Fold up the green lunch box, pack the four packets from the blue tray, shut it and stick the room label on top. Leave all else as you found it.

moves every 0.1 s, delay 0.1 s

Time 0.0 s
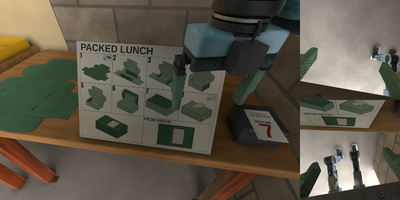C541 R527543302499600500599501512110e596524301 L364555262500600500599500512110e369506186 E493542

hold
E509498
E532494
E565488
E598482
E622477
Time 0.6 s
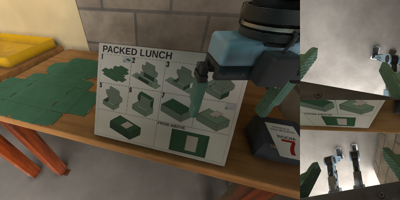C540 R538543296499600500600501495110e606524284 L370555285500600500600500495110e363506208 E503540

E634474
E632475
E616478
E587484
E551490
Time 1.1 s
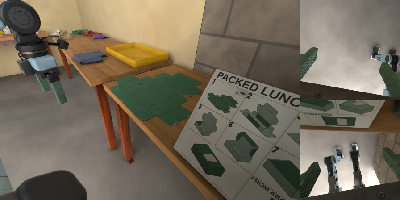C532 R569545258499600500575501434110e614526206 L431557354500600500575500434110e377508299 E541533

hold
hold
hold
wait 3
R500499500 L500499500
R500494500e499494500 L500494500e499498501
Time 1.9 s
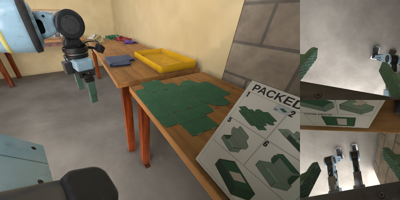C531 R572546249499600500566501425110e610527192 L447558362500600500566500425110e386509314 E549531

R499485500e498486499 L500485500e498493502
R499478499e497479499 L500478500e497488502
R500475499e497477499 L499476500e498486503
R500477500e497478499 L500477500500500500500e498486503
R500480501e497480498 L501480500e499486503
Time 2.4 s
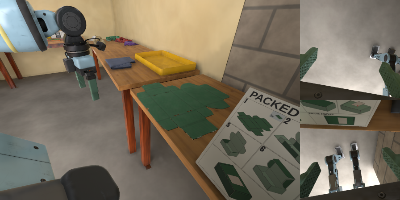C531 R573544250500600500566501425110e610526192 L448556363500600500566500425110e387511316 E549531

R501487501e498484498 L501487500e499488503
Re500492498 L500494500e499493503
hold
hold
L500500500
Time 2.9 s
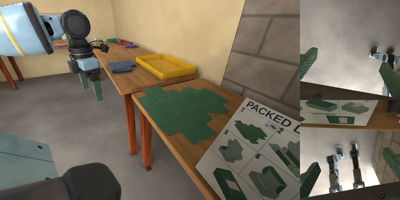C531 R575546252499600500566501425110e611527193 L450558364500600500566500425110e388514319 E549531

hold
hold
Le499512506
Le499523511
Le500528513
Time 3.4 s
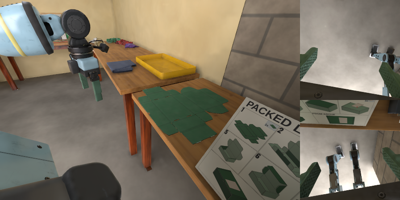C531 R575546252499600500566501425110e611527193 L449558364500600500566500425110e388516320 E549531

Le501526512
L501500500e503524512
Le504521511
Le503520509
Le504516508
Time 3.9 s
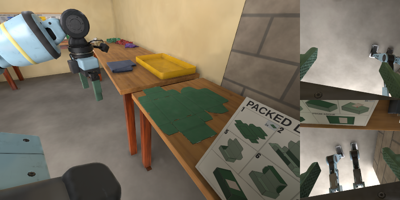C531 R575546252499600500566501425110e611527193 L450558364500600500566500425110e388532327 E549531

Le504514507
hold
Le502506503
hold
hold
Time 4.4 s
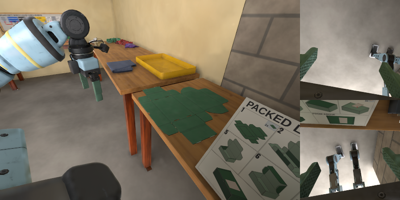C531 R575546252499600500566501425110e611527193 L449558364500600500566500425110e389536329 E549531

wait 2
B500501500
B500503499
B501504499
B501506498
B501508498
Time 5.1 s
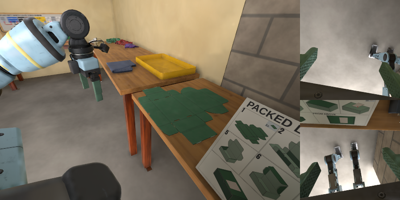C531 R575546252499600500566501425110e611527193 L450558364500600500566500425110e390537329 E549531

B502509497
B502511497
B502512496
B502514496
B502515496
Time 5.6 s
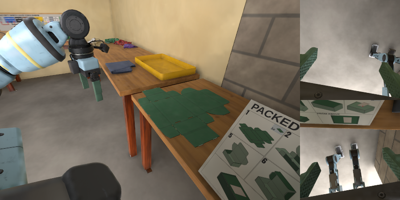C531 R575546252499600500566501425110e611527193 L449558364500600500566500425110e390537329 E549531

B503517495
B503518494
B503520494
B503521494
B504523493
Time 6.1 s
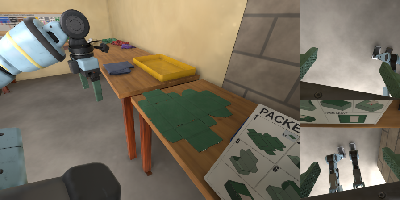C531 R575546252499600500566501425110e610527194 L449558364500600500566500425110e389537330 E549531

B504524493
B504526493
B504526492
B505527492
B505529492
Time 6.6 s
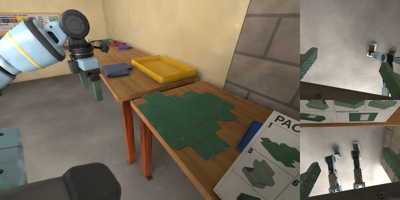C531 R575546252499600500566501425110e611527193 L450558364500600500566500425110e390537329 E549531

B505530491
B505531490
B505532491
B505533491
B506534490
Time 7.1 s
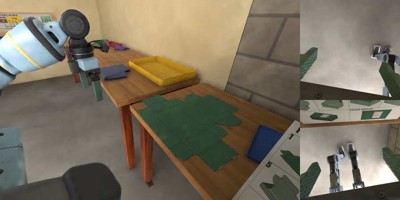C531 R575546252499600500566501425110e610527194 L449558364500600500566500425110e389537331 E549531

B506535489
B506536489
B506536489
B506537489
B506538489
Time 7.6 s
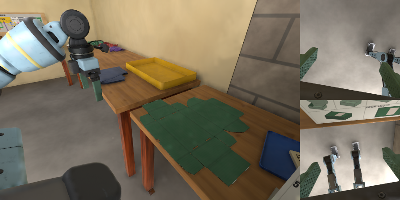C531 R575546252499600500566501425110e610527194 L449558364500600500566500425110e389537331 E549531

B507539489
B507539489
B507539488
B507540488
B506540488
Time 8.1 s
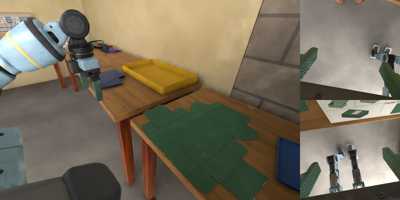C531 R575546252499600500566501425110e611527193 L449558364500600500566500425110e390537329 E549531

B506540488
B507540488
B507540489
B507541488
B507541488
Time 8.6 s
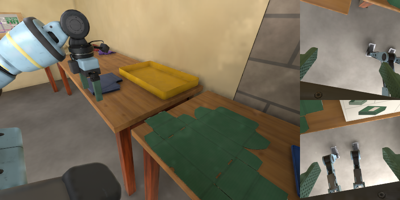C531 R575546252499600500566501425110e609527194 L449558364500600500566500425110e389537331 E549531

B507540488
B507540488
B507540488
B506540488
B506540488
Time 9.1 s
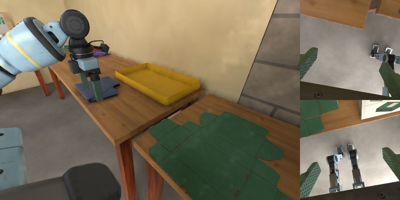C531 R575546252499600500566501425110e610527194 L449558364500600500566500425110e389537331 E549531

B507540489
B507539489
B506538489
B506538489
B506537489
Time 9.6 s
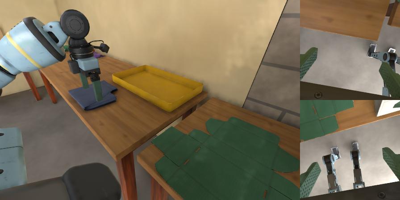C531 R575546252499600500566501425110e611527193 L449558364500600500566500425110e390537329 E549531

B506536489
B506535489
B506535490
B506534490
B505533490
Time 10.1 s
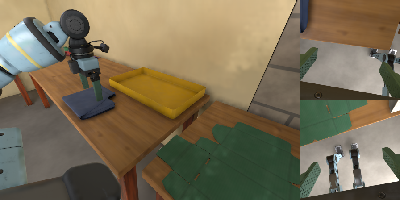C531 R575546252499600500566501425110e610527194 L449558364500600500566500425110e389537331 E549531

B505532490
B505531491
B505530492
B505529492
B505527492
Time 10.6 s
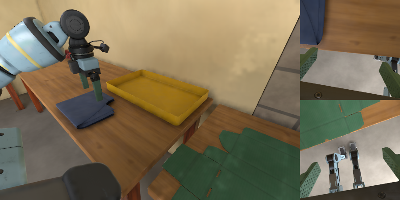C531 R575546252499600500566501425110e611527193 L449558364500600500566500425110e390537329 E549531

B504526492
B504525492
B504524493
B504522494
B503521494
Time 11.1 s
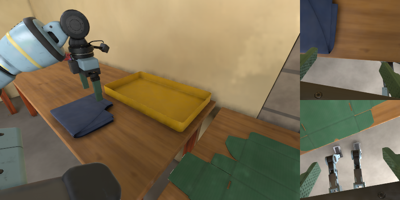C531 R575546252499600500566501425110e610527194 L450558364500600500566500425110e389537330 E549531

B503519494
B503518494
B503517495
B502515496
B502514496
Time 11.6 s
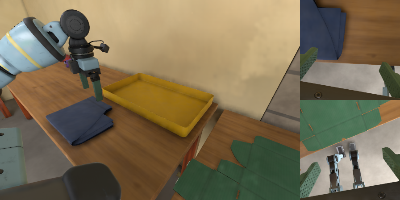C531 R575546252499600500566501425110e611527193 L449558364500600500566500425110e390537329 E549531

B502512496
B502510497
B502509498
B501507498
B501506498
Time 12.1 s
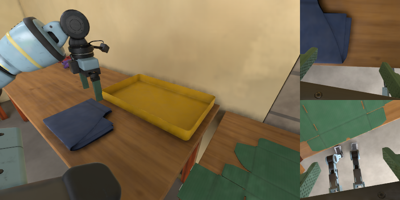C531 R575546252499600500566501425110e611527193 L449558364500600500566500425110e390537329 E549531

B500504499
hold
hold
hold
hold
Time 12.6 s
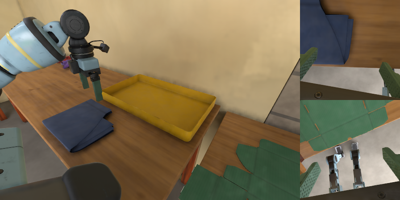C531 R575546252499600500566501425110e611527193 L449558364500600500566500425110e390537329 E549531

hold
E497501
E480505
E452512
E418521
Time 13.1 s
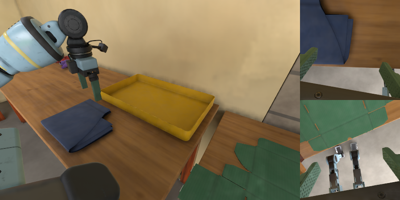C531 R574546253499600500568501426110e612527195 L447558363500600500568500426110e388537327 E547532

E387528
E365533
E354536
E356536
E369533
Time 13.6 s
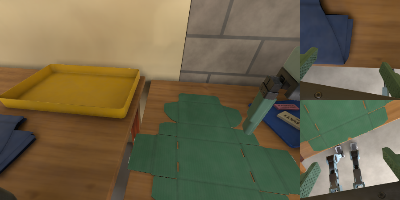C541 R545543296499600500599501485110e611524274 L377555303500600500599500484110e354534237 E509541

E393526
E427518
hold
hold
hold
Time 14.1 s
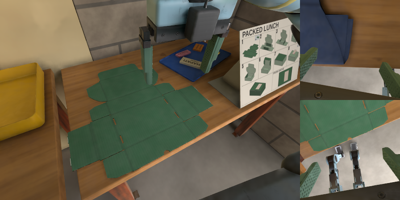C547 R513541311499600500595501531110e581522321 L359553241500600500595500531110e368532172 E482548

hold
hold
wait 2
R509510503500499500487e515500497 L514508514500499500487
R517520506500498500475e531499493 L528516529500498500475
R522524508500498500500e535497490 L534520535500498500500
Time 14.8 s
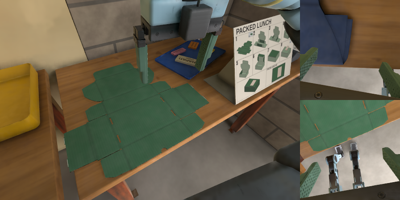C548 R513543312499600500595501532109e583522322 L362555242500600500595500532103e369533172 E481548

R521524508500498500478e533497489 L535519534500498500484
R520523507500498500500e530496488 L536519530500498499500
R521523507500498500488e528502489 L538520527500498499487
R521523507500497500500e524509491 L540520522500498500500
R520524507499497500487 L543519519500498500488
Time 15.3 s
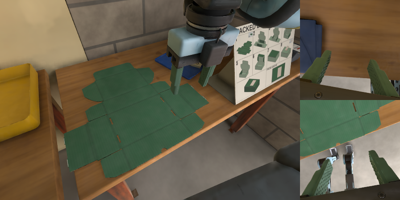C548 R524556316499600500593501536060e600522316 L381566259500600500593500536060e363542191 E481548

R520523507 L544519516501498499500e500511530
R521523507500498500487 L545519515501498499487e501506530
R520523506 L544519515500498499500e502504533
R520524507500498500488 L544519515500498499488e504504536
R520524507500497500500 L544519515500498500500e506503539
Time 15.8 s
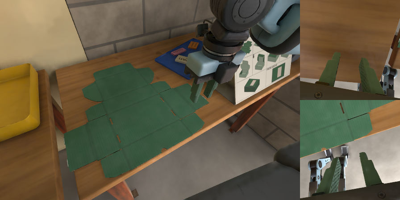C548 R536569320499600499592501540035e611530311 L405576268500600500592500540035e363548209 E481548

R520523507500497500488 L544519515500498500487e508505540
R521523507500498500500 L545519513501498499500e512504541
R520523507500498500496 L545518511501498499490e514503540
R521523507500498500500 L546518506500498499500e516506540
R520523507500498501495 L547517502500498500500
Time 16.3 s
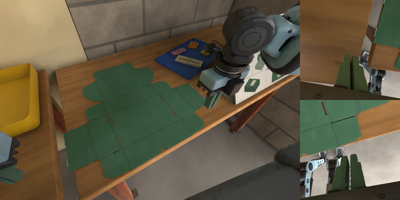C548 R547582324499600499590501544003e621536304 L430587275501600501590499544000e369550231 E481548

R520524507500498500500 L548517499500498500500
R520523507501498500500 L548516498501498499500e526503539
R520523507500498500500 L547517498501498499500e527500537
R519522506500498500500 L544515498500498499500e530505535
R512513504 L527509498
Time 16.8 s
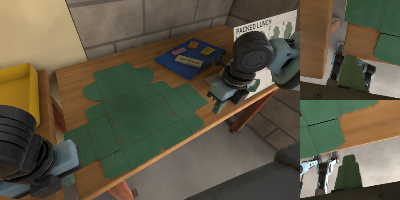C548 R558595328499600499588502547000e629541296 L456596275501600501588498547000e382554253 E481548

R504504501 L509503499
hold
hold
R494512509 L497511510
R487523517 L496521518
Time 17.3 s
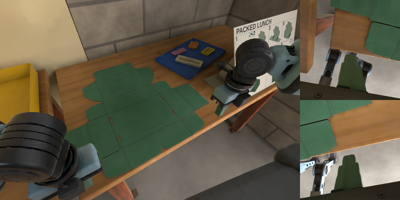C548 R561599329498600500588502548000e629542296 L463598275502600501588498548000e387556259 E481548

R483527520500499500500 L494526522
R485524518 L495524520
R491515511 L497515511
R497505503500500500500
L500499500501499501500
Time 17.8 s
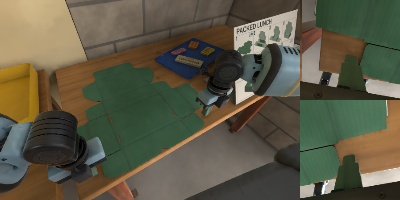C548 R554610337499600499587502549000e623546302 L461609284502600500588498548000e387561257 E481548

hold
L500500501500500500500
hold
L500500500
R500501500 L500501500
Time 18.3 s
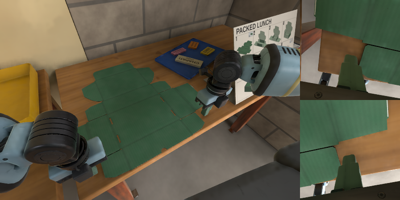C548 R554610338499600499587502549000e623546302 L461609284502600501587498549000e388561257 E481548

R498508500 L501506501
R497514500 L502511503
R498512500 L502510502
R499508500 L501506500
R499506500 L500503501
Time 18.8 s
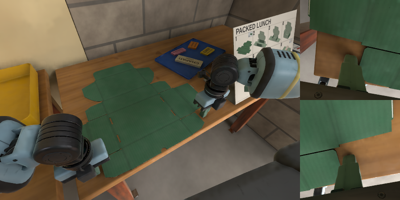C547 R553613338499600500587501549000e622547303 L462613285502600501587498549000e388563258 E481548

R500505500 L500503502
R500504500 L500503501
R499503500
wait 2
R497503497 L503503504
R495502493499500501500 L506502506
R492502491 L508502508
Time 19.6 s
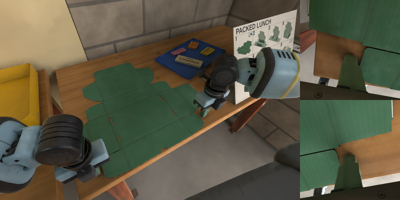C548 R553613337499600500587501549000e622547303 L462613285501600500587499549000e390563259 E481548

R493502493 L508502506
R494500495 L505500503
R495497496 L504497502
R494488496498499502500 L505488503502500498500
R492479496498499503500 L508478504503500496500
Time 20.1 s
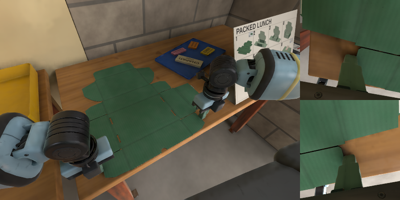C548 R551612335499600500588501548000e621547303 L464613286500600499587500549000e391563260 E481548

R486473492497499505500 L514472507503500495500
R484474491496500506500 L516474509504500494500
R498491499494499509500 L503490501506501491500
R515513508493499512500 L485512491507501487500
R516525508492500515500 L484526491508500484500
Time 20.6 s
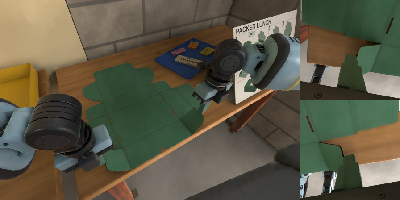C548 R550603335489599493586513549000e625546300 L465603287511599506587487548000e385562254 E481548

R506527502491501518500 L494528496510500483500e472520451
R496518497490501518500 L505517502510500482500e481515461
R489504494490500518500 L512503507510500482500e489511472
R486493492491500516500 L514493508509500484500
R485487492493500512500 L515487508507500488500
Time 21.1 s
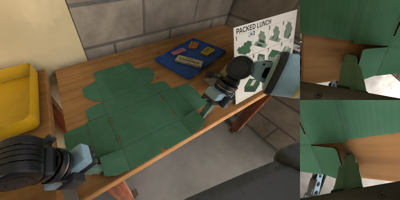C548 R550611335461589478578545544000e628549296 L465612287539590521578456544000e376569237 E481548

R479483488 L520482511504500493500
R477480488500500500500e496492506 L523480513500500500500
R474480486504500495500e492491510 L526480515497500506500
R472484485506500490500 L529484516495500510500
R472494484506500489500 L529494516494500511500
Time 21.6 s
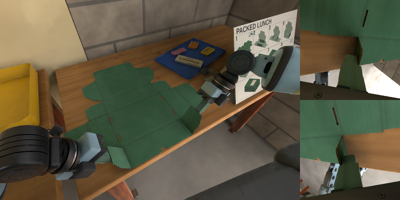C548 R539602329455586475575552542000e627547298 L475602293545586525575448542000e382569247 E481548

R472503485506500490500 L527505516494500511500
R476512487505500491500 L523513514495500510500e536494533
R480518489505500491500 L520518511495500510500e533496526
R485519492505500492500 L514519508496500508500e526500517
R491518494504500494500 L509518505497500506500
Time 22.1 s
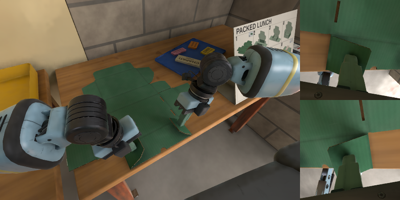C548 R525606321474596485584529546000e613548310 L490606301525596514584471546000e405565270 E481548

R495513497 L504513503
R498507499500500499500 L502507501
L500503501500500500500
R500502500
hold
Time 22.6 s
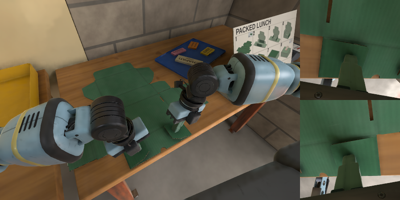C548 R523610320479597488585524547000e610550312 L492611302521597512585475547000e407566271 E481548

hold
R500487501500500499500 L499487501500500501500
R499470502501500498500e499483503 L498471501499500502500
R500458503502500497500 L498458500499500502500
R502454505502500496500 L495453500498500503500
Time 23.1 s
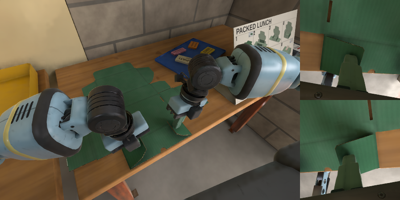C548 R523599320481598490586521547000e609544313 L491600302519598511585478547000e408560273 E481548

R507462519501500497500 L480461504498500504500
R511476535501500497500 L465475509498500503500
R511488546501500497500 L456488515498499503500e474487487
R507497549502499497500 L454497519498500503500
R505505549502500497500 L455503522498500503500
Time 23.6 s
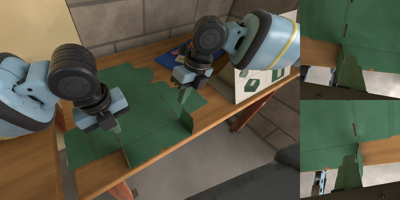C548 R527587339487599492586516548000e606539315 L473588308513599507586485548000e399551270 E481548

R503510549502500497500e481501510 L457508524498500503500
R503511550502500496500e477499511 L457510524499500503500
R502511550502500496500e476501510 L457510524499500503500
R502513548502500497500e474503510 L457511524499500503500
R502516547502500497500 L458514524498500503500
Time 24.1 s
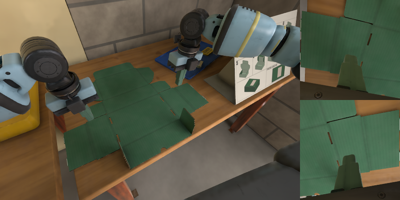C548 R529592363492600494587510548000e597539319 L452592320508600505587490548000e393551265 E481548

R500522544503500497500 L463521523498500503500
R498531540503500497500 L468529522499500503500
R496537534502500497500 L473536521499500504500
R495538528502500497500 L479536518e508509505
R497525517502500498500 L488523511500500502500
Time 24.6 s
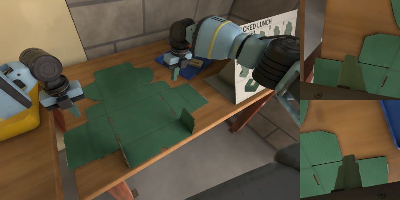C548 R527608385497600497587504548000e574547324 L433609333503600501587497548000e394556265 E481548

R499509506 L496507504
hold
hold
R500501500
hold
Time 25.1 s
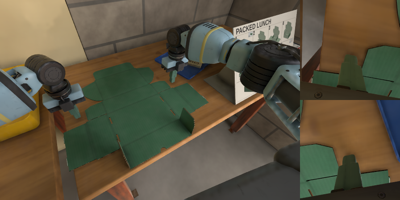C548 R527611387498600498587503548000e572548324 L432611334502600501588498548000e395556265 E481548

R497504498 L504503502
R490509496 L512509505
R487509494 L515510507
R490505495 L511505506
R491503495500499500500 L506500504
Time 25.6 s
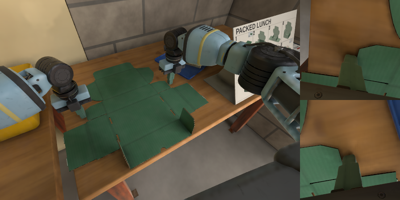C548 R524612386499600499588502548000e570549325 L437614336502600501587498548000e398558268 E481548

R492501496 L503498502
R493495496 L504491502501500499500
R492485496498499503500 L506482502502500498500
R488476494497499504500e500487500 L511474505502500496500
R482471491497500505500 L517470509503500495500
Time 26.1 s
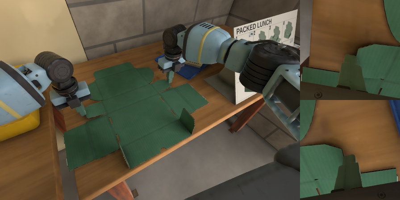C548 R523608385498600499588502548000e571548325 L437609336501600501587498549000e398556268 E481548

R488481494496500507500 L511481505504501493500
R506503504494499511500 L493503495506501489500
R517522510492499514500 L482521489507500486500
R512528507491500517500 L487528493509500483500e472524467
R500523499490500518500 L500523500510501482500
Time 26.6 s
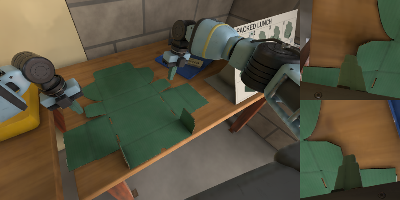C548 R524607386480597488585523548000e572548324 L435607335520597511585478548000e392558262 E481548

R491511494490500518500 L510511505510500482500
R486498492493500513500 L514499507509500484500
R485491492496500506500 L514490508508500486500
R481484490 L517484510506500490500
R476481488 L522481512
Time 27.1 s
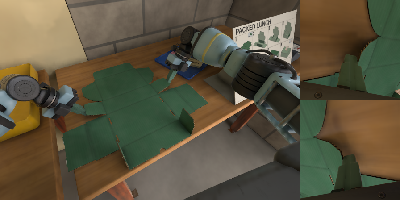C548 R519609383459588476577548543000e569554324 L440609338547584526574446541000e386568253 E481548

R475479487 L525479514499500503500
R472482485501500499500 L528482516495500509500
R471489484502500496500e501492501 L530487517494500511500e531477535
R472499484504500493500e496491501 L529498516494500511500
R473508485505500491500e489496501 L525508514495500510500
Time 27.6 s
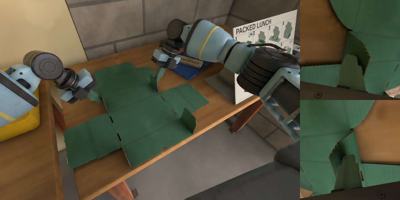C548 R505600375463590479579543544000e571551324 L455601346538590521579457544000e396561265 E481548

R477516487506500491500 L522515513495500510500
R483519491505500491500 L517518510495500509500
R489519494504500493500 L511519507496500508500
R493516496503500495500 L506516504498499505500
R497510498 L502510502
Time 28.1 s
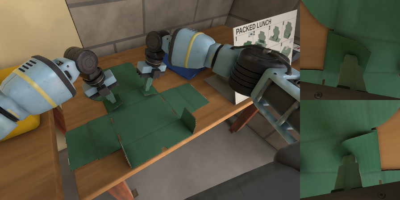C548 R495609370478597487585526547000e565551324 L465610352522597512585474547000e414558277 E481548

R499505499 L500505501500500501500
L500502500
hold
hold
L500503500
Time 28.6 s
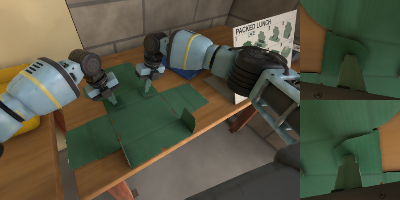C548 R495610370479597488585524547000e564551325 L465611352521597512585476547000e416559278 E481548

R500505500 L501505501
R506505503 L506504504
R512505506 L512504507
R517506508 L517504510
R517506508 L517504509
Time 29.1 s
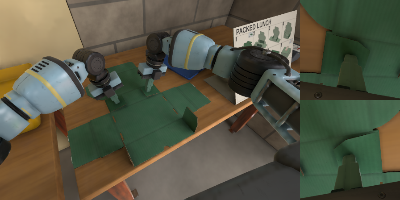C547 R498610372479597488585524547000e565551325 L468612354521597512585476547000e420559279 E481548

R511506505 L511504506
L505504503
hold
hold
R502490501500500499500 L502487501500500500500
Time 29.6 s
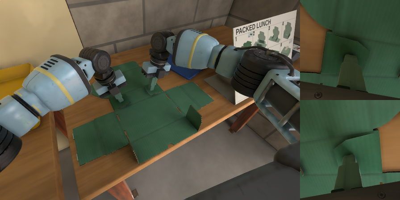C547 R501610373478597488585525547000e567552325 L471612355521597512585476547000e425558281 E481548

R502473501500500498500 L501468500499500501500
R501457502501500497500e500474502 L498454499499500502500e499472504
R501453498502500496540e501471502 L499452496499500503500e500470504
R503459484504500493540 L503460484499500503500
R505470468506500490540 L510472470498500502500
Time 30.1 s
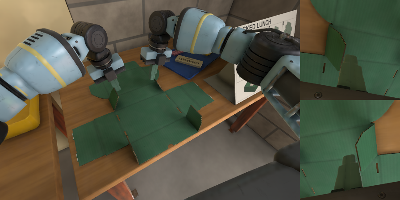C548 R502592372484598491586519548000e567542325 L471592354517598510586480548000e424548282 E481548

R506482455506500489540 L513486459
R507493452505500490540 L515495452499500501500
R505499468503500494540e511493498 L515501449e477505490
R502500489501500498540 L516501449498500501500
R500500499499500500540 L516501449
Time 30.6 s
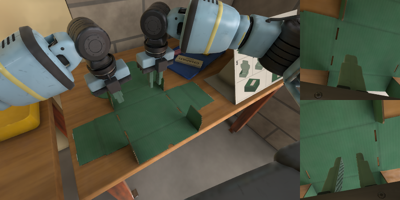C548 R505585353499600501587500549031e577535324 L478586330514599509586483548000e412547278 E481548

R500501500499500500540 L516501449
R500501500499500500540 L515500448499500501500
R500501500500500500533 L514500452498500501500e498500499
R500500500 L510501471
L503501490499500500500
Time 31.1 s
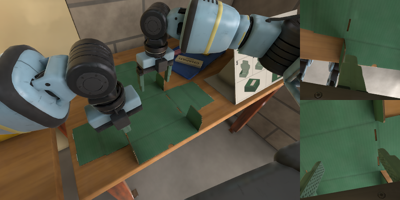C548 R505585352499600500587501549100e577535324 L486586303512599508586485548000e408549275 E481548

hold
L500500500
R500502498 L503500497
R500513488 L512500479
R501526478 L522503462
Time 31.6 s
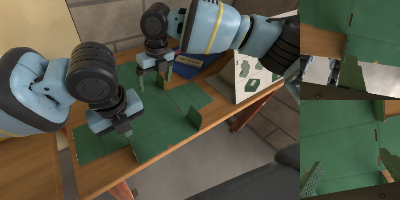C548 R505588350499600500587501548100e578536324 L488586299513599507586486548000e409549276 E481548

R502534476 L524513459
R502537480e507515499 L519526466
R501539487e504516499 L509541483
R500538493e501518499 L500547498
R500530497e497513500 L498531503
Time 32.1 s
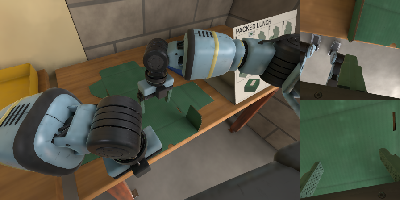C548 R505606342500600500588500548100e580543324 L496599285512599507586486548000e413556277 E481548

R500519499e498509500 L499511502
R500513499e498506500
R501514499e498506500
R501515499e497507500
R501516499
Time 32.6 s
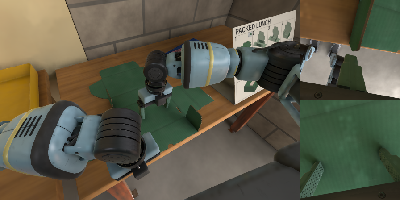C547 R505612342499600500587501548099e580547324 L496605286512599507586486548000e412561276 E481548

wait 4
L499500503
hold
hold
hold
R501517499 L497500507
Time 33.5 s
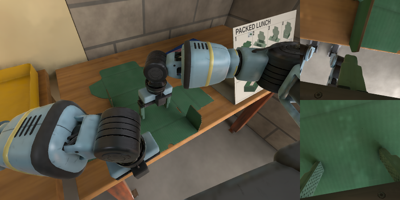C547 R505612342499600500588501548099e580547324 L495605286513599507586486548000e412561276 E481548

R501518499 L495500511
L495498511
R501519499 L495494510
L492487514
L489482519
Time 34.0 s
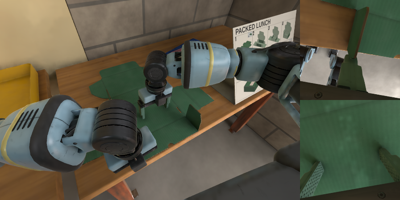C547 R505612342499600501588501548099e580547324 L494603290513599507586485548000e411560276 E481548

L486481526
R499502502500500500500 L503507496500500500500
L508517487
hold
hold
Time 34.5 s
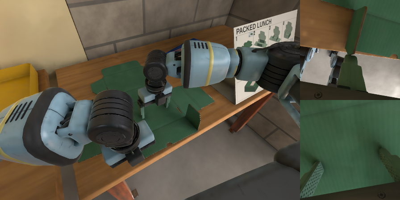C548 R505612342499600500588501548100e580547324 L493601291513599506587486548000e411559275 E481548

hold
R501505500 L499503498500501500500
R501508500 L498506496500502500500
R501511500 L496508496500502501500
R501514500 L495508499500502501500
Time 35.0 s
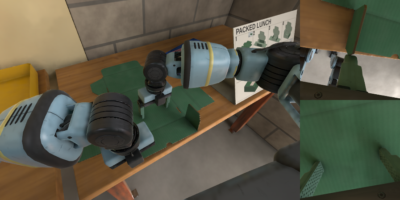C548 R504612342499600501588501548100e580547324 L493602291513599506587485547000e410560275 E481548

R501515500 L497506500
hold
hold
hold
L498498505
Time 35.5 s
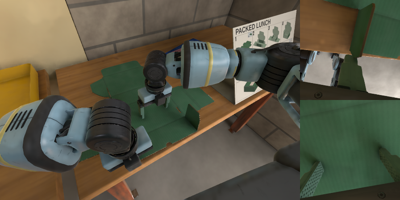C547 R504612342499600501588501548100e580548324 L491604290512599506588486545000e409561274 E481548

L496496508
L496495508
L496495508
L496495509
L496495509
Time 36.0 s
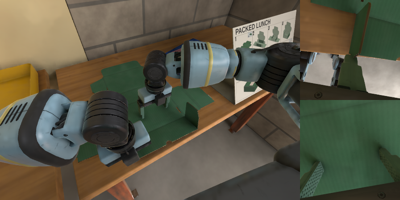C547 R504612343498600501588501548100e580548324 L490601292513599506588486545000e408559274 E481548

L496497507
L497500506
hold
hold
L494497510
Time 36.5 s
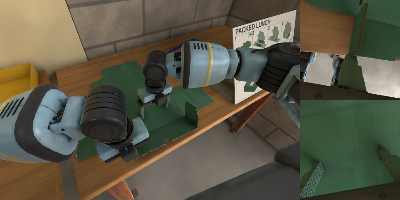C547 R504612343498600501588501548100e580548324 L490600293513599506588486545000e408558274 E481548

R501516500 L490491515
L487489521
L486490527e495487500
L484493532
L483497534
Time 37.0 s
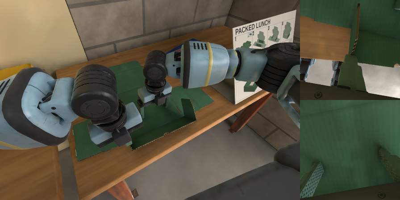C547 R504612343498600501588501548100e579548324 L484593303513599506588486545000e406553274 E481548

L482503534
L483507533
L485510528
L488512523
L493509514
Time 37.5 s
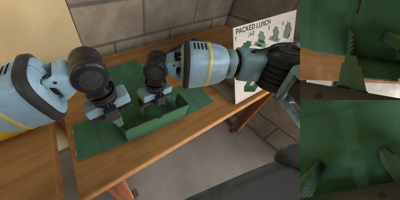C547 R504612342498600501588501548100e580548324 L477595316513599506588486545000e405553274 E481548

L496505508501500501500
L491491512503500502500
L482479520504499503500
L472485528507499504500e490483496
L465501534510499505500
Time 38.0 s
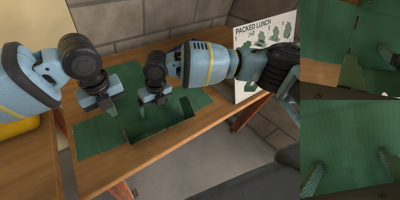C547 R504612342498600501588501548099e580548324 L469589325509599512588486545000e403548273 E481548

L463511539511498506500
L467515541510498505500
L471516544507499503500
L475517545
L477518546
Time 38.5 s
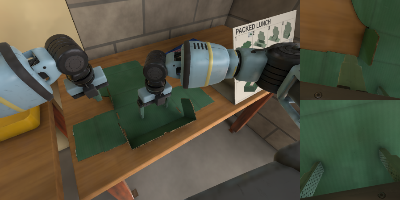C547 R504612342498600501588501548099e580548324 L454595345502597526588486545000e402550272 E481548

L480518546e525501514
L495516542
L511512539501500501500
L514509527
hold
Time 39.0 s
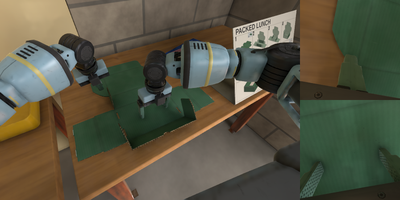C547 R504612342498600501588501548099e580548324 L451603366502597526588486545000e418551280 E481548

L501502503
hold
hold
hold
L500502502
L500503502
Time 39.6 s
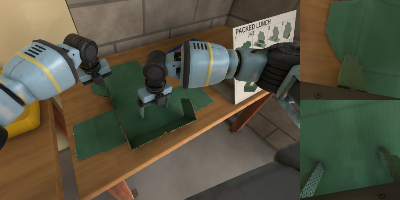C547 R504612343498600501588501548099e580548324 L451604367502596526588486545000e422551281 E481548

hold
hold
L506502497
L512502492
L510499491
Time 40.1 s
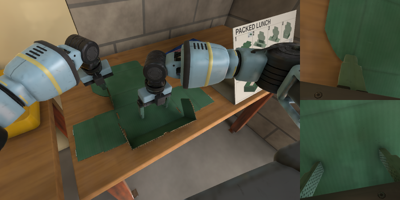C547 R504612343498600501588501548099e580548324 L454604365502596527588486545000e421552281 E481548

L507495491499501499500
L506488489
L508483486
L512483480498500499500e487490496
L514485475497500499500
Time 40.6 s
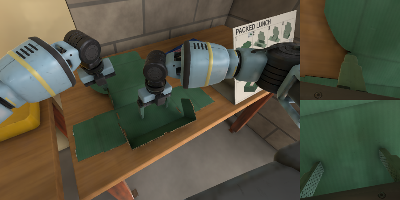C547 R504612342499600501588501548099e580548324 L458596358502596526588486544000e415549279 E481548

L517491470497501499500
L518497468497501499500
L517504468496500499500
L516510469
L513514474497501499500
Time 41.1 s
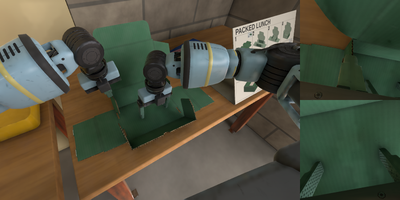C547 R504612343498600501588501548099e580548324 L466592343503597524589486544000e410548277 E481548

L509516481
L505514491e497503498
L501511498e500501500
hold
hold
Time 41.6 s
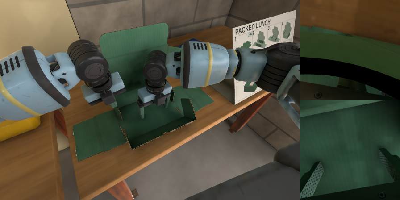C547 R504612343498600501588501548099e579548324 L469596336505597523589486544000e407551275 E481548

hold
R501495500
R502475500499500500503
R504463502500500500503e506480500
R508465501500498500495e508480499
R509470501500489500500
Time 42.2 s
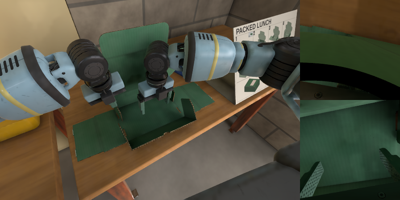C548 R506601342499600501587501549100e582541324 L470595335505597522589485544000e407550275 E481548

R510471501500479500492
R510473500499473499500
R512474500499470499497
R517479498499469500500
R523485496500469500500e522493493
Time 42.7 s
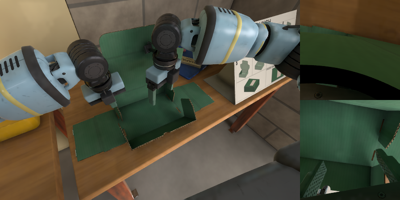C548 R512586342499600500558501582089e589536322 L470596335505597522589485544000e407550275 E481548

R527493494500469499500e526495491
R529499493499469499495
R528501493499469499500
R528504493499469500497
R525511493500469500500
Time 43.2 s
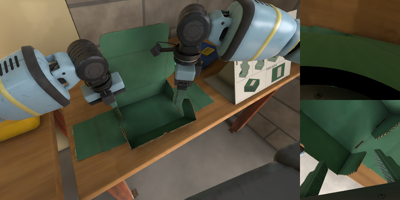C548 R526583338500600500508500600084e600535318 L470596335505597522589486544000e407550275 E481548

R520518495500469499497
R511524497499474499500e509507495
R503527501499480500500
R495517512500489500500
R490505523500496500496
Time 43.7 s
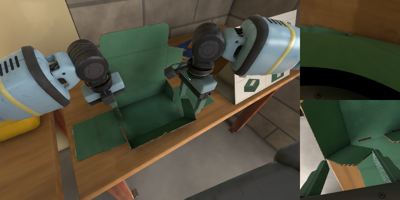C548 R534594336500600499456501590078e607540314 L469596335505597522589486544000e407550275 E481548

R486499527
R487502528
R488506526501501500500
R490509523
R491510518
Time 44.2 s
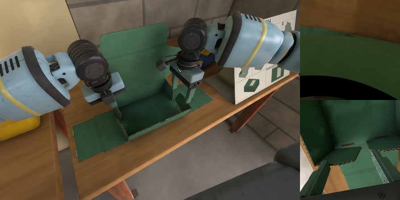C547 R528593350500600498455502589074e597541319 L469596336505597523589485544000e407551275 E481548

R493509514501500500503
R496510509
R498513504
R499516503501501501496e503503499
R500518502
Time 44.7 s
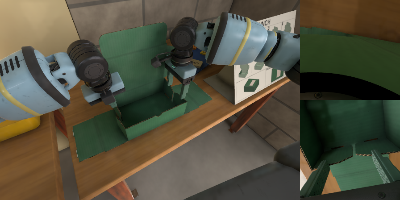C547 R526594354501600499454501589075e594541321 L469596336505597523589485544000e407551275 E481548

R500519502
hold
hold
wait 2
L500493502
L498480500498500500500
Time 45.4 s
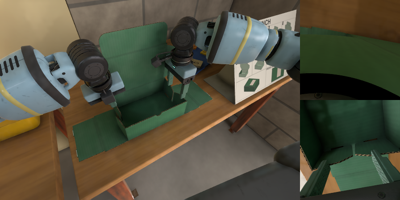C547 R525594354500600499454501589074e594540321 L469595336505597523589486544000e407550276 E481548

L488478486498500500500
L476487469496499500500e471492483
L469494463494499500500
L467497464493499501500
L463504469492499501500
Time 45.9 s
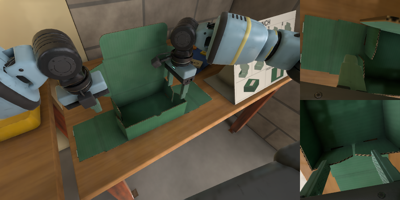C547 R526594355500600499454501589074e594540321 L457587320504599516588490546000e394547267 E481548

L459510474492499501500
L457515479492499501500
L457519482492499501500e475505472
L464529487493500500500e481508476
L474538491494500501500
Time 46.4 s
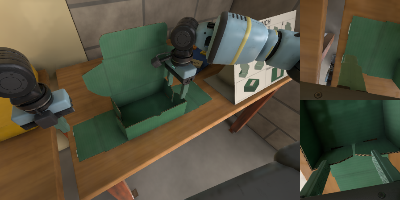C547 R526594354500600499454501589074e594540321 L437593308502600504588496548000e382549255 E481548

L486543496
L495542500
L499527502
L500510502
L500502502
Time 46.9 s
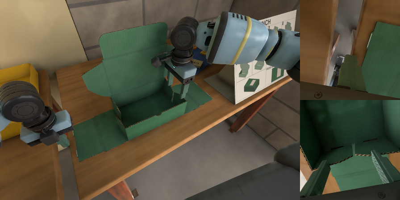C547 R526594354500600499454501589074e594540321 L432611306501600500588499548000e379558249 E481548

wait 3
L500501503
L499501503
L499501503
hold
hold
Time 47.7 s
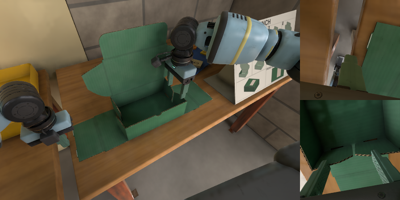C547 R525594354500600499454501589074e594540321 L431611306501600500588499548000e379558249 E481548

L505507505
L510511508
L512509509
L510503508
L506502505
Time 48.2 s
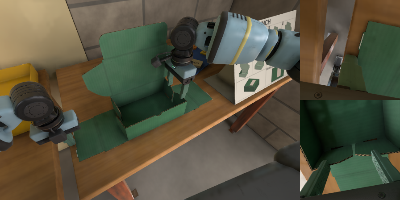C547 R526594354500600499455501589074e594540321 L435613308501600500588499548000e382559252 E481548

L504499504
L505493504
L506485505
L511477508501500497500e503488507
L517471511e505485510
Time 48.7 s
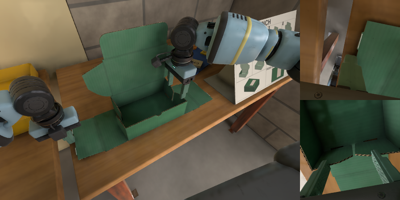C547 R526594355501600499455501589074e595540321 L436607309500600499588500548000e383556255 E481548

L523472515502501496500e510487515
L523479515502501496500
L502495503502500496500
L477510490503500495500
L470525486504500493500
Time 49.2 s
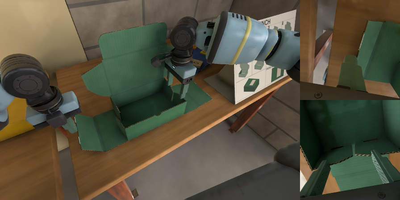C547 R525594354500600499455501589074e594540321 L439599311505600502588494548000e384552257 E481548

L479534490504500492500
L493533497503500493500
L504524504504500493500
L510512508504500492500
L511502508505500491500
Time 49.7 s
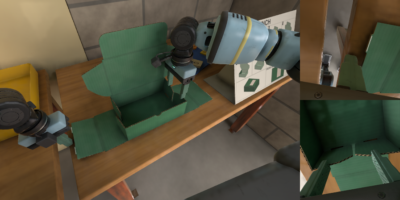C547 R525594354500600499455501589074e594540321 L434612308519598510586479547000e376561243 E481548

L509490508506500489500
L507479507506500488500e493495489
L509471508505500490500e495491495
L512468509504500493514e499491502
L513469510503500494512
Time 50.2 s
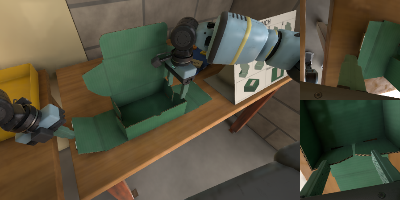C547 R526594355501600499455501589074e594540321 L440600311538590520579457543003e374560239 E481548

L514472510503500494533
L515476511503500494500
L517480512503500493540
R498519501501501501507 L519487513504500492532
L521492515505500490540
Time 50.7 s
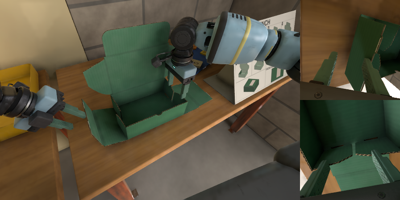C547 R526594355501600498455502589075e594540321 L449588316548584526574445540059e375559243 E481548

L524498516505500490527
R500519502501500501514 L527503517505499490524
L531508519505500490500e511514510
R501521502499500500488 L530510519505500490500
R501522501 L519508513
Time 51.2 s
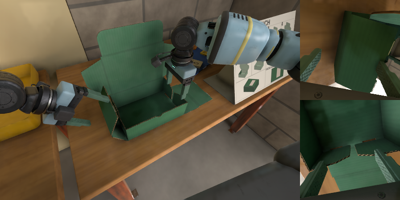C547 R525594355499600501455499589085e595540321 L462588324562571533562430535098e380564247 E481548

hold
L500502503500500500500
hold
hold
L500502502
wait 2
L514507510501500499500
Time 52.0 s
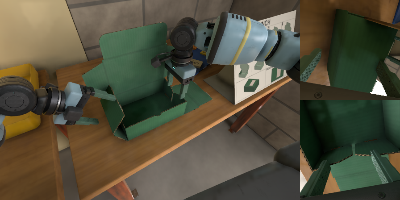C547 R525595354500600499455501589072e594540321 L465589325564568534560427533098e382567249 E481548

L527511517501500498486
L531511519
L525509516499500502467
L514509510495500510500
L505508505491500517474e516477526
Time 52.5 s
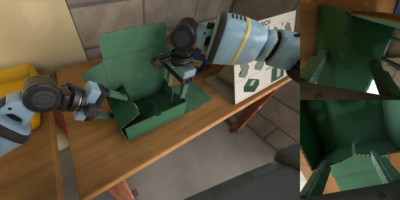C547 R525594354500600499455501589073e594540321 L476593331565568535559426533070e390570257 E481548

L500508503489500519500e517473526
L500506502490500518480
L499506502491500517500
L500504502491500516500
L501505502491500516500
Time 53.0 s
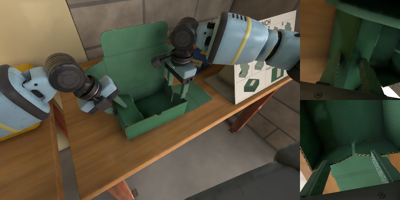C547 R525594355501600499455501589073e594540321 L475596331535592518581461544033e401556271 E481548

L501508503491500516500
L502513503491500515500
L501517504493500515504
L499524509501499517500
L495527513510499519496e516496507
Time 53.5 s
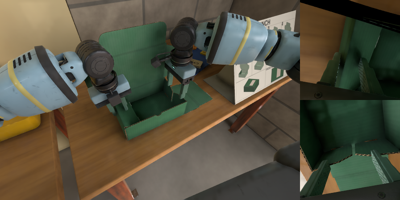C547 R525594355500600499455501589073e594540321 L476600331506600505588492547037e415550279 E481548

L491522514517500516500e504497502
L490516514519500513475e498499499
L490514512517500509500e495501498
L492515508513500508490
L492515507507499506491
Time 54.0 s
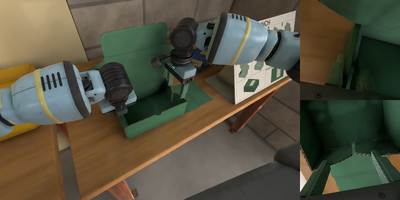C547 R526594355500600499455501589073e594540321 L472606336484593532588499547017e415548280 E481548

R501519501500501500500 L492512505502499503492
L493509503499498502493
L494509504499498502494
L495508504499498502495
L495508504499498502495
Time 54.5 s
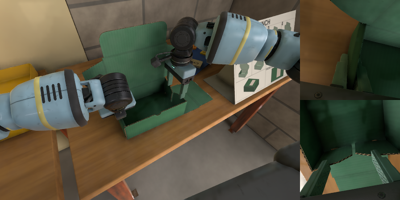C547 R525594355500600499455501589073e594540321 L470607336481590539589499546009e413549279 E481548

L495508504499498502495
hold
hold
R501517501 L496514504499498502514
R501515501 L496520504
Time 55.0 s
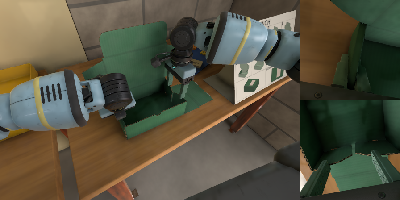C547 R525594355500600499455501589073e594540321 L470607336481590539589499546008e413549279 E481548

L496524504
L497520504500498501487
L497520503
R500514502
hold
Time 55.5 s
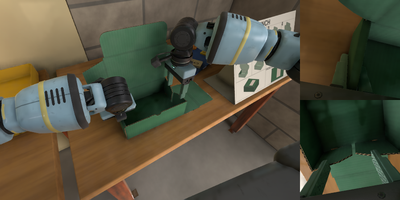C547 R525594355500600499455501589073e594540321 L470611336481591538588499547010e413551279 E481548

hold
L496518504500499503497
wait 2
L496520504
L496522504
L496523504
hold
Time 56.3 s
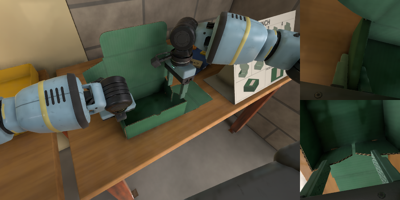C547 R525594355500600499455501589073e594540322 L470611337482591537589499546009e413551279 E481548

hold
L496519504
L496516504
hold
hold
hold
L496515504
L496514504
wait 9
L496515504
L496517504
hold
hold
hold
L496518504
L496519504
hold
hold
hold
L496520504501498503504
hold
L496521504
hold
L496521504501498503504
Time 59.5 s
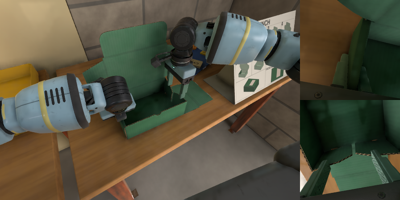C547 R525594355500600499455501589073e594540321 L470611336482591537589499546009e413552279 E481548

L496521504501498503504
L496520504501498503497
hold
L496520505
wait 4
L496522505e505505501
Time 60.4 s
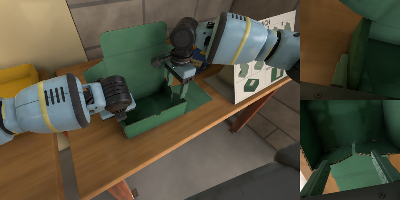C547 R525594355500600499455501589073e594540321 L470611336482591537589499546010e413552279 E481548

L496523505
L496523505502498504497
L496523505502498504509
hold
L496523505502498504490
hold
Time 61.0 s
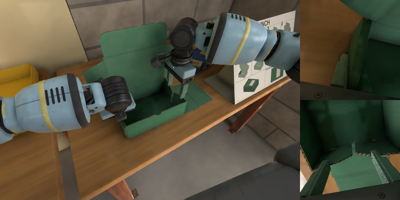C547 R525594355500600499455501589073e594540322 L470611336482591536589499546009e413551279 E481548

L496523505502498504514
hold
hold
L496523505502498504487
hold
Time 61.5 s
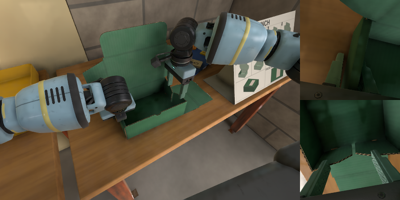C547 R525594355500600499455501589073e594540322 L470611336483592536589499547022e413551279 E481548

hold
hold
hold
L496524505
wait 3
L496520505
L496517505
L496516505
hold
hold
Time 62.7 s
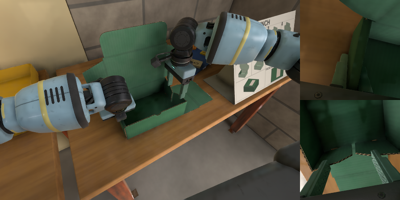C547 R525594355500600499455501589073e594540321 L470611336482592536589499547010e413551279 E481548

L496516505
L497515505
hold
hold
hold
L497515504501498503490
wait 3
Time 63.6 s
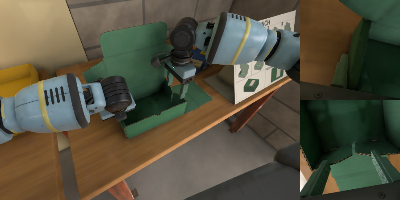C547 R525594355500600499455501589073e594540321 L470611336482591537588499547009e413551279 E481548

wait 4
L497516504
L497518504
hold
hold
hold
L497519505501498503515
L497520505501498503505
hold
hold
hold
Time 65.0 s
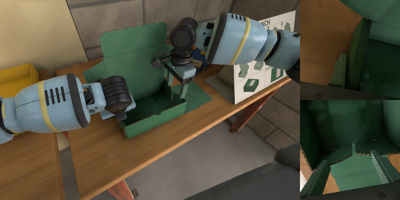C547 R525594355501600499455501589073e594540321 L470611336483592536588498547014e413551279 E481548

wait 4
L496521505
L496523505
hold
hold
hold
L496523505
L496524505
hold
hold
hold
L496520505
L496517505
L496516505
hold
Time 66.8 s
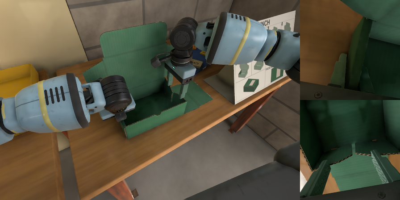C547 R525594355500600499455501589073e594540321 L470611336483592536588498547014e413552279 E481548

L497517505
L497517505502499504500
hold
hold
L497516505
L497515505
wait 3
L497515505501498503486
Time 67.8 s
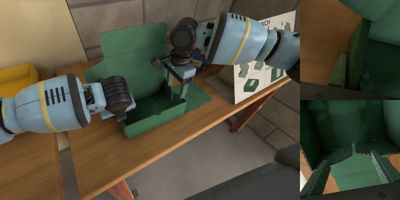C547 R525594355500600499455501589073e594540321 L470611336482591537588499547014e414551279 E481548

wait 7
L497516504
L497517504
hold
L497518504
hold
hold
L497519505501499503514
L497519505501499503505
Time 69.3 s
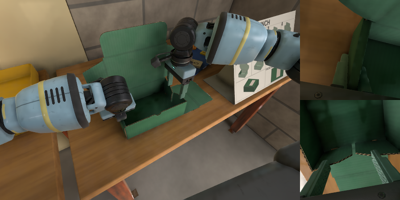C547 R525594355500600499455501589073e594540321 L470611336482591537588499547016e413552279 E481548

L497519505
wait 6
L497521505
L497523505502498504500
hold
hold
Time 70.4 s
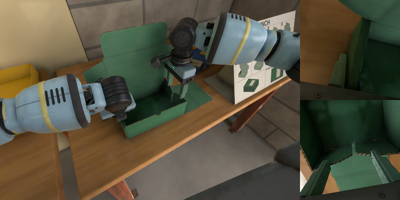C547 R525594355501600499455501589073e594540322 L470611337483591537589498546014e413552279 E481548

hold
L496524504
hold
hold
L496524505
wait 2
L495521504501498507500
L494518503500498509500
L493516503499498510500e512499505
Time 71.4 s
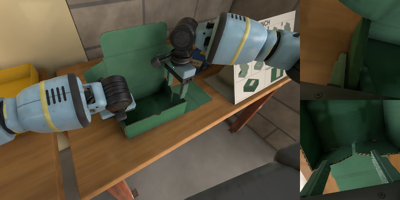C547 R525594355501600499455501589073e594540321 L470611336482592535589500546015e414552279 E481548

L493513502499497510500
L493513503500497509500
L494513503
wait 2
L493513502
L492514502
L491516501
L491519502
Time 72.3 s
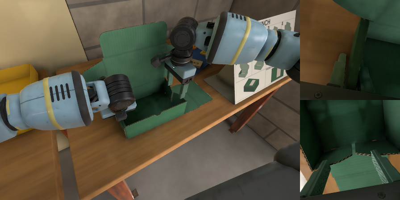C547 R525594355500600499455501589073e594540321 L469611336477591533589506545015e415550280 E481548

L491522502
L491525502
hold
L491525501
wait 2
R501510501
R501506501
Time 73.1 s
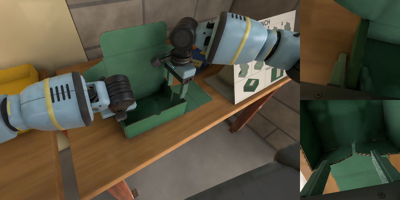C547 R525594355500600499455501589073e594540321 L469611336477591534589505546015e415550280 E481548

hold
R500506502
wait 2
L491517501
L492509501501497505495
L494503502503498501500
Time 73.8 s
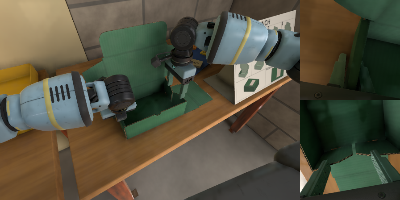C547 R525594354500600499455501589072e594540321 L469611335477591533589506546016e415550279 E481548

R501506501 L496499503505498498500
L496499503505498499500
hold
hold
R501508500 L500501501
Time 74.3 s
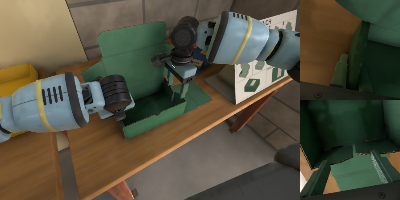C548 R525594354500600499455501589072e594540320 L469610336480591537588500548011e413550278 E481548

R501510500 L502501502
R501511500
hold
hold
L501508501
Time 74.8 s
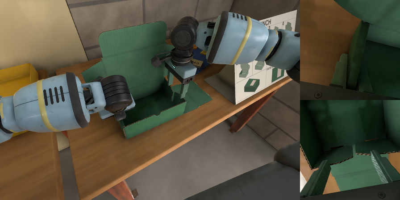C547 R526594355500600499455501589072e595540320 L469610336480590538588500547011e414550278 E481548

L500515501e503504501
L500519501
L499521501
L499523501
L499524501
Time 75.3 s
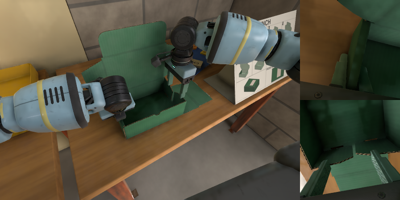C547 R525594355500600499455501589072e594540321 L469611336481591537588499547011e413550279 E481548

hold
L498523502
hold
hold
L498516502
R501510500 L499510502
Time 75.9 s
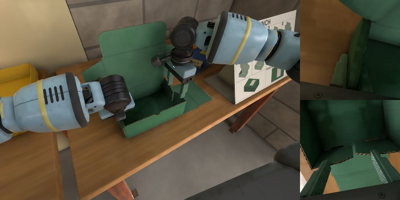C547 R525594355500600499455501589072e594540321 L470611336482592536588499547011e413551279 E481548

R501505500 L499504502
R501501500 L499499502
R501500500 L499498502
hold
hold
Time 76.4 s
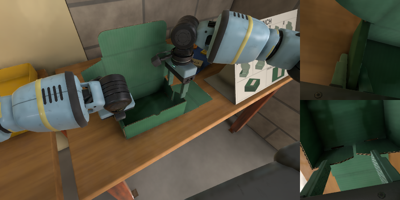C548 R526594354500600499455501589072e595540320 L469610335480591537588500548011e413550278 E481548

hold
R500503500
R500506500500500500509
R500506500
hold
hold
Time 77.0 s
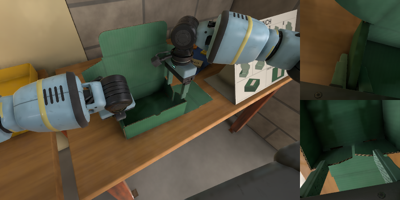C548 R525594354500600499455501589081e595540320 L469609336480591537588500548011e414550278 E481548

hold
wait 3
R501508499 L500499500505500503500
R501510499 L500498500508500505500
L500507500506500504500e503500501
L500517500503500502496e504505501
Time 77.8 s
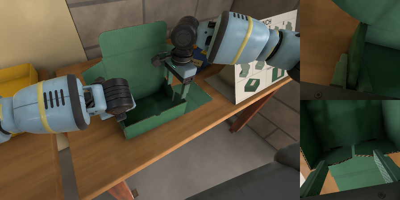C548 R525594354500600500455500589081e595540320 L469609336477587544588500548011e414549278 E481548

L500522499
L500525499500500502500
L499525499499499505500
L498524498498499506495
L497524498497499508500
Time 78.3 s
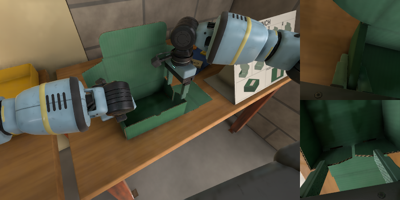C547 R526594355500600500455500589081e594541321 L469610337477587544588500547009e414550279 E481548

L496524498497499510515
L496524498496498512503
L495524497495497513505
L497522499498498512500
L496522499498497512503
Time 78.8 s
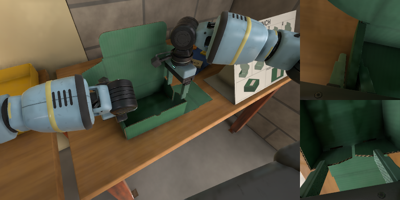C547 R525594355500600500455500589081e594541321 L469610336472588540589508545015e416549280 E481548

L496522499499497512500
L496522500499497511500
L496522500499497511500
L495522499500496511500
L496522499500496510490
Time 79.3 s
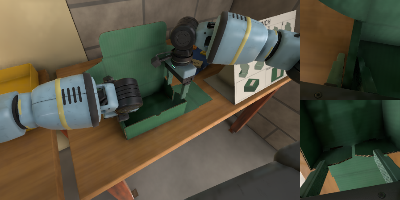C547 R525594355500600500455500589081e594541321 L468610336465587536588517544021e420549281 E481548

L496522500501497509497
hold
hold
L496522500501497508508
hold
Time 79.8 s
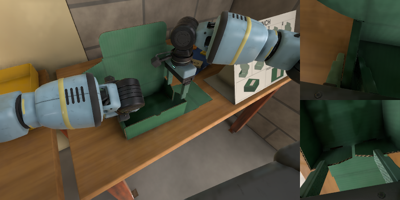C547 R525594355500600500455500589081e594541321 L468610336464586535588519544022e421549282 E481548

hold
L498517501502497501490
L500512502503497495500e493504497
L502507504504499490500e487504495
R501508500 L502502505504500490491e485503494
R501496500 L501501506503501494493
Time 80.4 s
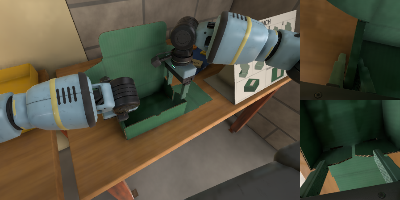C547 R525594355500600500455501589081e594540321 L469610336473589536588508547015e417549280 E481548

R500483500500501500496 L498501502502501500494
R497479499501505501500 L486501493501500503495
R495486498501510500485 L473502485500499503495
R501496503500520500500e500496500 L467502483500499502495
R509504508500529500485e505498498 L467502483e473495485
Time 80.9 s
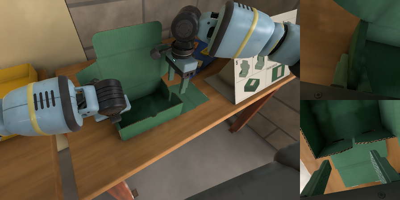C548 R525587354500600500462500593063e594538320 L464610333479590539588500547009e408550275 E481548

R515508510500534500500e508501497 L468501482
R515508510500534500485e508503497 L467501482
R514508509500534500500e508505497 L467502481
R513508509500534500485e507503497 L469502483
R513510509500534500500e508502496 L481501490
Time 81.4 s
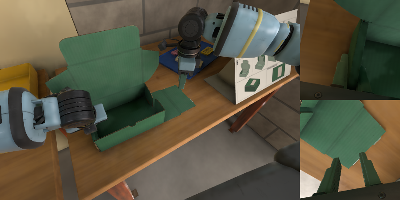C548 R531590358500600499522501598033e598538319 L447609324479590539588500547009e392547265 E481548

R513512509500534500488 L493501496
R512514508500534500500
R509515506500533500495
R505516504500529500500
R503516502500523500500
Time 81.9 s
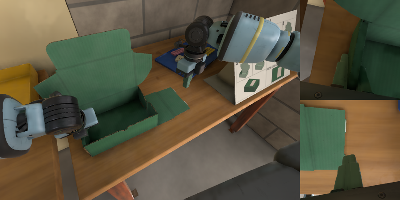C548 R538598363499600499580501560000e601542317 L442610321479589539588500547009e388547261 E481548

R501511500501513500500
R500504500
R500501500500500500500 L499501500
hold
R500504501 L499502500
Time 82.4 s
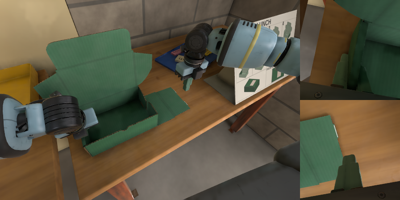C548 R538601364499600500589501546000e601544317 L442610321479589539588500547009e388547261 E481548

R499519504500499500500e496504502 L499503500
R498534507500498500500e491510504 L499505500
R498526506
hold
hold
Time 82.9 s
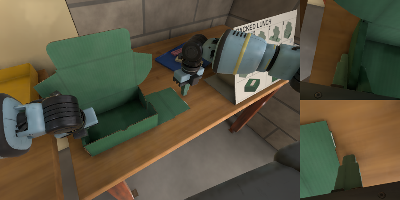C548 R538611366499600499588501548000e598547318 L442610321479590539588500547009e388547261 E481548

hold
R496504498 L499505500
R492507495
R489506494
R490502495
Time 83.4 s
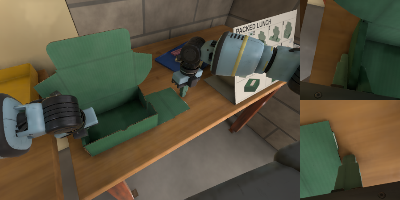C548 R536613365499600500588501548000e598547318 L442610321479590539588500547009e388547261 E481548

R494501497
R494498497
R494492497
R493484497499499502500
R489476495498499503500 L500505501
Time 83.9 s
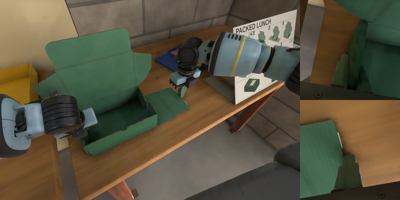C548 R535611364500600500588500547000e597547319 L442610321479590539588500547009e388547261 E481548

R483471492498499503500
R476472488498499503500
R476478488498500504500
R498493500498500505500e505496498
R523509513497499505500e515502494
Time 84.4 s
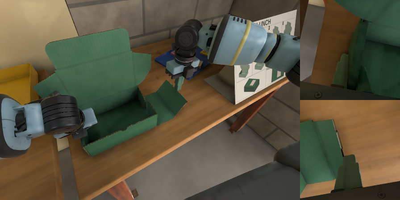C548 R527596360496600498588505548000e596542320 L442610321479590539588500547009e388547261 E481548

R530524517496500507500
R521534511496500508500
R508532504496500507500
R496524498496500507500
R489512496496500508500
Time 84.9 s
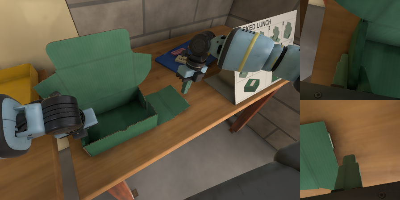C548 R537609365485598491587517547000e601548317 L442610321479590539588500547009e388547261 E481548

R489501494495500509500
R490488495494500511500
R493478497494500512500
R491471496495500510500
R488468494496500507514e501490501
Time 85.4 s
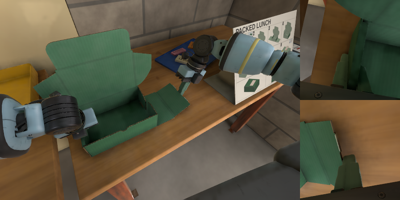C548 R532605362465592481581539544000e603551316 L442610321479590539588500547009e388547261 E481548

R486468494497500506512e500487502
R486471494497500506536 L500505501500500502500
R486475493496500506500
R484479492496500506540
R480486490496500508533
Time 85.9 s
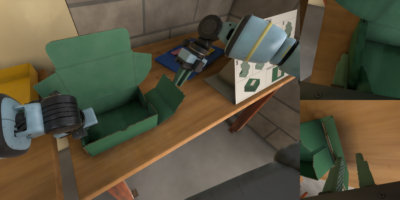C548 R525589358455586476575551541036e603546316 L442610321479590539588500547009e388547261 E481548

R477492488495500510540
R475498487494500510528
R473502486494500510526
R469506484494500510500
R470508484495500509500e493512501
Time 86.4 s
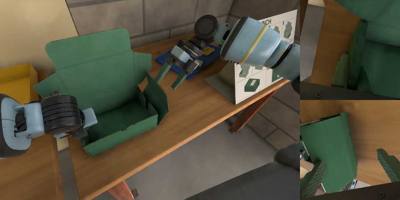C548 R513585352442575469566566536098e601550317 L442610321479590539588500547009e388547261 E481548

R481506490497500506500e496506501
R494503496
R500502500
hold
R498502500
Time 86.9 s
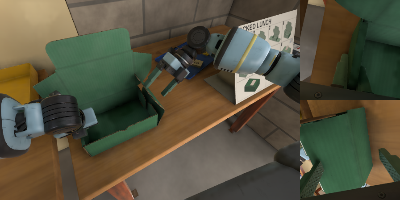C548 R504587347435568465559574532098e600553317 L442610321479590539588500547009e388547261 E481548

R486506493499500501500
R474509487498500502486
R470509485
R475508487502500498471
R486508493506500490500
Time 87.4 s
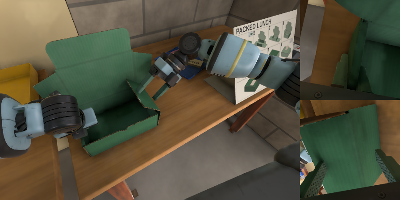C548 R495590343434566464558575531085e595556318 L442610321479590539588500547009e388547261 E481548

R497508499509500483474e486479508
R500507500510499481500
R500505500511499481480
R501505500510499482500
R500502500509499484500
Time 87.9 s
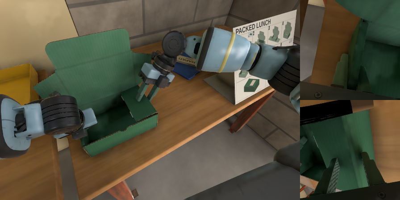C548 R494594342456587477576550541034e588548322 L442610321479590539588500547009e388547261 E481548

R499504500508499484500
R498507500508500484500
R498511500508500485500e476487504
R498515501509500487504
R495521505515500492500
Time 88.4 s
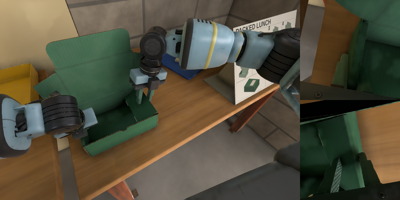C548 R494597342485599492587517547032e577539325 L442610321479590539588500547009e388547261 E481548

R494523510521500498490
R494519514523501505490
R493515514521500510481
R496513513517499510500
R499512512513499508473e512507498
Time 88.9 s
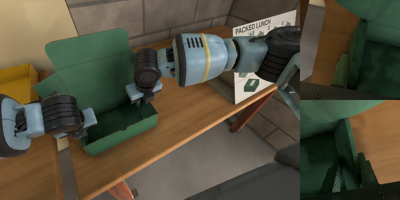C547 R492605348484594530588500548021e578541325 L441610321479590539588501548009e387548261 E481548

R499510507507500504500e506504499
R499508504e501504500
R499508504e500504500
Re499503500
hold
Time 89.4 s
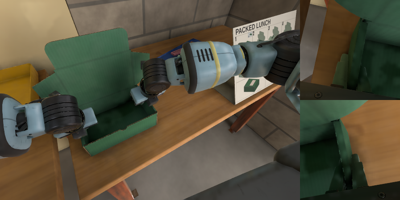C547 R493606350479590537588501548008e580541324 L441610322478590539588501548009e388548262 E481548

hold
hold
R499515505502501500514
R500523506
R500525506502501500494
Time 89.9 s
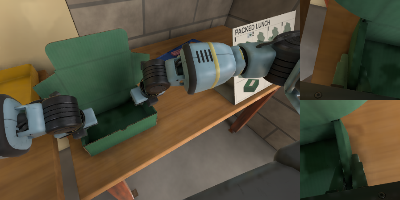C547 R493609350479590538588500548021e579543325 L442611322479590539588501548009e388548262 E481548

R501520505501501500487
R502520505
hold
hold
hold
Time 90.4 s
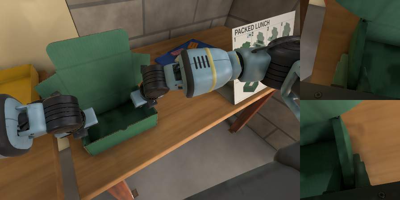C547 R492610351478590539588501548013e579544325 L442611322478590539588501548009e388548262 E481548

R502520505501500499495
hold
hold
hold
R501522504
hold
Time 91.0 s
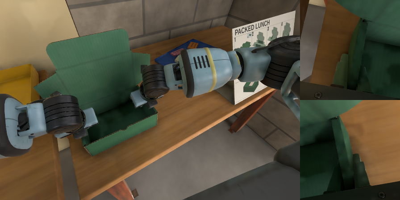C547 R492610351479590539588500547012e579544325 L442611322478590539588501548009e388548262 E481548

R501523504
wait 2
R501520504505499502492
R501518504509499503506e505510499
R502517505512499500509e499508500
R503517504512500496514e493508501
R504518503510500493500e488506502
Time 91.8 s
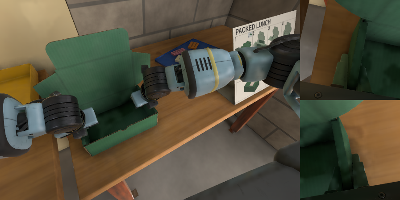C547 R493609351478587543588498548011e580543324 L442610322478590539588501548009e388548262 E481548

R503519502508501494491
R502519502508501495500
R503519502508501495500
R505520503508502494500
R505520503508503494503
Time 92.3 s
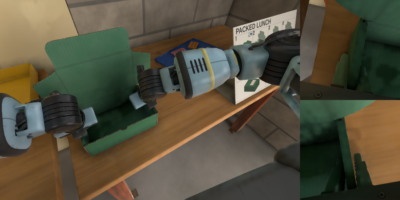C547 R493608352485586548586487550017e576541325 L442610322478590539588501548009e388547262 E481548

R505520503508503493500
R505520503508503493500
hold
hold
hold
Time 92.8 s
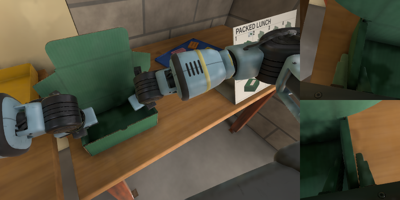C547 R494608352490585552584480550022e573541325 L442610322478590539588501548009e388547262 E481548

R502514501499504502503 L501504501
R501509499493505506508 L501503501
R499501500492505509500 L501502501
R499494501492504510500 L502502502
R510482505495502507500e522491496 L511502507
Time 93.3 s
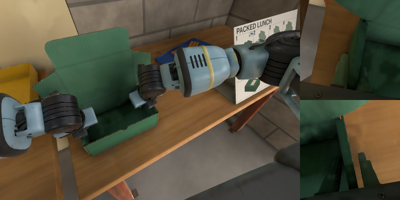C548 R493608350482590539588497547030e579542324 L443609321479590539588500547009e388547261 E481548

R521470507499501503504 L519502511
R527463506 L523502513
R528461503 L522502513500500502517
R521465498499501500500 L514502508
R514474492497502499500e512484495 L505500503500500502519
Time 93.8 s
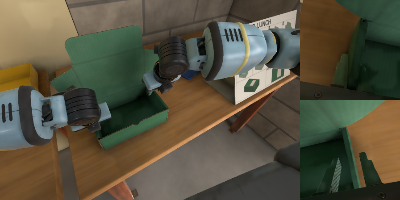C548 R505591352480590538589500546034e591535321 L452610327479590539588501547016e396549268 E481548

R514482488494504498500 L501487500
R518488486492507497510 L502470499e501482502
R523494485491508497500 L505457496e500474501
R524498485491507497513 L505455492e499475500
R524501485491507497500 L499459485499500500500e495478496
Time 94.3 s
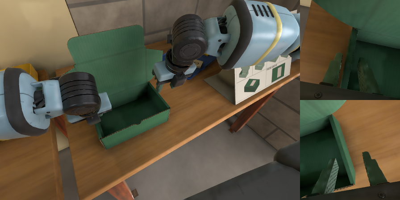C548 R516583344488596527593502535056e599529317 L454594325478589539589502546028e397540269 E481548

R523502484491507497511 L492464479497501499500e487481489
R523501485491507497500 L483475472494502497500e477486480
R524501485490507497512 L475488467492502496500
R524502485490508497500 L471496464491502496500
R524501485491508496511 L470498463491503496504
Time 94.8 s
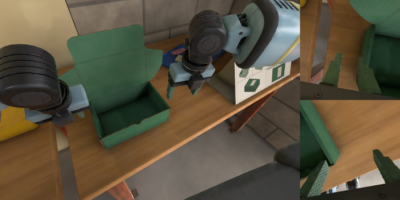C548 R528584337495599512597502524079e606529314 L446582311482593532590502544028e388534261 E481548

R524501484491507496500 L470499463490503496500
R522501485491506497500 L470499463490503496500
R513501491494504498500 L470499464491503496497
L470499463491503495500
R500500500500500500500 L470499464491503495500e481500456
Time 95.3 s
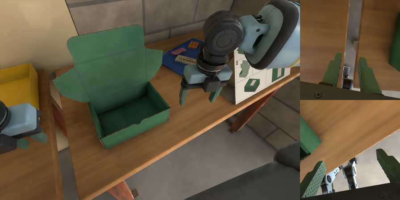C548 R538584330500600499599500513090e612530310 L429581292491598517593502538029e372535240 E481548

L470499464491502496500e484499456
L471498463491502496500
L473498466492503496500
L483500479495502498504
L494501493
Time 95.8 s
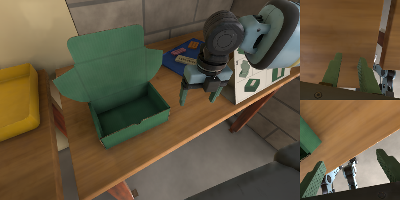C548 R538584330500600499599500513090e613530310 L414580273499600502595500533029e364536216 E481548

hold
L500500501499500500497
hold
hold
hold
hold
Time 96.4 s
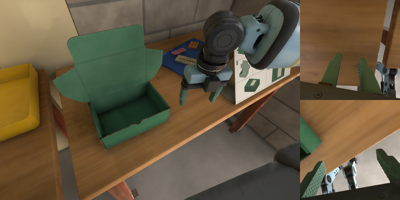C548 R538584330500600499599500513090e613530310 L413580272499600501595501532030e364537214 E481548

hold
L500499499
L500499498
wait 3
R500498500 L500497500
R500492500e500504501 L500492500e501500501
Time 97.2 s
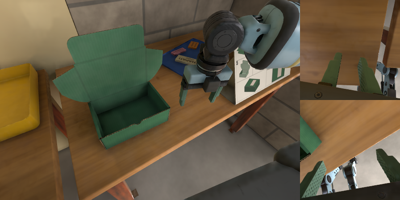C548 R538584330500600499599500513090e613530310 L413580272499600501595501532030e364537214 E481548

R500484501e499503501 L500485500501500501500e501499502
R500479501501500500500e499498500 L500479501e502494503
R500474500e498494500 L500474500e502489503
R500474500e498492500 L501474500e502487503
R500479500e498491499 L501480500e502488502
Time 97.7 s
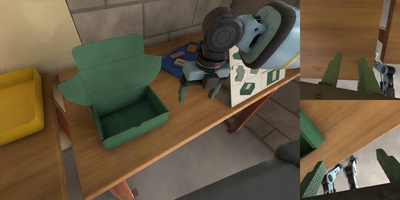C548 R537582333500600501599500513090e611538312 L412577274498600502595501532030e364541218 E481548

R500479500e498488498 L500480500e502486500
R500478500e498485497 L499478500e502483499
R500478500501500500500e498484497 L500477500501500500500e503482499
R500479500e498485497 L500479500e503483499
R500481500e498486497 L500481500e503484499
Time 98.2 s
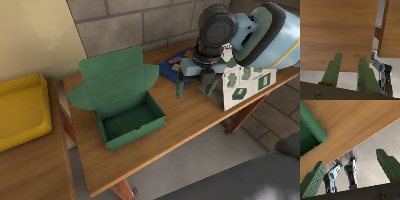C548 R536582337500600501599500513090e609543315 L411578278498600502595501533030e363546221 E481548

R500483500e498487496 L500483500e503485499
R500482500e498487496 L500482500e504485498
R500482500e497487495 L500483500e505485498
R500484500e496488494 L500484500e505485498
R500489499499500500500e496491493 L500488500499500500500e506487497
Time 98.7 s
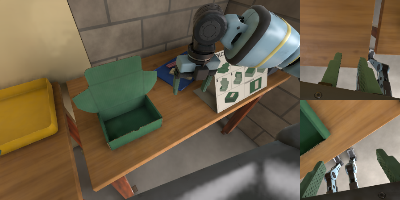C548 R534584343500600501599500513090e606548319 L409580284498600503595501533030e363550226 E481548

R500498499e496498494 L500496500498500500500e506494498
R500503500499500499500e497504497 L500502500e503502500
hold
L500499500
hold
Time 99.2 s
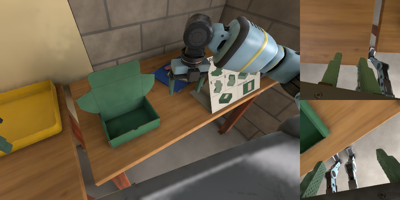C548 R532590348501600499599499513090e602555322 L407586289499600500594501533030e364555231 E481548

hold
hold
Re503488500
Re505479499
Re505477499
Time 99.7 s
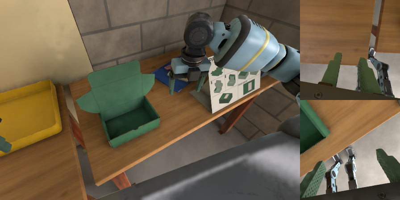C548 R532590348501600500599499513090e603552322 L407585289499600501594501533030e364555231 E481548

Re504478499
Re503480499
Re501479499
Re502479498
R500500500e501480498
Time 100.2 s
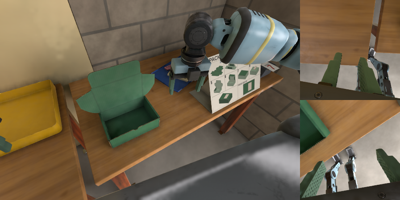C548 R532590348501600500599499513090e604539322 L407585289499600501594501533030e364555231 E481548

Re500479498
Re499479498
R500499500499500501500e500481497
Re500489498
R500499500500500500500
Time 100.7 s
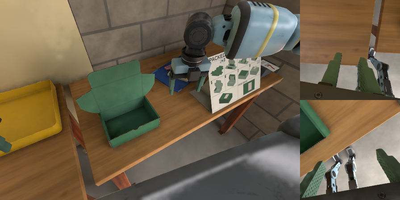C548 R532590348500600499599500513090e604529321 L407585289499600501595501533030e364555231 E481548

hold
R500499500
hold
hold
B500498501
B500496503
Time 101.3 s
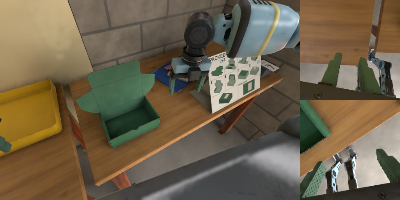C548 R532589348500600499599500513090e604529321 L407585289499600501594501533030e364555231 E481548

B501493506
B502490509
B502487511
B502484513
B503481515
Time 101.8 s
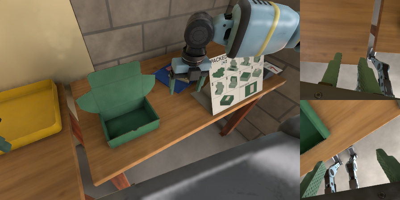C548 R532589348500600499599500513090e604529321 L407585289499600501595501533030e364555231 E481548

B503479517
B504477520
B504475522
B504472523
B505470525
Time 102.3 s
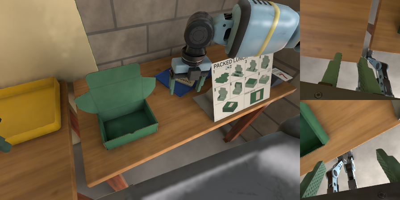C548 R532589348500600499599500513090e604529321 L407585289499600501594501533030e364555231 E481548

B505468526
B505467528
B506465529
B506464530
B506463531
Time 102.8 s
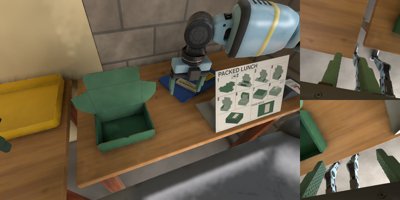C548 R532589348500600499599500513090e604529321 L407585289499600501595501533030e364555231 E481548

B506462532
B507461532
B507461532
B506461532
B506461533
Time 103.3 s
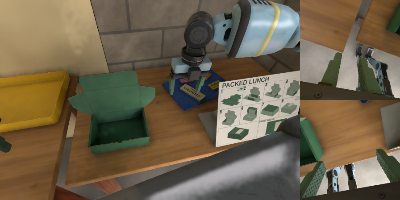C548 R532589348500600499599500513090e604529321 L407585289499600501594501533030e363555231 E481548

B506461533
B507462532
B507463531
B506464530
B505465529
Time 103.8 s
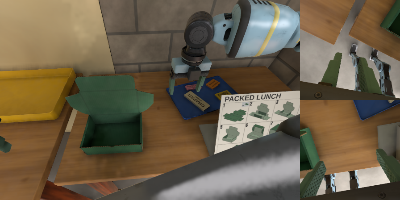C548 R532589348500600499599500513090e604529321 L407585289498600501594501533030e363555231 E481548

B505465529
B505467527
B505469526
B505472524
B505474522
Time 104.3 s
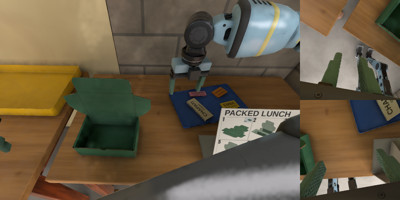C548 R532589348500600499599500513090e604529321 L407585289498600501594501533030e363555231 E481548

B504475521
B503478519
B503480516
B502483513
B502486512
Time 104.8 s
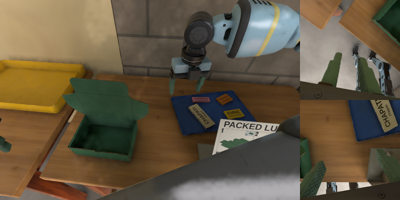C548 R532589348500600499599500513090e604529321 L407585289498600501594501533030e363555231 E481548

B502489510
B501491507
B501494505
hold
hold
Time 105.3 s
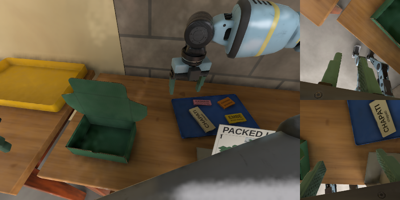C548 R532589348500600499599500513090e604529321 L407585289498600501594501533030e363555231 E481548

hold
hold
hold
R517510508500508500504
R532520516500517500500
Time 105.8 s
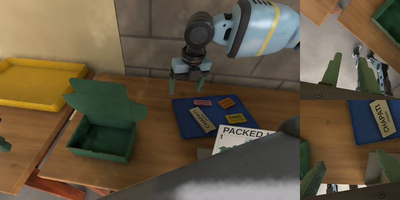C548 R532589348500600499599500513090e604529321 L407585289499600501595501533030e364555231 E481548

R539525519500520500500
R539523519500520500500
R538523519501520500500e516509489
R537523518501520499500
R538523519501520499500
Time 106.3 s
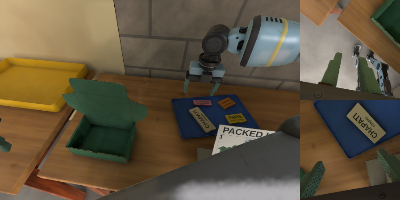C548 R552602358500600499597500478094e615535315 L407585289499600501594501533030e363555231 E481548

R539524519500520500500
R538523519500520500500
R538524518501520500500
R537524519501520500500e504506497
R537523519500520500505
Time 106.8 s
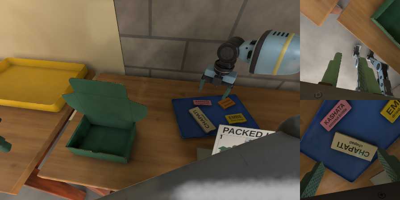C548 R573615368500600499582500442094e620541310 L407585289499600501594501533030e364555231 E481548

R538522519501520499500
R538523518501520499500
R538523519500520500497
R535522518500518500500
R522513511501511499500
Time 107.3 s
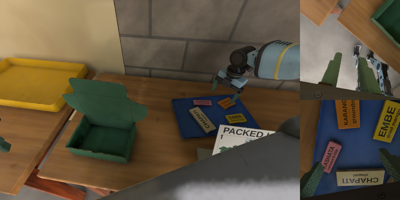C548 R593627379499600499554500416099e619546311 L407585289498600501595501533030e364555231 E481548

hold
hold
R499500499
hold
hold
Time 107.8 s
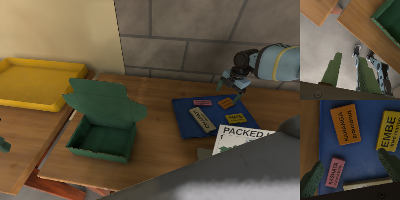C548 R599630382500600500545500411096e618548312 L407585289499600501594501533030e364555231 E481548

hold
hold
R510510504500501500478
R520521509
R522526510500501500500e487513509
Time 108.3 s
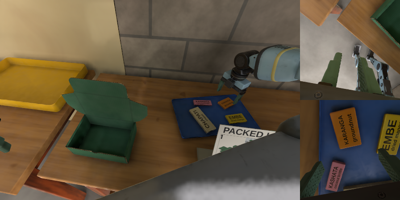C548 R602634383500600500545500411089e618549313 L407585289499600501595501533030e364555231 E481548

R519526509500501500500e485514510
R514528506e484518509
R509531503
R504522502
R501513500
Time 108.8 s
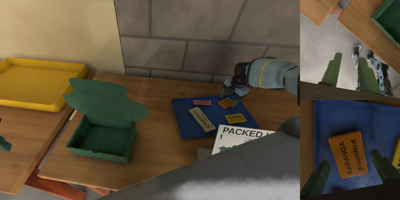C548 R610649387500600500544500410074e609558318 L407585290498600501594501533030e364555231 E481548

R500505500
hold
hold
R500500500500500500485
hold
hold
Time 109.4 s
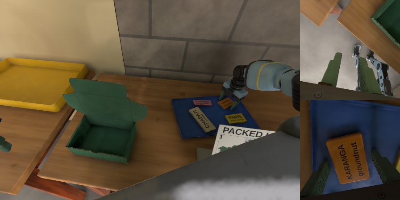C548 R610651387500600500544500410067e608561318 L407585289499600501594501533030e364555231 E481548

hold
R500500500500500500485
R500501500
hold
hold
hold
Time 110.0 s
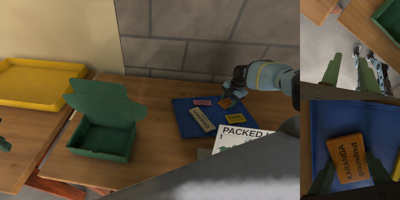C548 R610652387500600500544500410054e607561318 L407585290499600501594501533030e364555231 E481548

hold
R498479500
R494458498
R483456492500499500500
R469469484500496500500
R459481480500494500500e513482491
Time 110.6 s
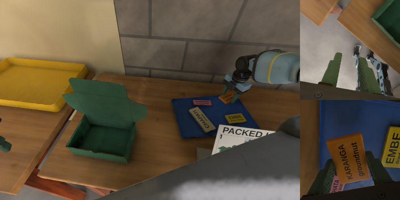C548 R602635383500600501546500411054e617550313 L407585290499600501594501533030e363555231 E481548

R455488479499493501500e507487495
R454492478499492501500e503492498
R453493477500491500500e500494500
R452492477500491500500e497495503
R453492478499492501500e494496505
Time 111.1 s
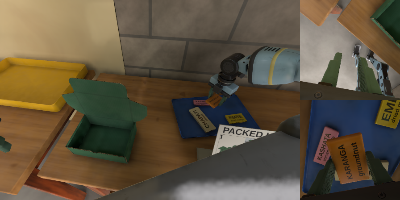C548 R580630372501600501558500419054e619546312 L407585290498600501594501533030e363555231 E481548

R453494477499492501500e491496508
R453492478500492501500
R453494477500492500500
R454492478500492500500
R453492477500491500500e478495515
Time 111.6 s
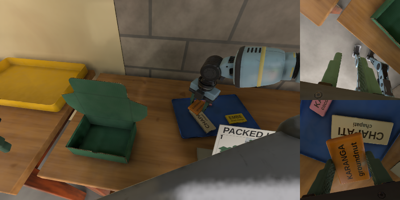C548 R554626359500600500570500428054e613544316 L407585289498600501594501533030e364555231 E481548

R454493477500491500500e476494515
R455493476500492501500e475496515
R456494473499492501500e475497514
R460495467499492500500e474498513
R465496463500492500500e477498510
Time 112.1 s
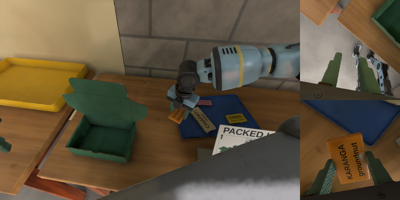C548 R529623345500600500580500441054e600541324 L407585289498600501595501533030e364555231 E481548

R467499459500492500500e476500510
R468499459500492501500e474500510
R468499460500492501500
R466498462499492500500
R460500473499491500500
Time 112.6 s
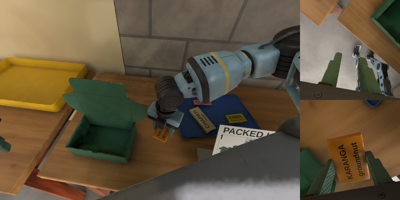C548 R509622321500600500589500455054e581541331 L407585289498600501594501533030e363555231 E481548

R454502486500491500500e451503507
R451503500500492500500e450503504
R449503509500492501500e452504501
R449504512500492501500
R449503514500492500500
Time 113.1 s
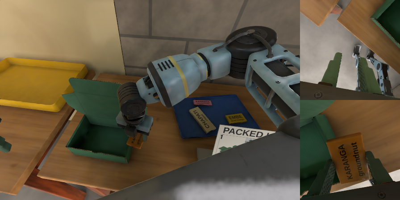C548 R482623320500600500595500470054e555544333 L407585289498600501594501533030e364555231 E481548

R450503514500492500500
R450503513501492501500
R450503513501493501500
R449503514501495500500e452508481
R451504514501497500500e452508477
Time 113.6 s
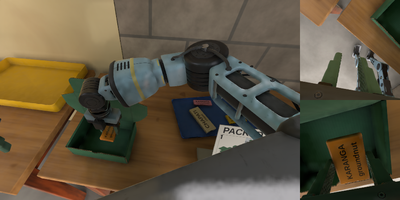C548 R455625327501600499598499483054e529550325 L407585289498600501594501533030e363555231 E481548

R454503513e454510474
R471502508e470508480
R489500504
hold
hold
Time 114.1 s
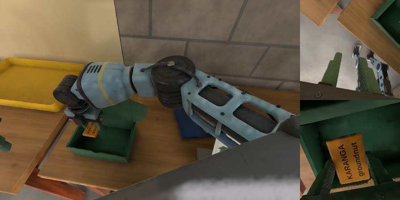C548 R441626331500600500599500484054e515553318 L407585290498600501595501533030e364555231 E481548

hold
hold
R500515498
R500531497
R500538496
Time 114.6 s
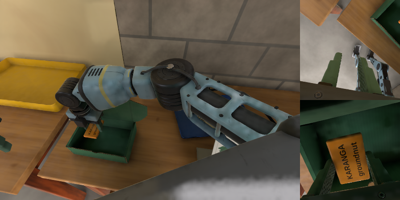C548 R441633330500600500599500484054e514557316 L407585290498600501594501533030e363555231 E481548

R499535496
R499535496
R500534497
R500525498
R500514499500500500516e496505495
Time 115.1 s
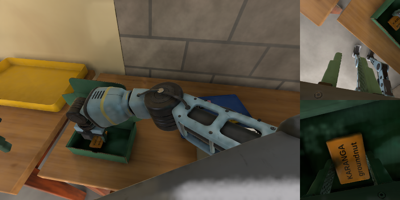C548 R441650329500600500599500483054e512567311 L407585290498600501594501533030e364555231 E481548

R500505500
hold
hold
hold
R500499500
R500495500
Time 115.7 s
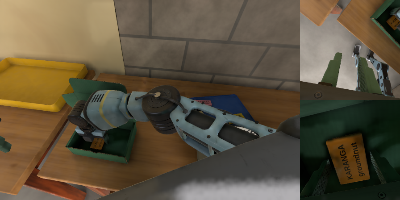C548 R441652328500600500599500484070e510569310 L407585289498600501595501533030e364555231 E481548

R500476501
R500456501
R503447500
R508451498e517467519
R522463495e528470523
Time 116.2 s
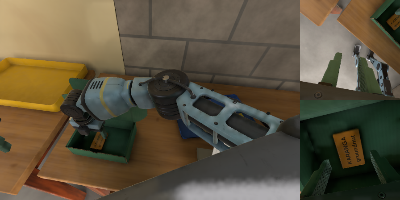C548 R442636328500600500599500484070e515559316 L407585289499600501595501533030e364555231 E481548

R537476492e540477525
R547487490499503500500e547483524
R551495489499506500500e548487520
R553499489499509500500
R553498489499511500505
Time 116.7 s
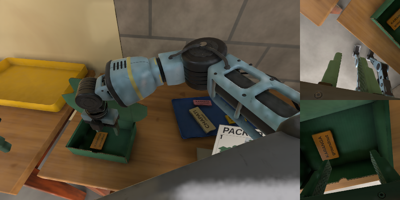C548 R461623324500600500598500480070e536547328 L407585289499600501594501533030e363555231 E481548

R552499488499512500500
R553499488500512499500e546492506
R553499489500512499500e546491503
R553499490499513499500e548494500
R552500498499513499500e551496497
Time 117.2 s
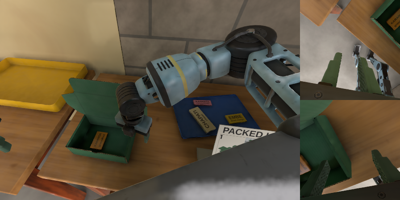C548 R490622318499600501591501459075e562542333 L407585289499600501595501533030e364555231 E481548

R550499511500512500503e551496493
R544500525500512500500
R537502536499512499500
R532502542499512499500
R531502543500512499504
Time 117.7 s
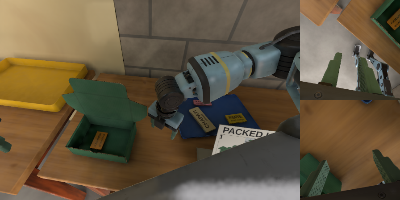C548 R517622329500600500578500437078e591541328 L407585289499600501594501533030e363555231 E481548

R534502540500512500500e524498490
R538503536500512500500
R544503527501512500500
R549505517500512499504
R551506511500511499500
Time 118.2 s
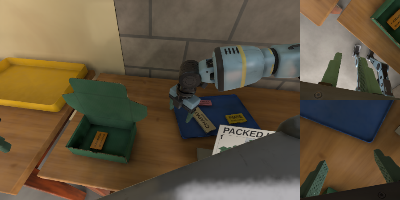C548 R538623348499600500561500421086e608542320 L407585289499600501595501533030e364555231 E481548

R551506509500511500500e532501477
R552506508501512500500e531500475
R552505508501512499504e528502475
R553506508500512499500e525504475
R552506508500512500500e522504476
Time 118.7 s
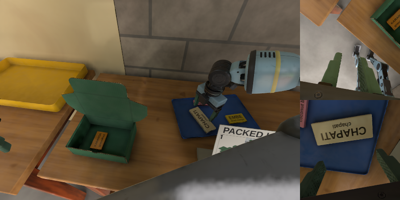C548 R566627353500600500542500409090e624544307 L407585289499600501595501533030e364555231 E481548

R552506508500512500500e519503478
R552507508500512500500
R552506509500512500500
R549505508500511499500
R532503505500507499500
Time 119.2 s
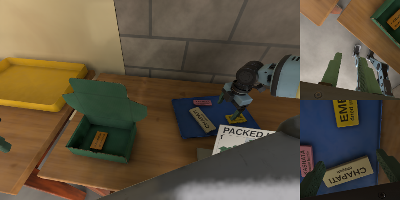C548 R595630358499600500520500402090e632545296 L407585289499600501595501533030e363555231 E481548

R511501502500503500500
hold
hold
hold
hold
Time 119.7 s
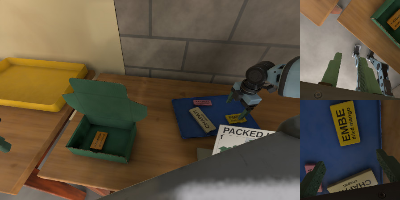C548 R601631359500600500516500401090e633546295 L407585289499600501594501533030e364555231 E481548

R511511501500500500481
R521521502500501500500
R524526502
R521526502500501500500
R515529501
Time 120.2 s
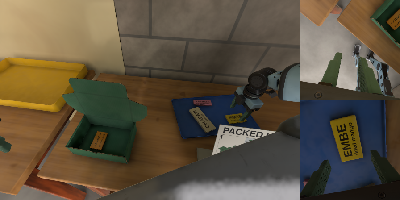C548 R610641360500600500514500401071e632548296 L407585289498600501595501533030e363555231 E481548

R509530501e491506512
R504523501
R501512501
R500505499
hold
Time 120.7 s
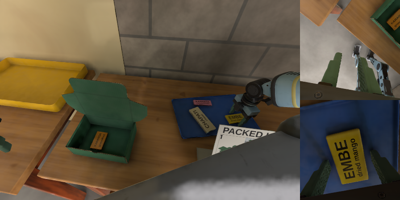C548 R612651360500600500514500401071e629550300 L407585289498600501594501533030e364555231 E481548

R500500500
R500500500500500500485
hold
hold
R500500500
R500501500500500500485
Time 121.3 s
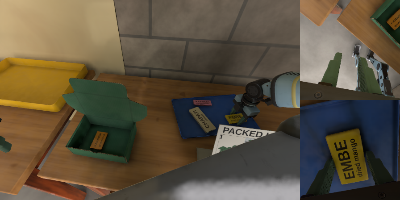C548 R612651360500600500514500401056e629551300 L407585289499600501594501533030e364555231 E481548

hold
hold
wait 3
R498480500
R494459500
R481457498500496500500
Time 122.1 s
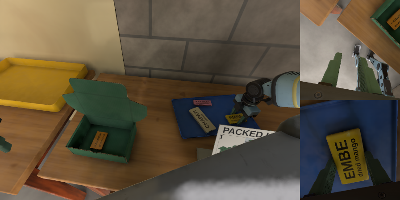C548 R612648360500600500514500401051e630550299 L407585289499600501595501533030e364555231 E481548

R467468495500493500500
R457480494500490500500
R452488493500488500500
R449492493500487500500e488495517
R449492492499488500500e486494519
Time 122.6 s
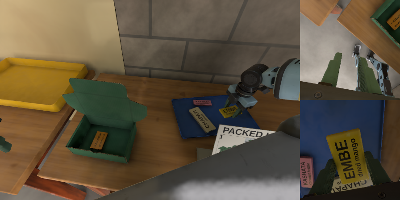C548 R591632357500600500531500405051e630546299 L407585289498600501594501533030e364555231 E481548

R450492492499488500500e484495520
R450493492500488500500e482497521
R449492493500488501500e479496523
R450493493500488501500e477496523
R450492493500487500500e473496524
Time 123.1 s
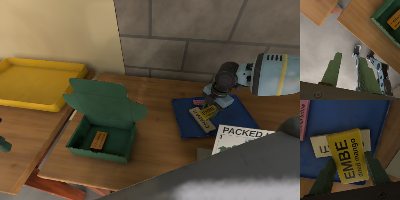C548 R566628353500600500550500413051e622544309 L407585289498600501594501533030e364555231 E481548

R450492492500488500500e472496523
R450493491499488501500e469497523
R451493491500488501500e468497521
R452493486500487500500e467496519
R456495478500488500500e469497516
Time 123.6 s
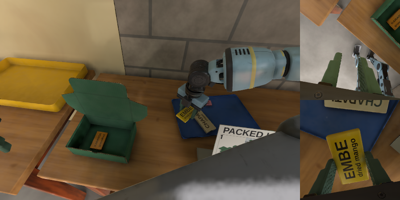C548 R536624348500600500570500429051e602541323 L407585289498600501594501533030e364554231 E481548

R461497469500488500500e473498513
R466497463500488501500e476499510
R469497460500488501500e476500509
R469499459500487500500e471500510
R467500462499487500500e465501510
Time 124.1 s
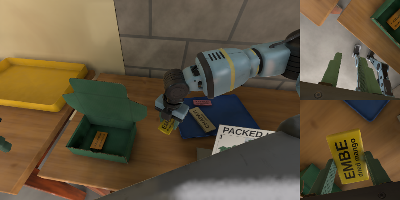C548 R516622329500600500585500447051e587541330 L407585290498600501594501533030e363555231 E481548

R463499467499488500500e460502510
R458501481500488500500e455504508
R453504495500488500500e452505506
R450504506500488501500e453505502
R450506510500488501500e454508499
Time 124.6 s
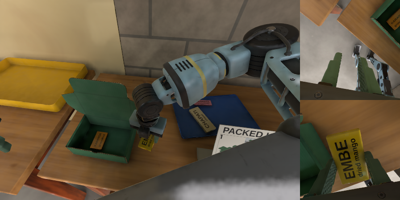C548 R496622317501600500594500466051e567542333 L407585289498600501594501533030e364555231 E481548

R450504512500489501500e455507496
R451505512500491500500
R451505512501495500500
R453504511
R471502508
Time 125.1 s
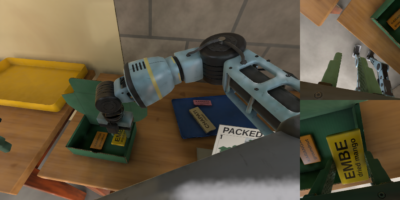C548 R469625323501600499599499483051e542547330 L407585289498600501594501533030e364555231 E481548

R491501503
hold
hold
hold
hold
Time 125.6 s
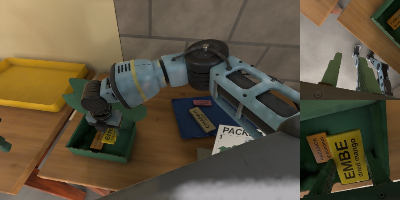C548 R461626325500600500599500484051e535549328 L407585289498600501595501533030e363555231 E481548

R500500501
hold
hold
hold
R500515500
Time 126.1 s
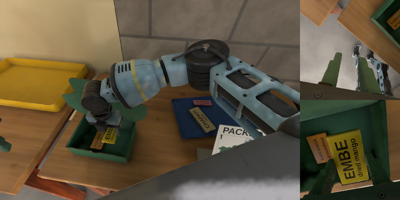C548 R461626325500600500599500483051e535549328 L407585289499600501594501533030e363555231 E481548

R500530500
R500537500e494520496
R500536500e494518495
R500536500e494520494
R500533499e495520494
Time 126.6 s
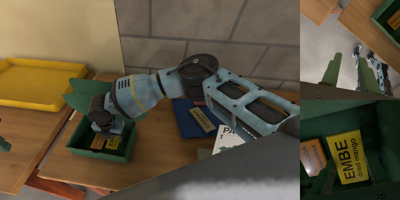C548 R461643325500600500599500483051e533557326 L407585289498600501594501533030e364555231 E481548

R500524499e496515495
R500514500500499500516
R500505501
hold
R500500500
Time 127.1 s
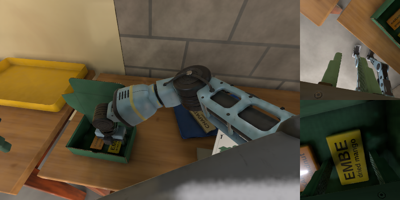C548 R461652325500600500599500484067e531564324 L407585289498600501594501533030e364555231 E481548

hold
R500499500
R500495500
R500477500
R500457500
R502448501500501500500e510466510
R507451498e512467509
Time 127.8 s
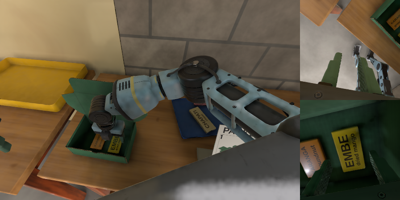C548 R461639325500600500599500484067e533558326 L407585289499600501595501533030e364555231 E481548

R521461495500499500500e524473510
R535473492499497500500e536479511
R546486490499495500500e542485510
R551494488500493500505
R552497487500493499500
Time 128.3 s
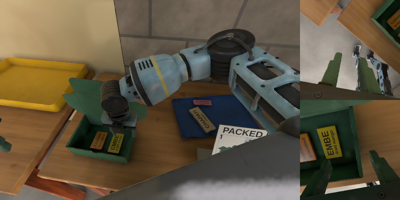C548 R478623321499600500599501489067e548544332 L407585289499600501594501533030e363555231 E481548

R551498488499493499504
R550499493499493499500e547493499
R550498500499493500505e548492496
R546499514500493500500e547494493
R540501528500492499504e542497491
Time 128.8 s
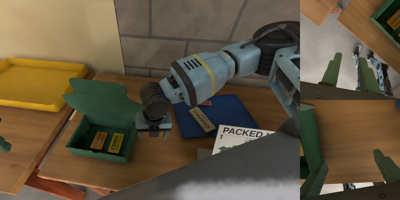C548 R506622318499600500600501503081e575540332 L407585289499600501595501533030e364554231 E481548

R534501538500492499500e535497490
R532502541499493499505
R532502541499493499500
R534502540500493500504
R539504531501493500500
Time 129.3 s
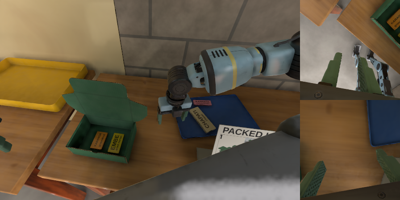C548 R526623342500600500598501518094e597540326 L407585290499600501594501533030e364555231 E481548

R544507522500493499504e530501485
R548509513500493499500e532501482
R550509506500493500504e535503478
R550509502500492500500e535504475
R551510502500492500500e532505474
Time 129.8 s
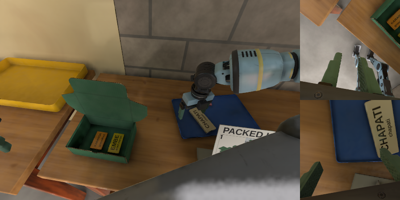C548 R550627348500600500595500530102e611541317 L407585289499600501595501533030e364555231 E481548

R551510502500493500500e530505473
R548510501500494499500e525505475
R529505501500496499500
R509501501
hold
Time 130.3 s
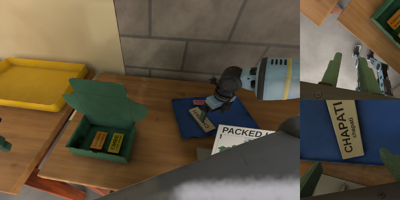C548 R571631350500600500591500540102e625544305 L407585290498600501594501533030e363555231 E481548

hold
hold
R500500500
hold
R500500499
hold
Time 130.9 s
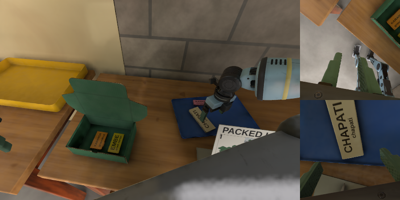C548 R571631350500600500592500540102e625544305 L407585290499600501594501533030e364555231 E481548

hold
hold
R497511510500500500477
R493521518500501500500
R492526520
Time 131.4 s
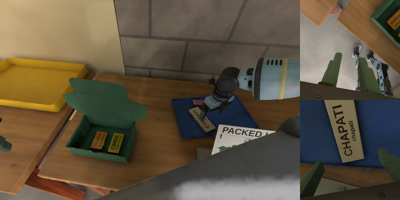C548 R570634352500600500592500540089e624544307 L407585290498600501594501533030e363555231 E481548

R493527518
R495529512
R497530507e485510512
R499522503
R500512501
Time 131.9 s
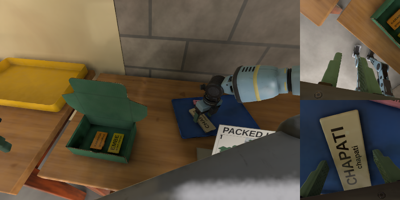C548 R568649359500600499592500539079e614550315 L407585289499600501595501533030e364554231 E481548

hold
hold
R500500500
R500501500500500500485
hold
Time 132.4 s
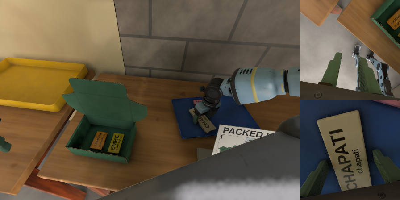C548 R568651359500600500592500539079e613551316 L407585289499600501595501533030e364555231 E481548

hold
hold
R500500500500500500485
hold
hold
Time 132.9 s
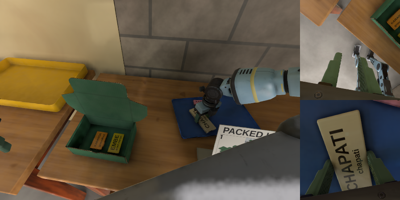C548 R568651359500600500592500539057e613551316 L407585289499600501594501533030e364555231 E481548

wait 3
R498479500
R495458499
R483453496500496500500
R470462491500491500500e497484503
R459473488500488500500e486486511
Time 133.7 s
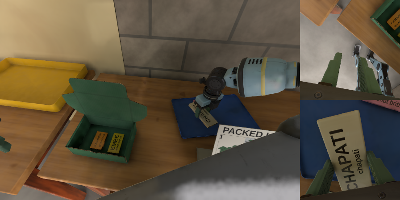C548 R560634357500600500589500545057e615544315 L407585289498600501594501533030e363555231 E481548

R455481486500488500500e481490514
R453484486500488500500e476493516
R453485485499488500500e473493517
R454486481499488500500e472493516
R456488476500488501500e473494514
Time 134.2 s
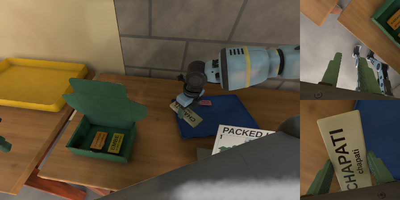C548 R535625348501600500576500565057e602540323 L407585289498600501594501533030e364555231 E481548

R460491470500488501500
R465495463500488500500
R467497460500488500500
R468498459500488501500e471498509
R468499460499488501500e467498509
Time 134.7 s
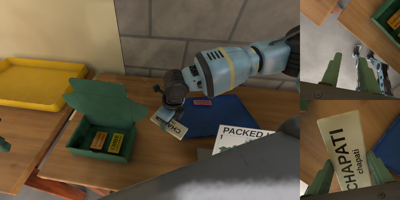C548 R517622330500600501561499579057e590538328 L407585289498600501594501533030e363555231 E481548

R465499464499488500500e461500509
R459502475500488500500e454504509
R452502489500488500500e451504506
R450503501500488500500e451506503
R449502509500488501500e452506499
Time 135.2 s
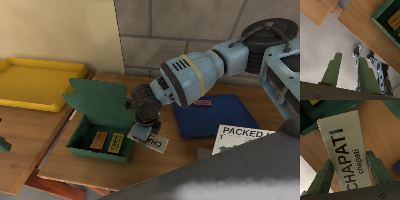C548 R495623317501600500542500591057e568539333 L407585289498600501594501533030e364555231 E481548

R450505512500488500500
R449503513500488501500
R450504511500488501500
R449504512501489500500
R449504512501493500500e453510484
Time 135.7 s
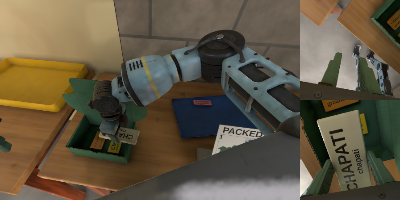C548 R467625323500600499520501598057e542545331 L407585289498600501594501533030e363555231 E481548

R453504511e457510482
R471502508e474506488
hold
hold
hold
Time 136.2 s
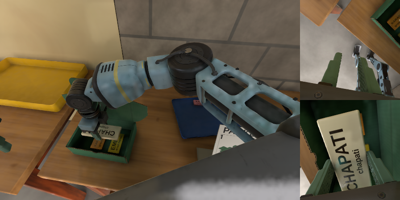C548 R451626326500600500516500599057e525549324 L407585289499600501595501533030e364555231 E481548

R500500500
hold
R499500500
hold
hold
R500520500
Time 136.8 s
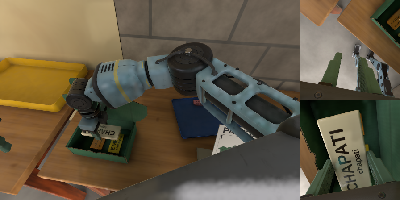C548 R451626327500600500516500599057e525549324 L407585289499600501594501533030e364555231 E481548

R500540500
R500548500
R500542501e493524491
R501530499
R500515499500500500516
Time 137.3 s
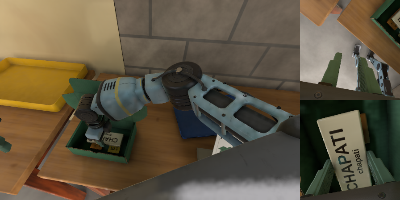C548 R451646327500600500516500599057e522562320 L407585289498600501594501533030e364555231 E481548

R500506500
hold
R500500500
hold
R500499500
R500495500
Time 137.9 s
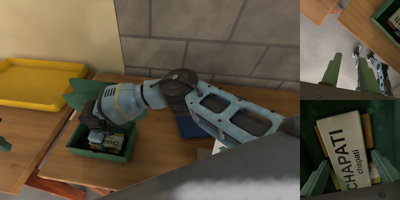C548 R451649327500600500516500599073e521563319 L407585289499600501594501533030e364555231 E481548

R500476500
R501457500
R506450500e514466513
R514454497500500500500e519466514
R529469494e531474516
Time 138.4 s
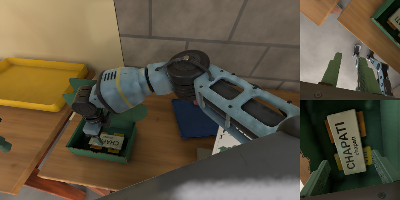C548 R454628326500600500516500599073e528549325 L407585289499600501595501533030e364555231 E481548

R542483490e541481517
R550493489e545486515
R552497489e546489512
R552498488499499500500e546490508
R551499488
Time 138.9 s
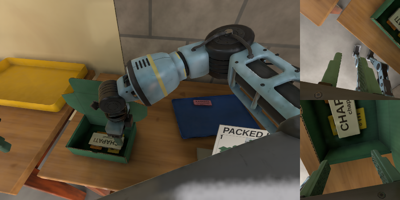C548 R477623321500600501516499599073e546542331 L407585289499600501595501533030e363555231 E481548

R551498489499498499500
R551499490
R550498500500499500500
R548499512500499500500e548494494
R542501526e543494492
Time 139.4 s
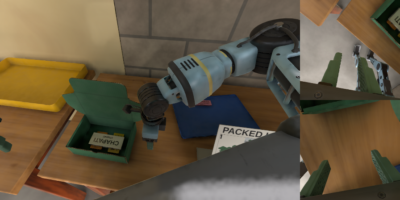C548 R507622320499600501513500599073e578538332 L407585289499600501594501533030e363555231 E481548

R534501536499498499500
R531501541
R531502542500499499504
R532502541
R534502540500499500500e522500491
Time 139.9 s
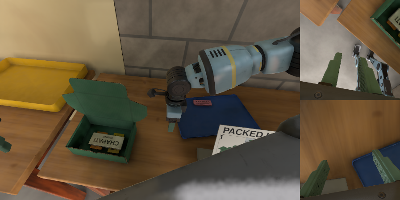C548 R523623339500600500511500599077e592538327 L407585289499600501595501533030e364555231 E481548

R537504537500498500497e521500490
R539505534
R541506531501499500500
R542507529500499499500
R542506529500499499500
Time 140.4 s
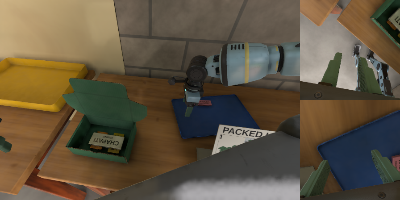C548 R544625358499600500508500600074e605540322 L407585290499600501595501533030e364555231 E481548

R542506530500499500500e512503493
R542506530501498500500e509502494
R542506530e506504496
R542505530500499500500
R543507529
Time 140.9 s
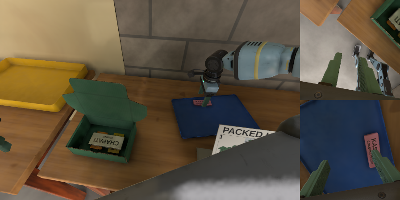C548 R570629376499600500505500600074e611543318 L407585289499600501594501533030e363555231 E481548

R542506530500499499500
R539506527500498499500
R523503516
R508501505501500500500
hold
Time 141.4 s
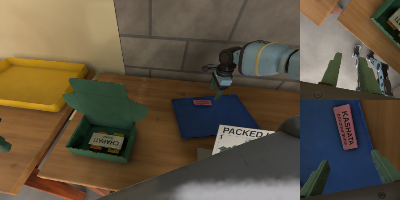C548 R585631387500600499503501600074e609547319 L407585289498600501594501533030e363555231 E481548

hold
R489510501500500500478
R480521501500501500500e485507509
R477527500e482509510
R480526501
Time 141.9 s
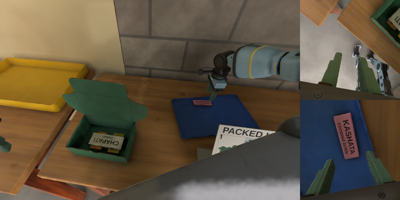C548 R580637387500600500505500600052e606549321 L407585289498600501594501533030e364555231 E481548

R486529500500501500500
R492530500
R497523500
R499513500501500500487
R500505500
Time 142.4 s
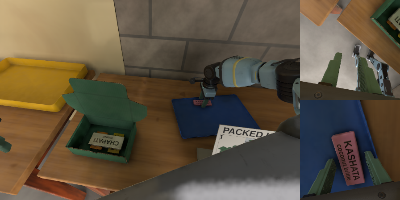C548 R575651387500600499506501600052e598557324 L407585289498600501595501533030e364555231 E481548

R500502501500500500475
hold
R500501501
hold
hold
R499479500
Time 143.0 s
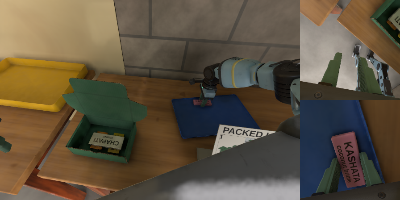C548 R575651388500600500506500600035e597558324 L407585289499600501595501533030e364555231 E481548

R496459497e516472497
R486455489e517468495
R476466478
R468476472500501500500
R464485468
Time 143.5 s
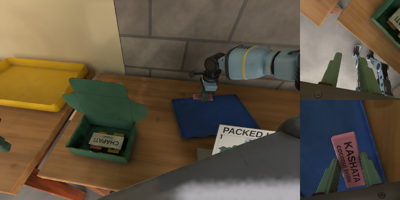C548 R569635383500600500506500600035e604547322 L407585289498600501594501533030e363555231 E481548

R463489467500501500500e502490499
R462489467e497489502
R462490467499502500500e494490503
R462490467e491492505
R461489467500501501500e490492505
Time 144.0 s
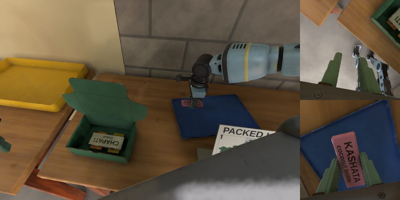C548 R547627363501600500509500600035e603540323 L407585289498600501594501533030e364555231 E481548

R463491466e487494506
R464489466500501501500e484493507
R464493463
R467496461499501500500
R469497460
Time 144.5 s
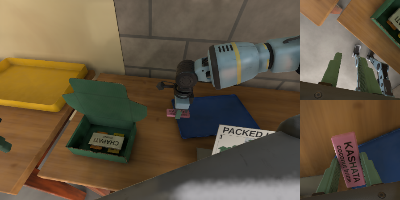C548 R528623345500600501510500599035e596537326 L407585289499600501594501533030e364555231 E481548

R469498459500501500500e474497509
R469499459500502500500e470497509
R467499462e467499509
R465500465e462502509
R459501478500501501500e455504507
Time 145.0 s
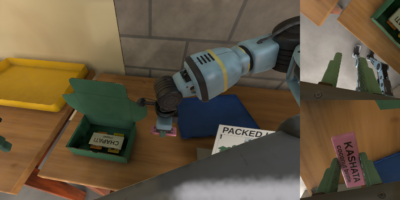C548 R509622321501600500512500599035e577537332 L407585290498600501594501533030e363555231 E481548

R452502491e452505505
R450503503500501500500
R450504509500502500500
R450503512
R450504512
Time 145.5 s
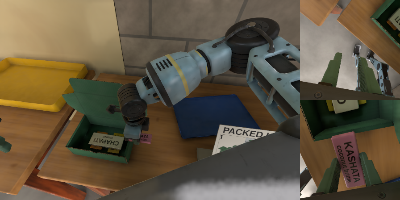C548 R486623319501600500515500599035e556540333 L407585289498600501594501533030e364555231 E481548

R450504511500501501500e455509491
R451504511
R450504512
R454503511501500500500
R471502507
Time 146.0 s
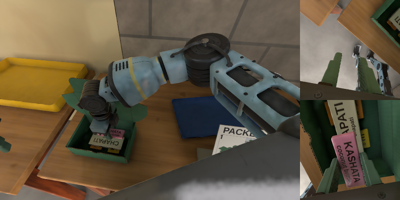C548 R456626325500600499516501599035e527548325 L407585289498600501594501533030e364555231 E481548

hold
hold
hold
hold
hold
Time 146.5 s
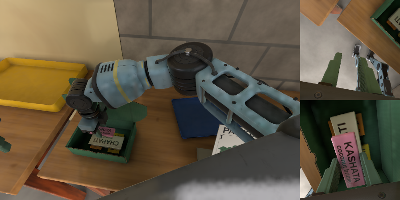C548 R451626326500600500516500599035e525548324 L407585289498600501595501533030e363555231 E481548

R500516500
R501533500e495518495
R501540500e494522494
R500535501e495520494 L500500502
R500526500 L504503510e502498509
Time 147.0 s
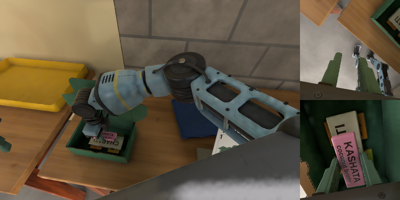C548 R451640327500600500516500599035e522557321 L407585289499600501594501533030e364555231 E481548

R500513500500500500516 L507505520e505495517
R501506501 L508507524e506494520
R501503500 L508508524500502500504e506494520
R500500500 L508507524502510497500e506498516
R499493501 L508506524503520495500e505503512
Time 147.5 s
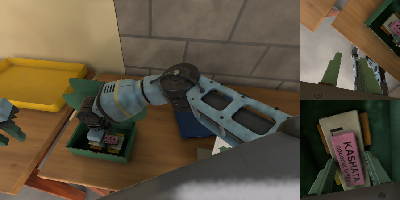C548 R451645326500600500516500599051e522560320 L411588299499600500595501531033e366552239 E481548

R500475500 L509507524504527493500e505506510
R501458500 L509508524505531492503e505507508
R505448504 L508506525508532492500
R513452507500499501500 L508507525509532493504
R526463514499496505500 L509508524509532493500
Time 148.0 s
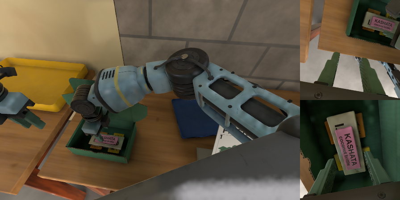C548 R452630328500600500516500599051e525550324 L415592313514599506598488482037e369555245 E481548

R536473520499493509500e555481520 L509507524510532494503
R542480523499491510500e562486517 L509507525512532495500
R544481524499491511500e565492512 L509506525513532495503
R544484523499491511500e565497506 L508507524514531495500
R544483524500491511500e564499500 L508507524515530495503
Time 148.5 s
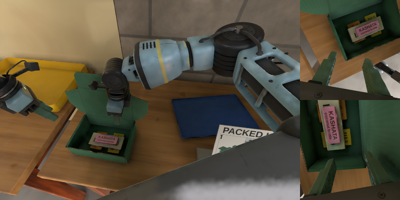C548 R471614338484599499503502600051e554541333 L420596326531594512567487427047e373560250 E481548

R544484524500491511500e562501495 L508507524516530496500
R544484524501491511500e558503491 L508507522516527496500
R544484524501491511500e556504487 L505505514510517498500
R544484523501491511500e551505484
R544483524502492511500e546506482
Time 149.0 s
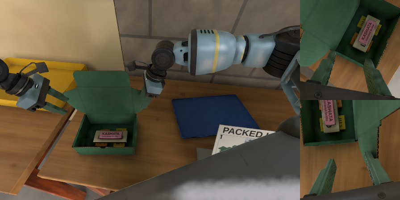C548 R495605351464593496486499599051e588541329 L424599337545587517525506403050e377565255 E481548

R541485522503492510500e539506482
R525491513502495506500
R508497505
L499500500
R499500500500500500500
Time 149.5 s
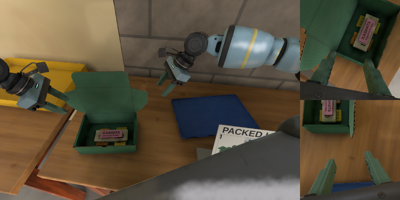C548 R511598360452587494476493597051e604544322 L424599337545588518524507403050e377565255 E481548

hold
hold
B500502498
B499506495
B498511491
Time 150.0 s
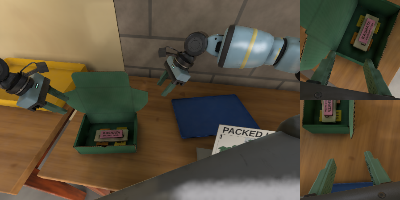C548 R511598360451587494476493597051e603544322 L424599337545588517524507403050e377565255 E481548

B497516488
B497520484
B496523481
B496526479
B496528477
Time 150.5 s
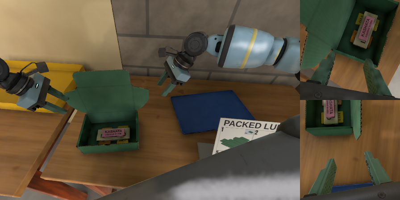C548 R511598360451587494476493597051e604544322 L424599337545588517524507403050e377565255 E481548

B495531474
B494534472
B494536471
B495537470
B495538469
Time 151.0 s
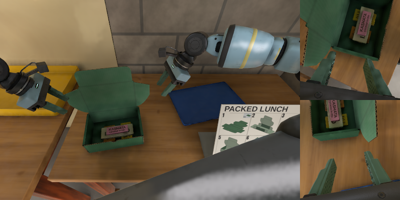C548 R511598360451587495476493597051e603544320 L424599338545588517524507403050e375565256 E481548

B495537469
B494537469
B494536470
B495535471
B495533473
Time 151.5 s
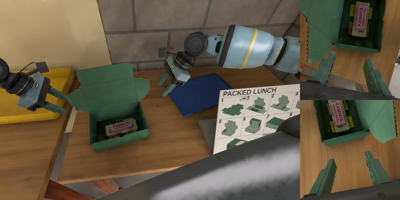C548 R511598360451587495476493597051e604544323 L424599337545588517524507403050e377565256 E481548

B495530475
B496528478
B496525480
B496521483
B497516486
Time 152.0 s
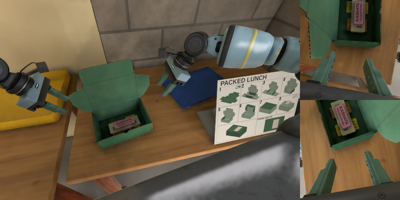C548 R511598360451587495476493597051e604544323 L424599337545588517524507403050e377565255 E481548

B498512489
R501501501 B499508493
hold
hold
hold
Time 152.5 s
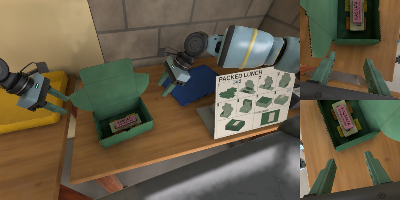C548 R512599360452587495476493597051e604544323 L424599337545587518524507403050e377565255 E481548

hold
hold
hold
hold
hold
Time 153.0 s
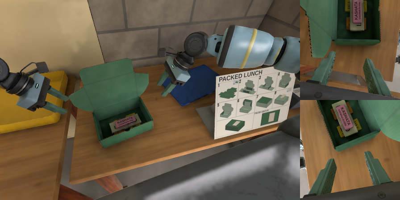C548 R511599360451587495476493597051e604544322 L424599337545588518524507403050e377565255 E481548

R495500512 L494500513
R489500524 L488500526500501500500
R486501529499501500500 L486501532
R488501527 L487501530
R493499516 L493500517
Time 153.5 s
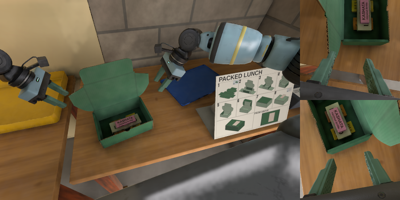C548 R507599369451587494477494597051e594545327 L420600348546587517523506403050e384563264 E481548

R498499505 L498498505501500500500
hold
hold
hold
hold
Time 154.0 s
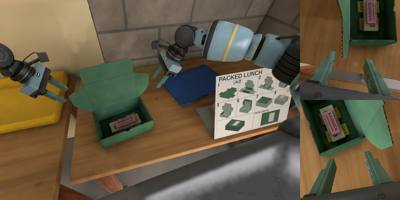C548 R506598373451587494477493597051e593545328 L418599351546587517523507403050e385562266 E481548

hold
R501500500
hold
hold
hold
R495498517500495500500 L499499500500495500500
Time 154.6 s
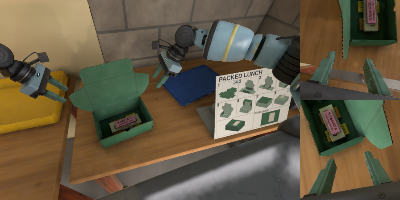C548 R506599373451587494477493597051e593545327 L418599351546587517523507403050e385562266 E481548

R490497534500490500500e460501513 L498497500500490500500
R487499535500489499500 L497499501500489500500
R488501529501490499500 L499502501500490500500
R490503525500492500500 L501503500500492500500
R493502518500495500500 L502501500500495500500
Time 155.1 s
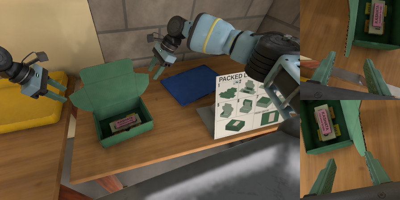C548 R502598386453587487462493592051e575547332 L418599351542587524538507408050e383563263 E481548

L501501500500498500500
L500501500
R501500500501500500500
hold
R500500500500500500492 L500500500500500500493
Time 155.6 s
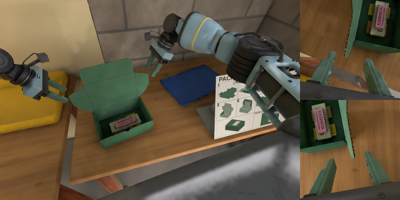C548 R500599391454587485458493590051e566548333 L418600351541587526542507409050e382564262 E481548

R496507499 L503507502
R491516497500500500492 L508516505500500500493
R489523496 L511522507
R488522497500500500482 L510521507500500500482
R492515497499500500500 L508515504499500499500
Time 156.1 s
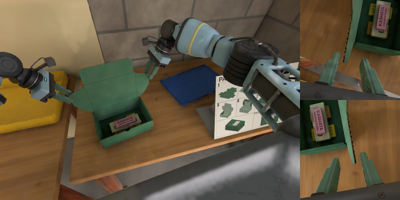C548 R496606389454587485458493590029e562552333 L421606353541587526542507409029e385568264 E481548

R497505497497500499478 L503507499497499499478
R501500497496500498500 L502500497496500498500
R502500496496500498500 L502499497496500498500e501495503
hold
R500500499499500499500
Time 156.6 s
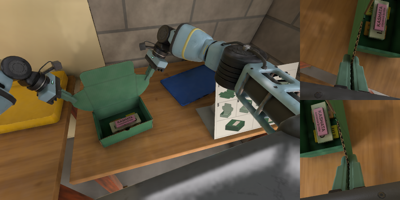C548 R495608388456587480458499591002e559553332 L423609353543588521542501409002e387567266 E481548

hold
hold
R501501496500507500500e521496500 L503500496501493500500
R503501492501515500500 L505500493502485500500
R504500489502519501500 L507500491502482500500
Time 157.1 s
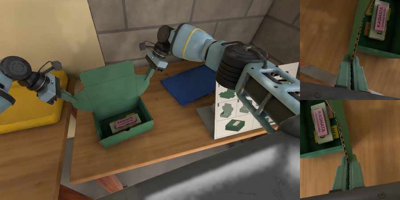C548 R495608387455587482462500592002e562552332 L423609352543588522546500411002e385567264 E481548

R503501487501524500500 L509500490501476500500
R501501486500530500500e537486495 L510501490501469499500
R499501484499531501500e528480495 L512501491501469499500e497511489
R497501485499529501500 L513501493500472499500e507521496
R496500487499527500500 L513501495500473499500e512523501
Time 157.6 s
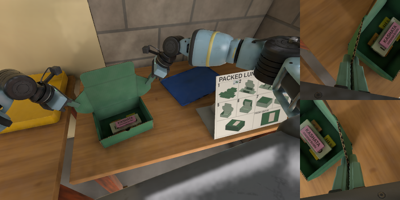C548 R497609381451587507510497599002e584546331 L428609347526587542583502444002e379571255 E481548

R495501488500526501500 L513502496501474499500e512518504
R494501487500525501500e500491500 L514501497501475500500
R493501487500525501500e498503501 L514501497501475500500
R492502487501526502500e497517501 L515502498503474500500
R490502487503527503500e494528501 L516503499505473500500
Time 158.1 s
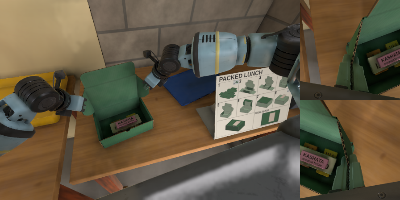C548 R495609374459586531558498581002e587540330 L434609344502586551600502492002e386580258 E481548

R489503487504528504500e489535501 L518504499506471500500
R489504486506529506500e484534501 L518505498508471501500
R490506485508526508500 L518507497512475502500
R494509485512517509500 L515510494515484504500
R499511486516508509500 L512513491517493506500
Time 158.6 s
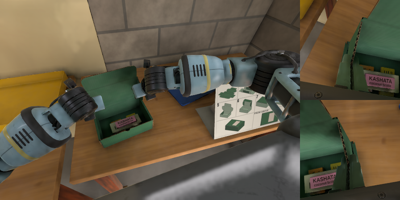C548 R491612366476576560594502535002e580559330 L442613343469576557587498549002e401590264 E481548

R502513486518501508500 L509515489518499508500
R503514487518497507500 L508516488517503510500
R503514489518496506500e508522492 L506516489516505511500e495511487
R503515491517495505500e506520492 L505517491515506511500e495508488
R502514493517494503500e506519491 L503517492514506511500e497508488
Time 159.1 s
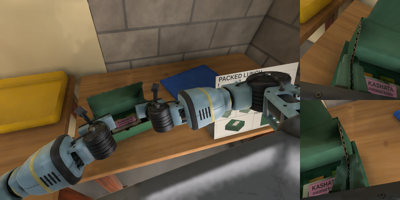C548 R493619360468548581594505534002e585572325 L446620336459549577587494550002e400597256 E481548

R502512494515493502500e505516492 L503515494511506511500
R500508496509495500500 L503510496506504508500
hold
hold
hold
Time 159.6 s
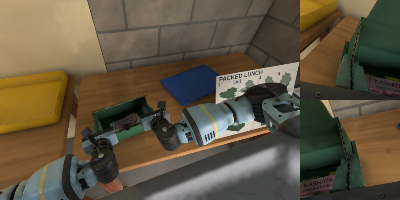C548 R495624358462533587592502540002e587576322 L446624334458533585589497545002e400599253 E481548

L502502501499502502518
hold
hold
hold
L501498497498500500500
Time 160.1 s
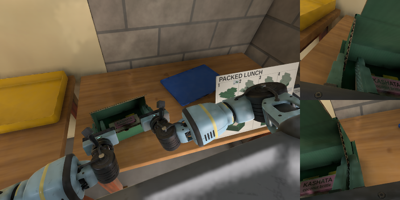C548 R494623358461533586591502541002e586576323 L447624334459533585590499544020e400599254 E481548

L508488484492501497500
L512478472485501494487
L505475474477500490500e494489506
L495475482470501489484e491482510
R500501501501501500500 L485474498468509497500e486472515
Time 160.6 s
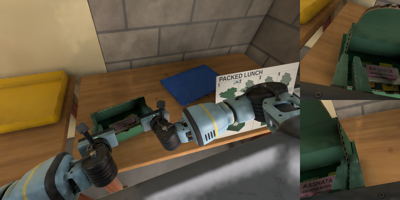C548 R494623358460533585591502542002e587576323 L449617325464554576590500543005e398597255 E481548

R500501501 L480471511468519505509
L482466522471527512500
L490463530475534515521
L510466531480537517500
L531472528484538518522e523457538
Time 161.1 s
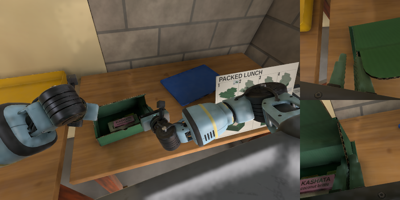C548 R495624358461533586592502540002e587576323 L442600332478585548597526498022e392577266 E481548

L544480525487540519500e531460536
R498501497 L546488523490540519507e535467530
L546493522492537518500e538475526
L544497519493532515500e538481522
L532503508496520510500
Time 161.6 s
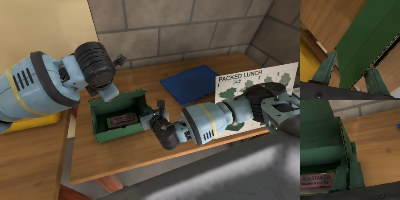C548 R495623359462532587592503539003e586577323 L465591346480589542549546426047e413556286 E481548

L516508495499507503500
L506513488
L504517488
L503521492
L502524496
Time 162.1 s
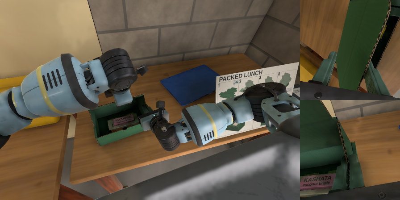C548 R494623358461532586591501541002e586577323 L473596343480588542537547420047e415558287 E481548

L500524500
L498521504
L497517506
L496513507
L497508507
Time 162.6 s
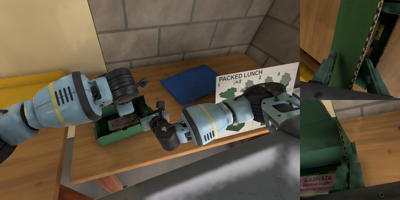C548 R494623358461532586591501541002e586577323 L472608344480589542538547420047e415565285 E481548

L498505506
L498504504
L498503502500500501500
L501499498
L503494494
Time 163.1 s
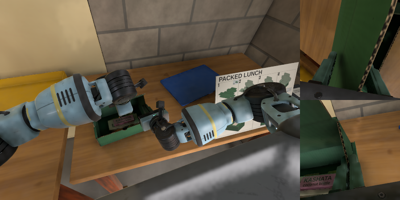C548 R494623358461532586591501541002e586577323 L472610346481588543537547420047e415565285 E481548

L505488492
L504485492
L502489495
L501496498
hold
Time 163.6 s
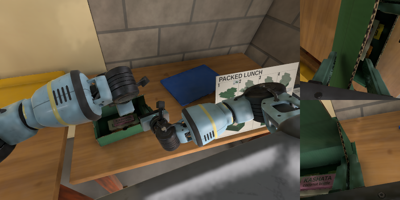C548 R494623358461532586591501541002e586577323 L473604342480588543537547420047e415563285 E481548

hold
L500485493500502500500e495490500
L500470487500504500500
L502465485e494478502
L504468488e497472504
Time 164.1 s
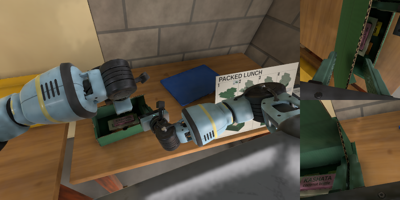C548 R494623358461532586591501541002e586577323 L473596339482588544534547419047e413560286 E481548

L501470499e499473504
L496474511e500480502
L492482519
L491489522
L491504520
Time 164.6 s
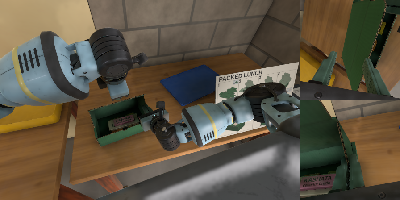C548 R494623358461532586591501541002e586577323 L472583342482588543534547419047e413548287 E481548

L493513517
L496512510
L499504503
hold
hold
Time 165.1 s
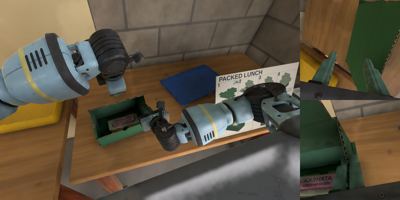C548 R494623358461532586591501541002e586577323 L469586348482588543534547419047e413549287 E481548

L501511497
L503520494
L504518493
L504511492
L504512490
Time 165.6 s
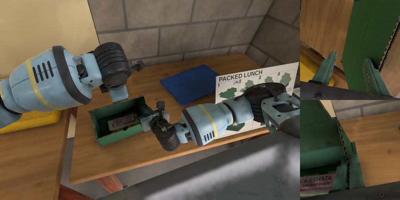C548 R494623358460532586591501541002e586577323 L471593345482588544534547419047e412553286 E481548

L504517489
L503523492
L502527495
L499526501
L497524506
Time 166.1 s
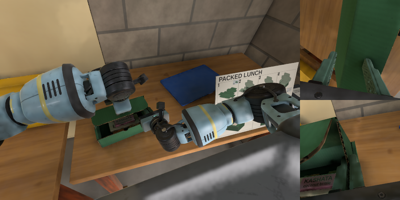C548 R494624358461532586591501541002e586577323 L472603342482588543534547419047e412560285 E481548

L495520508
L495515509
L495511509
L496508508
L497506505
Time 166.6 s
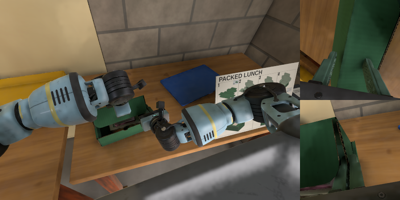C548 R494624358462532587591500540002e586577323 L471609345482588543534547418047e413562285 E481548

L498505502
L500500498e499497500
L502495494e498494501
L503489492
L503487492
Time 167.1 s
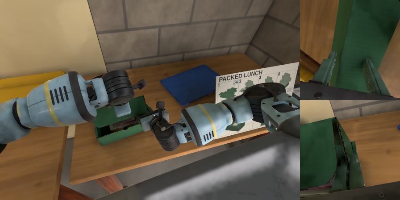C548 R494624358462532587592500540002e586577323 L471607343482588543534547419047e412561285 E481548

L502491496
L501497499
L500500500
hold
hold
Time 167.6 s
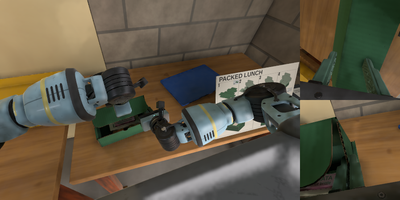C548 R494623358461532586591500541002e586577323 L472604341482588543534547419047e412559285 E481548

R500500500499500501518
hold
hold
R500500500500499500500
R503498492502500500500
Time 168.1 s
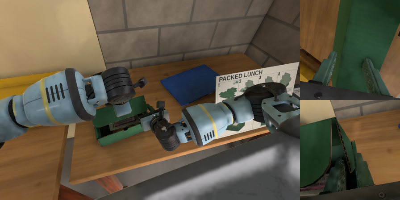C548 R494623358461533586591501541020e586576323 L472604341482588543534547419047e412559285 E481548

R509494479505501501500
R519493480503499501488
R532495497498496499500e535483493
R538498517492495495490e543466494
R536498530484495491500e540456495
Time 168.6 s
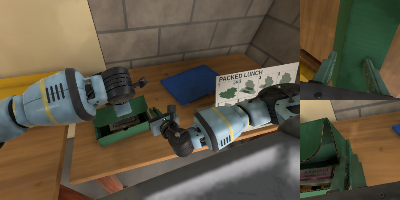C548 R505621353458533585590500544000e595575320 L472604341482588543534547419047e412559285 E481548

R525498534480495489500e525455499
R508498532480496489500e502461508
R497498530481496489500
R492500528481495489500
R486502528484492491500
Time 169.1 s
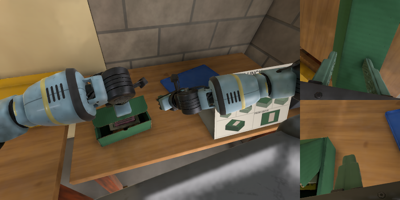C548 R511620372462569561585500553000e601550324 L472604341482588543534547419047e412559285 E481548

R478507527487488492500
R477508527489487493500
R478506526491488494500e464493512
R480506523491488495500e469509508
R479509520491488495500e468517507
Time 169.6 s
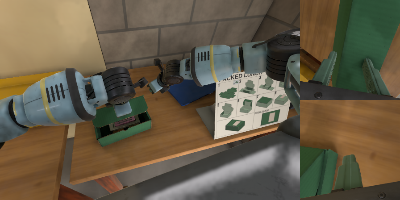C548 R500623385460583540572502569000e585543330 L472604341482588543534547419047e412559285 E481548

R477509519491488495500
R476512516491487494500
R475510510492487495500
R475515499492488495500
R476517494492489495500
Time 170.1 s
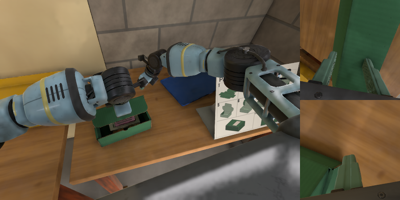C548 R487628393462591515555509583000e563554332 L472604341482588543534547419047e412559285 E481548

R474518490493491496500
R469522485496493497500
R477519484498496498500
R493509486
R503503492
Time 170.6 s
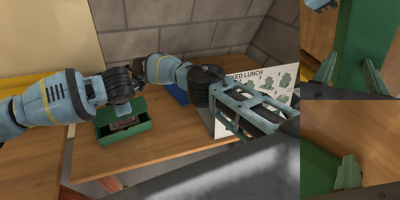C548 R474638385466594501544515589000e539564327 L472604341482588543534547419047e412559285 E481548

R504501497
hold
hold
L500502500
L500507502500499500500
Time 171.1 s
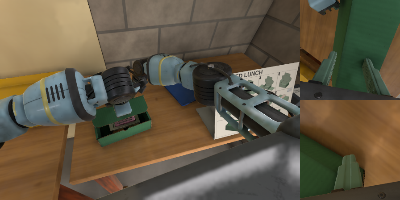C548 R475638384466594502544514589000e543563328 L472604341482588543534547419047e412559285 E481548

L500513503
R500500500 L501517503500499500500
L500518503
L499518504
L498517504
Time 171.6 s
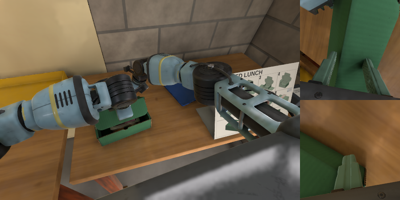C548 R475638384466594502544514589000e543563329 L472612343481588543535547419047e413563285 E481548

L498518503
L499519502
L499520500
L500521498
L500522497
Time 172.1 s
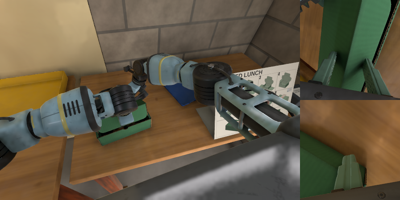C548 R475638384466594502544514589000e543563329 L473622342481589543535546419048e414569284 E481548

L501522496499500500505
L502516494491500496500
L503508492482500492513e502499500
L504506489478500490500
L504507489479500491514
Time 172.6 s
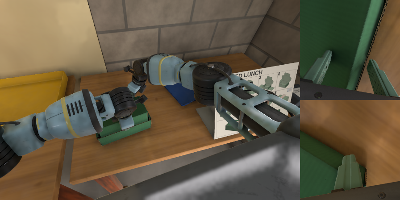C548 R475638384466594502544514589000e543564328 L474628339488596527538529412064e415572283 E481548

L505512488485500494500
L504512492492499497500
L503513494
L501512497499500499500
L500510499
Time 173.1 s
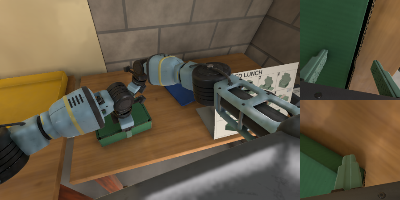C548 R475638384466594502544514589000e543564328 L476635335497600508540509409078e417575282 E481548

L499509500
hold
hold
hold
hold
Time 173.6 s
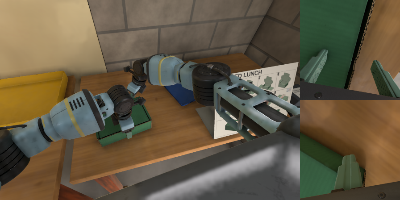C548 R475638384466594502544514589000e543564328 L476636335497599509540510409078e417576282 E481548

hold
R504481504500500500514 L500482500498500500500
R508462507501500500509e519473510 L498460499498499500496
R513455506506497499500e530464511 L490451496499492499500
R515462498511493498500e536466509 L480460490499484498485
R516469491514491497505e541466505 L470473487499478498500
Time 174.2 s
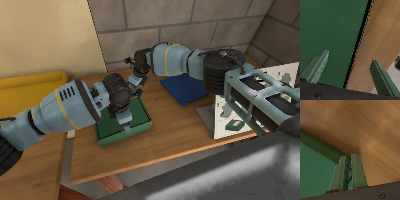C548 R479624385467594507541508591008e555550332 L472620333497600507547508412067e411569282 E481548

R518473485516490497500 L463484485499474497500
R520481478517490495507 L460492482499471497486e465501479
R522483473519489494500 L457492481499469498500e464500477
R523485468519488493504 L456492481499469498484e466501474
R526487464520488491500 L453493480499467498500e466502470
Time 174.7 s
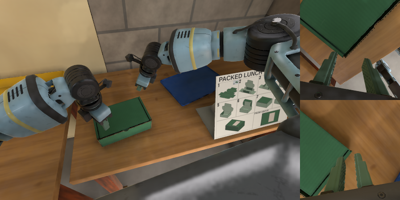C548 R489611377471591530525477594018e572535332 L454612325498600505582505443045e396568274 E481548

R526485464521488490504 L451491480499466498484e467499468
R526488464520488488500 L452493478498466498500e469499467
R526488464520489487504 L452492479498466498485e471497466
R526487464520490486500e510499497 L451491480498465498500
R523488469518492487500e505505499 L457493482498470499500
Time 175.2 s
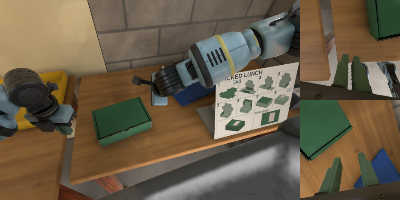C548 R503604357478579558497440580030e584525328 L427608314499600502600501504000e378568255 E481548

R513494483510496492500e501504501 L476496490499483500500
R504500495 L494500497
R501501501500500499500
hold
hold
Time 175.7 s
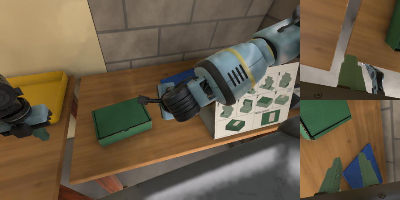C548 R510601348482571569483429569030e586526328 L416606309500600500595500532000e372566247 E481548

hold
R500502499
hold
hold
hold
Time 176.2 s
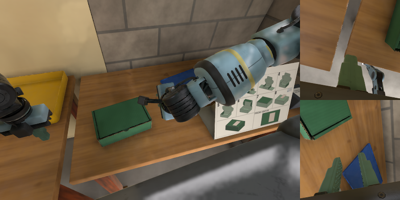C548 R510601348483571569483429569030e585526328 L416606309500600500595500532000e373566247 E481548

hold
B499498499
B498495498
B497491496
R501500500 B496488495
B494486494
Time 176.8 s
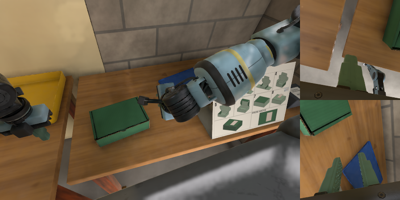C548 R510601348483571569483429569030e585526328 L416606309500600500595500532000e373566247 E481548

B493483492
B492480491
B491477490
B491475489
B490473487
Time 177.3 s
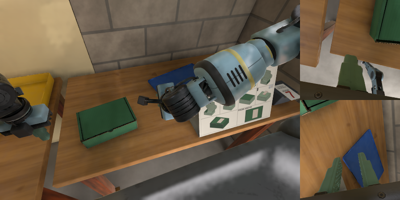C548 R510601348483571569483429569030e585526328 L416606309500600500595500532000e373566247 E481548

B488471486
B487469486
B487467485
B486465484
B486464484
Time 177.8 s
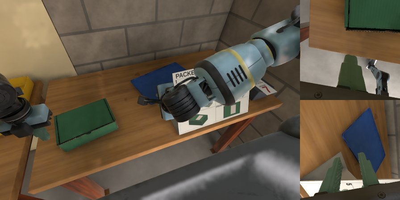C548 R510601348483571569483429569030e583526329 L416606309500600500595500532000e370566246 E481548

B485463483
B485462483
B485461483
B485461483
B485462482
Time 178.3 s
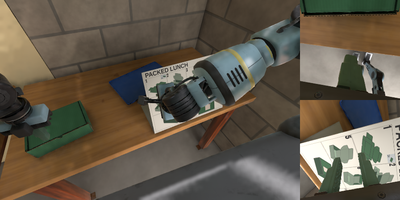C548 R510601348483571568483429569030e582526329 L416606309500600500595500532000e370566246 E481548

B485462482
B485462483
B485463483
B485464483
B486464484
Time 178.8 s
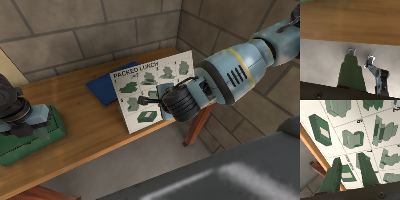C548 R510601348483571568483429569030e585526328 L416606309500600500595500532000e373566247 E481548

B487466485
B487468485
B488470486
B489472487
L499500500 B490474488
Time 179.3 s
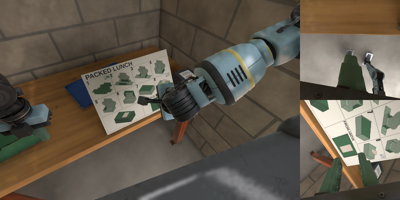C548 R510601348482571568483429569030e583526329 L416606309500600500595500532000e371566246 E481548

B491476489
B492478491
B492481492
B493485493
B495488494
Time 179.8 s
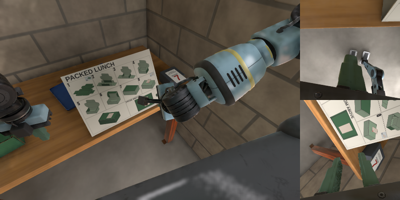C548 R510602348482571568483429569030e584526328 L416606309500600500595500532000e371566247 E481548

B497490496
B498493497
hold
hold
hold
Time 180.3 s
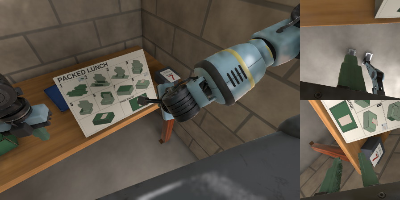C548 R510601348482571568483429569030e585526328 L416606309500600500595500532000e372566247 E481548

hold
hold
hold
hold
hold
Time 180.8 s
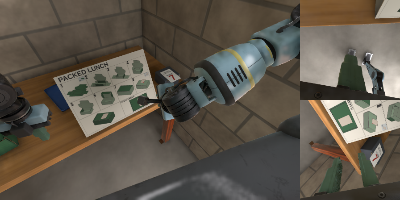C548 R510601348483571568483429569030e585526328 L416606309500600500595500532000e372566247 E481548

R512505517504497502500e528520494
R525510535507494504500e553536486
R533514542509493504500e556534480
R531513541509493504500e548530477
R530510542510493505500
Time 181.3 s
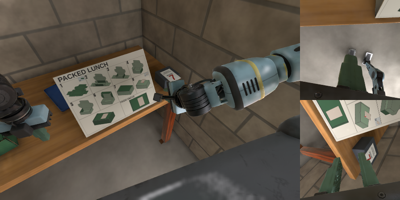C548 R520606362474563573481422560030e601537323 L416606309500600500595500532000e372567247 E481548

R530512541510493505500
R531512541510493504500
R531513542509493504500
R531513542510493505500
R530512540510494504500e507516492
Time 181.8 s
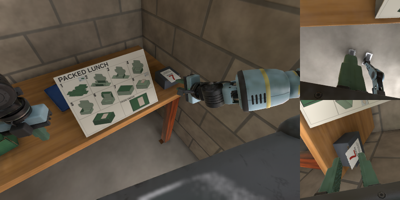C548 R536612385459546579482411543030e617547312 L416606309500600500595500532000e372566247 E481548

R525514535508495503500e501517497
R517515531507495503500e497523498
R513519526507496503500e494530499
R506521523507496503500
R497527518506496503500
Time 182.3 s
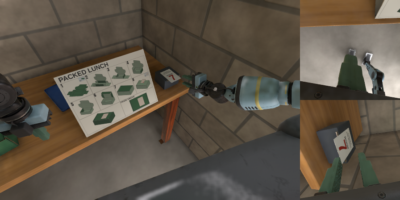C548 R546620403450531581484405527030e618559310 L416606309500600500595500532000e372566247 E481548

R494525516506497503500
R496518509
R499506503e496509500
R500500500501500500500
hold
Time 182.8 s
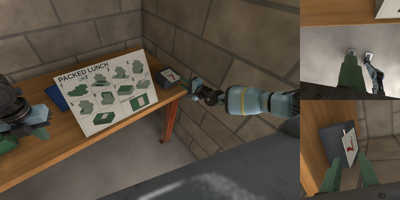C548 R545629408446524580487403520030e611572311 L416606309500600500595500532000e373566247 E481548

R500499501
hold
R499500502500500500497
R495504511
R491508522500500500497
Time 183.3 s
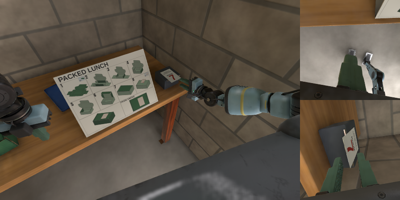C548 R544629410446524581487403520027e609573313 L416606309500600500595500532000e372566247 E481548

R486509527
R485507526
R490504516
R497502506
hold
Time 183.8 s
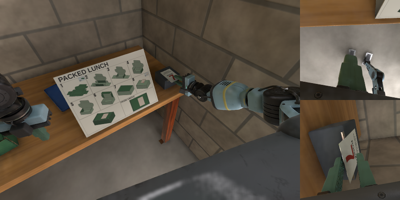C548 R538633420446524580487403520024e597576319 L416606309500600500595500532000e373566247 E481548

R501499500500500500476
R500500500
hold
hold
hold
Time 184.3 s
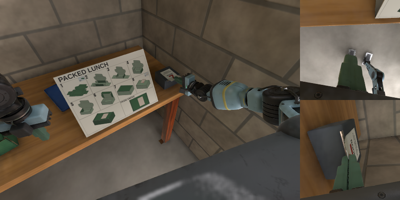C548 R538632420446524581487403520000e597576319 L416606309500600500595500532000e373566247 E481548

hold
R505482493
R510463485
R511454478e542475483
R507460473e535471486
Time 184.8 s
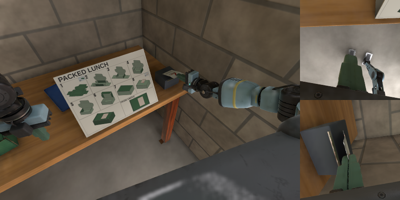C548 R541622416446524581487403520000e605573315 L416606309500600500595500532000e372566247 E481548

R504471465
R502484456500498500500
R501488451500497501500
R501489450501496501500
R498491450501496501500
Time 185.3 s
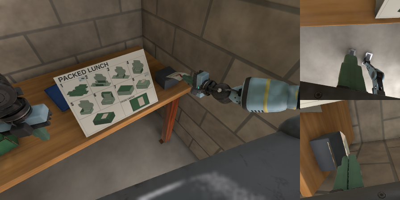C548 R543610391443524579486403519000e625559303 L416606309500600500595500532000e372566247 E481548

R494492451501496501500
R485494453501496501500
R477496456501496501500e504496496
R472497458501496501500
R471497459501496501500
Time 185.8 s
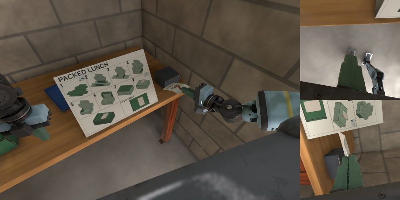C548 R536607368438522575486402517000e630556297 L416606309500600500595500532000e372566247 E481548

R470498459500496500500
R471498461500496500500
R482499476501497501500
R493500491
hold
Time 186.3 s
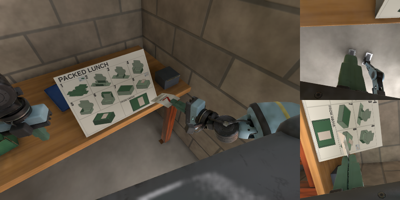C548 R523606351433521571486402515000e628560300 L416606309500600500595500532000e373566247 E481548

hold
hold
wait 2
R500499501
hold
hold
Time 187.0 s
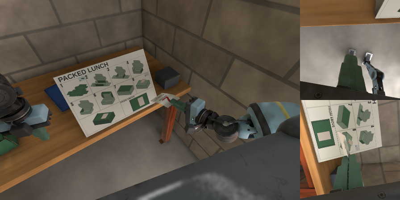C548 R523606351433521571486402515000e628560300 L416606309500600500595500532000e373566247 E481548

hold
hold
B500502500
B500506500
B500509500
B499512500
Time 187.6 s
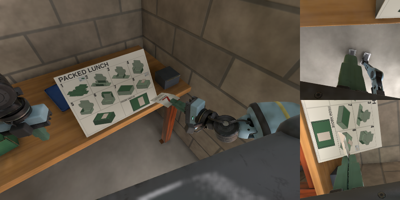C548 R523606351433520571486402515000e627560299 L415606309500600500595500532000e372566247 E481548

B499514500
B499517500
B500519500
B500522500
B499524500
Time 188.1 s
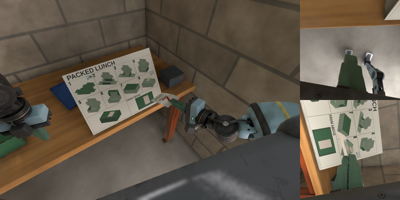C548 R523606351433520571486402515000e627560300 L416606309500600500595500532000e372566247 E481548

B499527500
B499529500
B499531500
B498532500
B498534499
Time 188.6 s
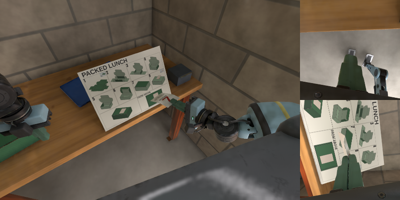C548 R523606351433521571486402515000e626560299 L416606309500600500595500532000e371566246 E481548

B499535499
B499537500
B499538500
B499538500
B498539500
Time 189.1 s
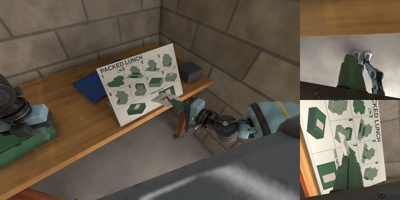C548 R523606351433521571486402515000e628560299 L416606309500600500595500532000e373566247 E481548

B498539500
B498539500
R500500500 B499539500
B499539500
B499539500
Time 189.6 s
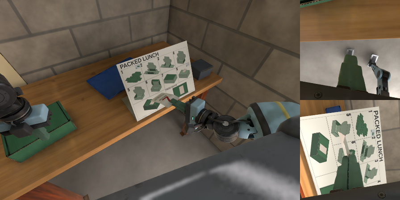C548 R523606351433521571486402515000e628560300 L416606309500600500595500532000e373566247 E481548

B498537500
B498536500
B499535499
B499534499
B499532500
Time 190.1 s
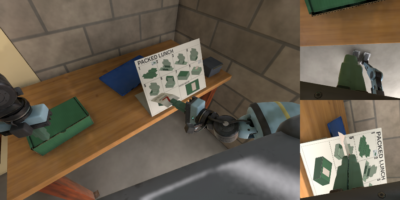C548 R523606351433520571486402515000e628560300 L416606309500600500595500532000e372566247 E481548

B499530500
B499528500
B499526500
B499523500
B499521500
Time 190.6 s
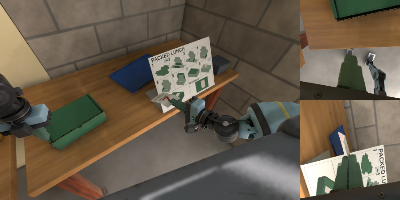C548 R523606351433521571486402515000e628560300 L416606309500600500595500532000e373566247 E481548

B499518500
B499516500
B500513500
B500510500
B500507500
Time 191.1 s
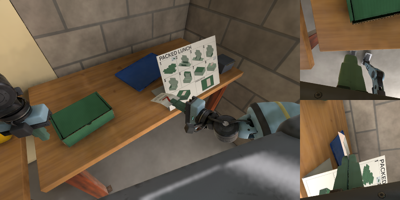C548 R523606351433521571486402515000e628560300 L416606309500600500595500532000e373566247 E481548

B500505500
hold
hold
hold
R477502502 L497503511502505500500
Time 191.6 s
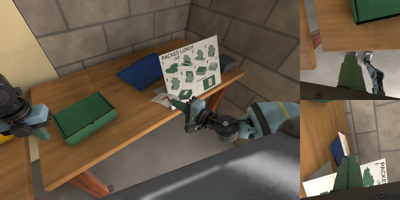C548 R523606351433521571486402515000e628560300 L416606309500600500595500532000e373566247 E481548

R454503503 L493506521505509499500
R443504505 L491508525505510498500
R444503505e451517535 L491507525506511498500
R446503503e449514531 L493506524506511499500
R447503503e449514525 L492506524506510500500
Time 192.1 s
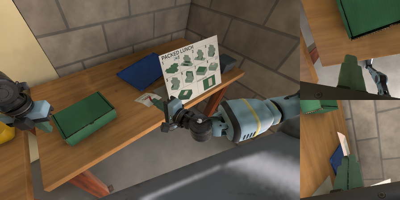C548 R498607353433521571486402515000e604570317 L412609320503600508599496515000e374567249 E481548

R445503504e447514520 L492506524506510500500
R445504504e447513516 L492507524506511500500
R446504503e447511512 L492507524507511500500
R446504503e446510509 L492507524506510500500
R446504503e447508504 L492505524506510500500
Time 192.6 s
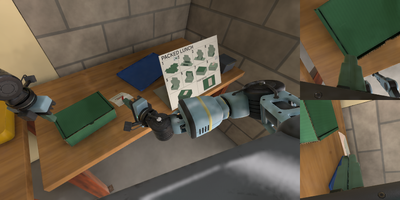C548 R471609355433521571486402515000e581575324 L408612332506598518600495496000e376568252 E481548

R447508502e447509499 L493506524507511501500
R447511501e447510495 L492506524507510501500
R448516499e448512491 L492508524506510501500
R449518498e448511486 L492506524507510501500
R453517498e451510483 L493505522507509502500
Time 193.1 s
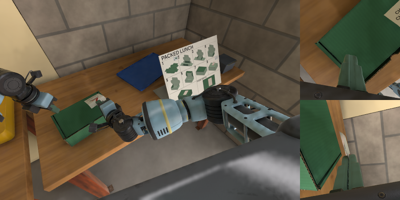C548 R441614356433521571486402515000e552581323 L404616345510596527597497476000e379569256 E481548

R472511498 L495503514504506501500
R492505499
hold
hold
hold
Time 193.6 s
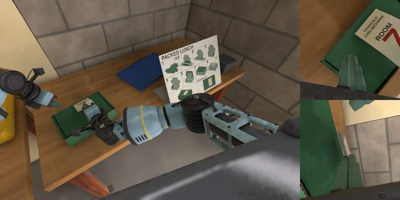C548 R428619355433521571486402515000e538584318 L402617352511594532594500467000e381570258 E481548

hold
R500501500
R500501500
hold
hold
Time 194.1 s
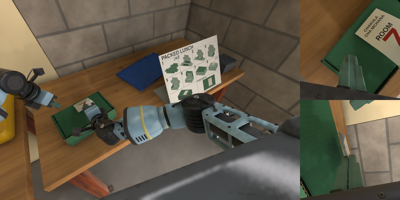C548 R428619355433521571486402515000e538584318 L402618352511594532594500467000e381570258 E481548

R501506500 L509502511
R503512501 L519504522
R505515499 L525504527
R505515497 L524504527
R503515497497500497500 L521508525
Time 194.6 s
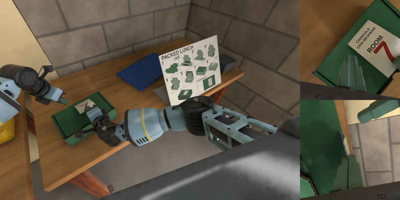C548 R429623355433521571486402515000e539586317 L409619359512594532594499467000e388570266 E481548

R502514497495500495500 L519512523
R501509499 L515520517501500501500
R501504500499500499500 L510527510
L504526505
R499499499 L501519502
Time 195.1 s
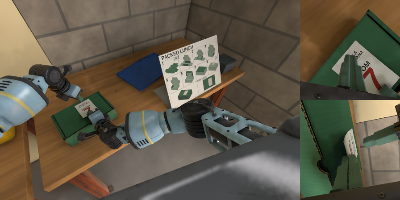C548 R430629354434527570482404520000e539587316 L418628369511594532594500467000e401572276 E481548

L499510500
R500500500
hold
hold
L500502500
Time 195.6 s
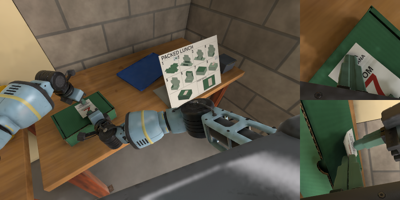C548 R430629354434527570482404520000e539587316 L418633370511594533594500467000e404574276 E481548

hold
R501499500
hold
hold
hold
R501500500500501499514
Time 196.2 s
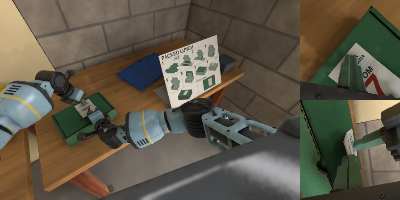C548 R430629354434527570482404520000e539587317 L418633370511594533595500467000e404574276 E481548

R501500500500501499510
R500499500500500500500
hold
R506499494e505498503
R515498484e514500505
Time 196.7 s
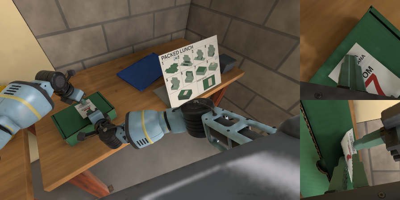C548 R430629354434527570481404520010e539587317 L419633370511594532594500467000e404574276 E481548

R522499476e521503504
R523503476499500499503e520505502
R518510481499500499496e515507499
R512519486499500499500
R503521496499500499493
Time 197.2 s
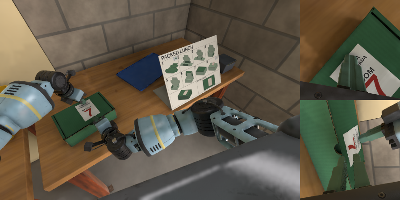C548 R441632343435529570480404521002e548590317 L418633370511594533594500467000e404574276 E481548

R492520509
R488514513499500499500 L504502495
L512503485e487504490
L520504478
L523504476499500499500
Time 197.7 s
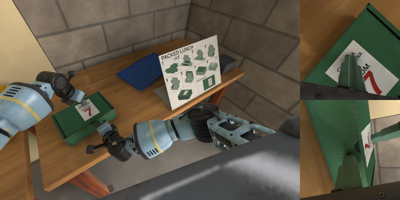C548 R438639345435531570479405523000e545592315 L422633367510594533595501467000e399575272 E481548

R499500501 L524505476
R499500501 L523505477
L524505476
L524506476
L519505481
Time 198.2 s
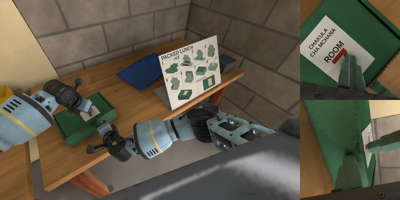C548 R438639345435531569479405523000e545592315 L432633356510594533595501468000e395579267 E481548

L510505490
hold
hold
R510488495497500498514 L502491498499501499514
R522477490494500495525e521482518 L501477496499500499525
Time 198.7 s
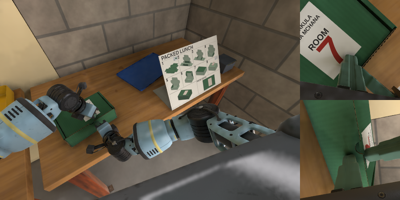C548 R439639345435532569478405523000e547591317 L436634351510594533595501468000e393580265 E481548

R528471495493500493500e525474521 L498467495
R528472503493500493517e525471520 L497469491500500500524
R527471511493500493500 L496471488e487485496
R526472513492500493512 L494473486499500500513
R526471514492500493500 L494474483
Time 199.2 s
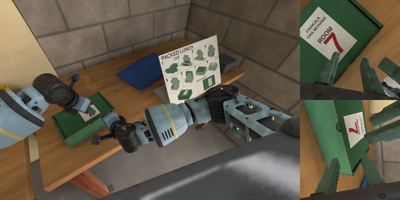C548 R453623345440548564467412535045e561575327 L435618345511594533595501468044e387573263 E481548

R524474513493500493500 L494477483
R515484508 L496486489
R505495503
L500501500
R500500501
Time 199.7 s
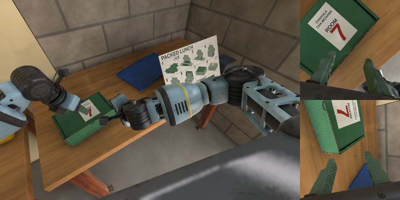C548 R461614350444557560461418542050e567567330 L433610340511594532595501468050e383571260 E481548

hold
hold
hold
hold
hold
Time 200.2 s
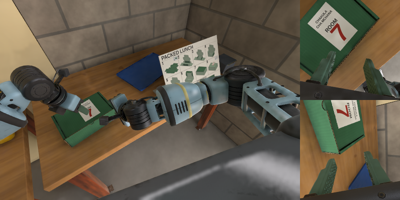C548 R461614350444557560461418542050e567566330 L433609340511594532595500468050e383571260 E481548

hold
hold
hold
hold
hold
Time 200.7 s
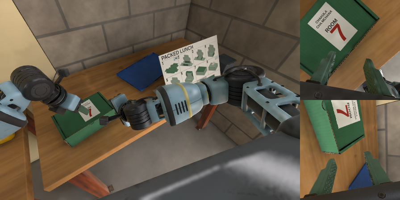C548 R461614350444557560461418542050e567566330 L433610340511594532595500468050e383571260 E481548

done
